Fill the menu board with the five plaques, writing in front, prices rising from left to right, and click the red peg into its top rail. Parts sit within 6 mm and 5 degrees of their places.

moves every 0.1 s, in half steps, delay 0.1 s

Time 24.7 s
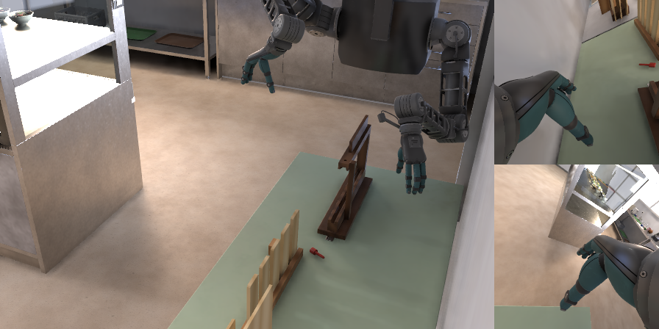C530 R508670663500600499427501568096t515488623i521606624m504606625r487607622e517607736 L617723607498600498494501600096t515512623i521394624m504394625r487393622e677719686

hold
R500496500 L500496500
R500484500e500484500 L500484500e500484500
R500468500e500468500 L500470500e501468502
R500456500e500456500 L499456498e500456500
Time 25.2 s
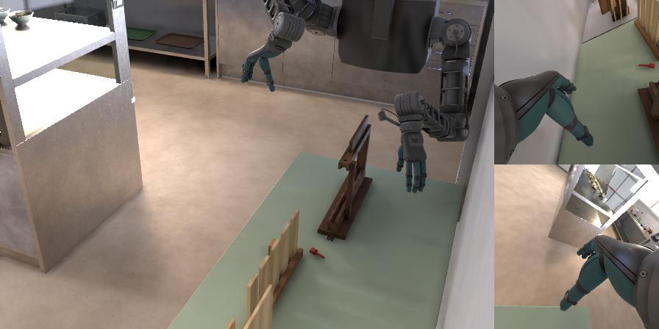C530 R508667663500600499427501568096t515488623i521606624m504606625r487607622e517606736 L617720607498600498494501600096t515512623i521394624m504394625r487393622e676718686

R500448500e501454502 L500448500e498454496
R500448500e501454502 L500448500e498454496
R500452500e500456500 L500452500e499456498
R500458500e500458500 L500458500e500458500
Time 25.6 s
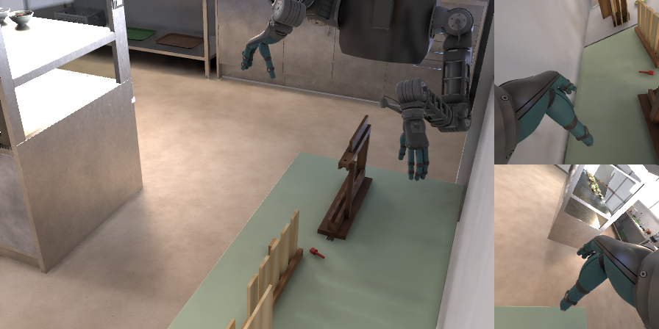C530 R508657663500600499427501568096t515488623i521606624m504606625r487607622e517596736 L617710607498600498494501600096t515512623i521394624m504394625r487393622e676708685

R500462500e500460500 L500460500e500460500
R500462500e500460500 L500460500e500460500
R500460500e500460500 L500460500e500460500
R500460500e500460500 L500462500e501460502
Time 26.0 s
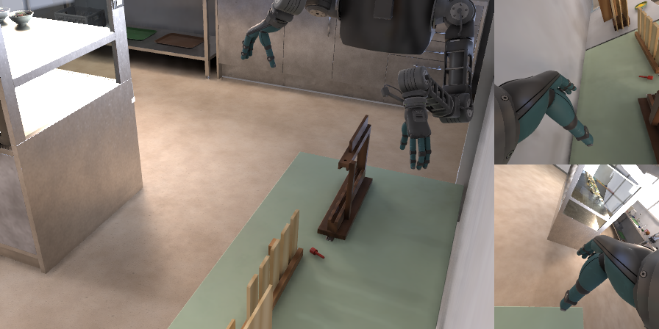C530 R508648663500600499427501568096t515488623i521606624m504606625r487607622e517587736 L617701607498600498494501600096t515512623i521394624m504394625r487393622e676699685

R500464500e499460498 L500464500e501460502
R500474500e499464498 L500472500e503462505
R500486500e499478498 L500486500e503478505
hold
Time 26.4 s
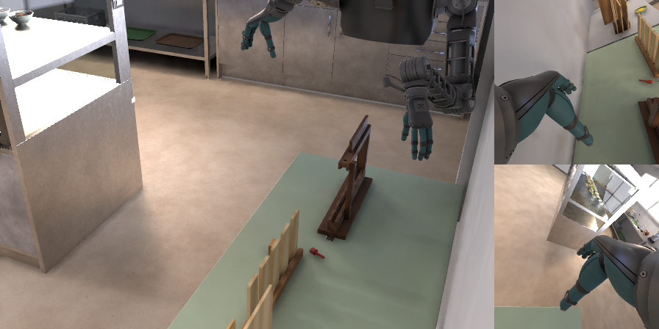C530 R508641663500600499427501568096t515488623i521606624m504606625r487607622e517579736 L617694607498600498494502600096t515512623i521394624m504394625r487393622e676691686

hold
hold
hold
hold
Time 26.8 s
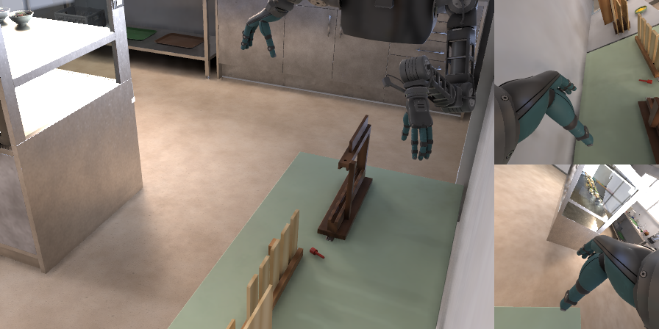C530 R508641663500600499427501568096t515488623i521606624m504606625r487607622e517578736 L617694607498600498494501600096t515512623i521394624m504394625r487393622e677690686

R500500500 B503500500
B510500500
B520500500
B529500500
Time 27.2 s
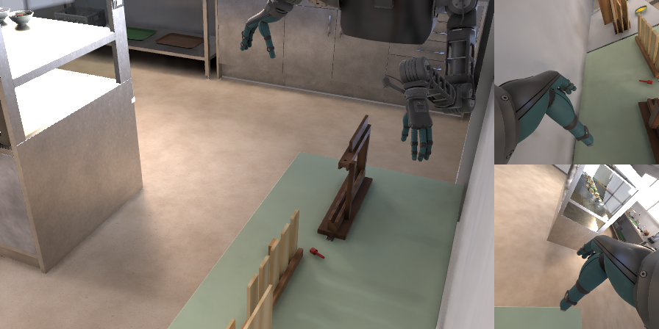C530 R507641661500600499427501568096t515488623i521606624m504606625r487607622e517578734 L616694605498600499494501600096t515512623i521394624m504394625r487393622e676690685

B537500500
B544500500
B551500500
B557500500
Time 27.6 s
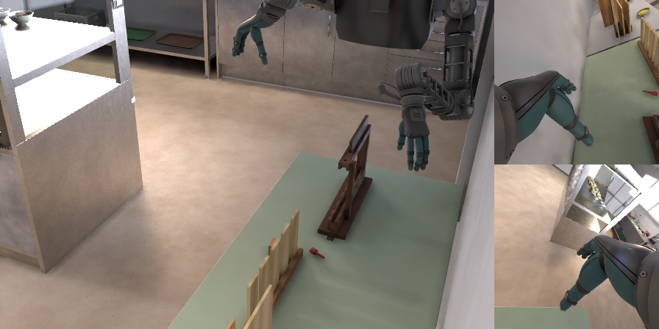C530 R501641646500600499427501568096t515488623i521606624m504606625r487607622e511578721 L609694590498600498494501600096t515512623i521394624m504394625r487393622e670690671

B562500500
B566500500
B569500499
B571500499
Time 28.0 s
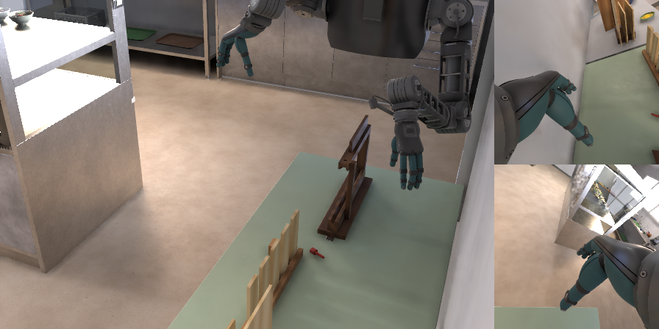C530 R490641621500600499427501568096t515488623i521606624m504606625r487607622e500578697 L598694565498600498494501600096t515512623i521394624m504394625r487393622e659690647

B571500500
B570500500
B569501500
B566501500
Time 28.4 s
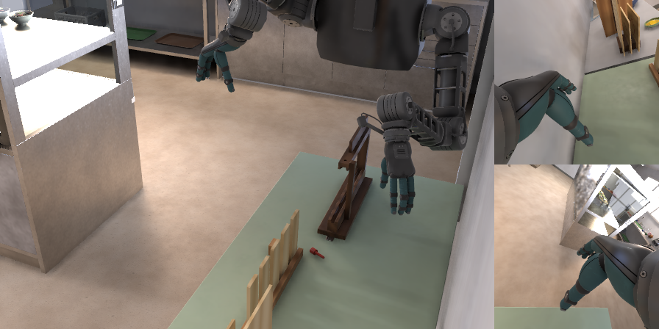C530 R477641593500600499427501568096t515488623i521606624m504606625r487607622e488578669 L585694537498600498494501600096t515512623i521394624m504394625r487393622e647690619

B562500500
B557500500
B552500500
B545500500
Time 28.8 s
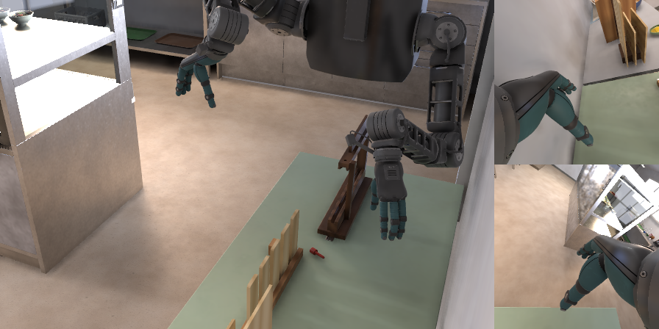C530 R467641569500600499427501568096t515488623i521606624m504606625r487607622e477578644 L575694513498600498494501600096t515512623i521394624m504394625r487393622e636690594

B537500500
B529500500
B519500500
hold
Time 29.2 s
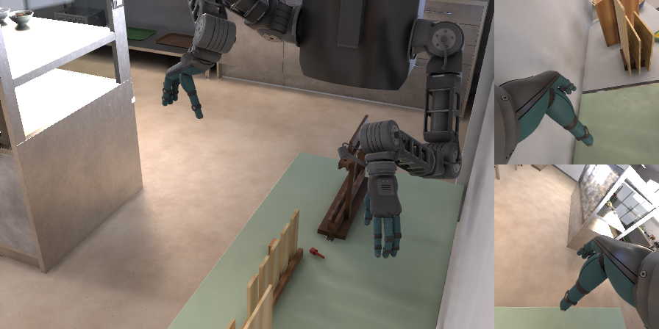C530 R461641556500600499427501568096t515488623i521606624m504606625r487607622e470578629 L569694499498600498494501600096t515512623i521394624m504394625r487393622e629690579

hold
hold
hold
hold
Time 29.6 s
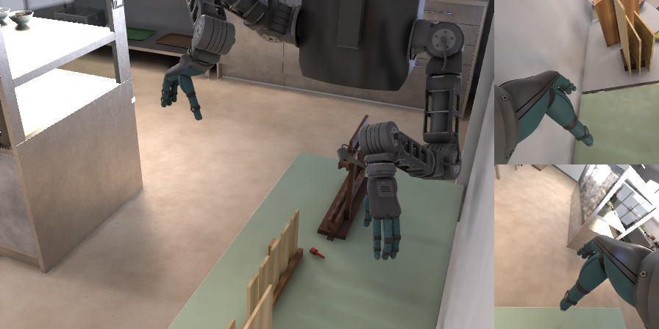C530 R460641555500600499427501568096t515488623i521606624m504606625r487607622e469578627 L569694499498600499494501600096t515512623i521394624m504394625r487393622e629690578

hold
hold
Ri499500500m500496500
Ri497500500m500476497r500484501
Ri496500500m501450480r500456492
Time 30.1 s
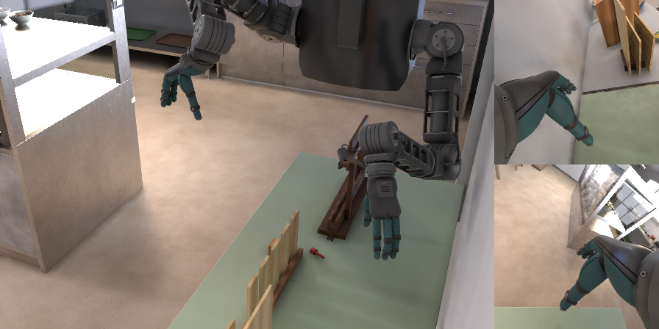C530 R460641555500600499427501568096t515488623i521606624m504605625r487607622e469578627 L569694499498600498494501600096t515512623i521394624m504394625r487393622e629690578

Ri495500500m502446456r502439465
Rm502468457r503454448
Rm501489475
hold
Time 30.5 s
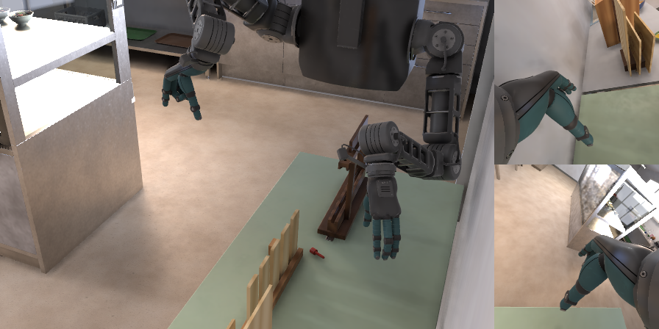C530 R460641555500600499427501568073t515488623i515605624m506546585r489542588e469578627 L569694499498600498494501600096t515512623i521394624m504394625r487393622e629690577

Rm500499495r500499494
Rr500501496
hold
R502502499r500501498
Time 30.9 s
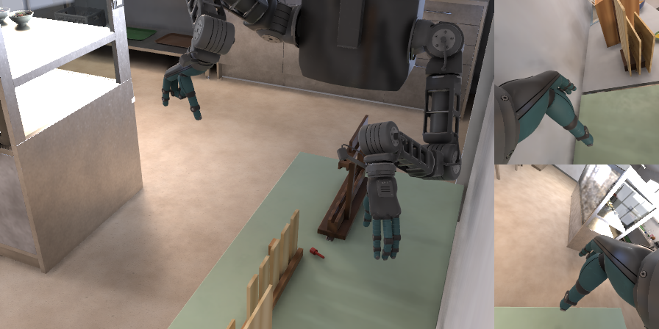C530 R460641555500600499427501568072t515488623i515605624m506544575r490539568e469578627 L569694499498600498494501600096t515512623i521394624m504394625r487393622e629690577

R504508498501500497500
R510516498499500494500
R515522495499500489500
R519532493500500487500
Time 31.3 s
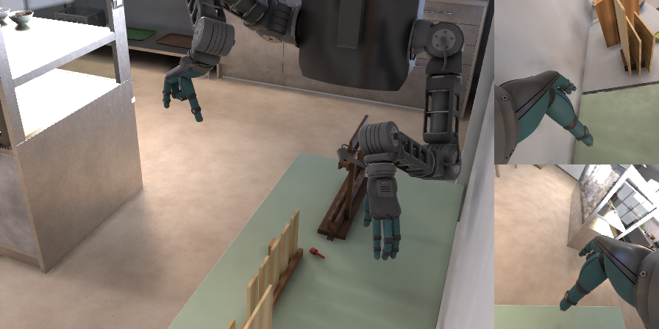C530 R461643555502600499427502568072t515488623i515605624m506544574r490540566e469579627 L569694499498600498494501600096t515512623i521394624m504394625r487393622e629690577

R525540493499500483500
R532546492499502478500
R538552491500504476500
R542558491499504474500e482542489
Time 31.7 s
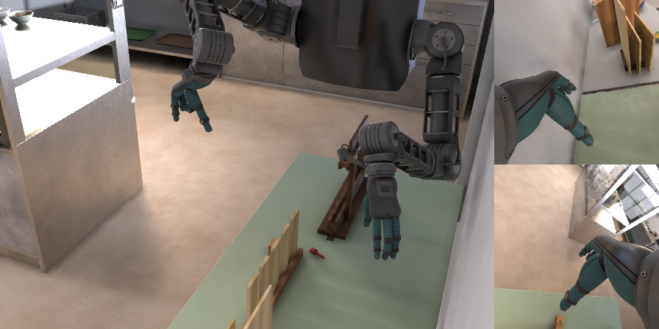C530 R467651553515599498428512569072t515488623i515605624m506544574r490540566e467583625 L569694499498600498494501600096t515512623i521394624m504394625r487393622e629690577

R548562493497504470500e478548490
R555564495500506467500e481550491
R559564495501510464500e482554490
R564564495499512461500e481558491
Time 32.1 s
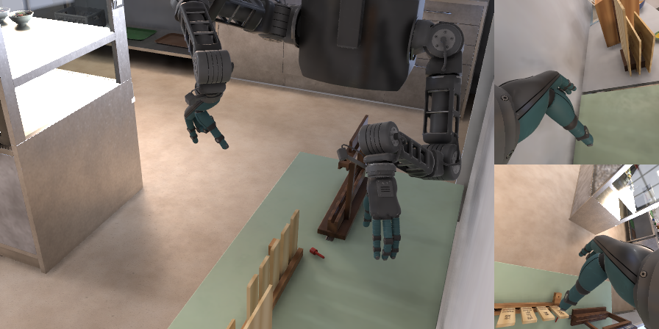C530 R478663552535594497435526571072t515488623i515605624m506544574r490540566e464593622 L569694499498600498494501600096t515512623i521394624m504394625r487393622e629690577

R565564497500514458500e479564497
R567562498501516455500e480564500
R567558498501520455500e479572503
R567552498503524454500e481574507
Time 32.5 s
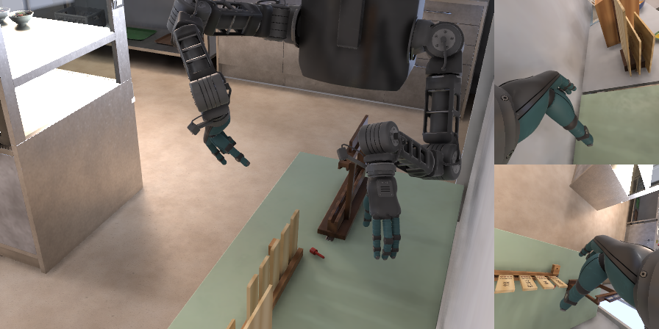C530 R494676551561579493454543578072t515488623i515605624m506544574r490540566e460606621 L569694499498600498494501600096t515512623i521394624m504394625r487393622e629690577

R564548499506528451500e483574510
R558542497506530451500e484580514 Le499500498
R553538495509534452500e485582520
R543534493510536451500e488582526
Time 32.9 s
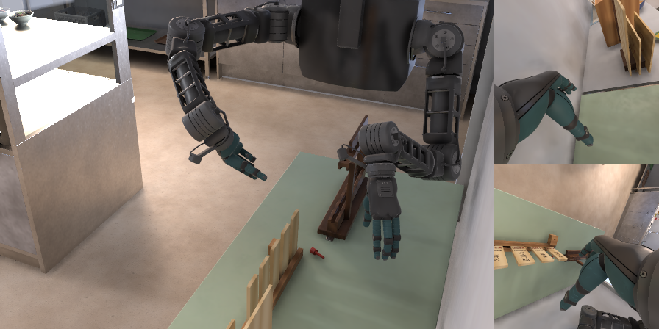C530 R508686550582554481487550585072t515488623i515605624m506544574r490540566e456622623 L569694499498600498494501600096t515512623i521394624m504394625r487393622e629690577

R534532493512540450500e489580529
R525528488515544451500e492578535
R526520479518548452500e497582537
R533506461520554449500e506582532
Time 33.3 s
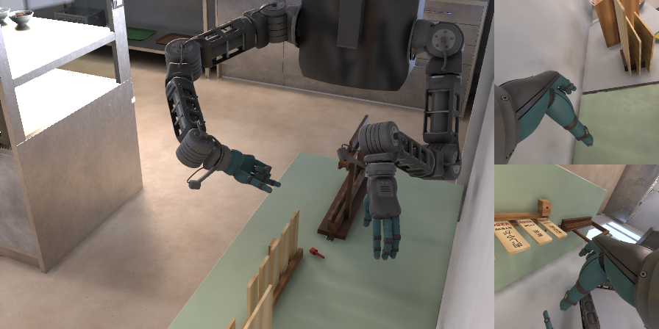C530 R517691547587526459529539588072t515488623i515605624m506544574r490540566e454639629 L569694499498600498494501600096t515512623i521394624m504394625r487393622e629690577

R548484436524560443500e518582525
R555462413533566434500e529582515
R547450401544568424500e537584514
R523452401555568418500e543584517
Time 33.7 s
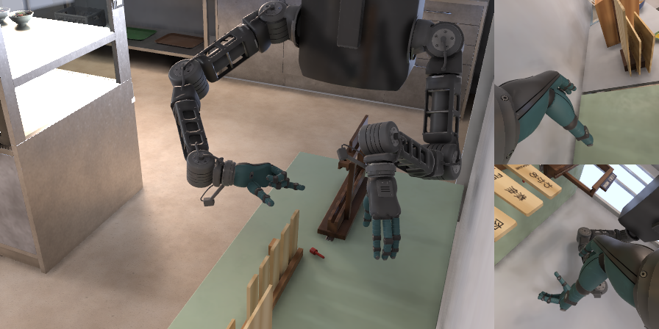C530 R525687533568505427573500569072t515488623i515605624m506544574r490540566e458656634 L569694499498600498494501600096t515512623i521394624m504394625r487393622e629690577

R494466410562564414500e548582524
R467482425567556407500e551580529
R448488440569548397500e553576533
R432486457566540390500e552568536
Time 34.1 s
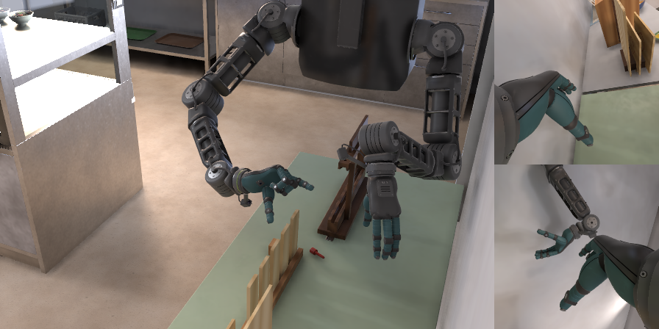C530 R523680513533513406571431516072t515488623i515605624m506544574r490540566e467673638 L569694499498600498494501600096t515512623i521394624m504394625r487393622e629690577

R421478472557530390500e549558535
R414480485549524391500
R415494493548520403500
R427518499546516428500
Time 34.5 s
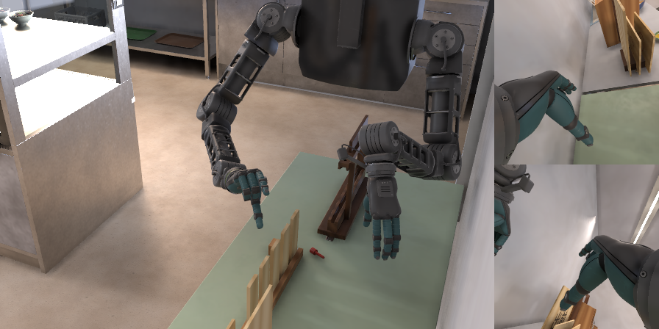C530 R506678506530532410499406467072t515488623i515605624m506544574r490540566e477685645 L569694499498600498494501600096t515512623i521394624m504394625r487393622e629690577

R444536502545512455500
R458550504545508473500
R468552508544504482500e506506504
R475552514542500487500e505504502
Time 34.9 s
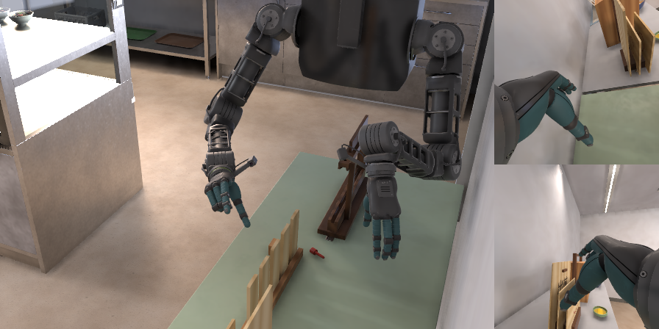C530 R493686507537548421461431440072t515488623i515605624m506544574r490540566e480689649 L569694499498600498494501600096t515512623i521394624m504394625r487393622e629690577

R480548518540498491500e503502503
R484546523538498491500e502500504
R488542527535498490500e501502502
R492538530533496489500e501502502
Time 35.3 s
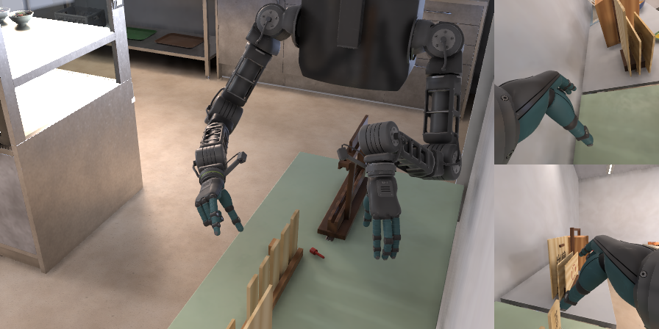C530 R488698512543566438456455422072t515488623i515605624m506544574r490540566e481689650 L569694499498600498494501600096t515512623i521394624m504394625r487393622e629690577

R494532529531496490500e501500502
R496526528529496491500e500500500
R496522528525496493500e498500501
R498520529523494494500e498500501
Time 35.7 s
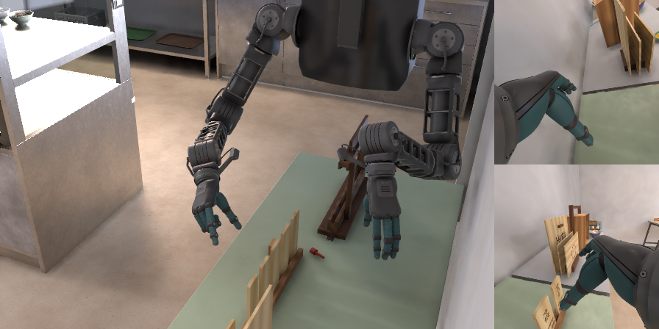C530 R487705519550575456456478413072t515488623i515605624m506544574r490540566e481690650 L569694499498600498494501600096t515512623i521394624m504394625r487393622e629690577

R499516527520494495500e498500501
R499514522517496494500
R500510520514496496500
R499506516512498497500e503500501
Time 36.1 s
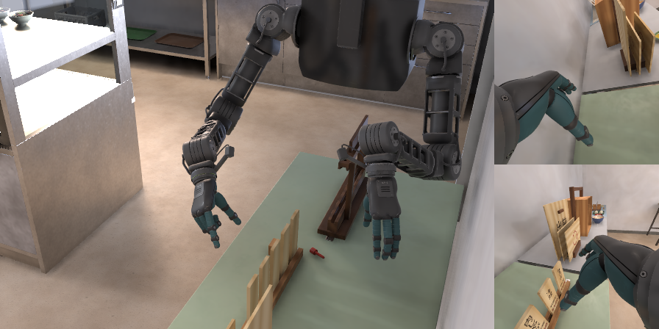C530 R487709525555578469459493409072t515488623i515605624m506544574r490540566e480690651 L569694499498600498494501600096t515512623i521394624m504394625r487393622e629690577

R500506513507498497500
R502504508505498497500
R500502504
hold
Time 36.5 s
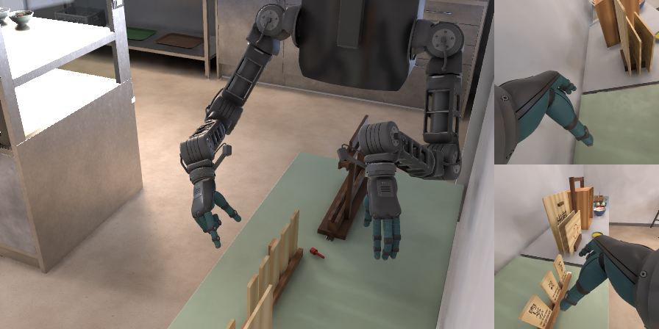C530 R487711528557578475460500408072t515488623i515605624m506544574r490540566e481690651 L569694499498600498494501600096t515512623i521394624m504394625r487393622e629690577

hold
hold
R505510496t500503501i500494502
R508522494t500512502i500482502
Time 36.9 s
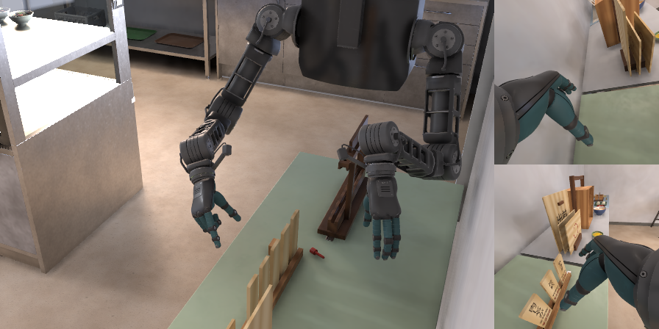C530 R487711528557578475460500408072t515488623i515605624m506544574r490540566e480690651 L569694499498600498494501600096t515512623i521394624m504394625r487393622e629690577

R514532491t500511501i500484501
R513536490t500512500i500490499
R514538487t500509499i500492499
R516536488t500511500i500494500
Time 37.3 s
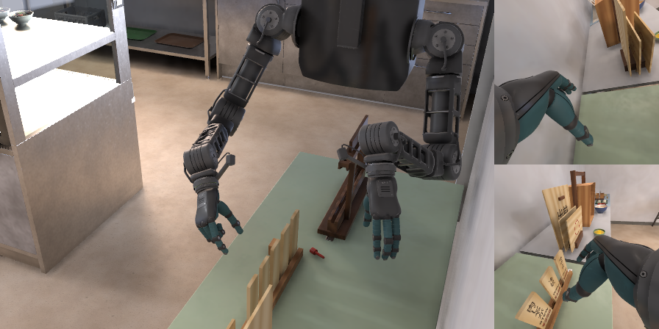C530 R490718526557578475460500408048t515502625i515587625m506544574r490540566e483691650 L569694499498600498494501600096t515512623i521394624m504394625r487393622e629690577

R517536490t500506500i500492500
R517536490t501518499i502481498m500500498r500500498
R519534489t500504500i500496500m500499500r500500499
R520534486t500499500i500507501m500500501r500500501
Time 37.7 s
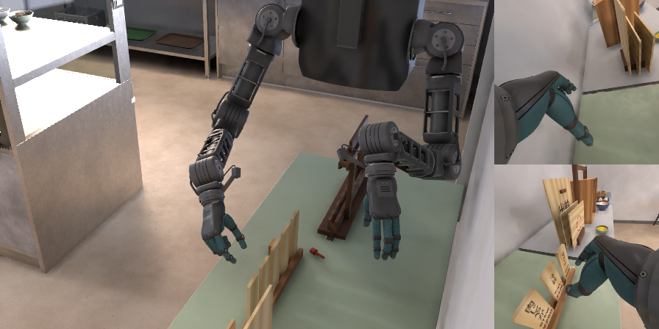C530 R494725524557578475460500408026t516517624i516571624m506544573r490540565e486692648 L569694499498600498494501600096t515512623i521394624m504394625r487393622e629690577

R523534487t499494500i499511501
R525532488r500500501
R525530488
R525530488
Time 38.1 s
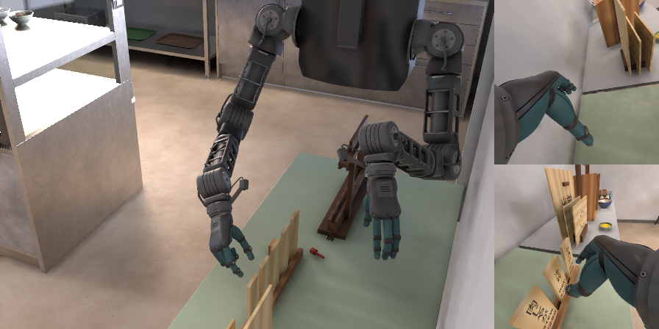C530 R499732521557578475460500408035t515512624i515581625m506544574r490540566e490693646 L569694499498600498494501600096t515512623i521394624m504394625r487393622e629690577

R522526490
R518520492e503498492
R511510495
hold
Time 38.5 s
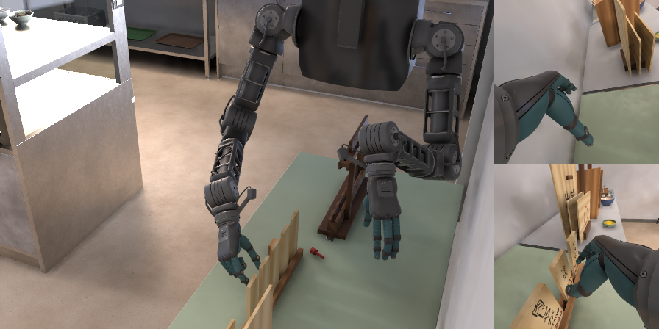C530 R503737519557578475461500408036t515512624i515582625m506544574r490540566e492693643 L569694499498600498494501600096t515512623i521394624m504394625r487393622e629690577

hold
R501502502
hold
hold
R505506502
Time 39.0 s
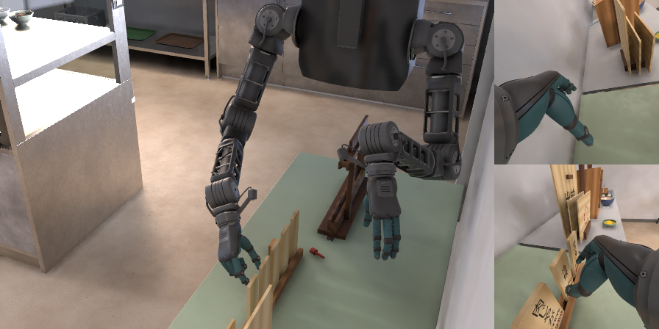C530 R504738519557578475460500408036t515512624i515582625m506544574r490540566e492693643 L569694499498600498494501600096t515512623i521394624m504394625r487393622e629690577

R512516501501502497500
R522528499e503500497
R523532494e496494491
R518528492e493492490
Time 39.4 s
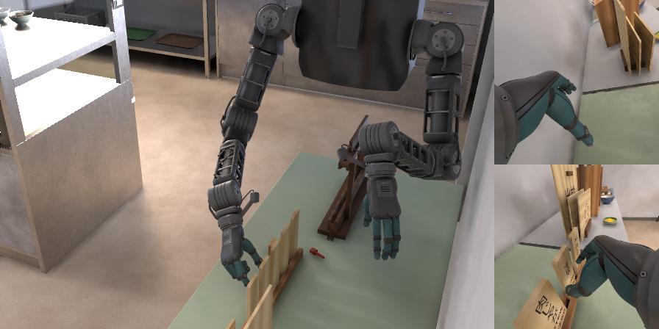C530 R506741519558578475460501409036t515512624i515582625m506544574r490540566e493693643 L569694499498600498494501600096t515512623i521394624m504394625r487393622e629690577

R515520493t500507500i500494500e496494491
Rt500512500i500488500
Rt500503500i500498500
Rt501508499i501493499m500500498r500500499
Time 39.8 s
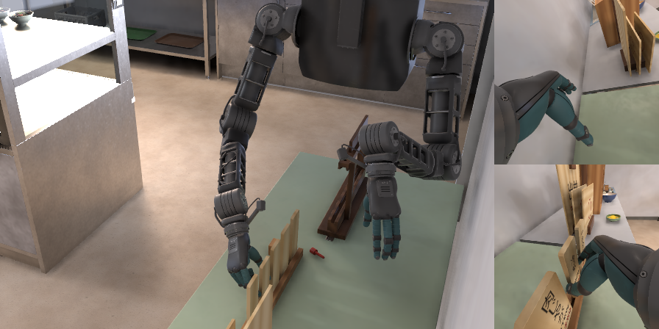C530 R509745518558578475460501409030t515516624i515578626m506544574r490540566e492692641 L569694499498600498494501600096t515512623i521394624m504394625r487393622e629690577

R500500500t501515497i502485497m500500497r500500497
Rt501520496i502480496m500500497
Rm500500497r500500497
R500498500t502521496i502479496m500500497r500500497
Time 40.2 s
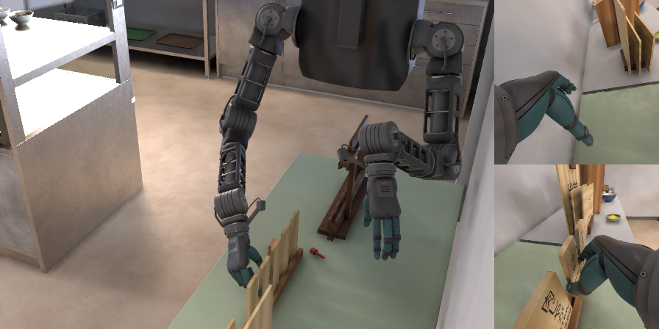C530 R509745518558578475460501409028t515518624i515577625m506544572r490540564e492692641 L569694499498600498494501600096t515512623i521394624m504394625r487393622e629690577

R500490500m500500497r500500497
R500480500m500500497r500500497
R500468500
R498460501i502480496m500500497r500501497
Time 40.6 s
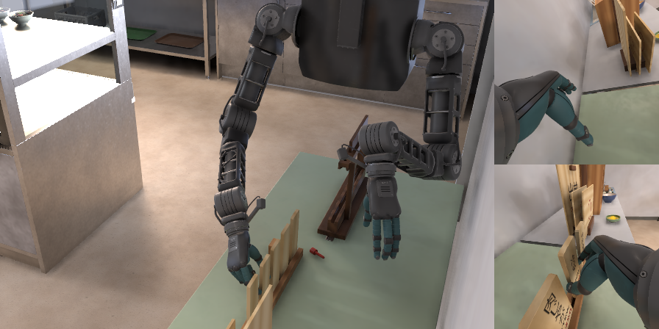C530 R509743518558578475460501409028t515517624i515577625m506544568r490540560e492692642 L569694499498600498494501600096t515512623i521394624m504394625r487393622e629690577

R489456505
R478456510m500500497r500501498
R470462521
R472468530m500501498r500501499
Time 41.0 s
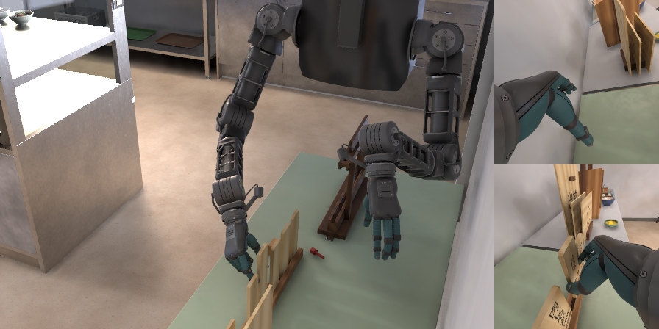C530 R507734519558578475459501409028t515518624i515577625m506544565r490541557e489691644 L569694499498600498494501600096t515512623i521394624m504394625r487393622e629690577

R490480544
R512490559
R531498576
R541500589
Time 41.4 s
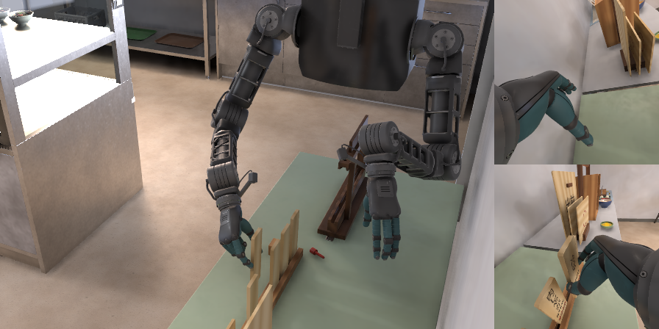C530 R505729528558578475459501409028t515518624i515577625m506545563r490542556e485693653 L569694499498600498494501600096t515512623i521394624m504394625r487393622e629690577

R544502596
R545502598
R545502598
R545500598
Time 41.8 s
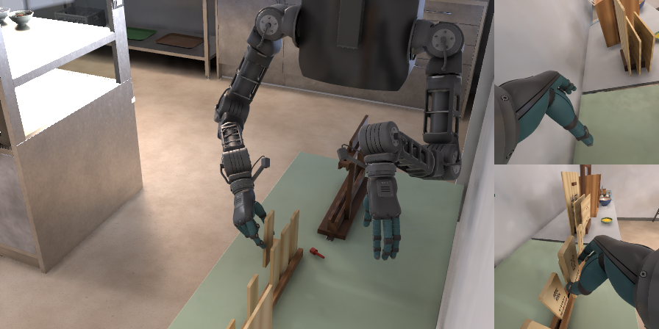C530 R514729548557578475459500409028t515518624i515577625m506545563r490542556e487696673 L569694499498600499494501600096t515512623i521394624m504394625r487393622e629690577

R545500598
R545500598
R549502596
R552502595
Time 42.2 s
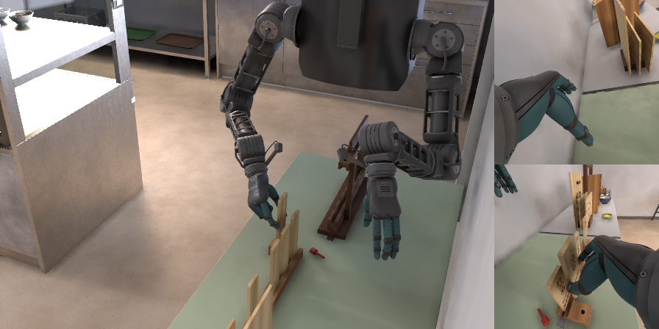C530 R523729569557578475459500409028t515518624i515577625m506545563r490542556e490695694 L569694499498600499494501600096t515512623i521394624m504394625r487393622e629690577

R564500585
R577500572
R590500553
R600500540
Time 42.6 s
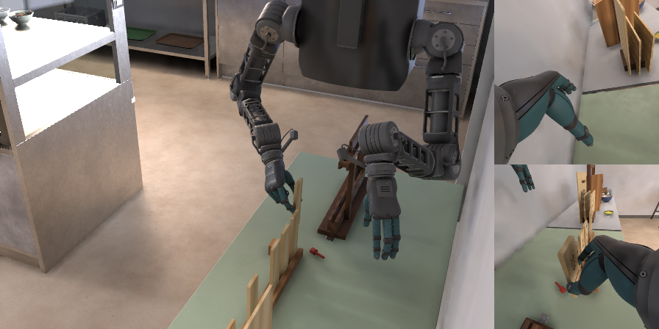C530 R536729588557578475459500409028t515518624i515577625m506545563r490542556e500691711 L569694499498600499494501600096t515512623i521394624m504394625r487393622e629690577

R600500535
R595502538
R577504548
R561504556
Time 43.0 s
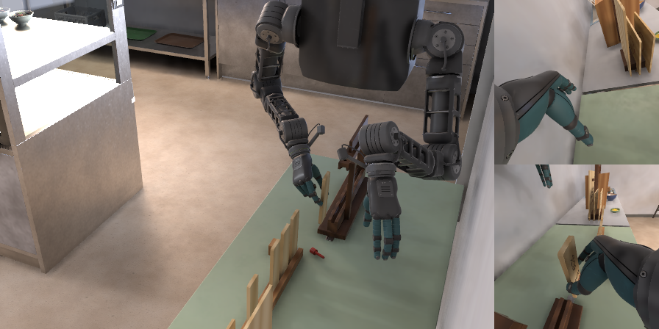C530 R557729596557578475459501409028t515518624i515577625m506545563r490542556e518689719 L569694499498600498494501600096t515512623i521394624m504394625r487393622e629690577

R538504549
R521502532501498497500
R509502514
hold
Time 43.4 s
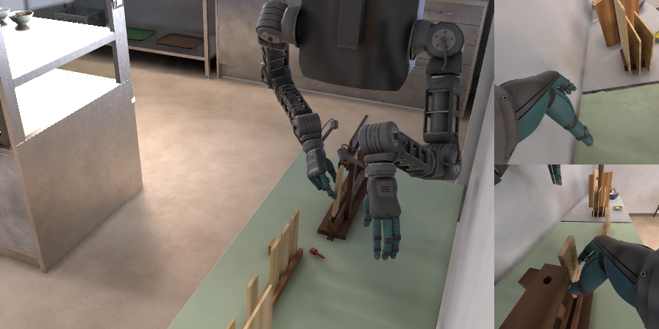C530 R566730606558578475459501409028t515518624i515577625m506545563r490542556e525683727 L569694499498600499494501600096t515512623i521394624m504394625r487393622e629690577

R500500500500500500500
hold
hold
R501506502498502501500
R501512502
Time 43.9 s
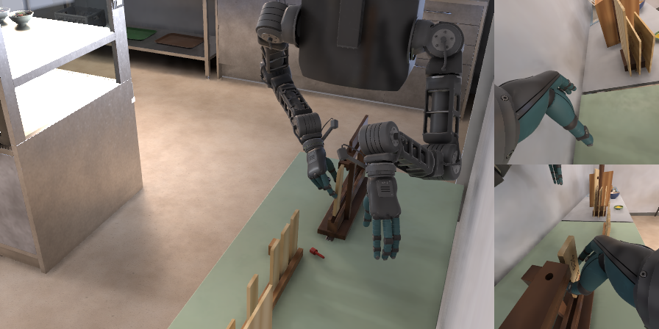C530 R566730606558578476460501408028t515518624i515577625m506545563r490542556e525682728 L569694499498600498494501600096t515512623i521394624m504394625r487393622e629690577

R502516504497502499500
R498518501
R501518502
R501514502
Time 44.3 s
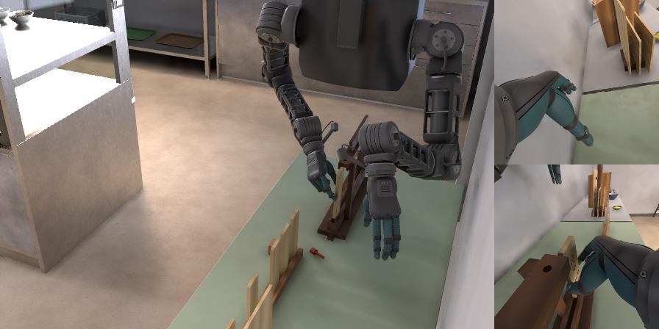C530 R567733607558577473458500409028t515518624i515577625m506545563r490542556e526682728 L569694499498600498494501600096t515512623i521394624m504394625r487393622e629690577

R506508513
R512504525
R519504542
R523502551
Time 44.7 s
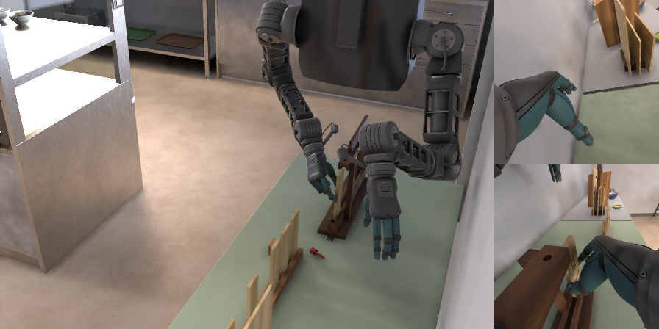C530 R568735609558577473458499409028t515518624i516577625m506545563r490542556e526680730 L569694499498600498494501600096t515512623i521394624m504394625r487393622e629690577

R526502556
R526504556
R522504547
R517504536t501516497i501485497r500501500
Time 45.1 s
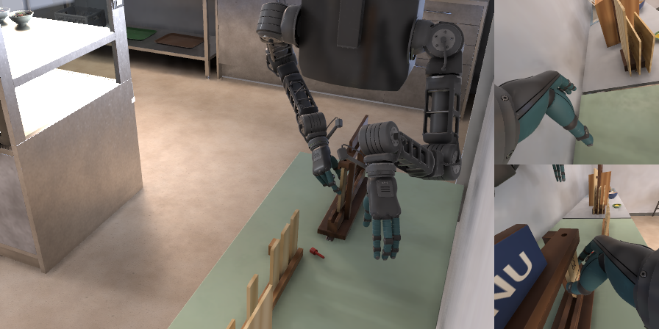C530 R572735620558577473458499409028t515518624i516577625m506545563r490542556e531671738 L569694499498600498494501600096t515512623i521394624m504394625r487393622e629690577

R511504524t500505499i500495499r500501500
Rt500499500i500501500r500499500
R504502505t500496500i500502500r500499500
Rt500495500i500503500
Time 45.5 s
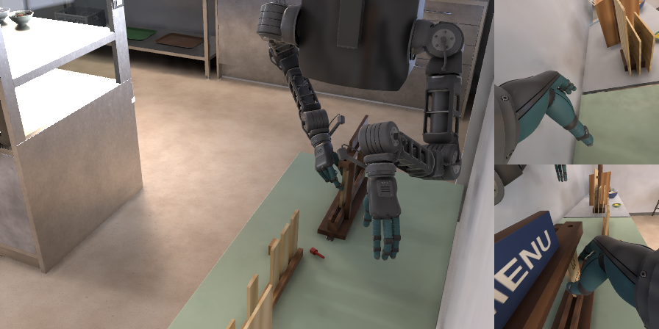C530 R575735625558577473458499409030t516518624i515579625m506545563r490543556e533666741 L569694499498600498494501600096t515512623i521394624m504394625r487393622e629690577

hold
hold
Rt500498500m500499502r500500502
R498500501i500499500
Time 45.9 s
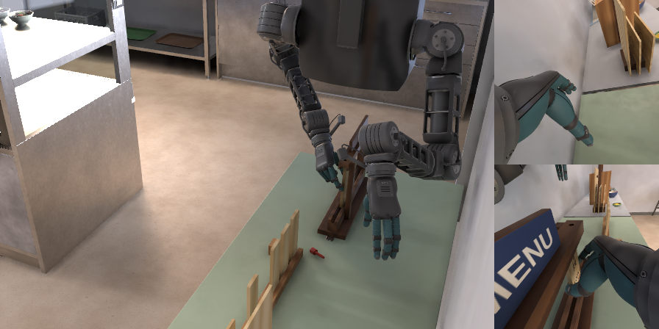C530 R575735625558577473458500409036t515513624i515582625m506545563r490542556e533666741 L569694499498600498494501600096t515512623i521394624m504394625r487393622e629690577

R488498503m500500501r500500501
R475496507
R458494504m500500501r500499501e454500506
R445494495m500499505r500499504e440510499
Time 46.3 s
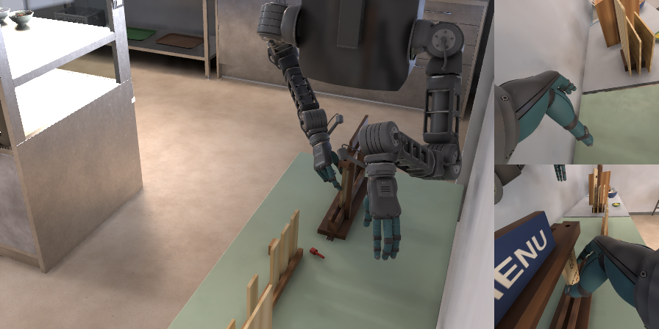C530 R572735626558577473458500409036t515512624i515581625m506544564r490542558e530665741 L569694499498600498494501600096t515512623i521394624m504394625r487393622e629690577

R437498469501500502500i500501500m500500506r500499505e437530483
R436502448m500500506r500499506e438548465
R432504430501500502500m500500505e435560449
R429504423502500504500e432562439
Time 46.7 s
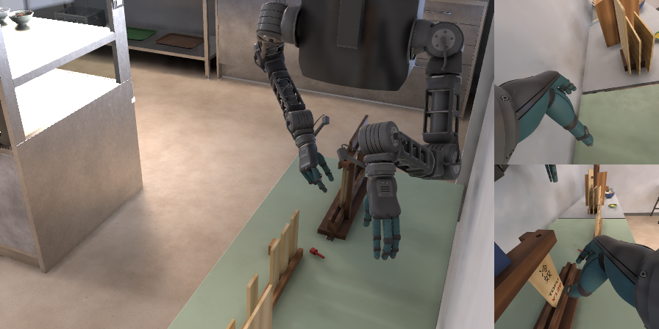C530 R560734620557578474459500409036t515512624i515582625m506544570r490540563e517671738 L569694499498600498494501600096t515512623i521394624m504394625r487393622e629690577

R427504419502500504500m500500502r500500501
R427504419502500504500r500500501
R427506419502500504500
R429504418502500504500
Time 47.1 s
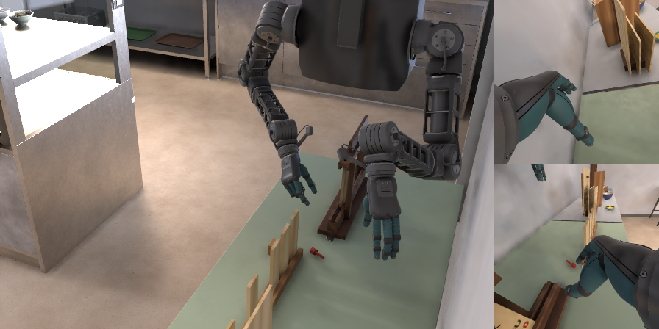C530 R545735603556579475459500409036t516512624i515582625m506544574r490540566e503683724 L569694499498600498494502600096t515512623i521394624m504394625r487393622e629690577

R436504415
R446504411501500502500
R457504412
R468504420
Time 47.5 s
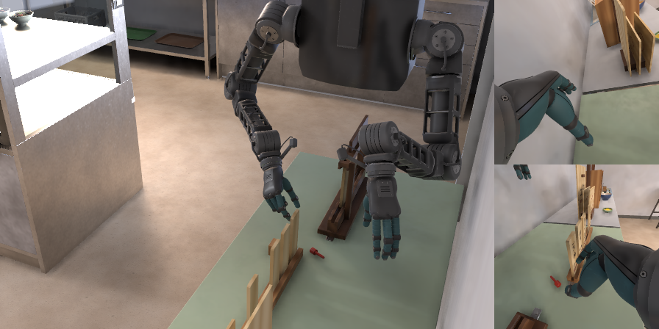C530 R531736585555580476459500409036t516512624i515582625m506544574r490540566e492691707 L569694499498600498494502600096t515512623i521394624m504394625r487393622e629690577

R478502442
R489502466
R496502486
R500500496
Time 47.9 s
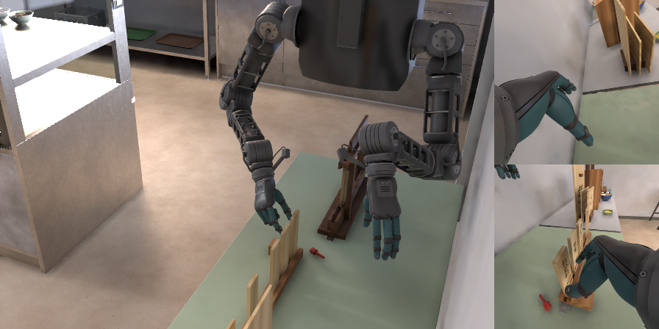C530 R526737572555580476459500409036t516512624i515582625m506544574r490540566e489694695 L569694499498600498494502600096t515512623i521394624m504394625r487393622e629690577

hold
hold
R505506496
R511514491
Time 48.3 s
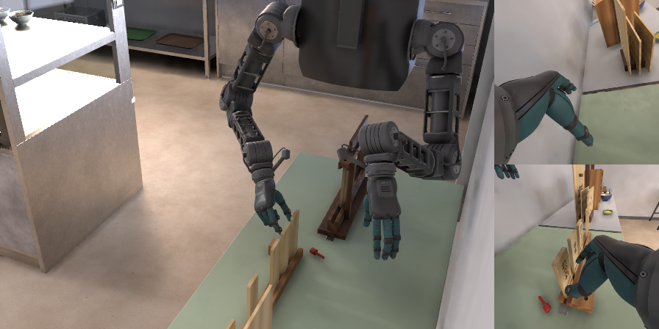C530 R526737571554580476459500409036t516512624i515582625m506544574r490540566e490695694 L569694499498600498494501600096t515512623i521394624m504394625r487393622e629690577

R518526487501498502500
R523532487
R520528491
R515520493t500506500i500494500
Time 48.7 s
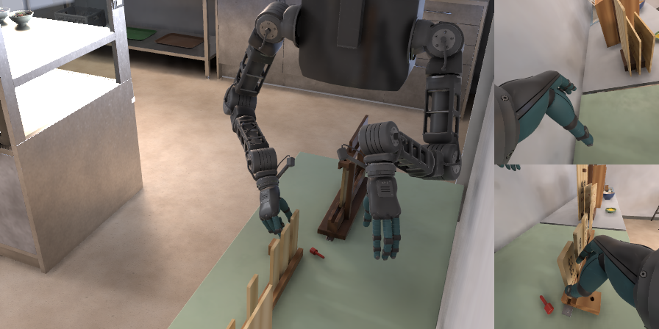C530 R530743569554581477460500408036t516512624i515582625m506544574r490540566e493697691 L569694499498600498494501600096t515512623i521394624m504394625r487393622e629690577

Rt500512500i500488500
R502502499t500512500i500489500
Rt500504500i500496500
Rt500511498i501489498m500500497r500500497
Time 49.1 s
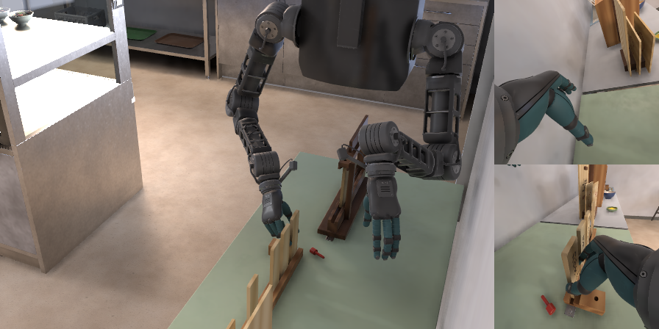C530 R531744568554581476460500408029t515516625i515577626m506544574r490540566e495698690 L569694499498600498494501600096t515512623i521394624m504394625r487393622e629690577

Rt501519496i502481496
Rm500500497r500500497
R500498500t501522496i502479496m500500497r500500497
R500490500m500500497r500500497
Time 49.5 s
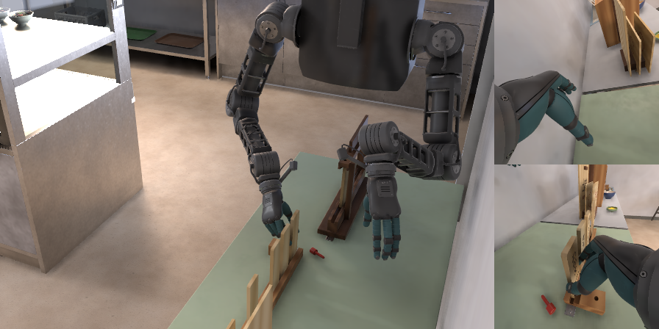C530 R531744568554581477460500408028t515517624i515576625m506544571r490540563e495698690 L569694499498600498494501600096t515512623i521394624m504394625r487393622e629690577

R500480500m500500497r500500497e492496502
R500470500e490496502
R500460500i503479495m500500497r500501497e492498502
R503452503e495498504
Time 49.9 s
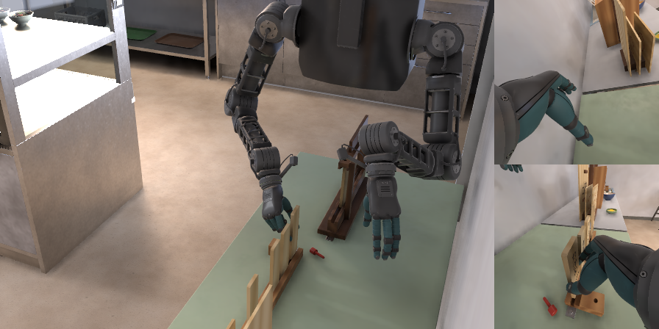C530 R531740568554581476460500408028t515517624i515576625m506544567r490540559e494697690 L569694499498600498494501600096t515512623i521394624m504394625r487393622e629690577

R509448509m500500497r500501498e499498507
R523460520e508498518
R537478533m500501498r500501499e521500530
R557492551e536498545
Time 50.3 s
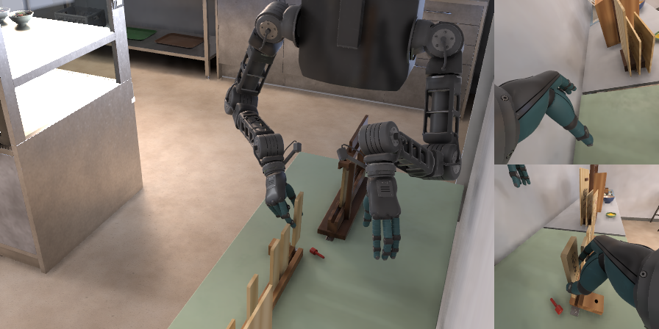C530 R535730571554581476460500408028t515517625i516576625m506544564r490541557e494697692 L569694499498600498494501600096t515512623i521394624m504394625r487393622e629690577

R571500564e549496559
R579502571e556490564
R579502571e558484568
R575500571e556478569
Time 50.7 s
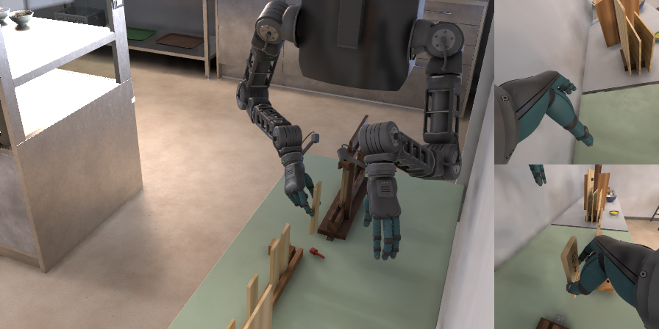C530 R549730585554581476459500409029t515517625i516576625m506545563r490542556e504696704 L569694499498600499494501600096t515512623i521394624m504394625r487393622e629690577

R569502574e552470569
R560504573e544464568
R549504568e535462561
R532504549e523470545
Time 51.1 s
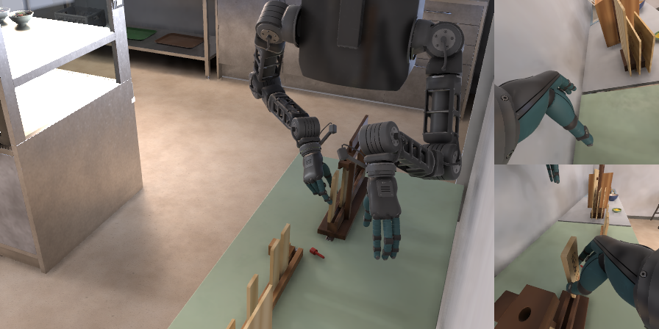C530 R563730600554581476459500409029t515517625i516576625m506545563r490542556e515690718 L569694499498600499494501600096t515512623i521394624m504394625r487393622e629690577

R519502531e513480527
R509502514e504490514
R502500504t503521496r500501499e500496504
Re498500501
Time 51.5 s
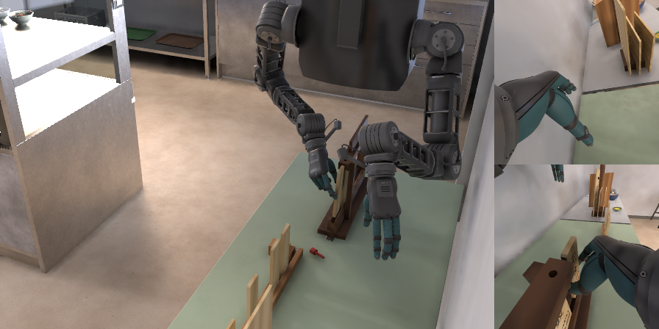C530 R567731606554581476459500409029t515517625i516576625m506545563r490542556e518685725 L569694499498600498494501600096t515512623i521394624m504394625r487393622e629690577

hold
hold
R500500500
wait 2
R501508502498500501500
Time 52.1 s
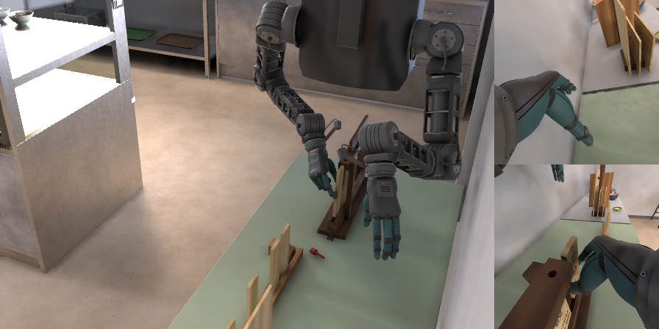C530 R567731606554581476460500409029t516517625i516576625m506545563r490543555e518685725 L569694499498600498494501600096t515512623i521394624m504394625r487393622e629690577

R501516502
R501518502498500501500
R501516502
R506510513
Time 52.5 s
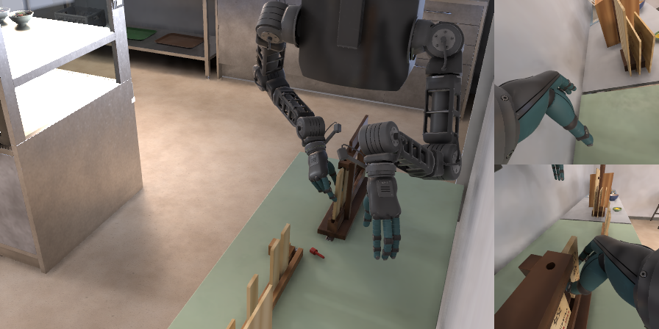C530 R567734606553581475460499409029t516517625i516576625m506545563r490543555e519685725 L569694499498600498494501600096t515512623i521394624m504394625r487393622e629690577

R511504524
R517502541t500522496
R522502552
R526502556
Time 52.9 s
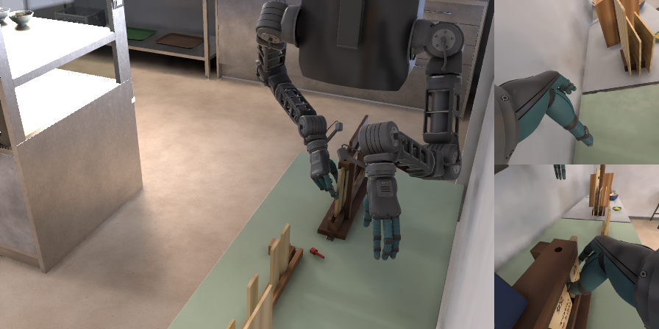C530 R569735612553581475460499409028t516517625i516576625m506545563r490543555e521681729 L569694499498600498494501600096t515512623i521394624m504394625r487393622e629690577

R526504556
R522504547
R517504536t501516497i501484497
R510504522500498500500t500505499i500494499
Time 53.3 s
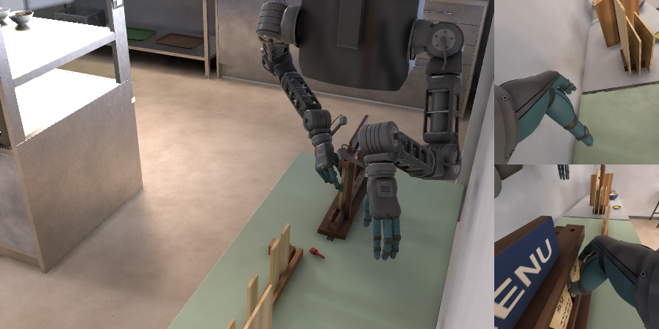C530 R574734623553581475459498409028t515518625i516577625m506545563r490543555e526672738 L569694499498600499494501600096t515512623i521394624m504394625r487393622e629690577

R505504511t500499500i500501500
Rt500496500i500502500
Rt500495500i501504500
Ri500503500
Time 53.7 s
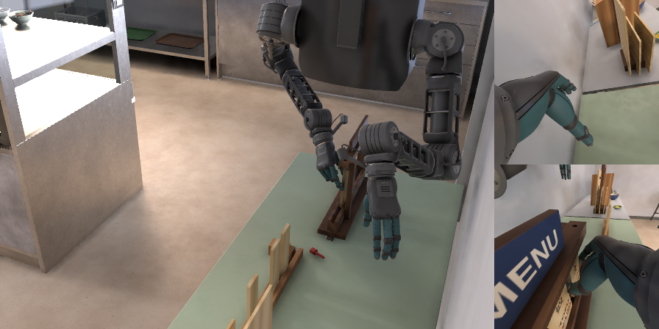C530 R575735625553581475460498408032t516515625i516580625m506545563r490543555e526669739 L569694499498600498494501600096t515512623i521394624m504394625r487393622e629690577

Rt500497500
Ri499500500
R498500501i500499500
R487498506
R475494507t500499500m500500501r500499501
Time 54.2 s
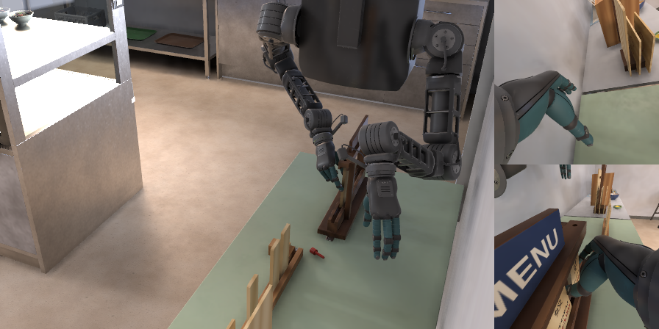C530 R575735625553581476460498408036t516512624i515582625m506545563r490543555e526669739 L569694499498600498494501600096t515512623i521394624m504394625r487393622e629690577

R457494502m500499503r500499503e450500501
R445494490m500499505r500499505e435510493
R438498465499500498500m500500506r500498506
R437500439i499501500m500500506r500499505
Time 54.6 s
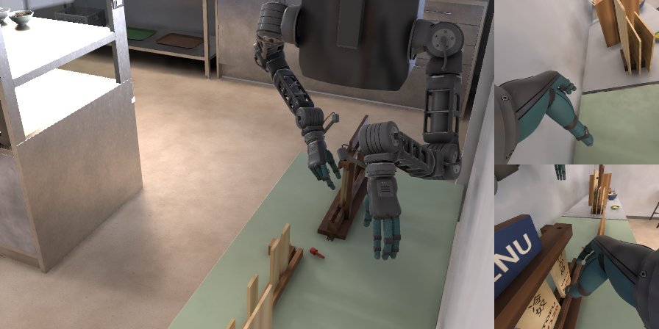C530 R567734625553581476460498408036t516511625i516581625m506544566r490542558e517669739 L569694499498600498494501600096t515512623i521394624m504394625r487393622e629690577

R433502421501502497500t499500500m500500505r500499505
R432504415501502497500m500499504
R429504414498500496500
R429504414m500500501r500500501e424538421
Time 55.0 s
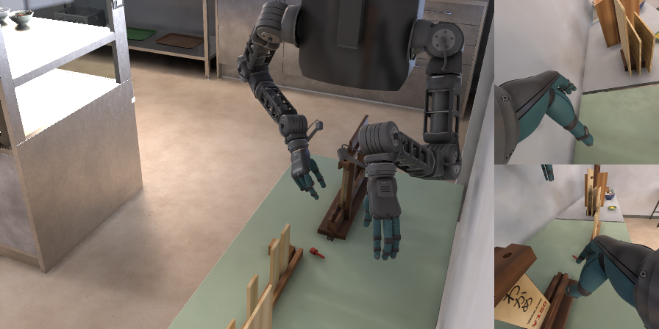C530 R553734610555580475460500409037t515511624i515582625m506544573r490540565e502680727 L569694499498600498494502600096t515512623i521394624m504394625r487393622e629690577

R429504412499500498500t500501500e429530418
R430504411e438522418
R431504413499500498500
R431504413
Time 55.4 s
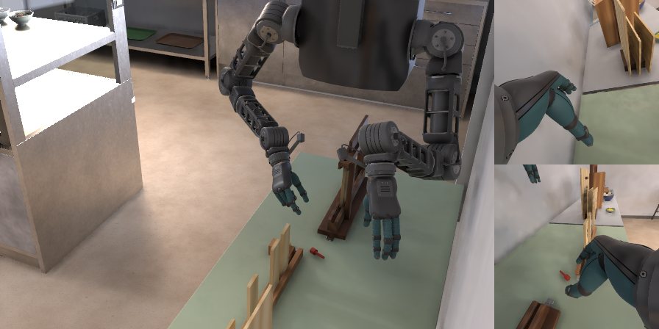C530 R538735591557578475460499408036t515512625i515582625m506543574r490540566e487687710 L569694499498600498494502600096t515512623i521394624m504394625r487393622e629690577

R433502412499502498500
R438502408
R443502405499500498500
R447498403
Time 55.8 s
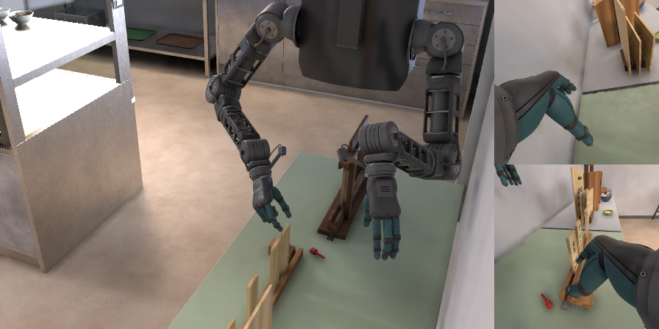C530 R524736572558577474460500408036t515512625i515582625m506543574r490540566e478689693 L569694499498600498494502600096t515512623i521394624m504394625r487393622e629690577

R452498401
R456498399
R455498397
R455498397
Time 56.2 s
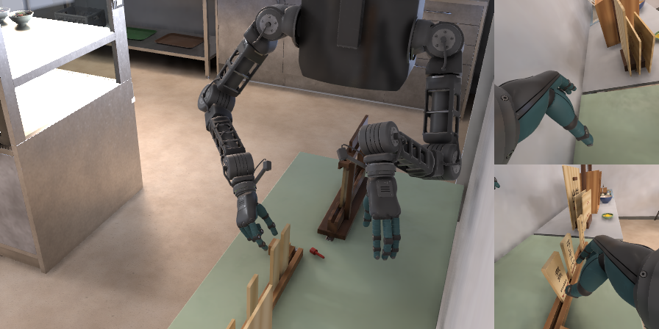C530 R514736551559577474460500408036t515512625i515582625m506543574r490540566e474689673 L569694499498600498494502600096t515512623i521394624m504394625r487393622e629690577

R453498398e497482402
R456498399e501476402
R454498400
R458500400
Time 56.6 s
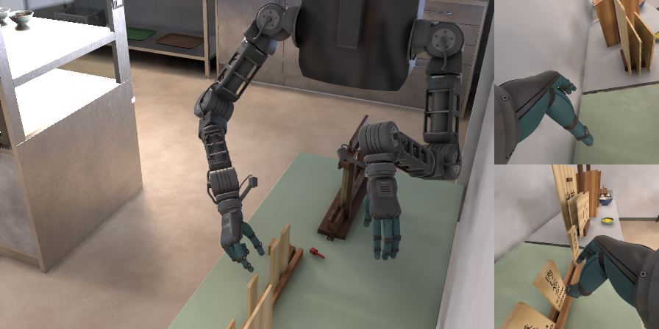C530 R504736529559577474460500408036t515512625i515582625m506543574r490540566e473685652 L569694499498600498494502600096t515512623i521394624m504394625r487393622e629690577

R465502404
R475502412
R486504436
R493504461
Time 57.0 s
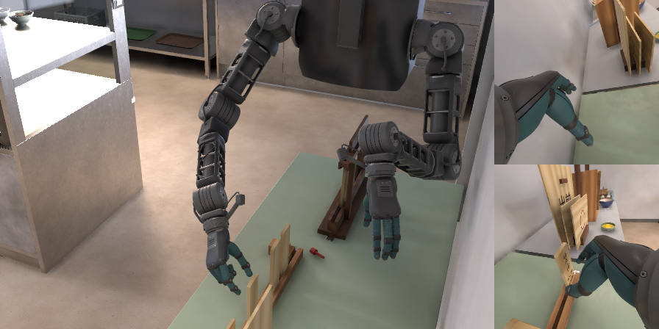C530 R497736508559577475461500408036t515512625i515582625m506543574r490540566e479679631 L569694499498600498494502600096t515512623i521394624m504394625r487393622e629690577

R495504485
hold
hold
hold
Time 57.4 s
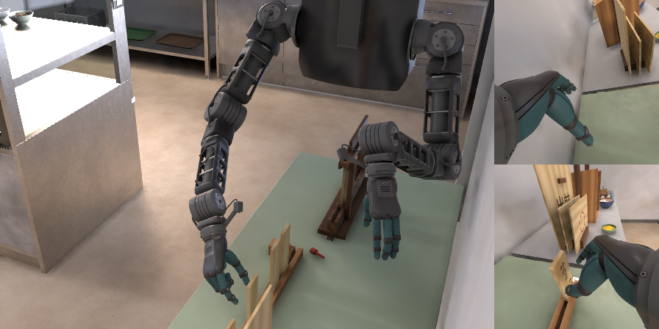C530 R496736503559577474460500408036t515512625i515582625m506544574r490540566e483676625 L569694499498600498494501600096t515512623i521394624m504394625r487393622e629690577

hold
hold
R506510499
R512522497502500499500
R522532494
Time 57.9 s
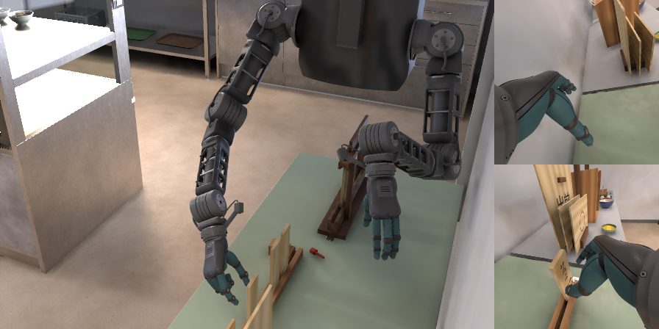C530 R497738503558577474460500408036t515512625i515582625m506543574r490540566e484676624 L569694499498600498494501600096t515512623i521394624m504394625r487393622e629690577

R524536491
R524532491
R518522492t500505500i500494500
R508510494t500512500i500488500
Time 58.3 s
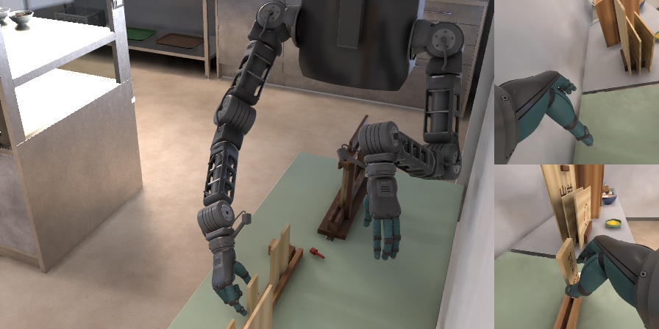C530 R502744501559577475460501408036t515512625i515582625m506544574r490540566e490676620 L569694499498600498494501600096t515512623i521394624m504394625r487393622e629690577

Ri500489500
Rt501503499i501496499
Rt501510498i502489498m500500497r500500498
Rt501519496i502482496r500500497
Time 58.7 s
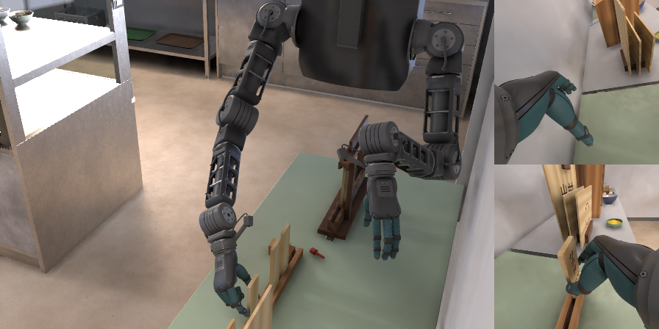C530 R502745501559577475460500408030t515516625i515577625m506544574r490540566e492676619 L569694499498600498494501600096t515512623i521394624m504394625r487393622e629690577

Rm500500497r500500497
R500498500t501521496i502479496m500500497r500500497
R500490500m500500497r500500497
R500480500m500500497r500500497
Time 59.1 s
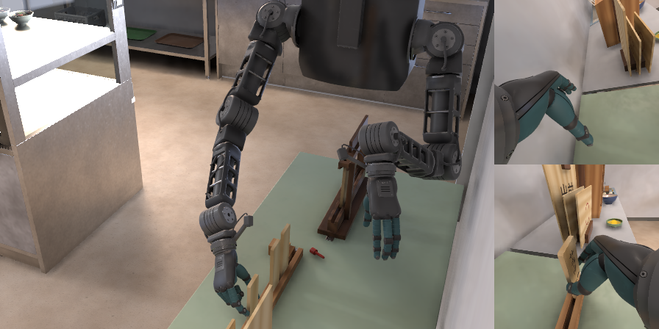C530 R502745501559577475460501408028t515517624i514576625m506544569r490540562e492676619 L569694499498600498494501600096t515512623i521394624m504394625r487393622e629690577

R500468500m500500497r500500497
R498460501
R488456508m500500497r500501498
R475456514
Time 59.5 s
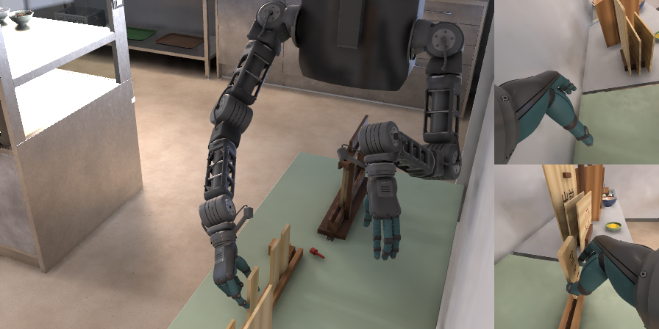C530 R502738501559577475460500408028t515517624i514576625m506544566r490540558e488676622 L569694499498600498494501600096t515512623i521394624m504394625r487393622e629690577

R471462522e455498532
R475470531m500501498r500501499
R494482549
R516492563
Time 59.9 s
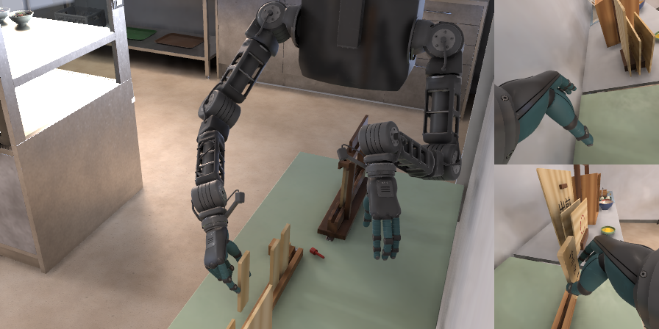C530 R496730506558577475460500408028t515517624i514576625m506544563r490542557e479676629 L569694499498600498494501600096t515512623i521394624m504394625r487393622e629690577

R535500581r499501499
R543502593
R546500600
R548498599499502498500
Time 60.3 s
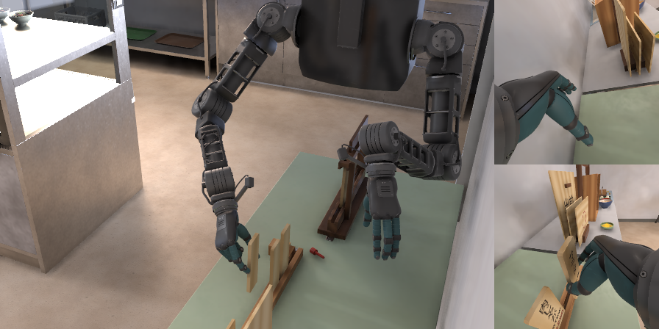C530 R503730524558577475460500408029t515517624i514576625m506545563r489543556e472682646 L569694499498600499494501600096t515512623i521394624m504394625r487393622e629690577

R548500599
R548500599
R548500599e495506586
R548502599
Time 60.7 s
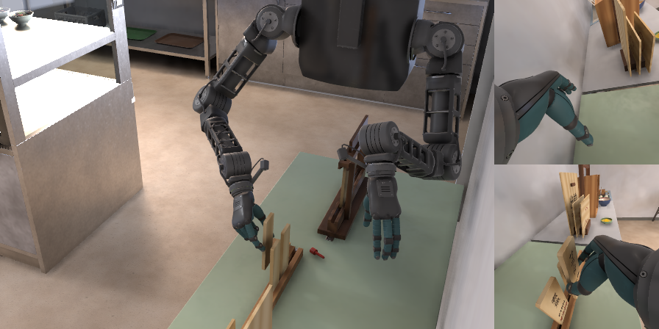C530 R513729546558577473458500409029t515517624i514576625m506545563r489543556e471686666 L569694499498600499494501600096t515512623i521394624m504394625r487393622e629690577

R550502598
R553500597
R563500590
R572500584
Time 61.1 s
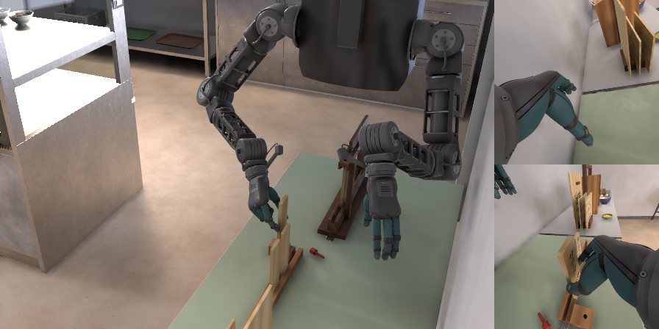C530 R524729567558577473459500409029t515517624i514576625m506545563r489543556e472687685 L569694499498600499494501600096t515512623i521394624m504394625r487393622e629690577

R583502574
R588502567e557516553
R592500561e561514547
R593500558e567512546
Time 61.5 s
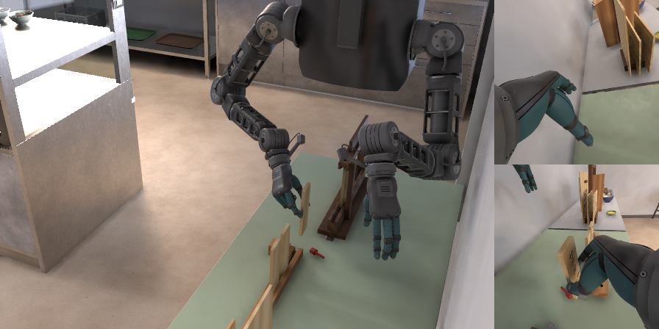C530 R542730582558577473458500409029t515517624i514576625m506545563r489543556e483690698 L569694499498600499494501600096t515512623i521394624m504394625r487393622e629690577

R589502560e569508550
R585502564e567498555
R570504567e555488558
R555504567e544478557
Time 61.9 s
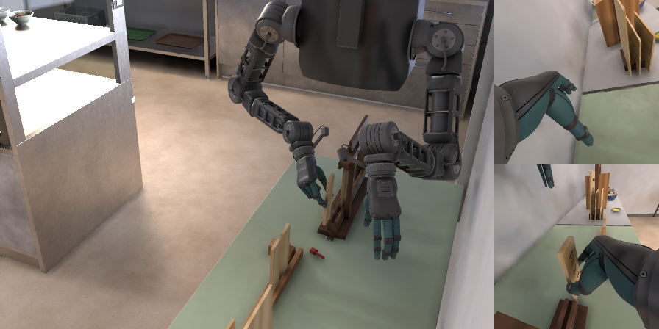C530 R560730596558577474458500409029t515517624i514576625m506545563r489543556e497691710 L569694499498600499494501600096t515512623i521394624m504394625r487393622e629690577

R535504552e527480545
R522502534e515484528
R509502514e506492513
hold
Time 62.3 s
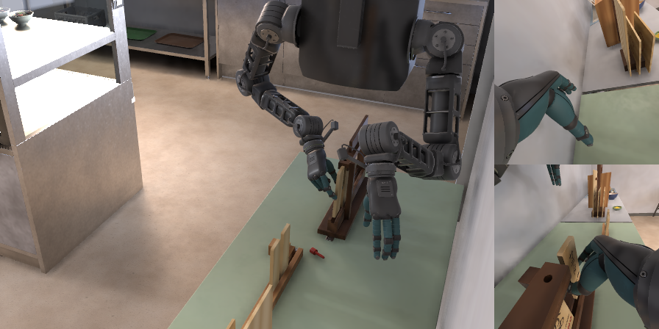C530 R567730605558577474458500409029t515517624i514576625m506545563r489543556e504687719 L569694499498600498494501600096t515512623i521394624m504394625r487393622e629690577

R498500501
hold
R500500500
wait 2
R501508502497500499500
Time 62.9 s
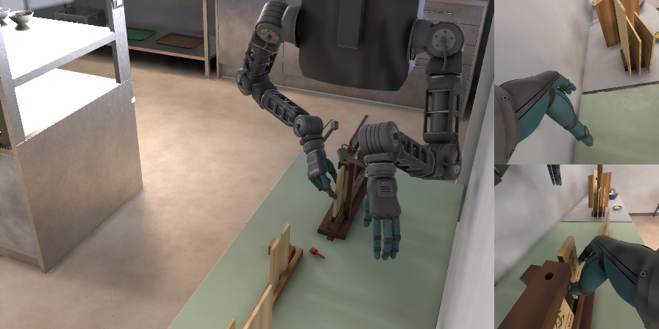C530 R567731605558577474458500409029t515517624i514576625m506545563r489543556e504687720 L569694499498600498494501600096t515512623i521394624m504394625r487393622e629690577

R500516504
R500520504497500499500
R500520504
R506512513
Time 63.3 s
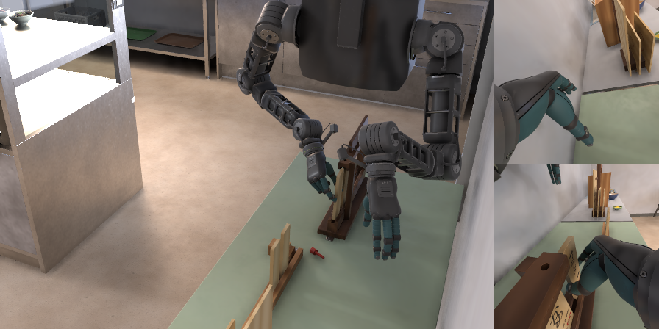C530 R567734606559576472459499409029t515517624i514576625m506545563r489543556e505686721 L569694499498600498494501600096t515512623i521394624m504394625r487393622e629690577

R512504525
R519504542
R522504554
R526502556
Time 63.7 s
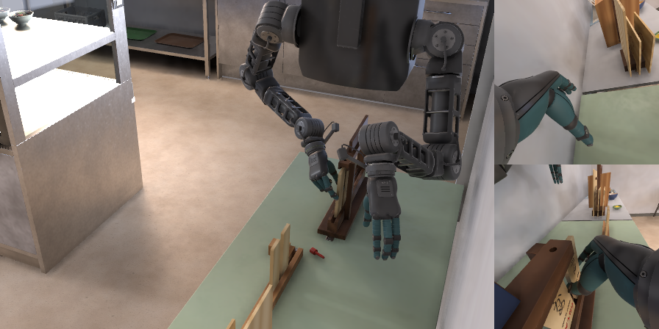C530 R570735612559576472458498409028t515517624i515576625m506545563r489543556e507683725 L569694499498600498494501600096t515512623i521394624m504394625r487393622e629690577

R526502556
R522502547e518466534
R517504536t501515497i502484497e514474525
R511504524t500505499i501494499
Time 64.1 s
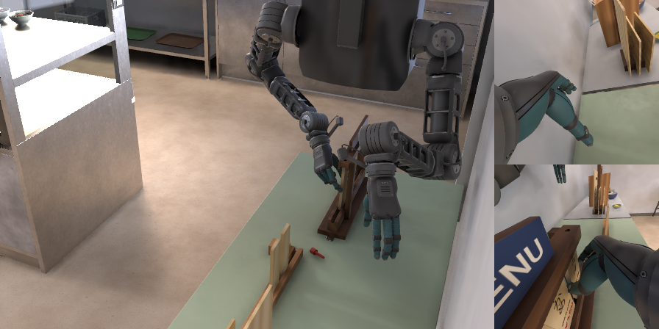C530 R574735622559576472458499409028t515517624i515576625m506545563r489543556e512676734 L569694499498600498494501600096t515512623i521394624m504394625r487393622e629690577

Rt500499500i500501500
R504502505t500496500i500503500
Rt500495500i500504500
hold
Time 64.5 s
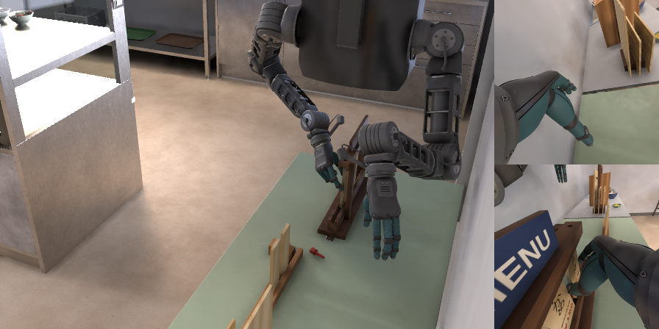C530 R575735624559576472458499409032t515516624i515580625m506545563r489543556e514673736 L569694499498600498494501600096t515512623i521394624m504394625r487393622e629690577

Rt500496500
hold
Rt500497500
hold
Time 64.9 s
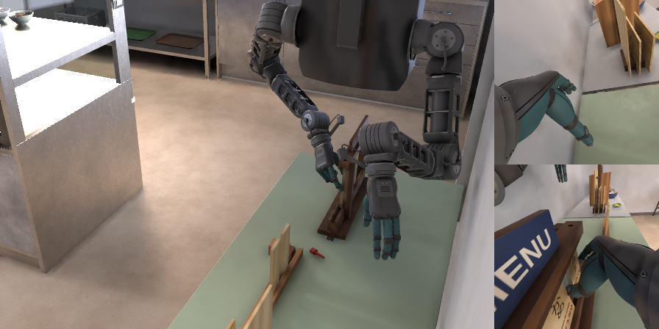C530 R575735624559576472458499409036t515512624i515582625m506545563r489543556e514673736 L569694499498600498494501600096t515512623i521394624m504394625r487393622e629690577

R495500503t501497500
R483496506
R465494505t500499500
R449494499t500501500m500500501r500500501
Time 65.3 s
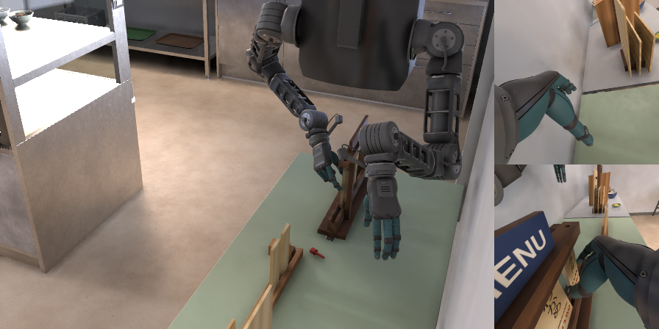C530 R573734625559576472458499409039t515510624i515582625m506545563r489543556e512673736 L569694499498600498494501600096t515512623i521394624m504394625r487393622e629690577

R441496481m500499505r500498504
R439498453t500502500m500498507r500499505
R437502430501500502500m500499507r501499505
R434504418m500500506r501499505e423544423
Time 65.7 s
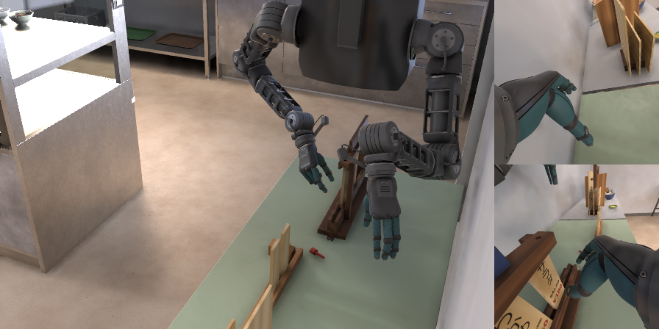C530 R560734619559576472458499409036t515511624i515582625m506543568r489542560e501674733 L569694499498600498494501600096t515512623i521394624m504394625r487393622e629690577

R432506415503498503500m500501504r500499505e422538417
R432504415e431530417
R432504415m500500501e439520420
R432504415501500502500m500500501
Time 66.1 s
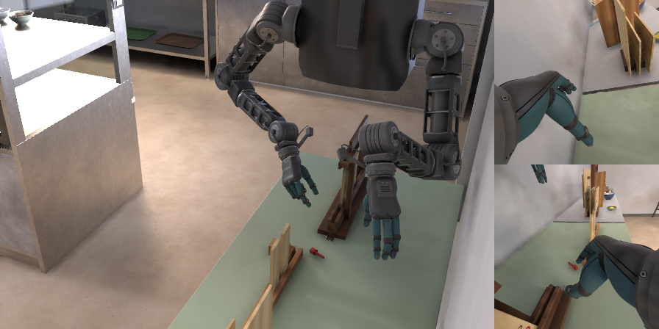C530 R546735601558577474460500409036t515512624i515582625m506544573r490541566e485682716 L569694499498600498494502600096t515512623i521394624m504394625r487393622e629690577

R431504413502500504500
R431504413
R434504414501500502500
R435502411501498502500
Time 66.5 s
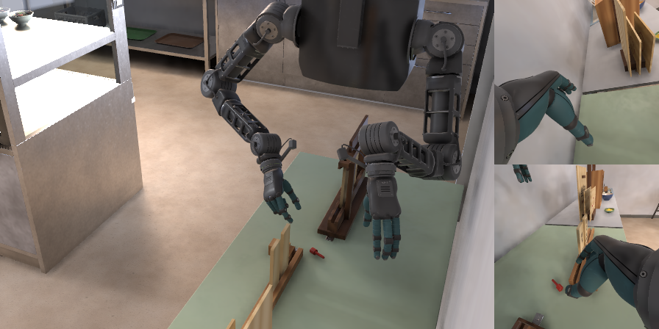C530 R532736582557578475460500408036t515512624i515582625m506544574r490541566e475684699 L569694499498600498494502600096t515512623i521394624m504394625r487393622e629690577

R440500409
R445500404501500502500e475496417
R453500403e484498413
R456500399e491498414
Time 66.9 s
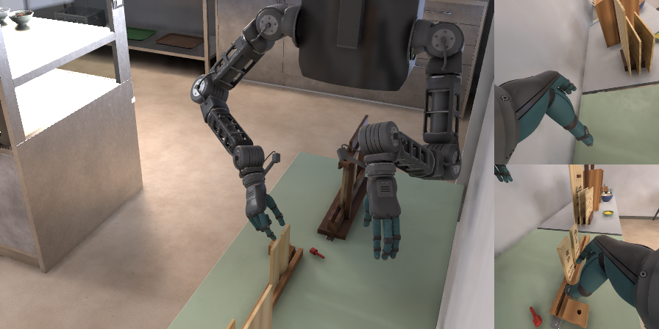C530 R519737562557579476461501408036t515512624i515582625m506544574r490541566e468684682 L569694499498600498494502600096t515512623i521394624m504394625r487393622e629690577

R462500403e499498417
R472502410e507498420
R484504426e509498434
R492502449
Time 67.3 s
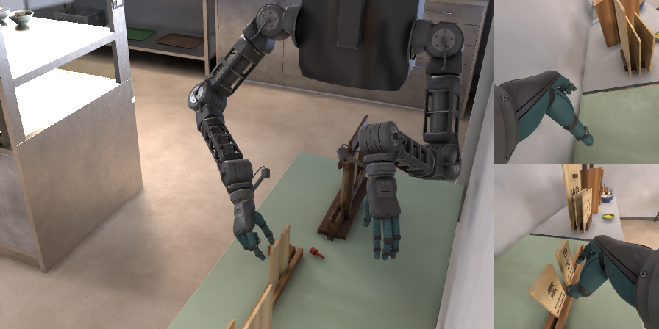C530 R512737542557579476461501408036t515512624i515582625m506544574r490541566e467683664 L569694499498600498494502600096t515512623i521394624m504394625r487393622e629690577

R495502474
hold
hold
hold
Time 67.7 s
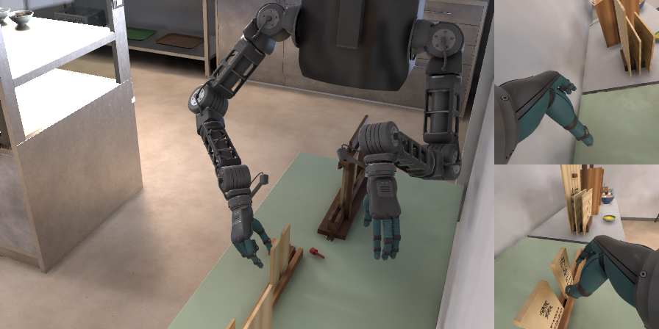C530 R511737537557579476461501408036t515512624i515582625m506544574r490541566e468683657 L569694499498600498494501600096t515512623i521394624m504394625r487393622e629690577

R502500499
R502502499
R505508497
R511516495
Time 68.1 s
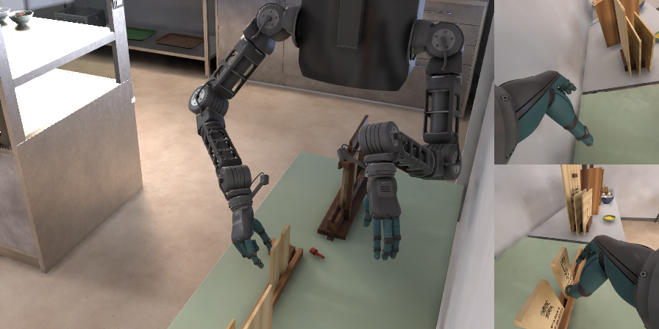C530 R512738537556579476461500408036t515512624i515582625m506544574r490541566e469683657 L569694499498600498494501600096t515512623i521394624m504394625r487393622e629690577

R521524493499502498500
R524532491
R523528492
R515522493t500506500i500494500
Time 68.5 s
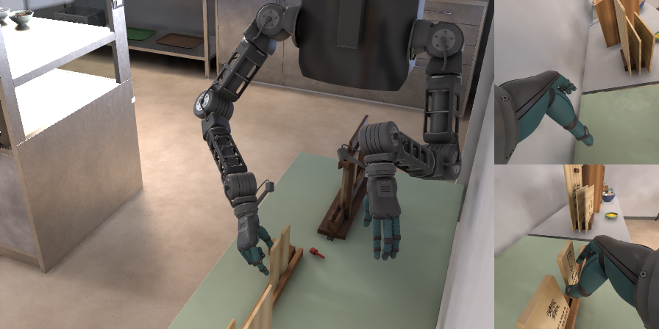C530 R516743535557578476460501408036t515512624i515582625m506544574r490541566e473686655 L569694499498600498494501600096t515512623i521394624m504394625r487393622e629690577

R507510497t500512500i500488500
R502502499t500508500i500492500
Rt500504500
Rt501512498i502488498m500500497r500500497
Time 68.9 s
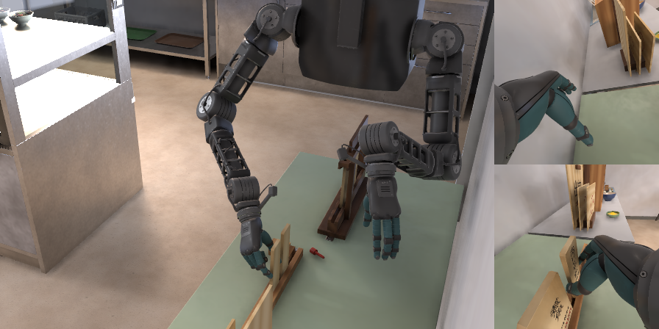C530 R517745535557578475460501408029t515516624i515578626m506544574r490541566e475687654 L569694499498600498494501600096t515512623i521394624m504394625r487393622e629690577

Rt502519496i503481496
Ri502481496m500500497r500500497
R500496500t502521496i502479496m500500497r500500497
R500490500m500500497
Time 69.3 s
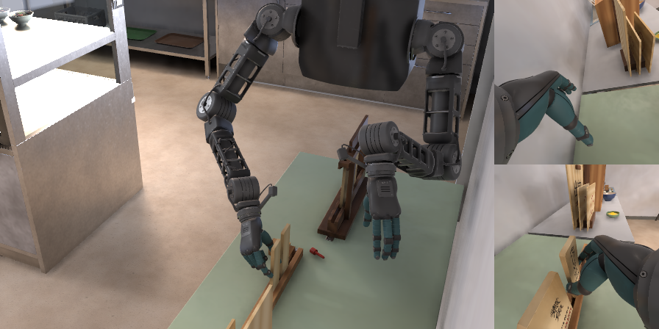C530 R517745535557579475460501408028t515517624i515576625m506544571r490541562e475687654 L569694499498600498494501600096t515512623i521394624m504394625r487393622e629690577

R500480500m500500497r500501497
R500468500
R496460502m500500497r500501497
R487456506
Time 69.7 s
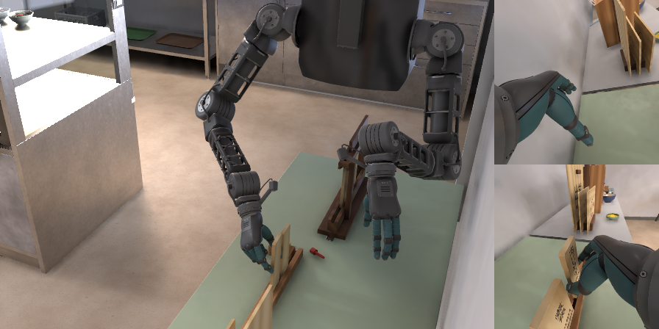C530 R517739535557578475460500408028t515517624i516576626m506544567r490542559e474687655 L569694499498600498494501600096t515512623i521394624m504394625r487393622e629690577

R476458511m500500497r500501498
R470464521
R474472530
R493484547m500501499r500501499
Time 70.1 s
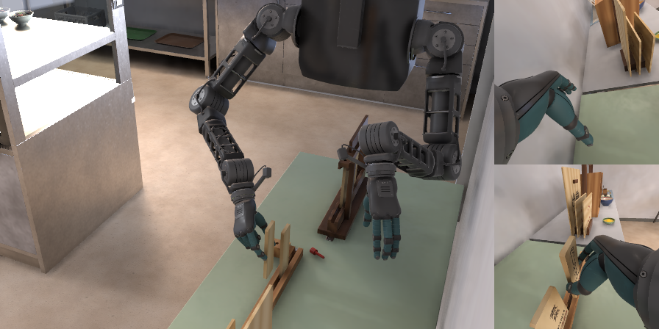C530 R512731538557579475460500408028t515517624i516576626m506544564r489543557e469684658 L569694499498600498494501600096t515512623i521394624m504394625r487393622e629690577

R515492561
R534498579
R544502590e500504577
R551502596500502500500e506502579
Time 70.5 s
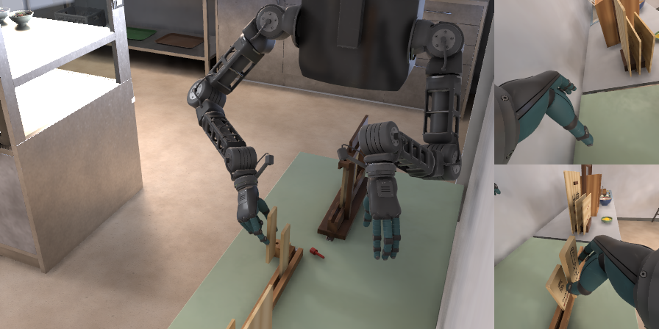C530 R516729552557579475460500408028t515517624i516576626m506545563r489544556e466683669 L569694499498600498494501600096t515512623i521394624m504394625r487393622e629690577

R556500593
R564502587
R573502581
R582500572
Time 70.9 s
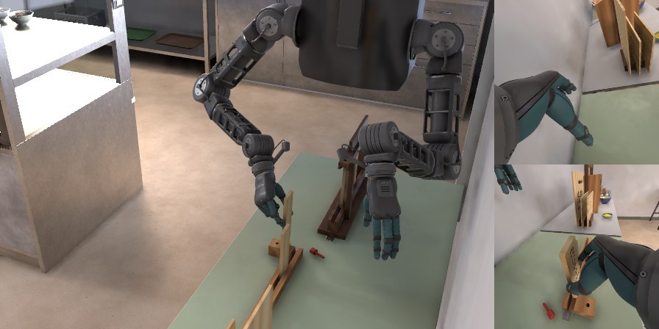C530 R528730572556579475459500409028t515517624i516576626m506545563r489544556e469684686 L569694499498600499494501600096t515512623i521394624m504394625r487393622e629690577

R589500565
R594502560
R594502560e559520541
R588502561499498498500
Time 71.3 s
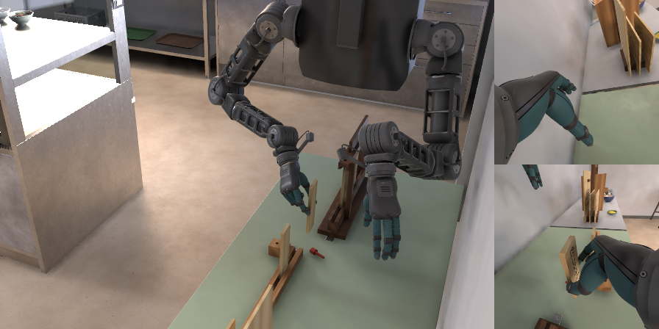C530 R547730586556579474458500409028t515517624i516576626m506545563r489544556e481689697 L569694499498600499494501600096t515512623i521394624m504394625r487393622e629690577

R580502564
R570504567
R556504564
R537504551
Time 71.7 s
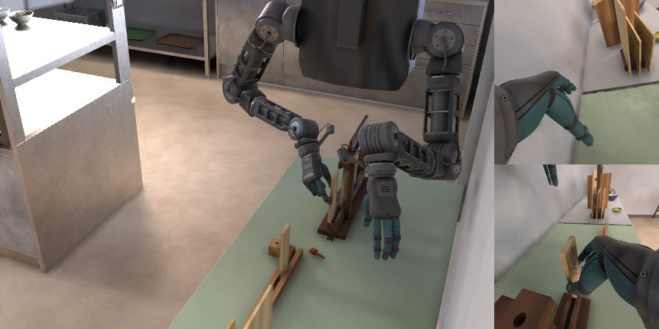C530 R564730599557578474459500409028t515517624i516576626m506545563r489544556e493690708 L569694499498600499494501600096t515512623i521394624m504394625r487393622e629690577

R520502533
R507502515e500496509
R502500504e495500498
R500500500t503521496
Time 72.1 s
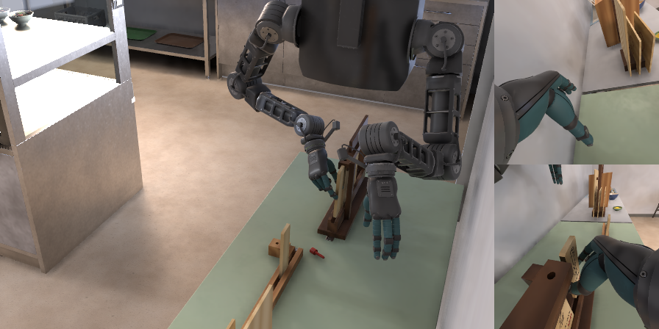C530 R567731606557578475459500409028t515517624i516576626m506545563r489544556e497688714 L569694499498600498494501600096t515512623i521394624m504394625r487393622e629690577

hold
hold
hold
hold
R499506503
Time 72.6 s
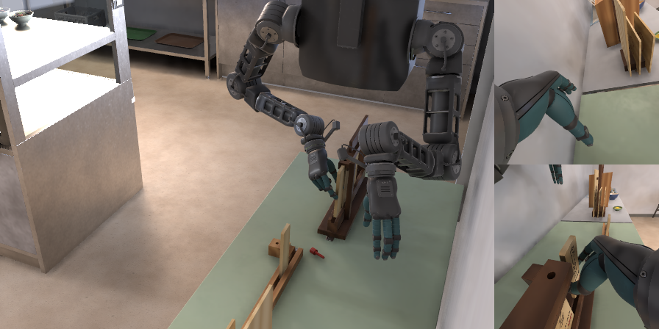C530 R567731606557578475459500409028t516517624i516576626m506545563r489544556e496688714 L569694499498600498494501600096t515512623i521394624m504394625r487393622e629690577

R499514507500502500500
R499520507
R500520504
R505512511
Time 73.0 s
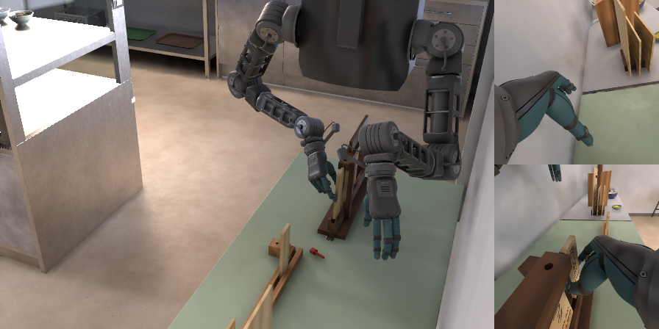C530 R567734607557578474458500409028t516517624i516576626m506545563r489544556e497688715 L569694499498600498494501600096t515512623i521394624m504394625r487393622e629690577

R511504524
R518502540
R522502552
R524502557e515472542
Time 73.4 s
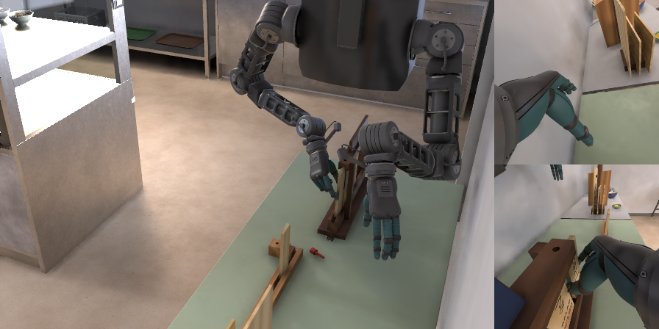C530 R570735612557578474458500409028t516517624i516576626m506545563r489544556e499686720 L569694499498600498494501600096t515512623i521394624m504394625r487393622e629690577

R525502554e515472537
R521500545e514476531
R518502534t501516497i501484497e511480524
R512502521t500505499i500494499
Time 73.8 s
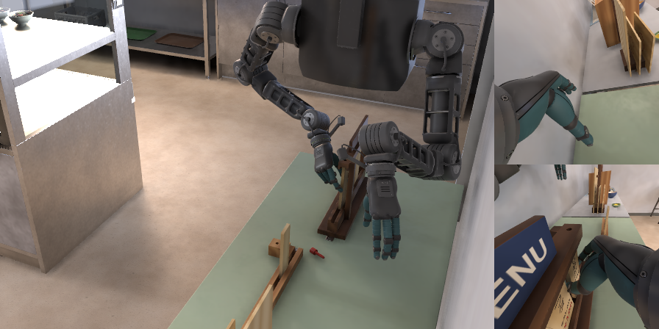C530 R574735623557578474458500409028t516518624i516577626m506545563r489544556e502680728 L569694499498600498494501600096t515512623i521394624m504394625r487393622e629690577

Rt500499500i500501500
R502502504t500496500i500502500
Rt500495500i500504500
hold
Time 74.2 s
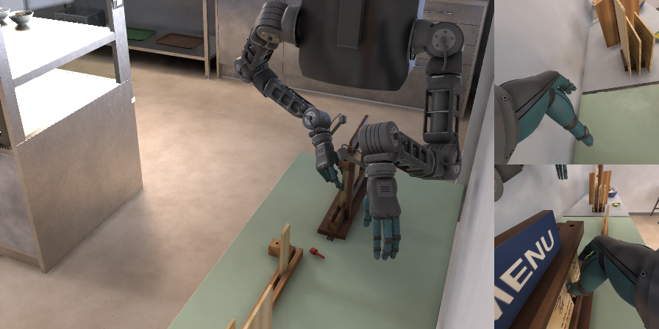C530 R575735625557578474458500409032t516516624i516580626m506545563r489544556e503678730 L569694499498600498494501600096t515512623i521394624m504394625r487393622e629690577

Rt500496500
hold
R498498501
R488496503
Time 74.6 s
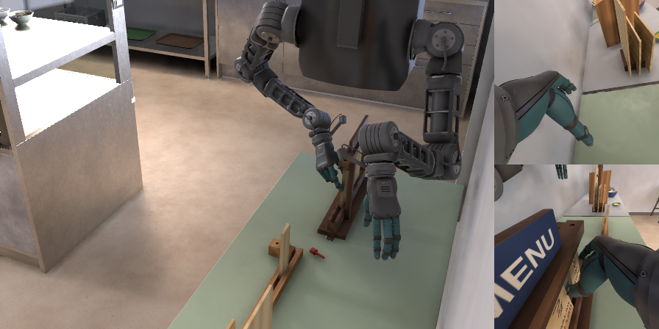C530 R575735625557578474458500409037t516512624i516582626m506545563r489544556e503678730 L569694499498600498494501600096t515512623i521394624m504394625r487393622e629690577

R475496507
R454494501t501500500
R442494489t500501500m500499504r500498504
R438496460t499500500m500499507r500497506
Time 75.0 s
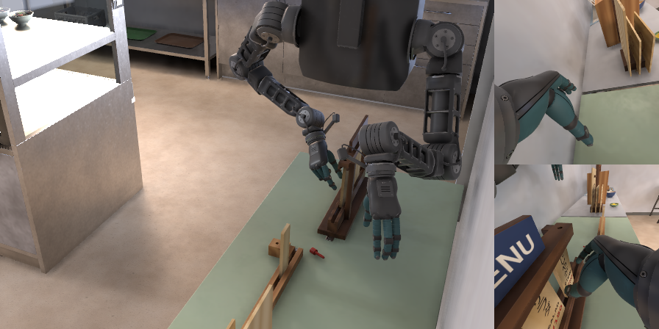C530 R568734625557578474458500409037t516511624i516582626m506545563r489544556e498676730 L569694499498600498494501600096t515512623i521394624m504394625r487393622e629690577

R437502434501500502500t499500500i500499500m500499507r501497507e444524445
R435502416t499500500m500500506r500499505e441532430
R430504411m500500504r500500504e443528425
R429504409501500502500m500500503e445520424
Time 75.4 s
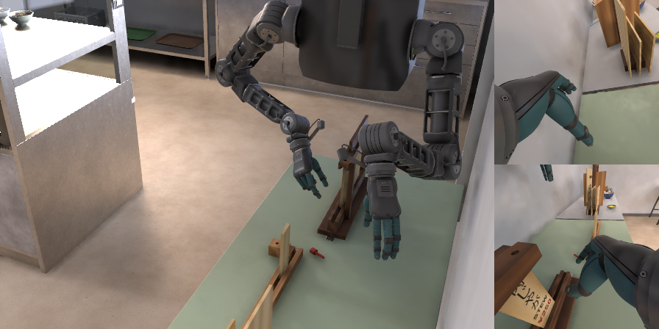C530 R555734611556579474458500409036t516512624i516582626m506543572r490540564e486679720 L569694499498600498494502600096t515512623i521394624m504394625r487393622e629690577

R429504409501498502500
R431504408
R430504411
R432502410501500502500
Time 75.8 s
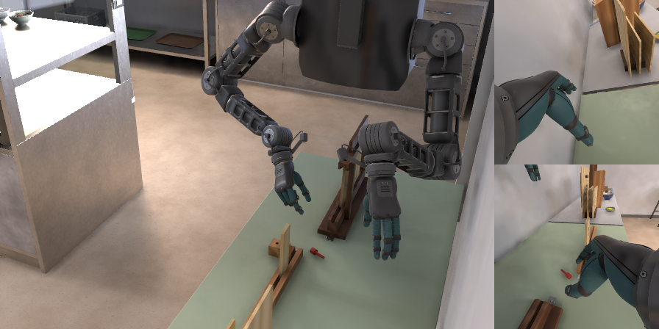C530 R540735592556579475459500409036t515512624i516582626m506543574r490540566e475682704 L569694499498600498494502600096t515512623i521394624m504394625r487393622e629690577

R431504408
R436504404e468498420
R442504403
R454502405
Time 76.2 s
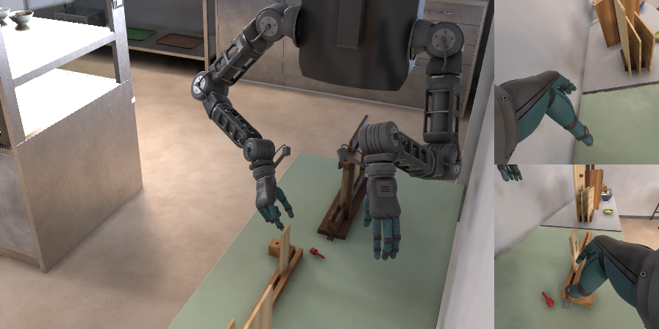C530 R526736572556580476460500408036t515512624i516582626m506543574r490540566e468683688 L569694499498600498494502600096t515512623i521394624m504394625r487393622e629690577

R465502415
R478502438
R486502460
R494502483
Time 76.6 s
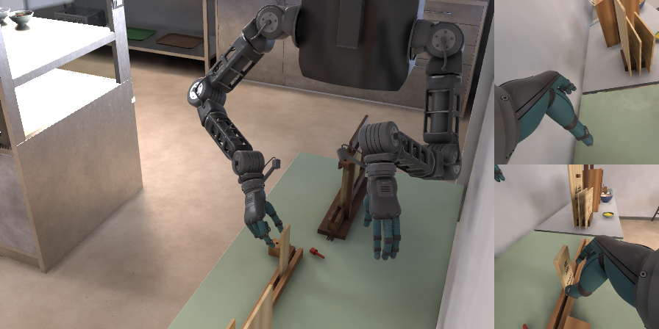C530 R519737556556579476460501408036t515512624i516582626m506543574r490540566e466683673 L569694499498600498494502600096t515512623i521394624m504394625r487393622e629690577

hold
R500500500
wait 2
R505508497
R513518494
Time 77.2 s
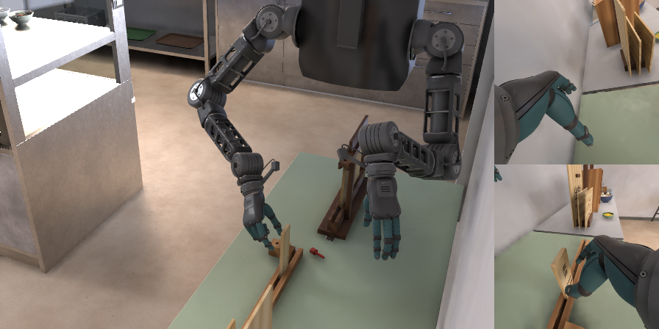C530 R519737554556580476460500409036t515512624i516582626m506543574r490540566e466683671 L569694499498600498494501600096t515512623i521394624m504394625r487393622e629690577

R521528493
R524532489
R520530491
R515522493t500506500i500494500
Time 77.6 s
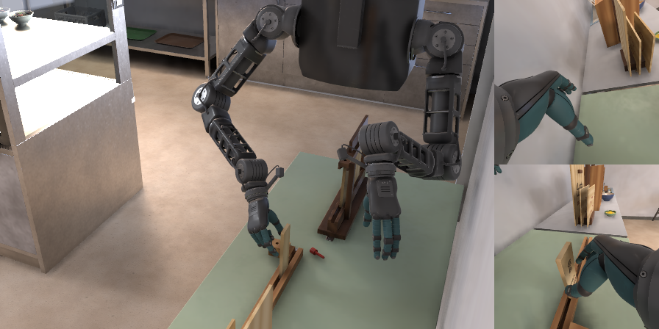C530 R523742553556580476460501408036t515512624i516582626m506543574r490540566e471687669 L569694499498600498494501600096t515512623i521394624m504394625r487393622e629690577

R507510497t500512500i500488500
Rt500512500
Rt500504500i500496499
Rt500511498i501488497m500500497r500500498
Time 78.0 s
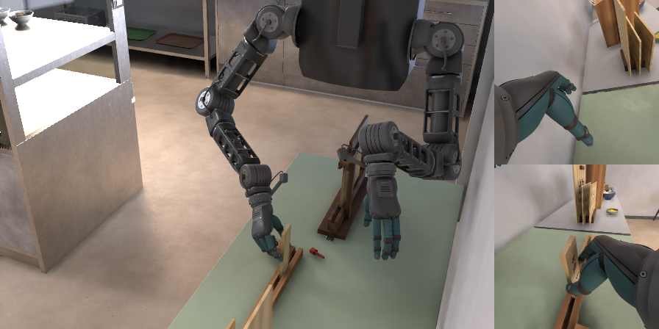C530 R525745551556580476460500408029t515516625i515577626m506543574r490540566e473688668 L569694499498600498494501600096t515512623i521394624m504394625r487393622e629690577

Rt501519496i502481495r500500497
Rm500500497
R500496500t501522496i502480496m500500497r500500497
R500488500m500500497r500500497
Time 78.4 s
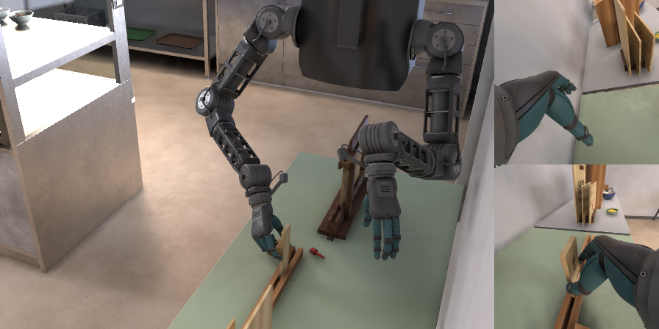C530 R525745552556580476460500409028t515516624i515576625m506543571r490541563e473688668 L569694499498600498494501600096t515512623i521394624m504394625r487393622e629690577

R500478500m500500497e488490497
R500466500i502479496m500500497r500501497
R500456500
R504448505m500500497r500501497
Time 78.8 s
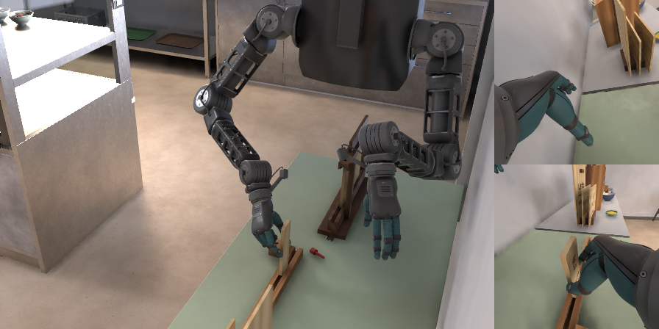C530 R525740552555580476460500409028t515517624i515576625m506544567r490541560e471687668 L569694499498600498494501600096t515512623i521394624m504394625r487393622e629690577

R510448513
R524462529
R541480545m500501498r500501499
R557496566
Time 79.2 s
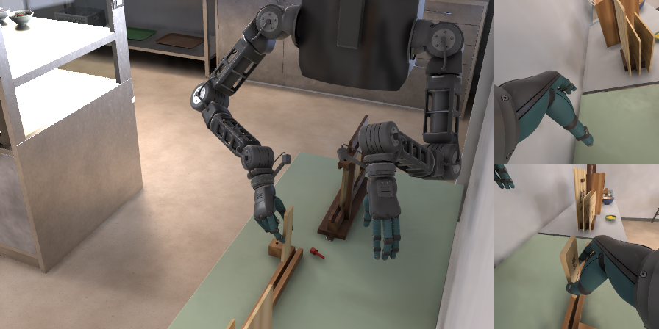C530 R527730555555580476460500409028t515517625i515576625m506544564r490542557e469685670 L569694499498600498494501600096t515512623i521394624m504394625r487393622e629690577

R567500579e523516555
R572502586e528514560
R572502586e533514562
R575502586e538514564
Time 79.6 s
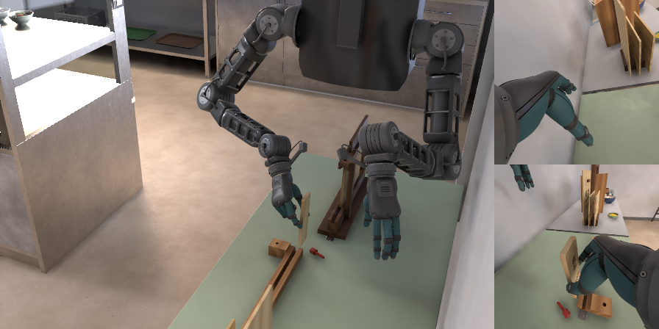C530 R540730570555580476459500409029t515517625i515576625m506545563r490543556e474689682 L569694499498600499494501600096t515512623i521394624m504394625r487393622e629690577

R575502586e541510565
R572500586e541506565
R567502584e541500565
R557504581499500498500e536494563
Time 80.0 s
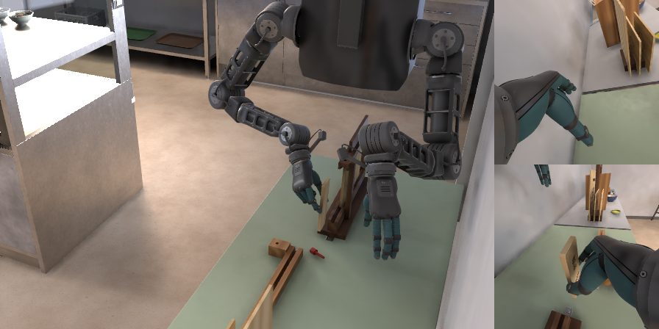C530 R556730589555580476459500409029t515517625i515576625m506545563r490543556e483691695 L569694499498600498494501600096t515512623i521394624m504394625r487393622e629690577

R550504574e529490559
R534504555500500500500e520490544
R520502535e512492525
R509502516
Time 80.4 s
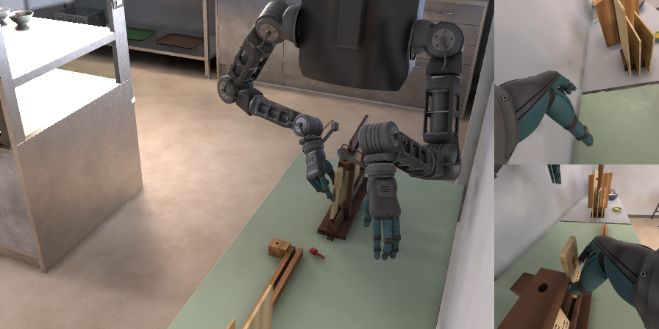C530 R566730604556579475459500409029t515517625i515576625m506545563r490543556e489689707 L569694499498600499494501600096t515512623i521394624m504394625r487393622e629690577

hold
hold
hold
hold
hold
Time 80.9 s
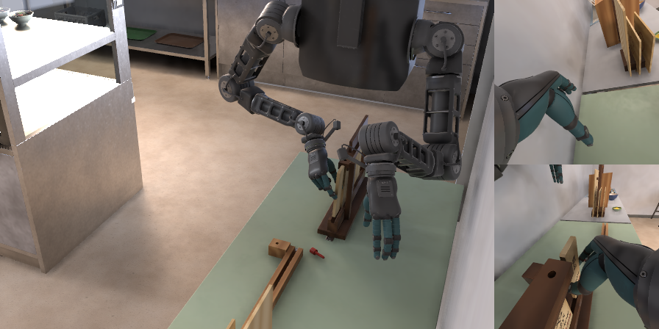C530 R567731606556579475459500409029t515517625i515576625m506545563r490543556e490689709 L569694499498600498494501600096t515512623i521394624m504394625r487393622e629690577

R498508501499500498500
R499516503
R501518502501500497500
R501516502
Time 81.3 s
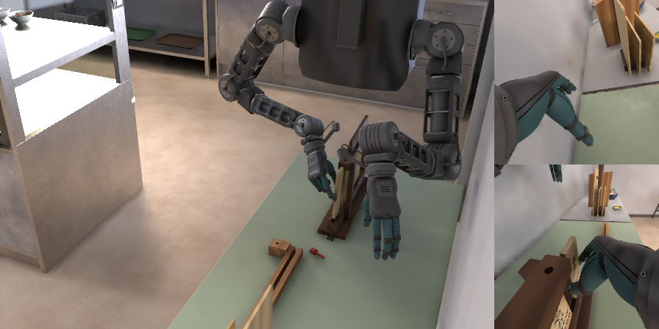C530 R567733606556579475459500409029t515517625i515576625m506545563r490543556e490688709 L569694499498600498494501600096t515512623i521394624m504394625r487393622e629690577

R503510505
R508504516
R513502529
R518502538
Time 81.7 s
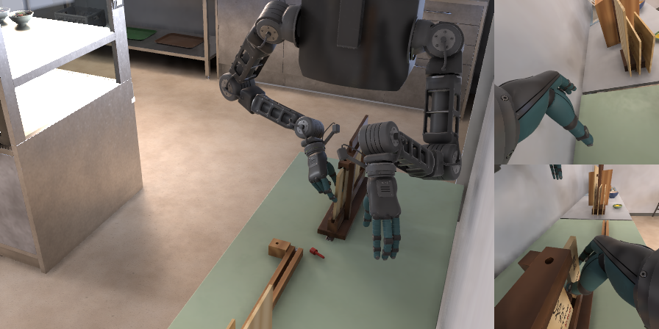C530 R568734608557578475459501409028t515517625i515576625m506545563r490543556e490688711 L569694499498600498494501600096t515512623i521394624m504394625r487393622e629690577

R517502543
R517502543e504484527
R515502533
R511502524500498500500t500516497i502484497
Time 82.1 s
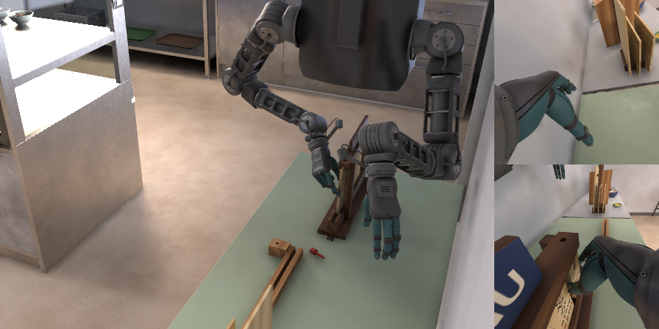C530 R572734617557578475459501409028t515517625i515576625m506545563r490543556e492685717 L569694499498600498494501600096t515512623i521394624m504394625r487393622e629690577

R507502515t500505499i501494499
R504502509t500499500i500501500
R499502503500496500500t500497500i500503500
R496502502500488500500t500495500i500504500
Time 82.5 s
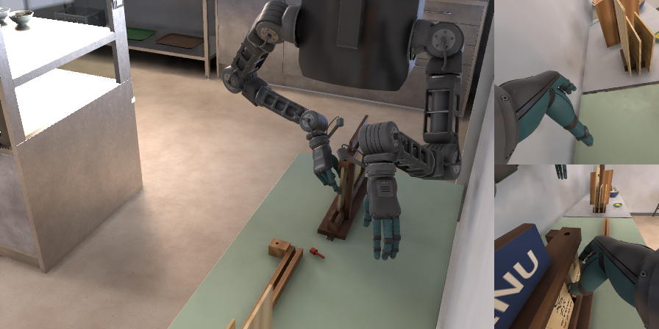C530 R573734619557578476460501408030t515517624i515579625m506545563r490543556e492684719 L569694499498600498494501600096t515512623i521394624m504394625r487393622e629690577

R493500499500480500500t500494500i500504500m500499505r500498504
R490500498500472500500t500494500i500502500m500498507r500497506
R488500497500468500500t500498500m500499507r500498507
R488500499500468500500m500500506r500500506
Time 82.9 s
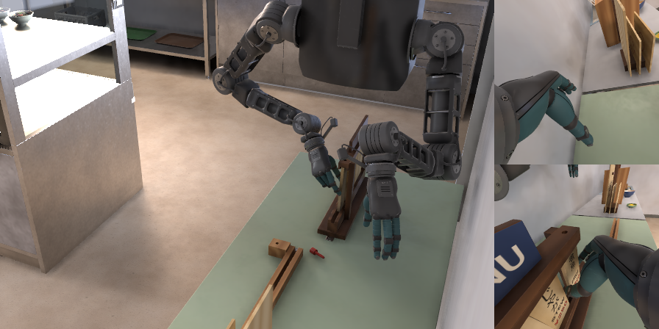C530 R572735620560578485476501403037t515510624i515582625m506543568r490540561e484683713 L569694499498600498494501600096t515512623i521394624m504394625r487393622e629690577

R491498500500474500500t500501500m500501504
R495498503500482500500m500501503
R503500512500490500500t500501500
R507502521i500499500m500500501
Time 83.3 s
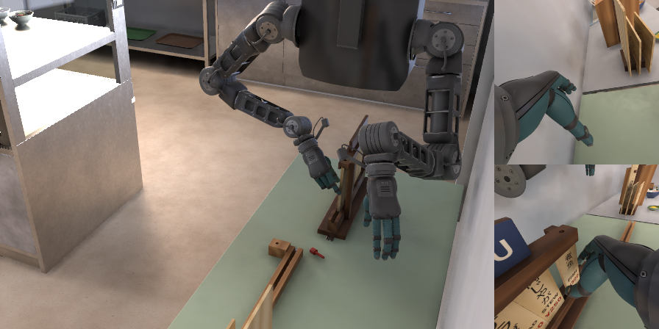C530 R570735620562579495492500400037t515511624i515582625m506544574r490541565e474681705 L569694499498600498494502600096t515512623i521394624m504394625r487393622e629690577

R513500527
R513500527
R511500524
R508500518
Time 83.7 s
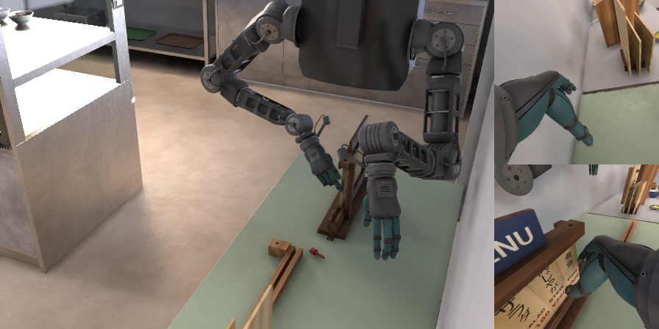C530 R572735626562579496493500400036t515512624i515582625m506544574r490541565e474680708 L569694499498600498494501600096t515512623i521394624m504394625r487393622e629690577

R505500511
hold
hold
hold
hold
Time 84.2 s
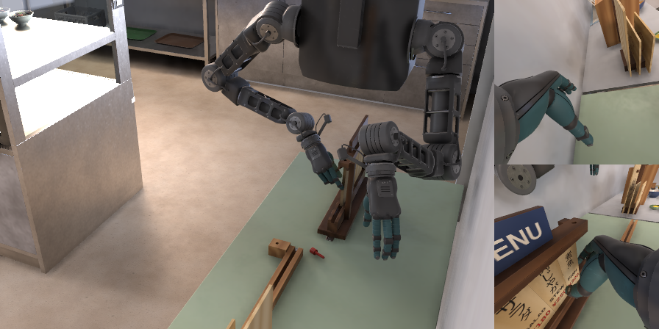C530 R573735627562579496493500400037t515512624i515583625m506544574r490541565e475679710 L569694499498600498494501600096t515512623i521394624m504394625r487393622e629690577

Ri501498500
R503500501
Ri501497500
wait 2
R494500492
R483500477t500505500i500499500e483500477
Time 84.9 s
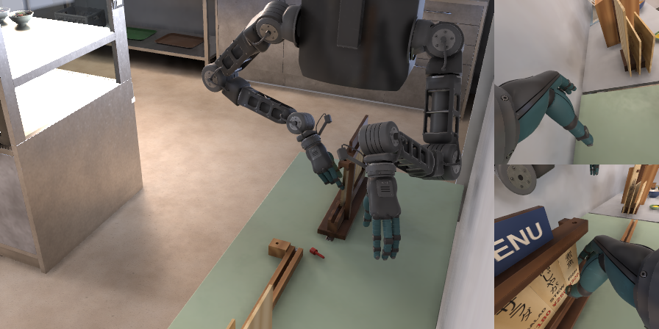C530 R573735627562579496493500400037t515512624i515583625m506544574r490541565e476679710 L569694499498600498494501600096t515512623i521394624m504394625r487393622e629690577

R462498456500506500500t500512500e476498471
R444496440501514502500i499502500
R436498433502522504500t500510500
R437502430503528505500t500500499i500495500
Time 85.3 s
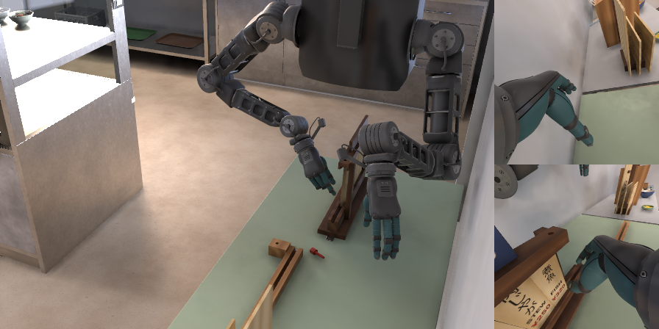C530 R564734617561579492486501401026t515522624i515582625m506544574r490541566e472679705 L569694499498600498494501600096t515512623i521394624m504394625r487393622e629690577

R451510437503532505500t501505498i501487499m500500498r500500498
R468518449503536505500t500503500i500491500m500500501r500500501
R481524458501538506500t500501501i500490500m500500501e559538508
R488526464502538508500t500500501i500497500m500500501
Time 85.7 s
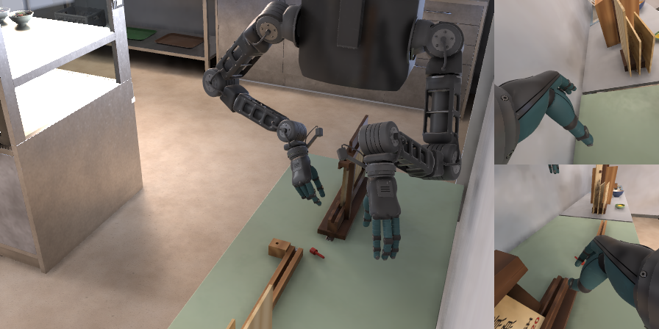C530 R555737604554581480463502407016t515527624i515572625m506543574r490541565e476683705 L569694499498600498494501600096t515512623i521394624m504394625r487393622e629690577

R490526465502538508500t500501500i500495500
R496528467503538507500t500506499i500494499m500500499r500500499
R494532463503536505500t500501500i500498500m500500499r500499500
R490536459501536506500t501506499i501494499r500500499
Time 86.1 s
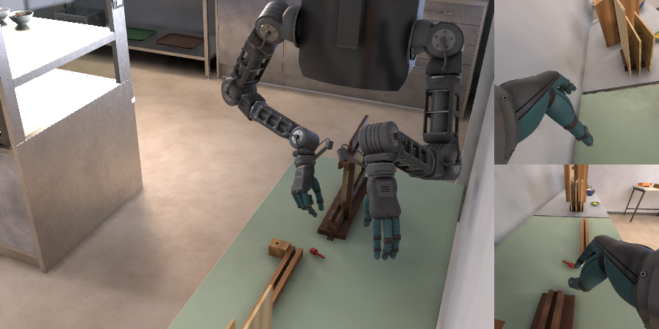C530 R552743596543585468438502421010t515529624i515565625m506543574r490541566e492691706 L569694499498600498494501600096t515512623i521394624m504394625r487393622e629690577

R481542449501530506500t500498501i500501501m500500501r501500500
R477544445502522504500e540526457
R475534454502512504500e515516460
R481520469
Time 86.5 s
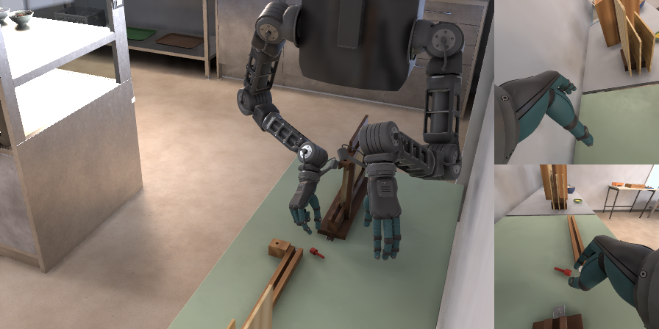C530 R548752585533586461424500435012t515528625i516566626m506543574r491540566e505698700 L569694499498600498494501600096t515512623i521394624m504394625r487393622e629690577

R491510486500500500500r499500500
hold
hold
hold
hold
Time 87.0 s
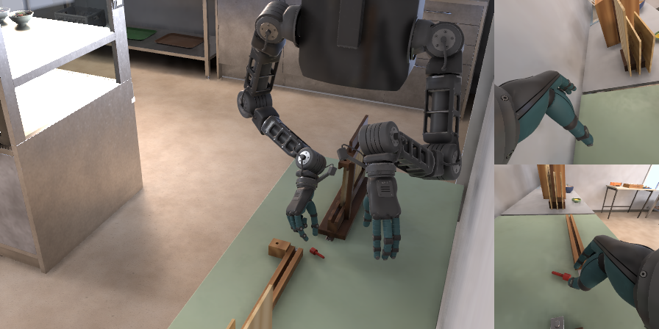C530 R546754583533586461424500435012t515527625i516566626m506543574r490540566e506699696 L569694499498600498494501600096t515512623i521394624m504394625r487393622e629690577

R503508497
R506516493
R508522490
R509524487500502500500
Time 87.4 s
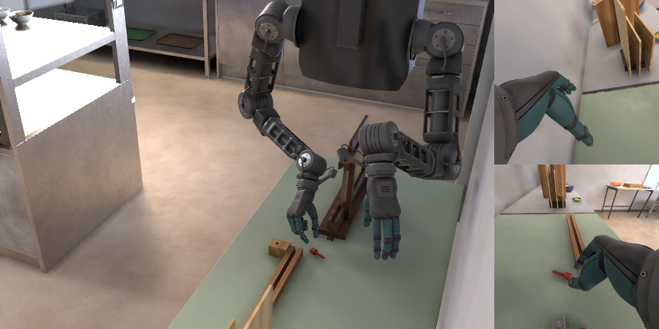C530 R547757582532586461424500435012t515527625i516566626m506543574r490540566e506699696 L569694499498600498494501600096t515512623i521394624m504394625r487393622e629690577

R509526487
R508526488
R507522492
R505518496
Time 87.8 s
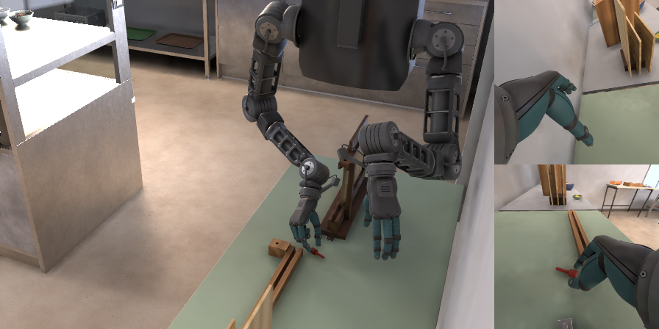C530 R549762579532586461423500436012t515527625i516566626m506543574r490540566e510700693 L569694499498600498494501600096t515512623i521394624m504394625r487393622e629690577

R504516500
R503512501
hold
Rt499499500
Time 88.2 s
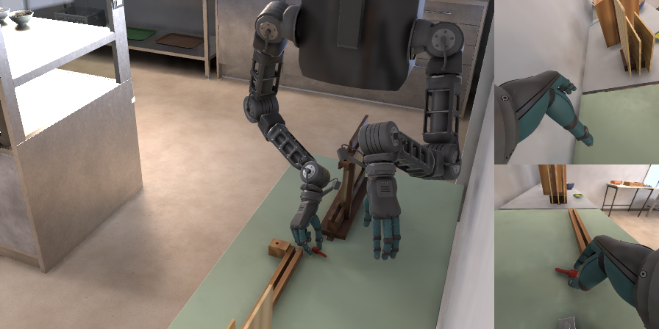C530 R549764579532586461423500436012t516528625i516566626m506543574r490540566e511701692 L569694499498600498494501600096t515512623i521394624m504394625r487393622e629690577

hold
hold
Rt498501500i499498500
R501504502t499505500i500494500
R501502502i500493500
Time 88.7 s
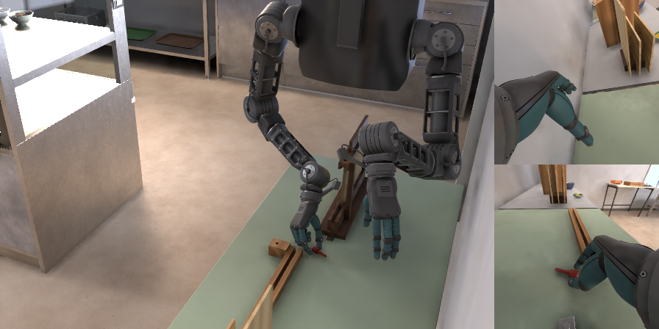C530 R549764579533586461423500436012t516528625i515566626m506543574r490540566e511701692 L569694499498600498494501600096t515512623i521394624m504394625r487393622e629690577

Rt499505500i501493500
Rt499505500i500497500
Rt499506498i501492497m500500499
R500502500t500513496i502486495m500500497r500500497
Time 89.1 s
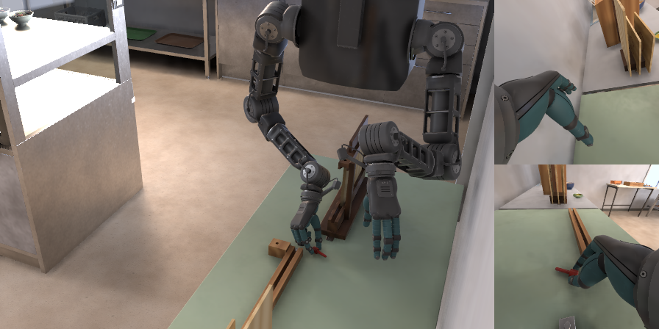C530 R550764579532586461423500436006t516531625i515561627m506543574r490540566e511701692 L569694499498600498494501600096t515512623i521394624m504394625r487393622e629690577

Rt500513495
R498494501t501516494i503485494m500500497r500500497e495494498 L500492500e500494500
R498482501t500512496i502489496m500500497r500500497e495480498 L500480500e500482500
R500466500t500508498i501493498m500500497e497466499 L500466500e500466500
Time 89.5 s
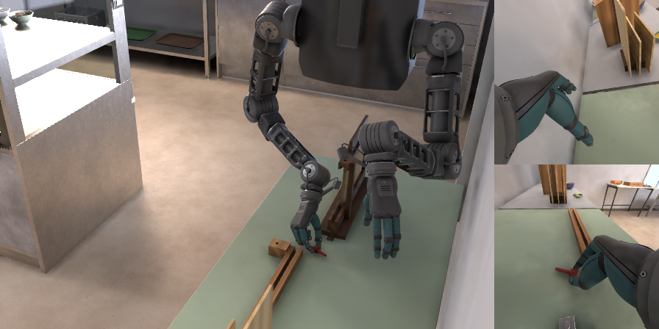C530 R549763579532586461423500436004t516532624i516559625m506544571r490540562e511701692 L569693499498600498494501600096t515512623i521394624m504394625r487393622e629689577

R502456499m500500497r500500497e500458500 L500456500e500458500
R500446500m500500497r500501497e499456503 L500448500e497454497
R500448500t501508498m500500497e499456503 L500448500e497454497
R500456500e500456500 L500454500e499456498
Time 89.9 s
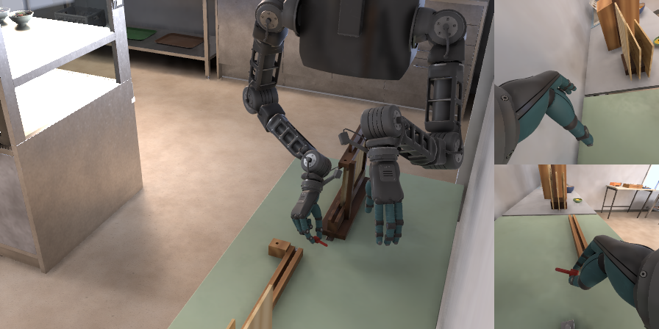C530 R549753579532586461423500436005t515532624i516560626m507544567r490541559e510692692 L569683499498600498494501600096t515512623i521394624m504394625r487393622e628681577

R500460500m500500497r500501498e500458500 L500460500e500458500
R500458500e500458500 L500460500e500458500
R500458500e500458500 L500460500e500458500
R500458500e500458500 L500458500e500458500
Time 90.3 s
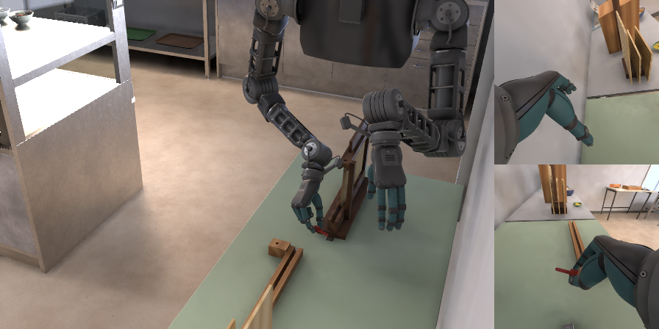C530 R549744579532586461423500436005t516532624i516560626m507544564r490542556e510683692 L569673499498600498494501600096t515512623i521394624m504394625r487393622e628672577

R500460500e500458500 L500460500e500458500
R500458500e500458500 L500458500e500458500
R500458500e500458500 L500458500e500458500
R500460500e500458500 L500460500e500458500
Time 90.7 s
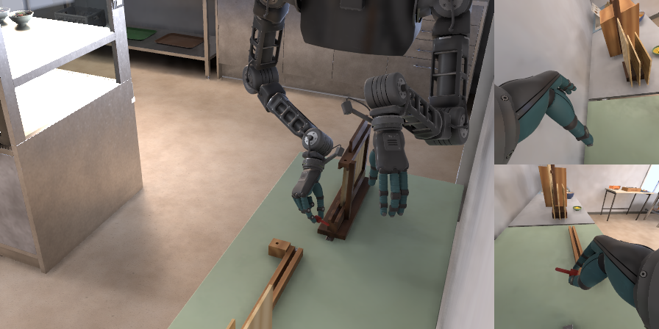C530 R549735579532586461423500436005t516532624i516560626m507544564r490542556e510674692 L569664499498600498494501600096t515512623i521394624m504394625r487393622e628663577

R500468500e501458497 L500468500e502460504
R500482500e503470497 L500482500e503472505
Re502488499
hold
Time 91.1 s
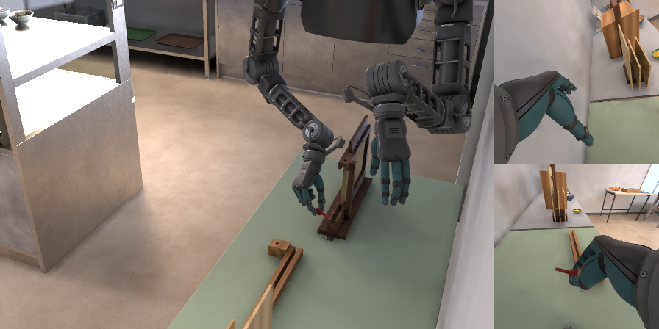C530 R549729579532586461423500436005t516532624i516560626m507544564r490542556e510666691 L569659499498600498494501600096t515512623i521394624m504394625r487393622e629655578

hold
hold
hold
R503494503500496504500
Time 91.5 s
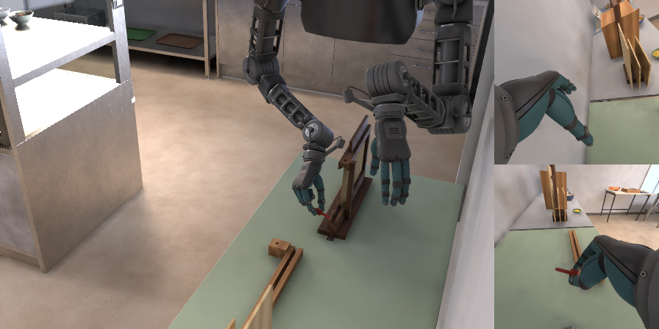C530 R549729579532586461423500436005t516532624i516560626m507544564r490542556e511666691 L569659499498600498494501600096t515512623i521394624m504394625r487393622e629655578

R505490506498492510500
R507484510498486519500
R510478513498480525500
R513474514497476528500
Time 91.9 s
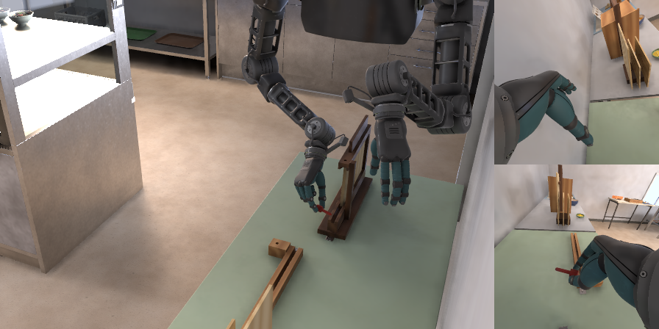C530 R550727581526589463429492430005t516532624i516560626m507544564r490542556e510666692 L569659499498600498494501600096t515512623i521394624m504394625r487393622e629655578

R512476516498476529500
R513476518498478529500
R514476516498478529500
R512476516497476528500t502508498m500501500e479496498
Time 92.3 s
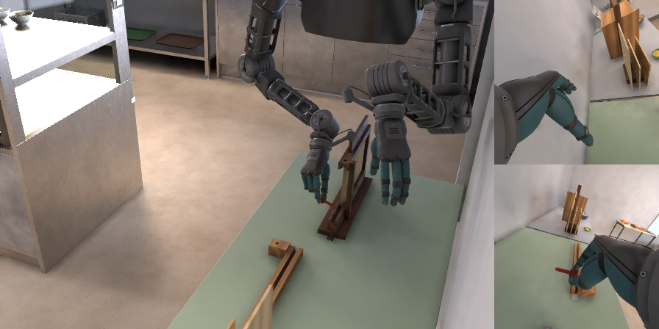C530 R553722584513593465445477420005t516532624i516560626m507544564r490542556e507665693 L569659499498600498494501600096t515512623i521394624m504394625r487393622e629655578

R512476516497476528500e478496499
R512476516497476528500e480496500
R515476517497478528500e485496500
R512476516496478530500
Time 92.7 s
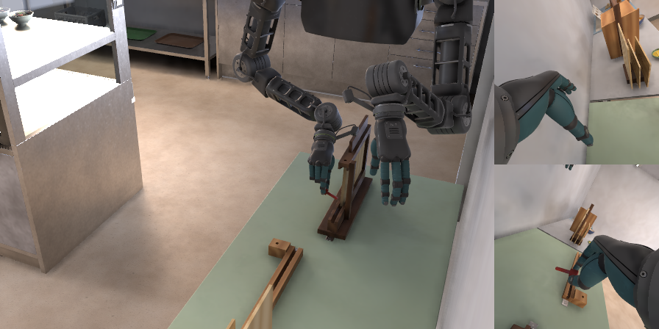C530 R555717588500593464466466412006t517532624i516560626m507545564r490542556e503664694 L569659499498600498494501600096t515512623i521394624m504394625r487393622e629655578

R512478516498476529500
R515478517497476528500
R513478518497476528500
R513478518498478529500
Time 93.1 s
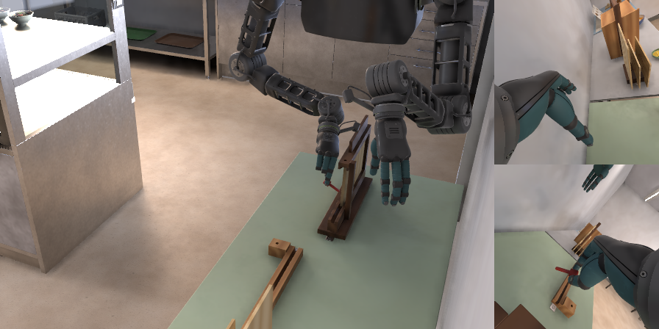C530 R557712591486591461490459409006t517532624i516560626m507545564r490542556e499663694 L569659499498600498494501600096t515512623i521394624m504394625r487393622e629655578

R512478516498478529500
R512478516497476528500
R512478516497476528500
R513478518497478528500
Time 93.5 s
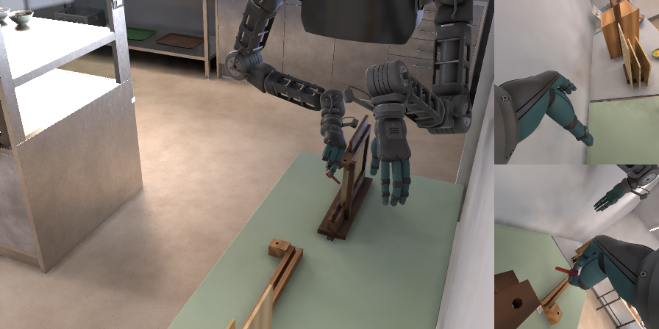C530 R559707595474586455515458410006t517532624i516560626m507545564r490542556e496662694 L569659499498600498494501600096t515512623i521394624m504394625r487393622e629655578

R513478518498478529500
R511480519498476529500
R511480519497476528500
R514480520497478528500e482494495
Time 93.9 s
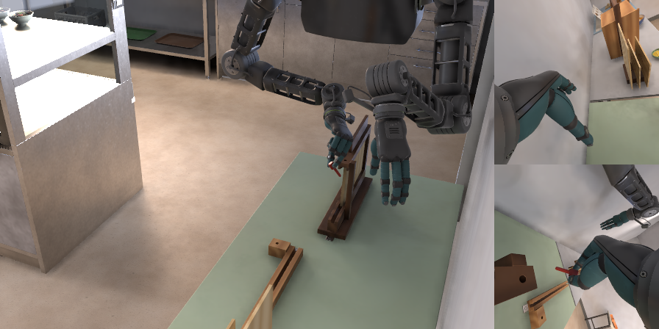C530 R562702599465578449538462416006t517532624i516560626m507545564r490542556e493661694 L569659499498600498494501600096t515512623i521394624m504394625r487393622e629655578

R515482522498478529500e484496494
R515484524498476529500
R515486528498476529500
R516488530497478528500
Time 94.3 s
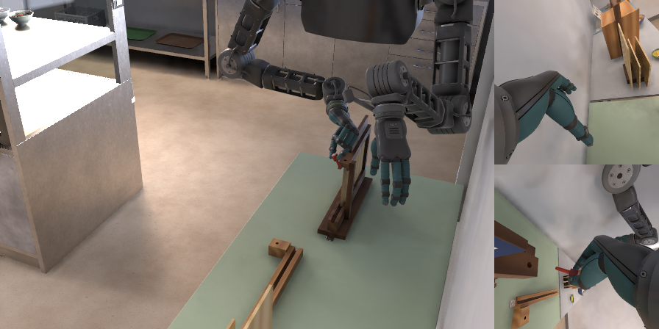C530 R564698603458569441560472425006t517532624i516560626m507545564r490542556e490660694 L569659499498600498494501600096t515512623i521394624m504394625r487393622e629655578

R519492531497478528500
R522496534498476529500
R522498538498476529500
R525502544497478528500
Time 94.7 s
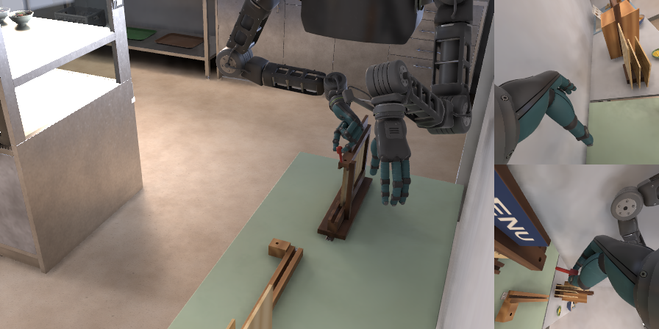C530 R569695610456558432576485437006t517532624i516560626m507545564r490542556e489659695 L569659499498600498494501600096t515512623i521394624m504394625r487393622e629655578

R526506547496478526500
R523506540498482521500
R515504528500488515500
R509502514e501502497
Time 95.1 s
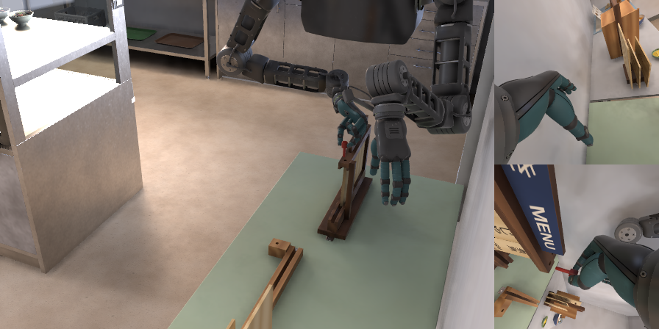C530 R573696619457549425586498449006t517532624i516560626m507545564r490542556e489658697 L569659499498600498494501600096t515512623i521394624m504394625r487393622e629655578

hold
R499500498500500500500
R500500500
hold
hold
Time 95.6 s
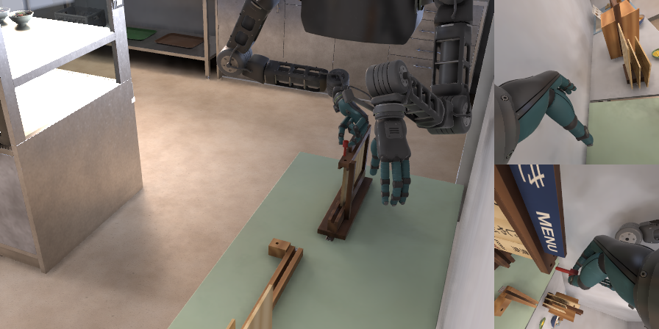C530 R574696620457549424587500450006t517532624i516560626m507545564r490542556e489659697 L569659499498600498494501600096t515512623i521394624m504394625r487393622e629655577

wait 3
R502506499
R505510497
R507512497t499508498
R505512497
R502510499
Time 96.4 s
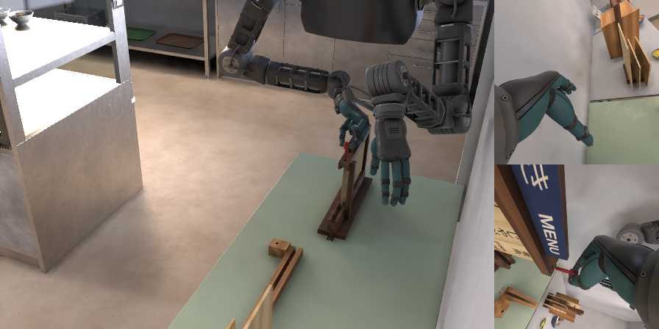C530 R575698619457549424587500450006t517532624i516560626m507545564r490542556e490659696 L569659499498600498494501600096t515512623i521394624m504394625r487393622e629655577

R502506499
R500506500
R500506500
hold
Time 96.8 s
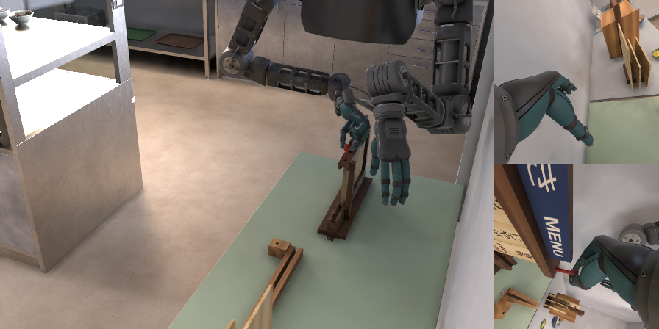C530 R576700619457549424587500450006t516532624i516560626m507545564r490542556e490659696 L569659499498600498494501600096t515512623i521394624m504394625r487393622e629655577

Rt501508498
hold
R500500500
hold
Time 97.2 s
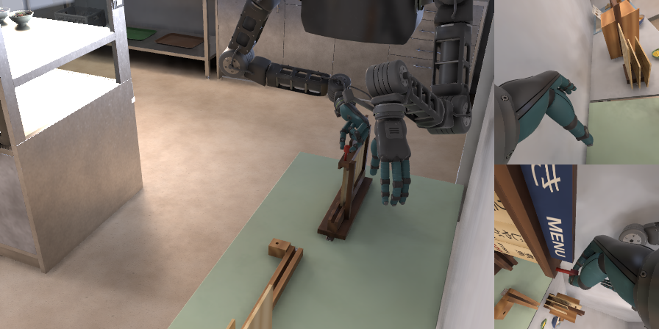C530 R575700619457549424587500450006t516532624i516560626m507545564r490542556e490659696 L569659499498600498494501600096t515512623i521394624m504394625r487393622e629655577

R500504500
R500506500
R500506500
R500506500t501506498i501494498
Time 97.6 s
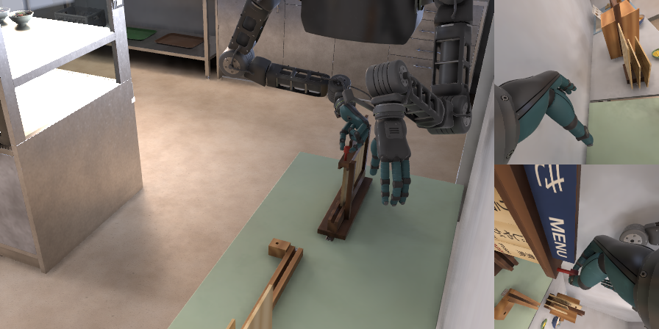C530 R575701619457549424587500450006t516532624i516560626m507545564r490542556e490660696 L569659499498600498494501600096t515512623i521394624m504394625r487393622e629655577

R500506500t500502499i500498499
R500506500t500499500i500501500
R500502500t500497500i500503500
R500496500t500495500i500505500
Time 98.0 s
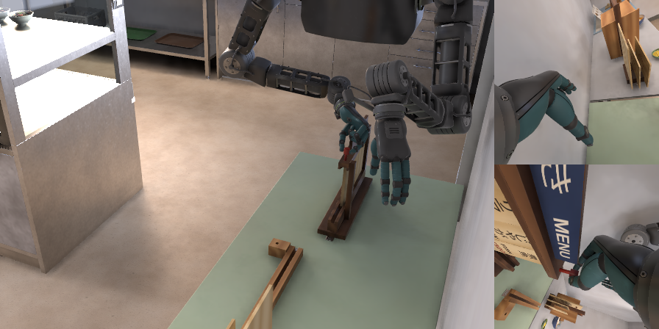C530 R575702619457549424587500450008t516530624i516561626m507545564r490542556e491660696 L569659499498600498494501600096t515512623i521394624m504394625r487393622e629655577

R500486500t499495500i499506500m500501503r500499504
R500478500t499499500i499504500m500499507r500499505
R501474497503500497500m500499504r500499505
R501478497510500493500m500500502r500499505
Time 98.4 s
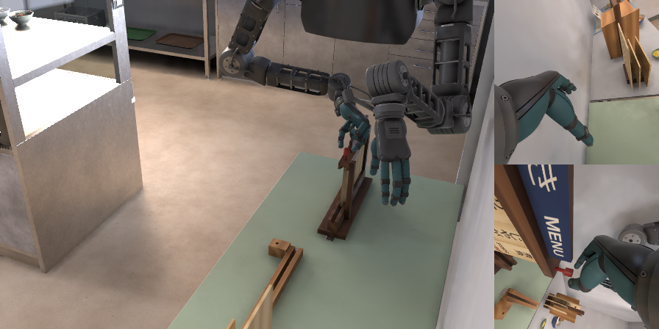C530 R575699619457549424587500450014t515526624i515567626m507544569r490541560e490659696 L569659499498600498494501600096t515512623i521394624m504394625r487393622e629655577

R503486497518500487500m500499504r500499504
R504492494523500483500r500500503
R506494493528498478500
R505494491529498476500m499500502r500500501e483498482
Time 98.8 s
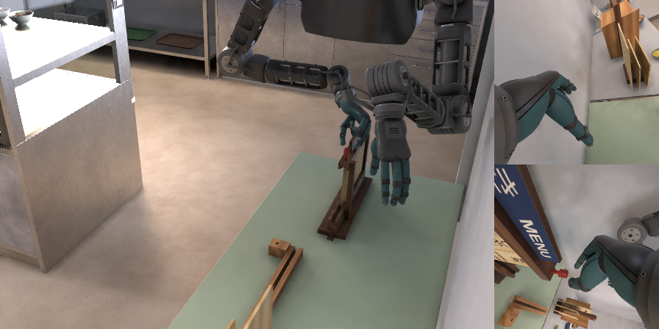C530 R576696618463563432587498450013t515527624i515567626m507543573r490540565e489659696 L569659499498600498494501600096t515512623i521394624m504394625r487393622e629655577

R505494491529498476500
R504494489529498478500
R503496492531498477500
R503496492529498476500
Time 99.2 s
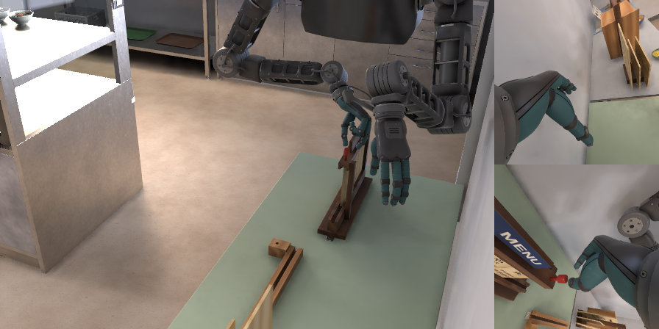C530 R578696617477582447587493451013t515527624i515567626m506543574r490540566e486659692 L569659499498600498494501600096t515512623i521394624m504394625r487393622e629655577

R503498492524498480500
R504500494519500485500
R503508497511500491500
R500516500505500496500
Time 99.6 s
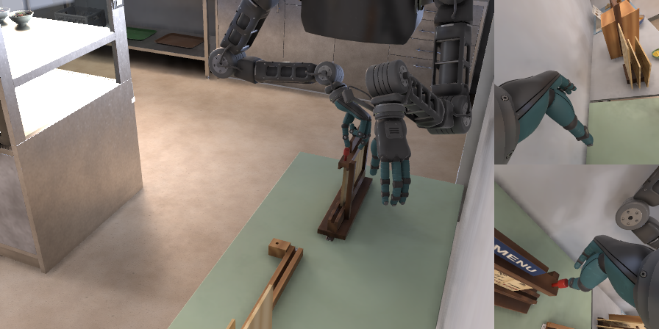C530 R579696616489592461586489450013t515527624i515567626m506543574r490540566e483658688 L569659499498600498494502600096t515512623i521394624m504394625r487393622e629655578

R498524501
R498526501
R498532501t503499501
R497538497
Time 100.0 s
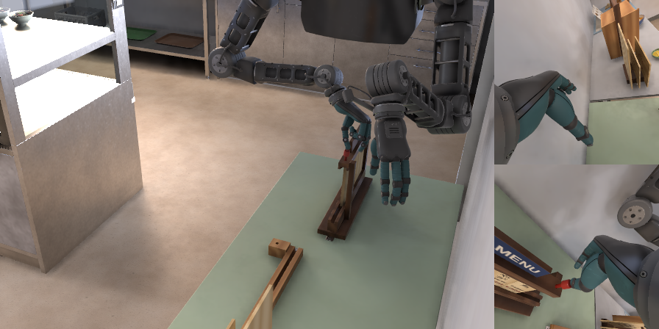C530 R580698616490592462586489450011t510529623i515567626m506543574r490540566e483658688 L569659499498600498494501600096t515512623i521394624m504394625r487393622e629655578

R496544495t508497502
R495542494t510496502
Rt509496502
R496518502502500499500t509497502
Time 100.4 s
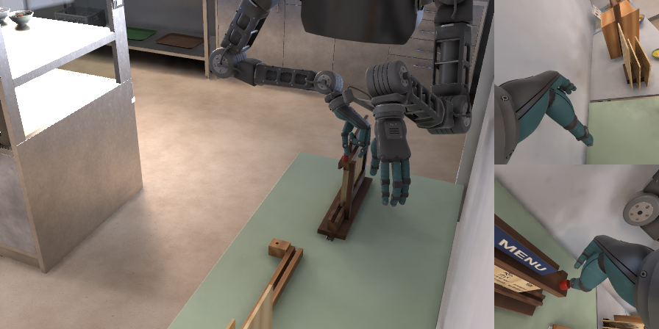C530 R580703616490592462586489450011t512528624i515567626m506543574r490540566e483658688 L569659499498600498494501600096t515512623i521394624m504394625r487393622e629655578

hold
Rt510496501
R496516500t511493501i500502500 L500500500
R496510500t512492501
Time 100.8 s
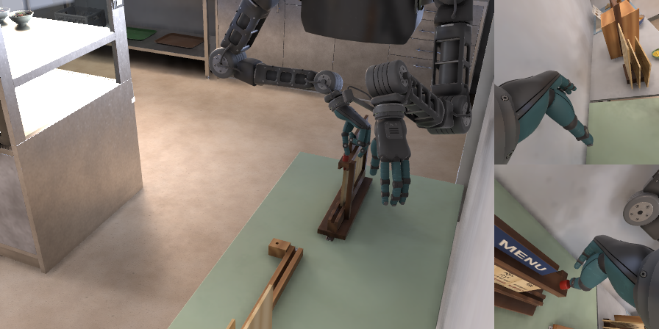C530 R580703616490592462586489450011t512529624i515567626m506543574r490540566e483658688 L569659499498600498494501600096t515512623i521394624m504394625r487393622e629655578

R495502503501500502500t512492501m500501500
R489500509505500506500
R483502515507500510500t508492501
R480508514506500513500t502495501
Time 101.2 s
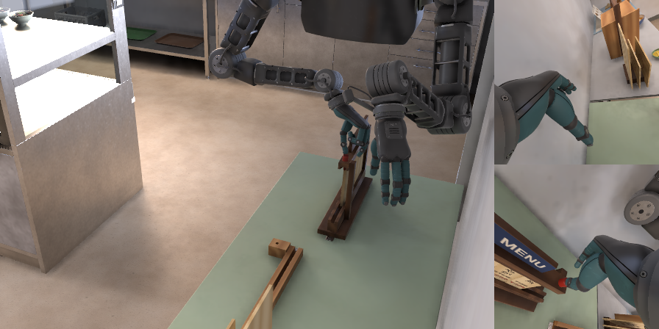C530 R578702617486593465586494450019t522523625i515569626m506544574r490540566e483658688 L569659499498600498494501600096t515512623i521394624m504394625r487393622e628655577

R484512509504500509500t494502500
R492520506503500505500t492504499e495498494
R496522502t494504499e497498495
R499514498
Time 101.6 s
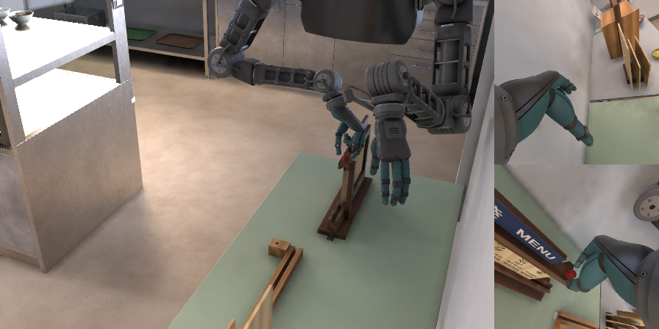C530 R575706619481593467587500450018t517523625i515569626m506544574r490540566e482658687 L569659499498600498494501600096t515512623i521394624m504394625r487393622e628655577

hold
hold
Rt499506500i500494500
Rt499511500
R500498500i500493500
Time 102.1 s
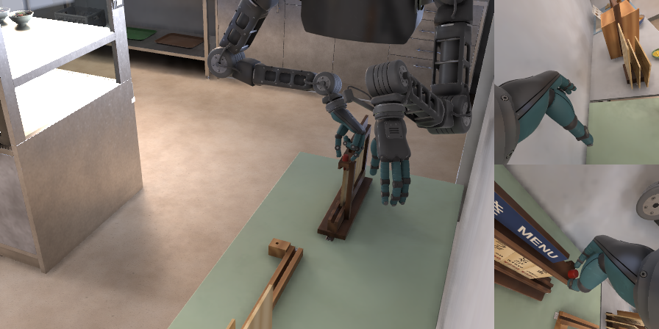C530 R575707619481593467587500450015t515526624i515568626m506544574r490540566e482658687 L569659499498600498494501600096t515512623i521394624m504394625r487393622e629655578

Rt500504500i500494500
Rt501502499i501496499
Rt501506497i501493497m500500498r500500498
Rt501511496i502490496m500500497r500500497
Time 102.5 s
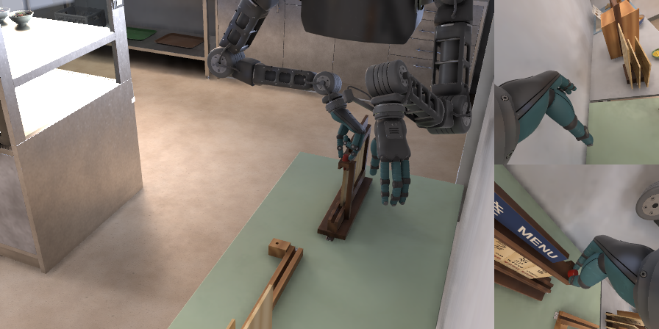C530 R575706619481593467587500450006t515531625i516561626m506544574r490540566e482658687 L569659499498600498494501600096t515512623i521394624m504394625r487393622e629655578

Rm500500497
R502496499t501511497m500500497r500500497
Rm500500497r500500497
R501494502m500500497
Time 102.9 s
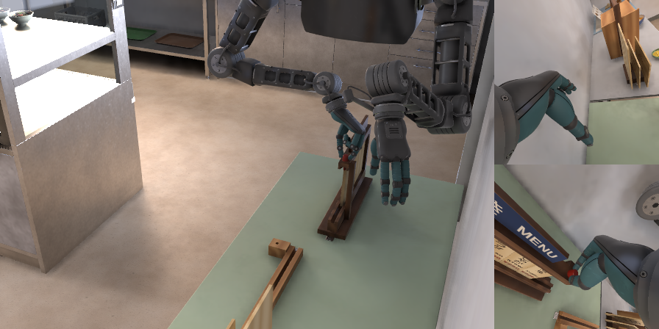C530 R575706618481593467587500450005t515532624i516560625m506544570r490540562e482658687 L569659499498600498494501600096t515512623i521394624m504394625r487393622e629655578

Rm500500497r500501497
hold
R502498499m500500497r500501497
hold
Rm500500497r500501498
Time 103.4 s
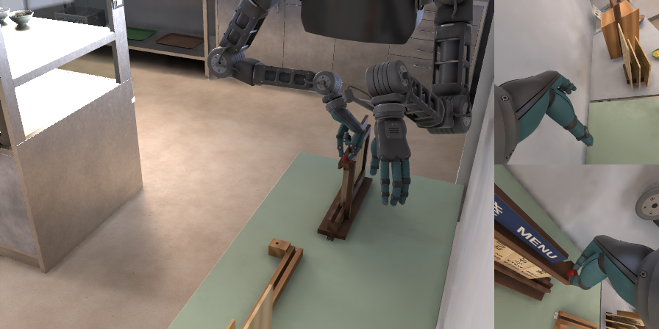C530 R575706619481593467587500450005t516533624i516560625m506544566r490541558e482658687 L569659499498600498494501600096t515512623i521394624m504394625r487393622e629655578

R500496500
R500494500
hold
R502494499
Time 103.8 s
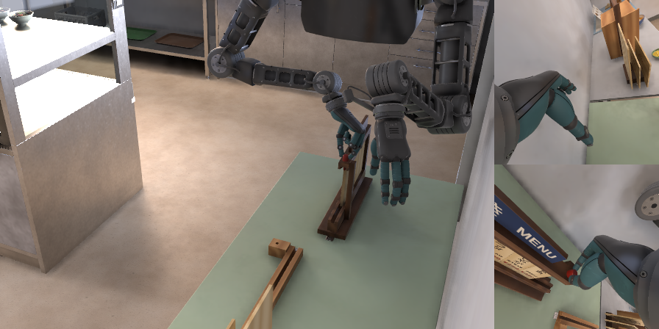C530 R575706619481593467587500450004t516533624i516560625m506544563r490542556e482658687 L569659499498600498494501600096t515512623i521394624m504394625r487393622e629655578

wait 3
R500500500t500508498i501493498m500501499r500501500
Rt500503499i500498499m500501500r500501500
Rt500499500i500501500m500499500r500499500
R500498500t500497500i500503500m500499501r500499500
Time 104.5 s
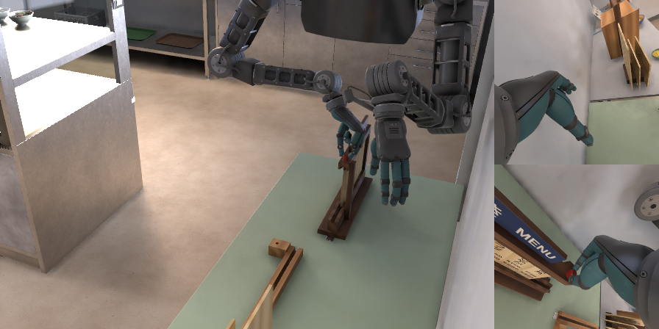C530 R575705619481593467587500450005t516532624i516560625m506545563r490543556e482658687 L569659499498600498494501600096t515512623i521394624m504394625r487393622e629655578

R500490500t500495500i500505500
R500478500t499492500i499508500m500501504r500499504
R497462499t499494500m500500506r500498506
R490448498t499495500i499506500m500500506r500498506
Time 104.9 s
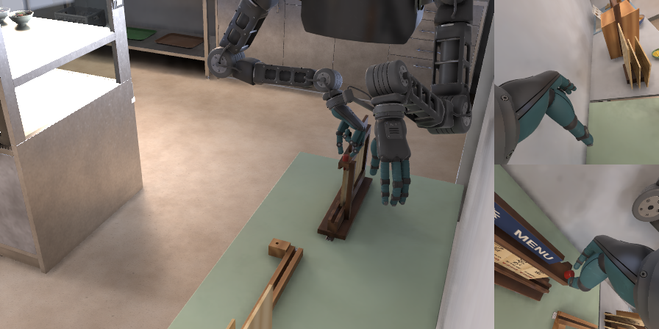C530 R575703619481593467587500450013t516527624i516566625m506544565r490542557e482658687 L569659499498600498494501600096t515512623i521394624m504394625r487393622e629655578

R476448496t500492500i500508500m500500503r500499505
R461456492m500500502r500500504
R439464486m500499504
R423468481
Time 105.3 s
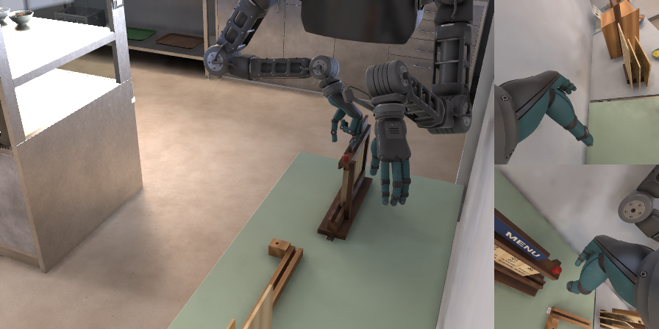C530 R570693618481593467587500450026t515518624i515575625m506544570r490540565e478655686 L569659499498600498494501600096t515512623i521394624m504394625r487393622e629655578

R434480482
R466492489
hold
hold
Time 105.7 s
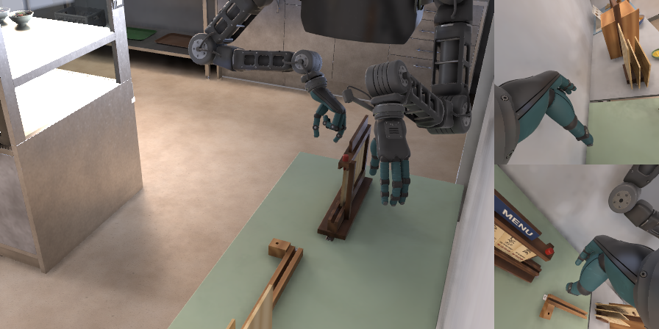C530 R558688614481593467587500450028t515516624i516576625m506543574r490540566e468648687 L569659499498600498494501600096t515512623i521394624m504394625r487393622e629655578

hold
hold
hold
hold
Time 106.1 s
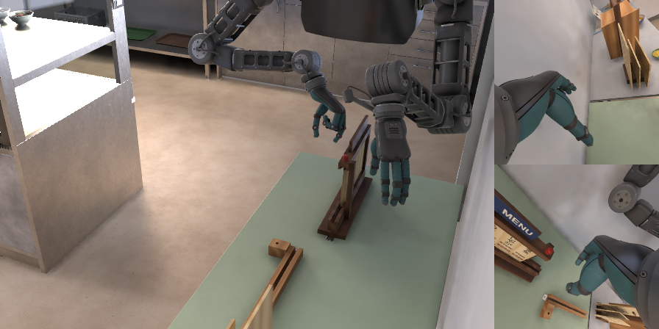C530 R558688614481592467587500450028t515516624i516576625m506543574r490540566e468648687 L569659499498600498494501600096t515512623i521394624m504394625r487393622e629655578

hold
hold
hold
hold
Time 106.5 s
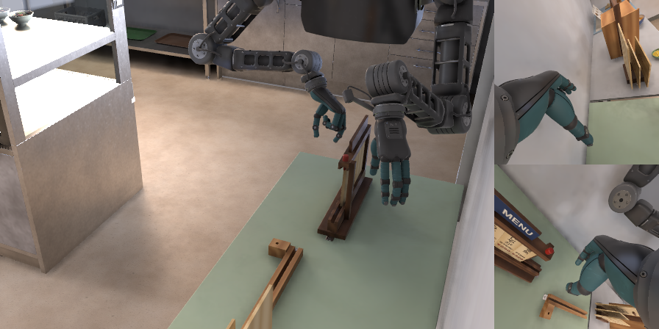C530 R558688614481592467587500450028t515516624i516576625m506543574r490540566e468648687 L569659499498600498494501600096t515512623i521394624m504394625r487393622e629655578

done
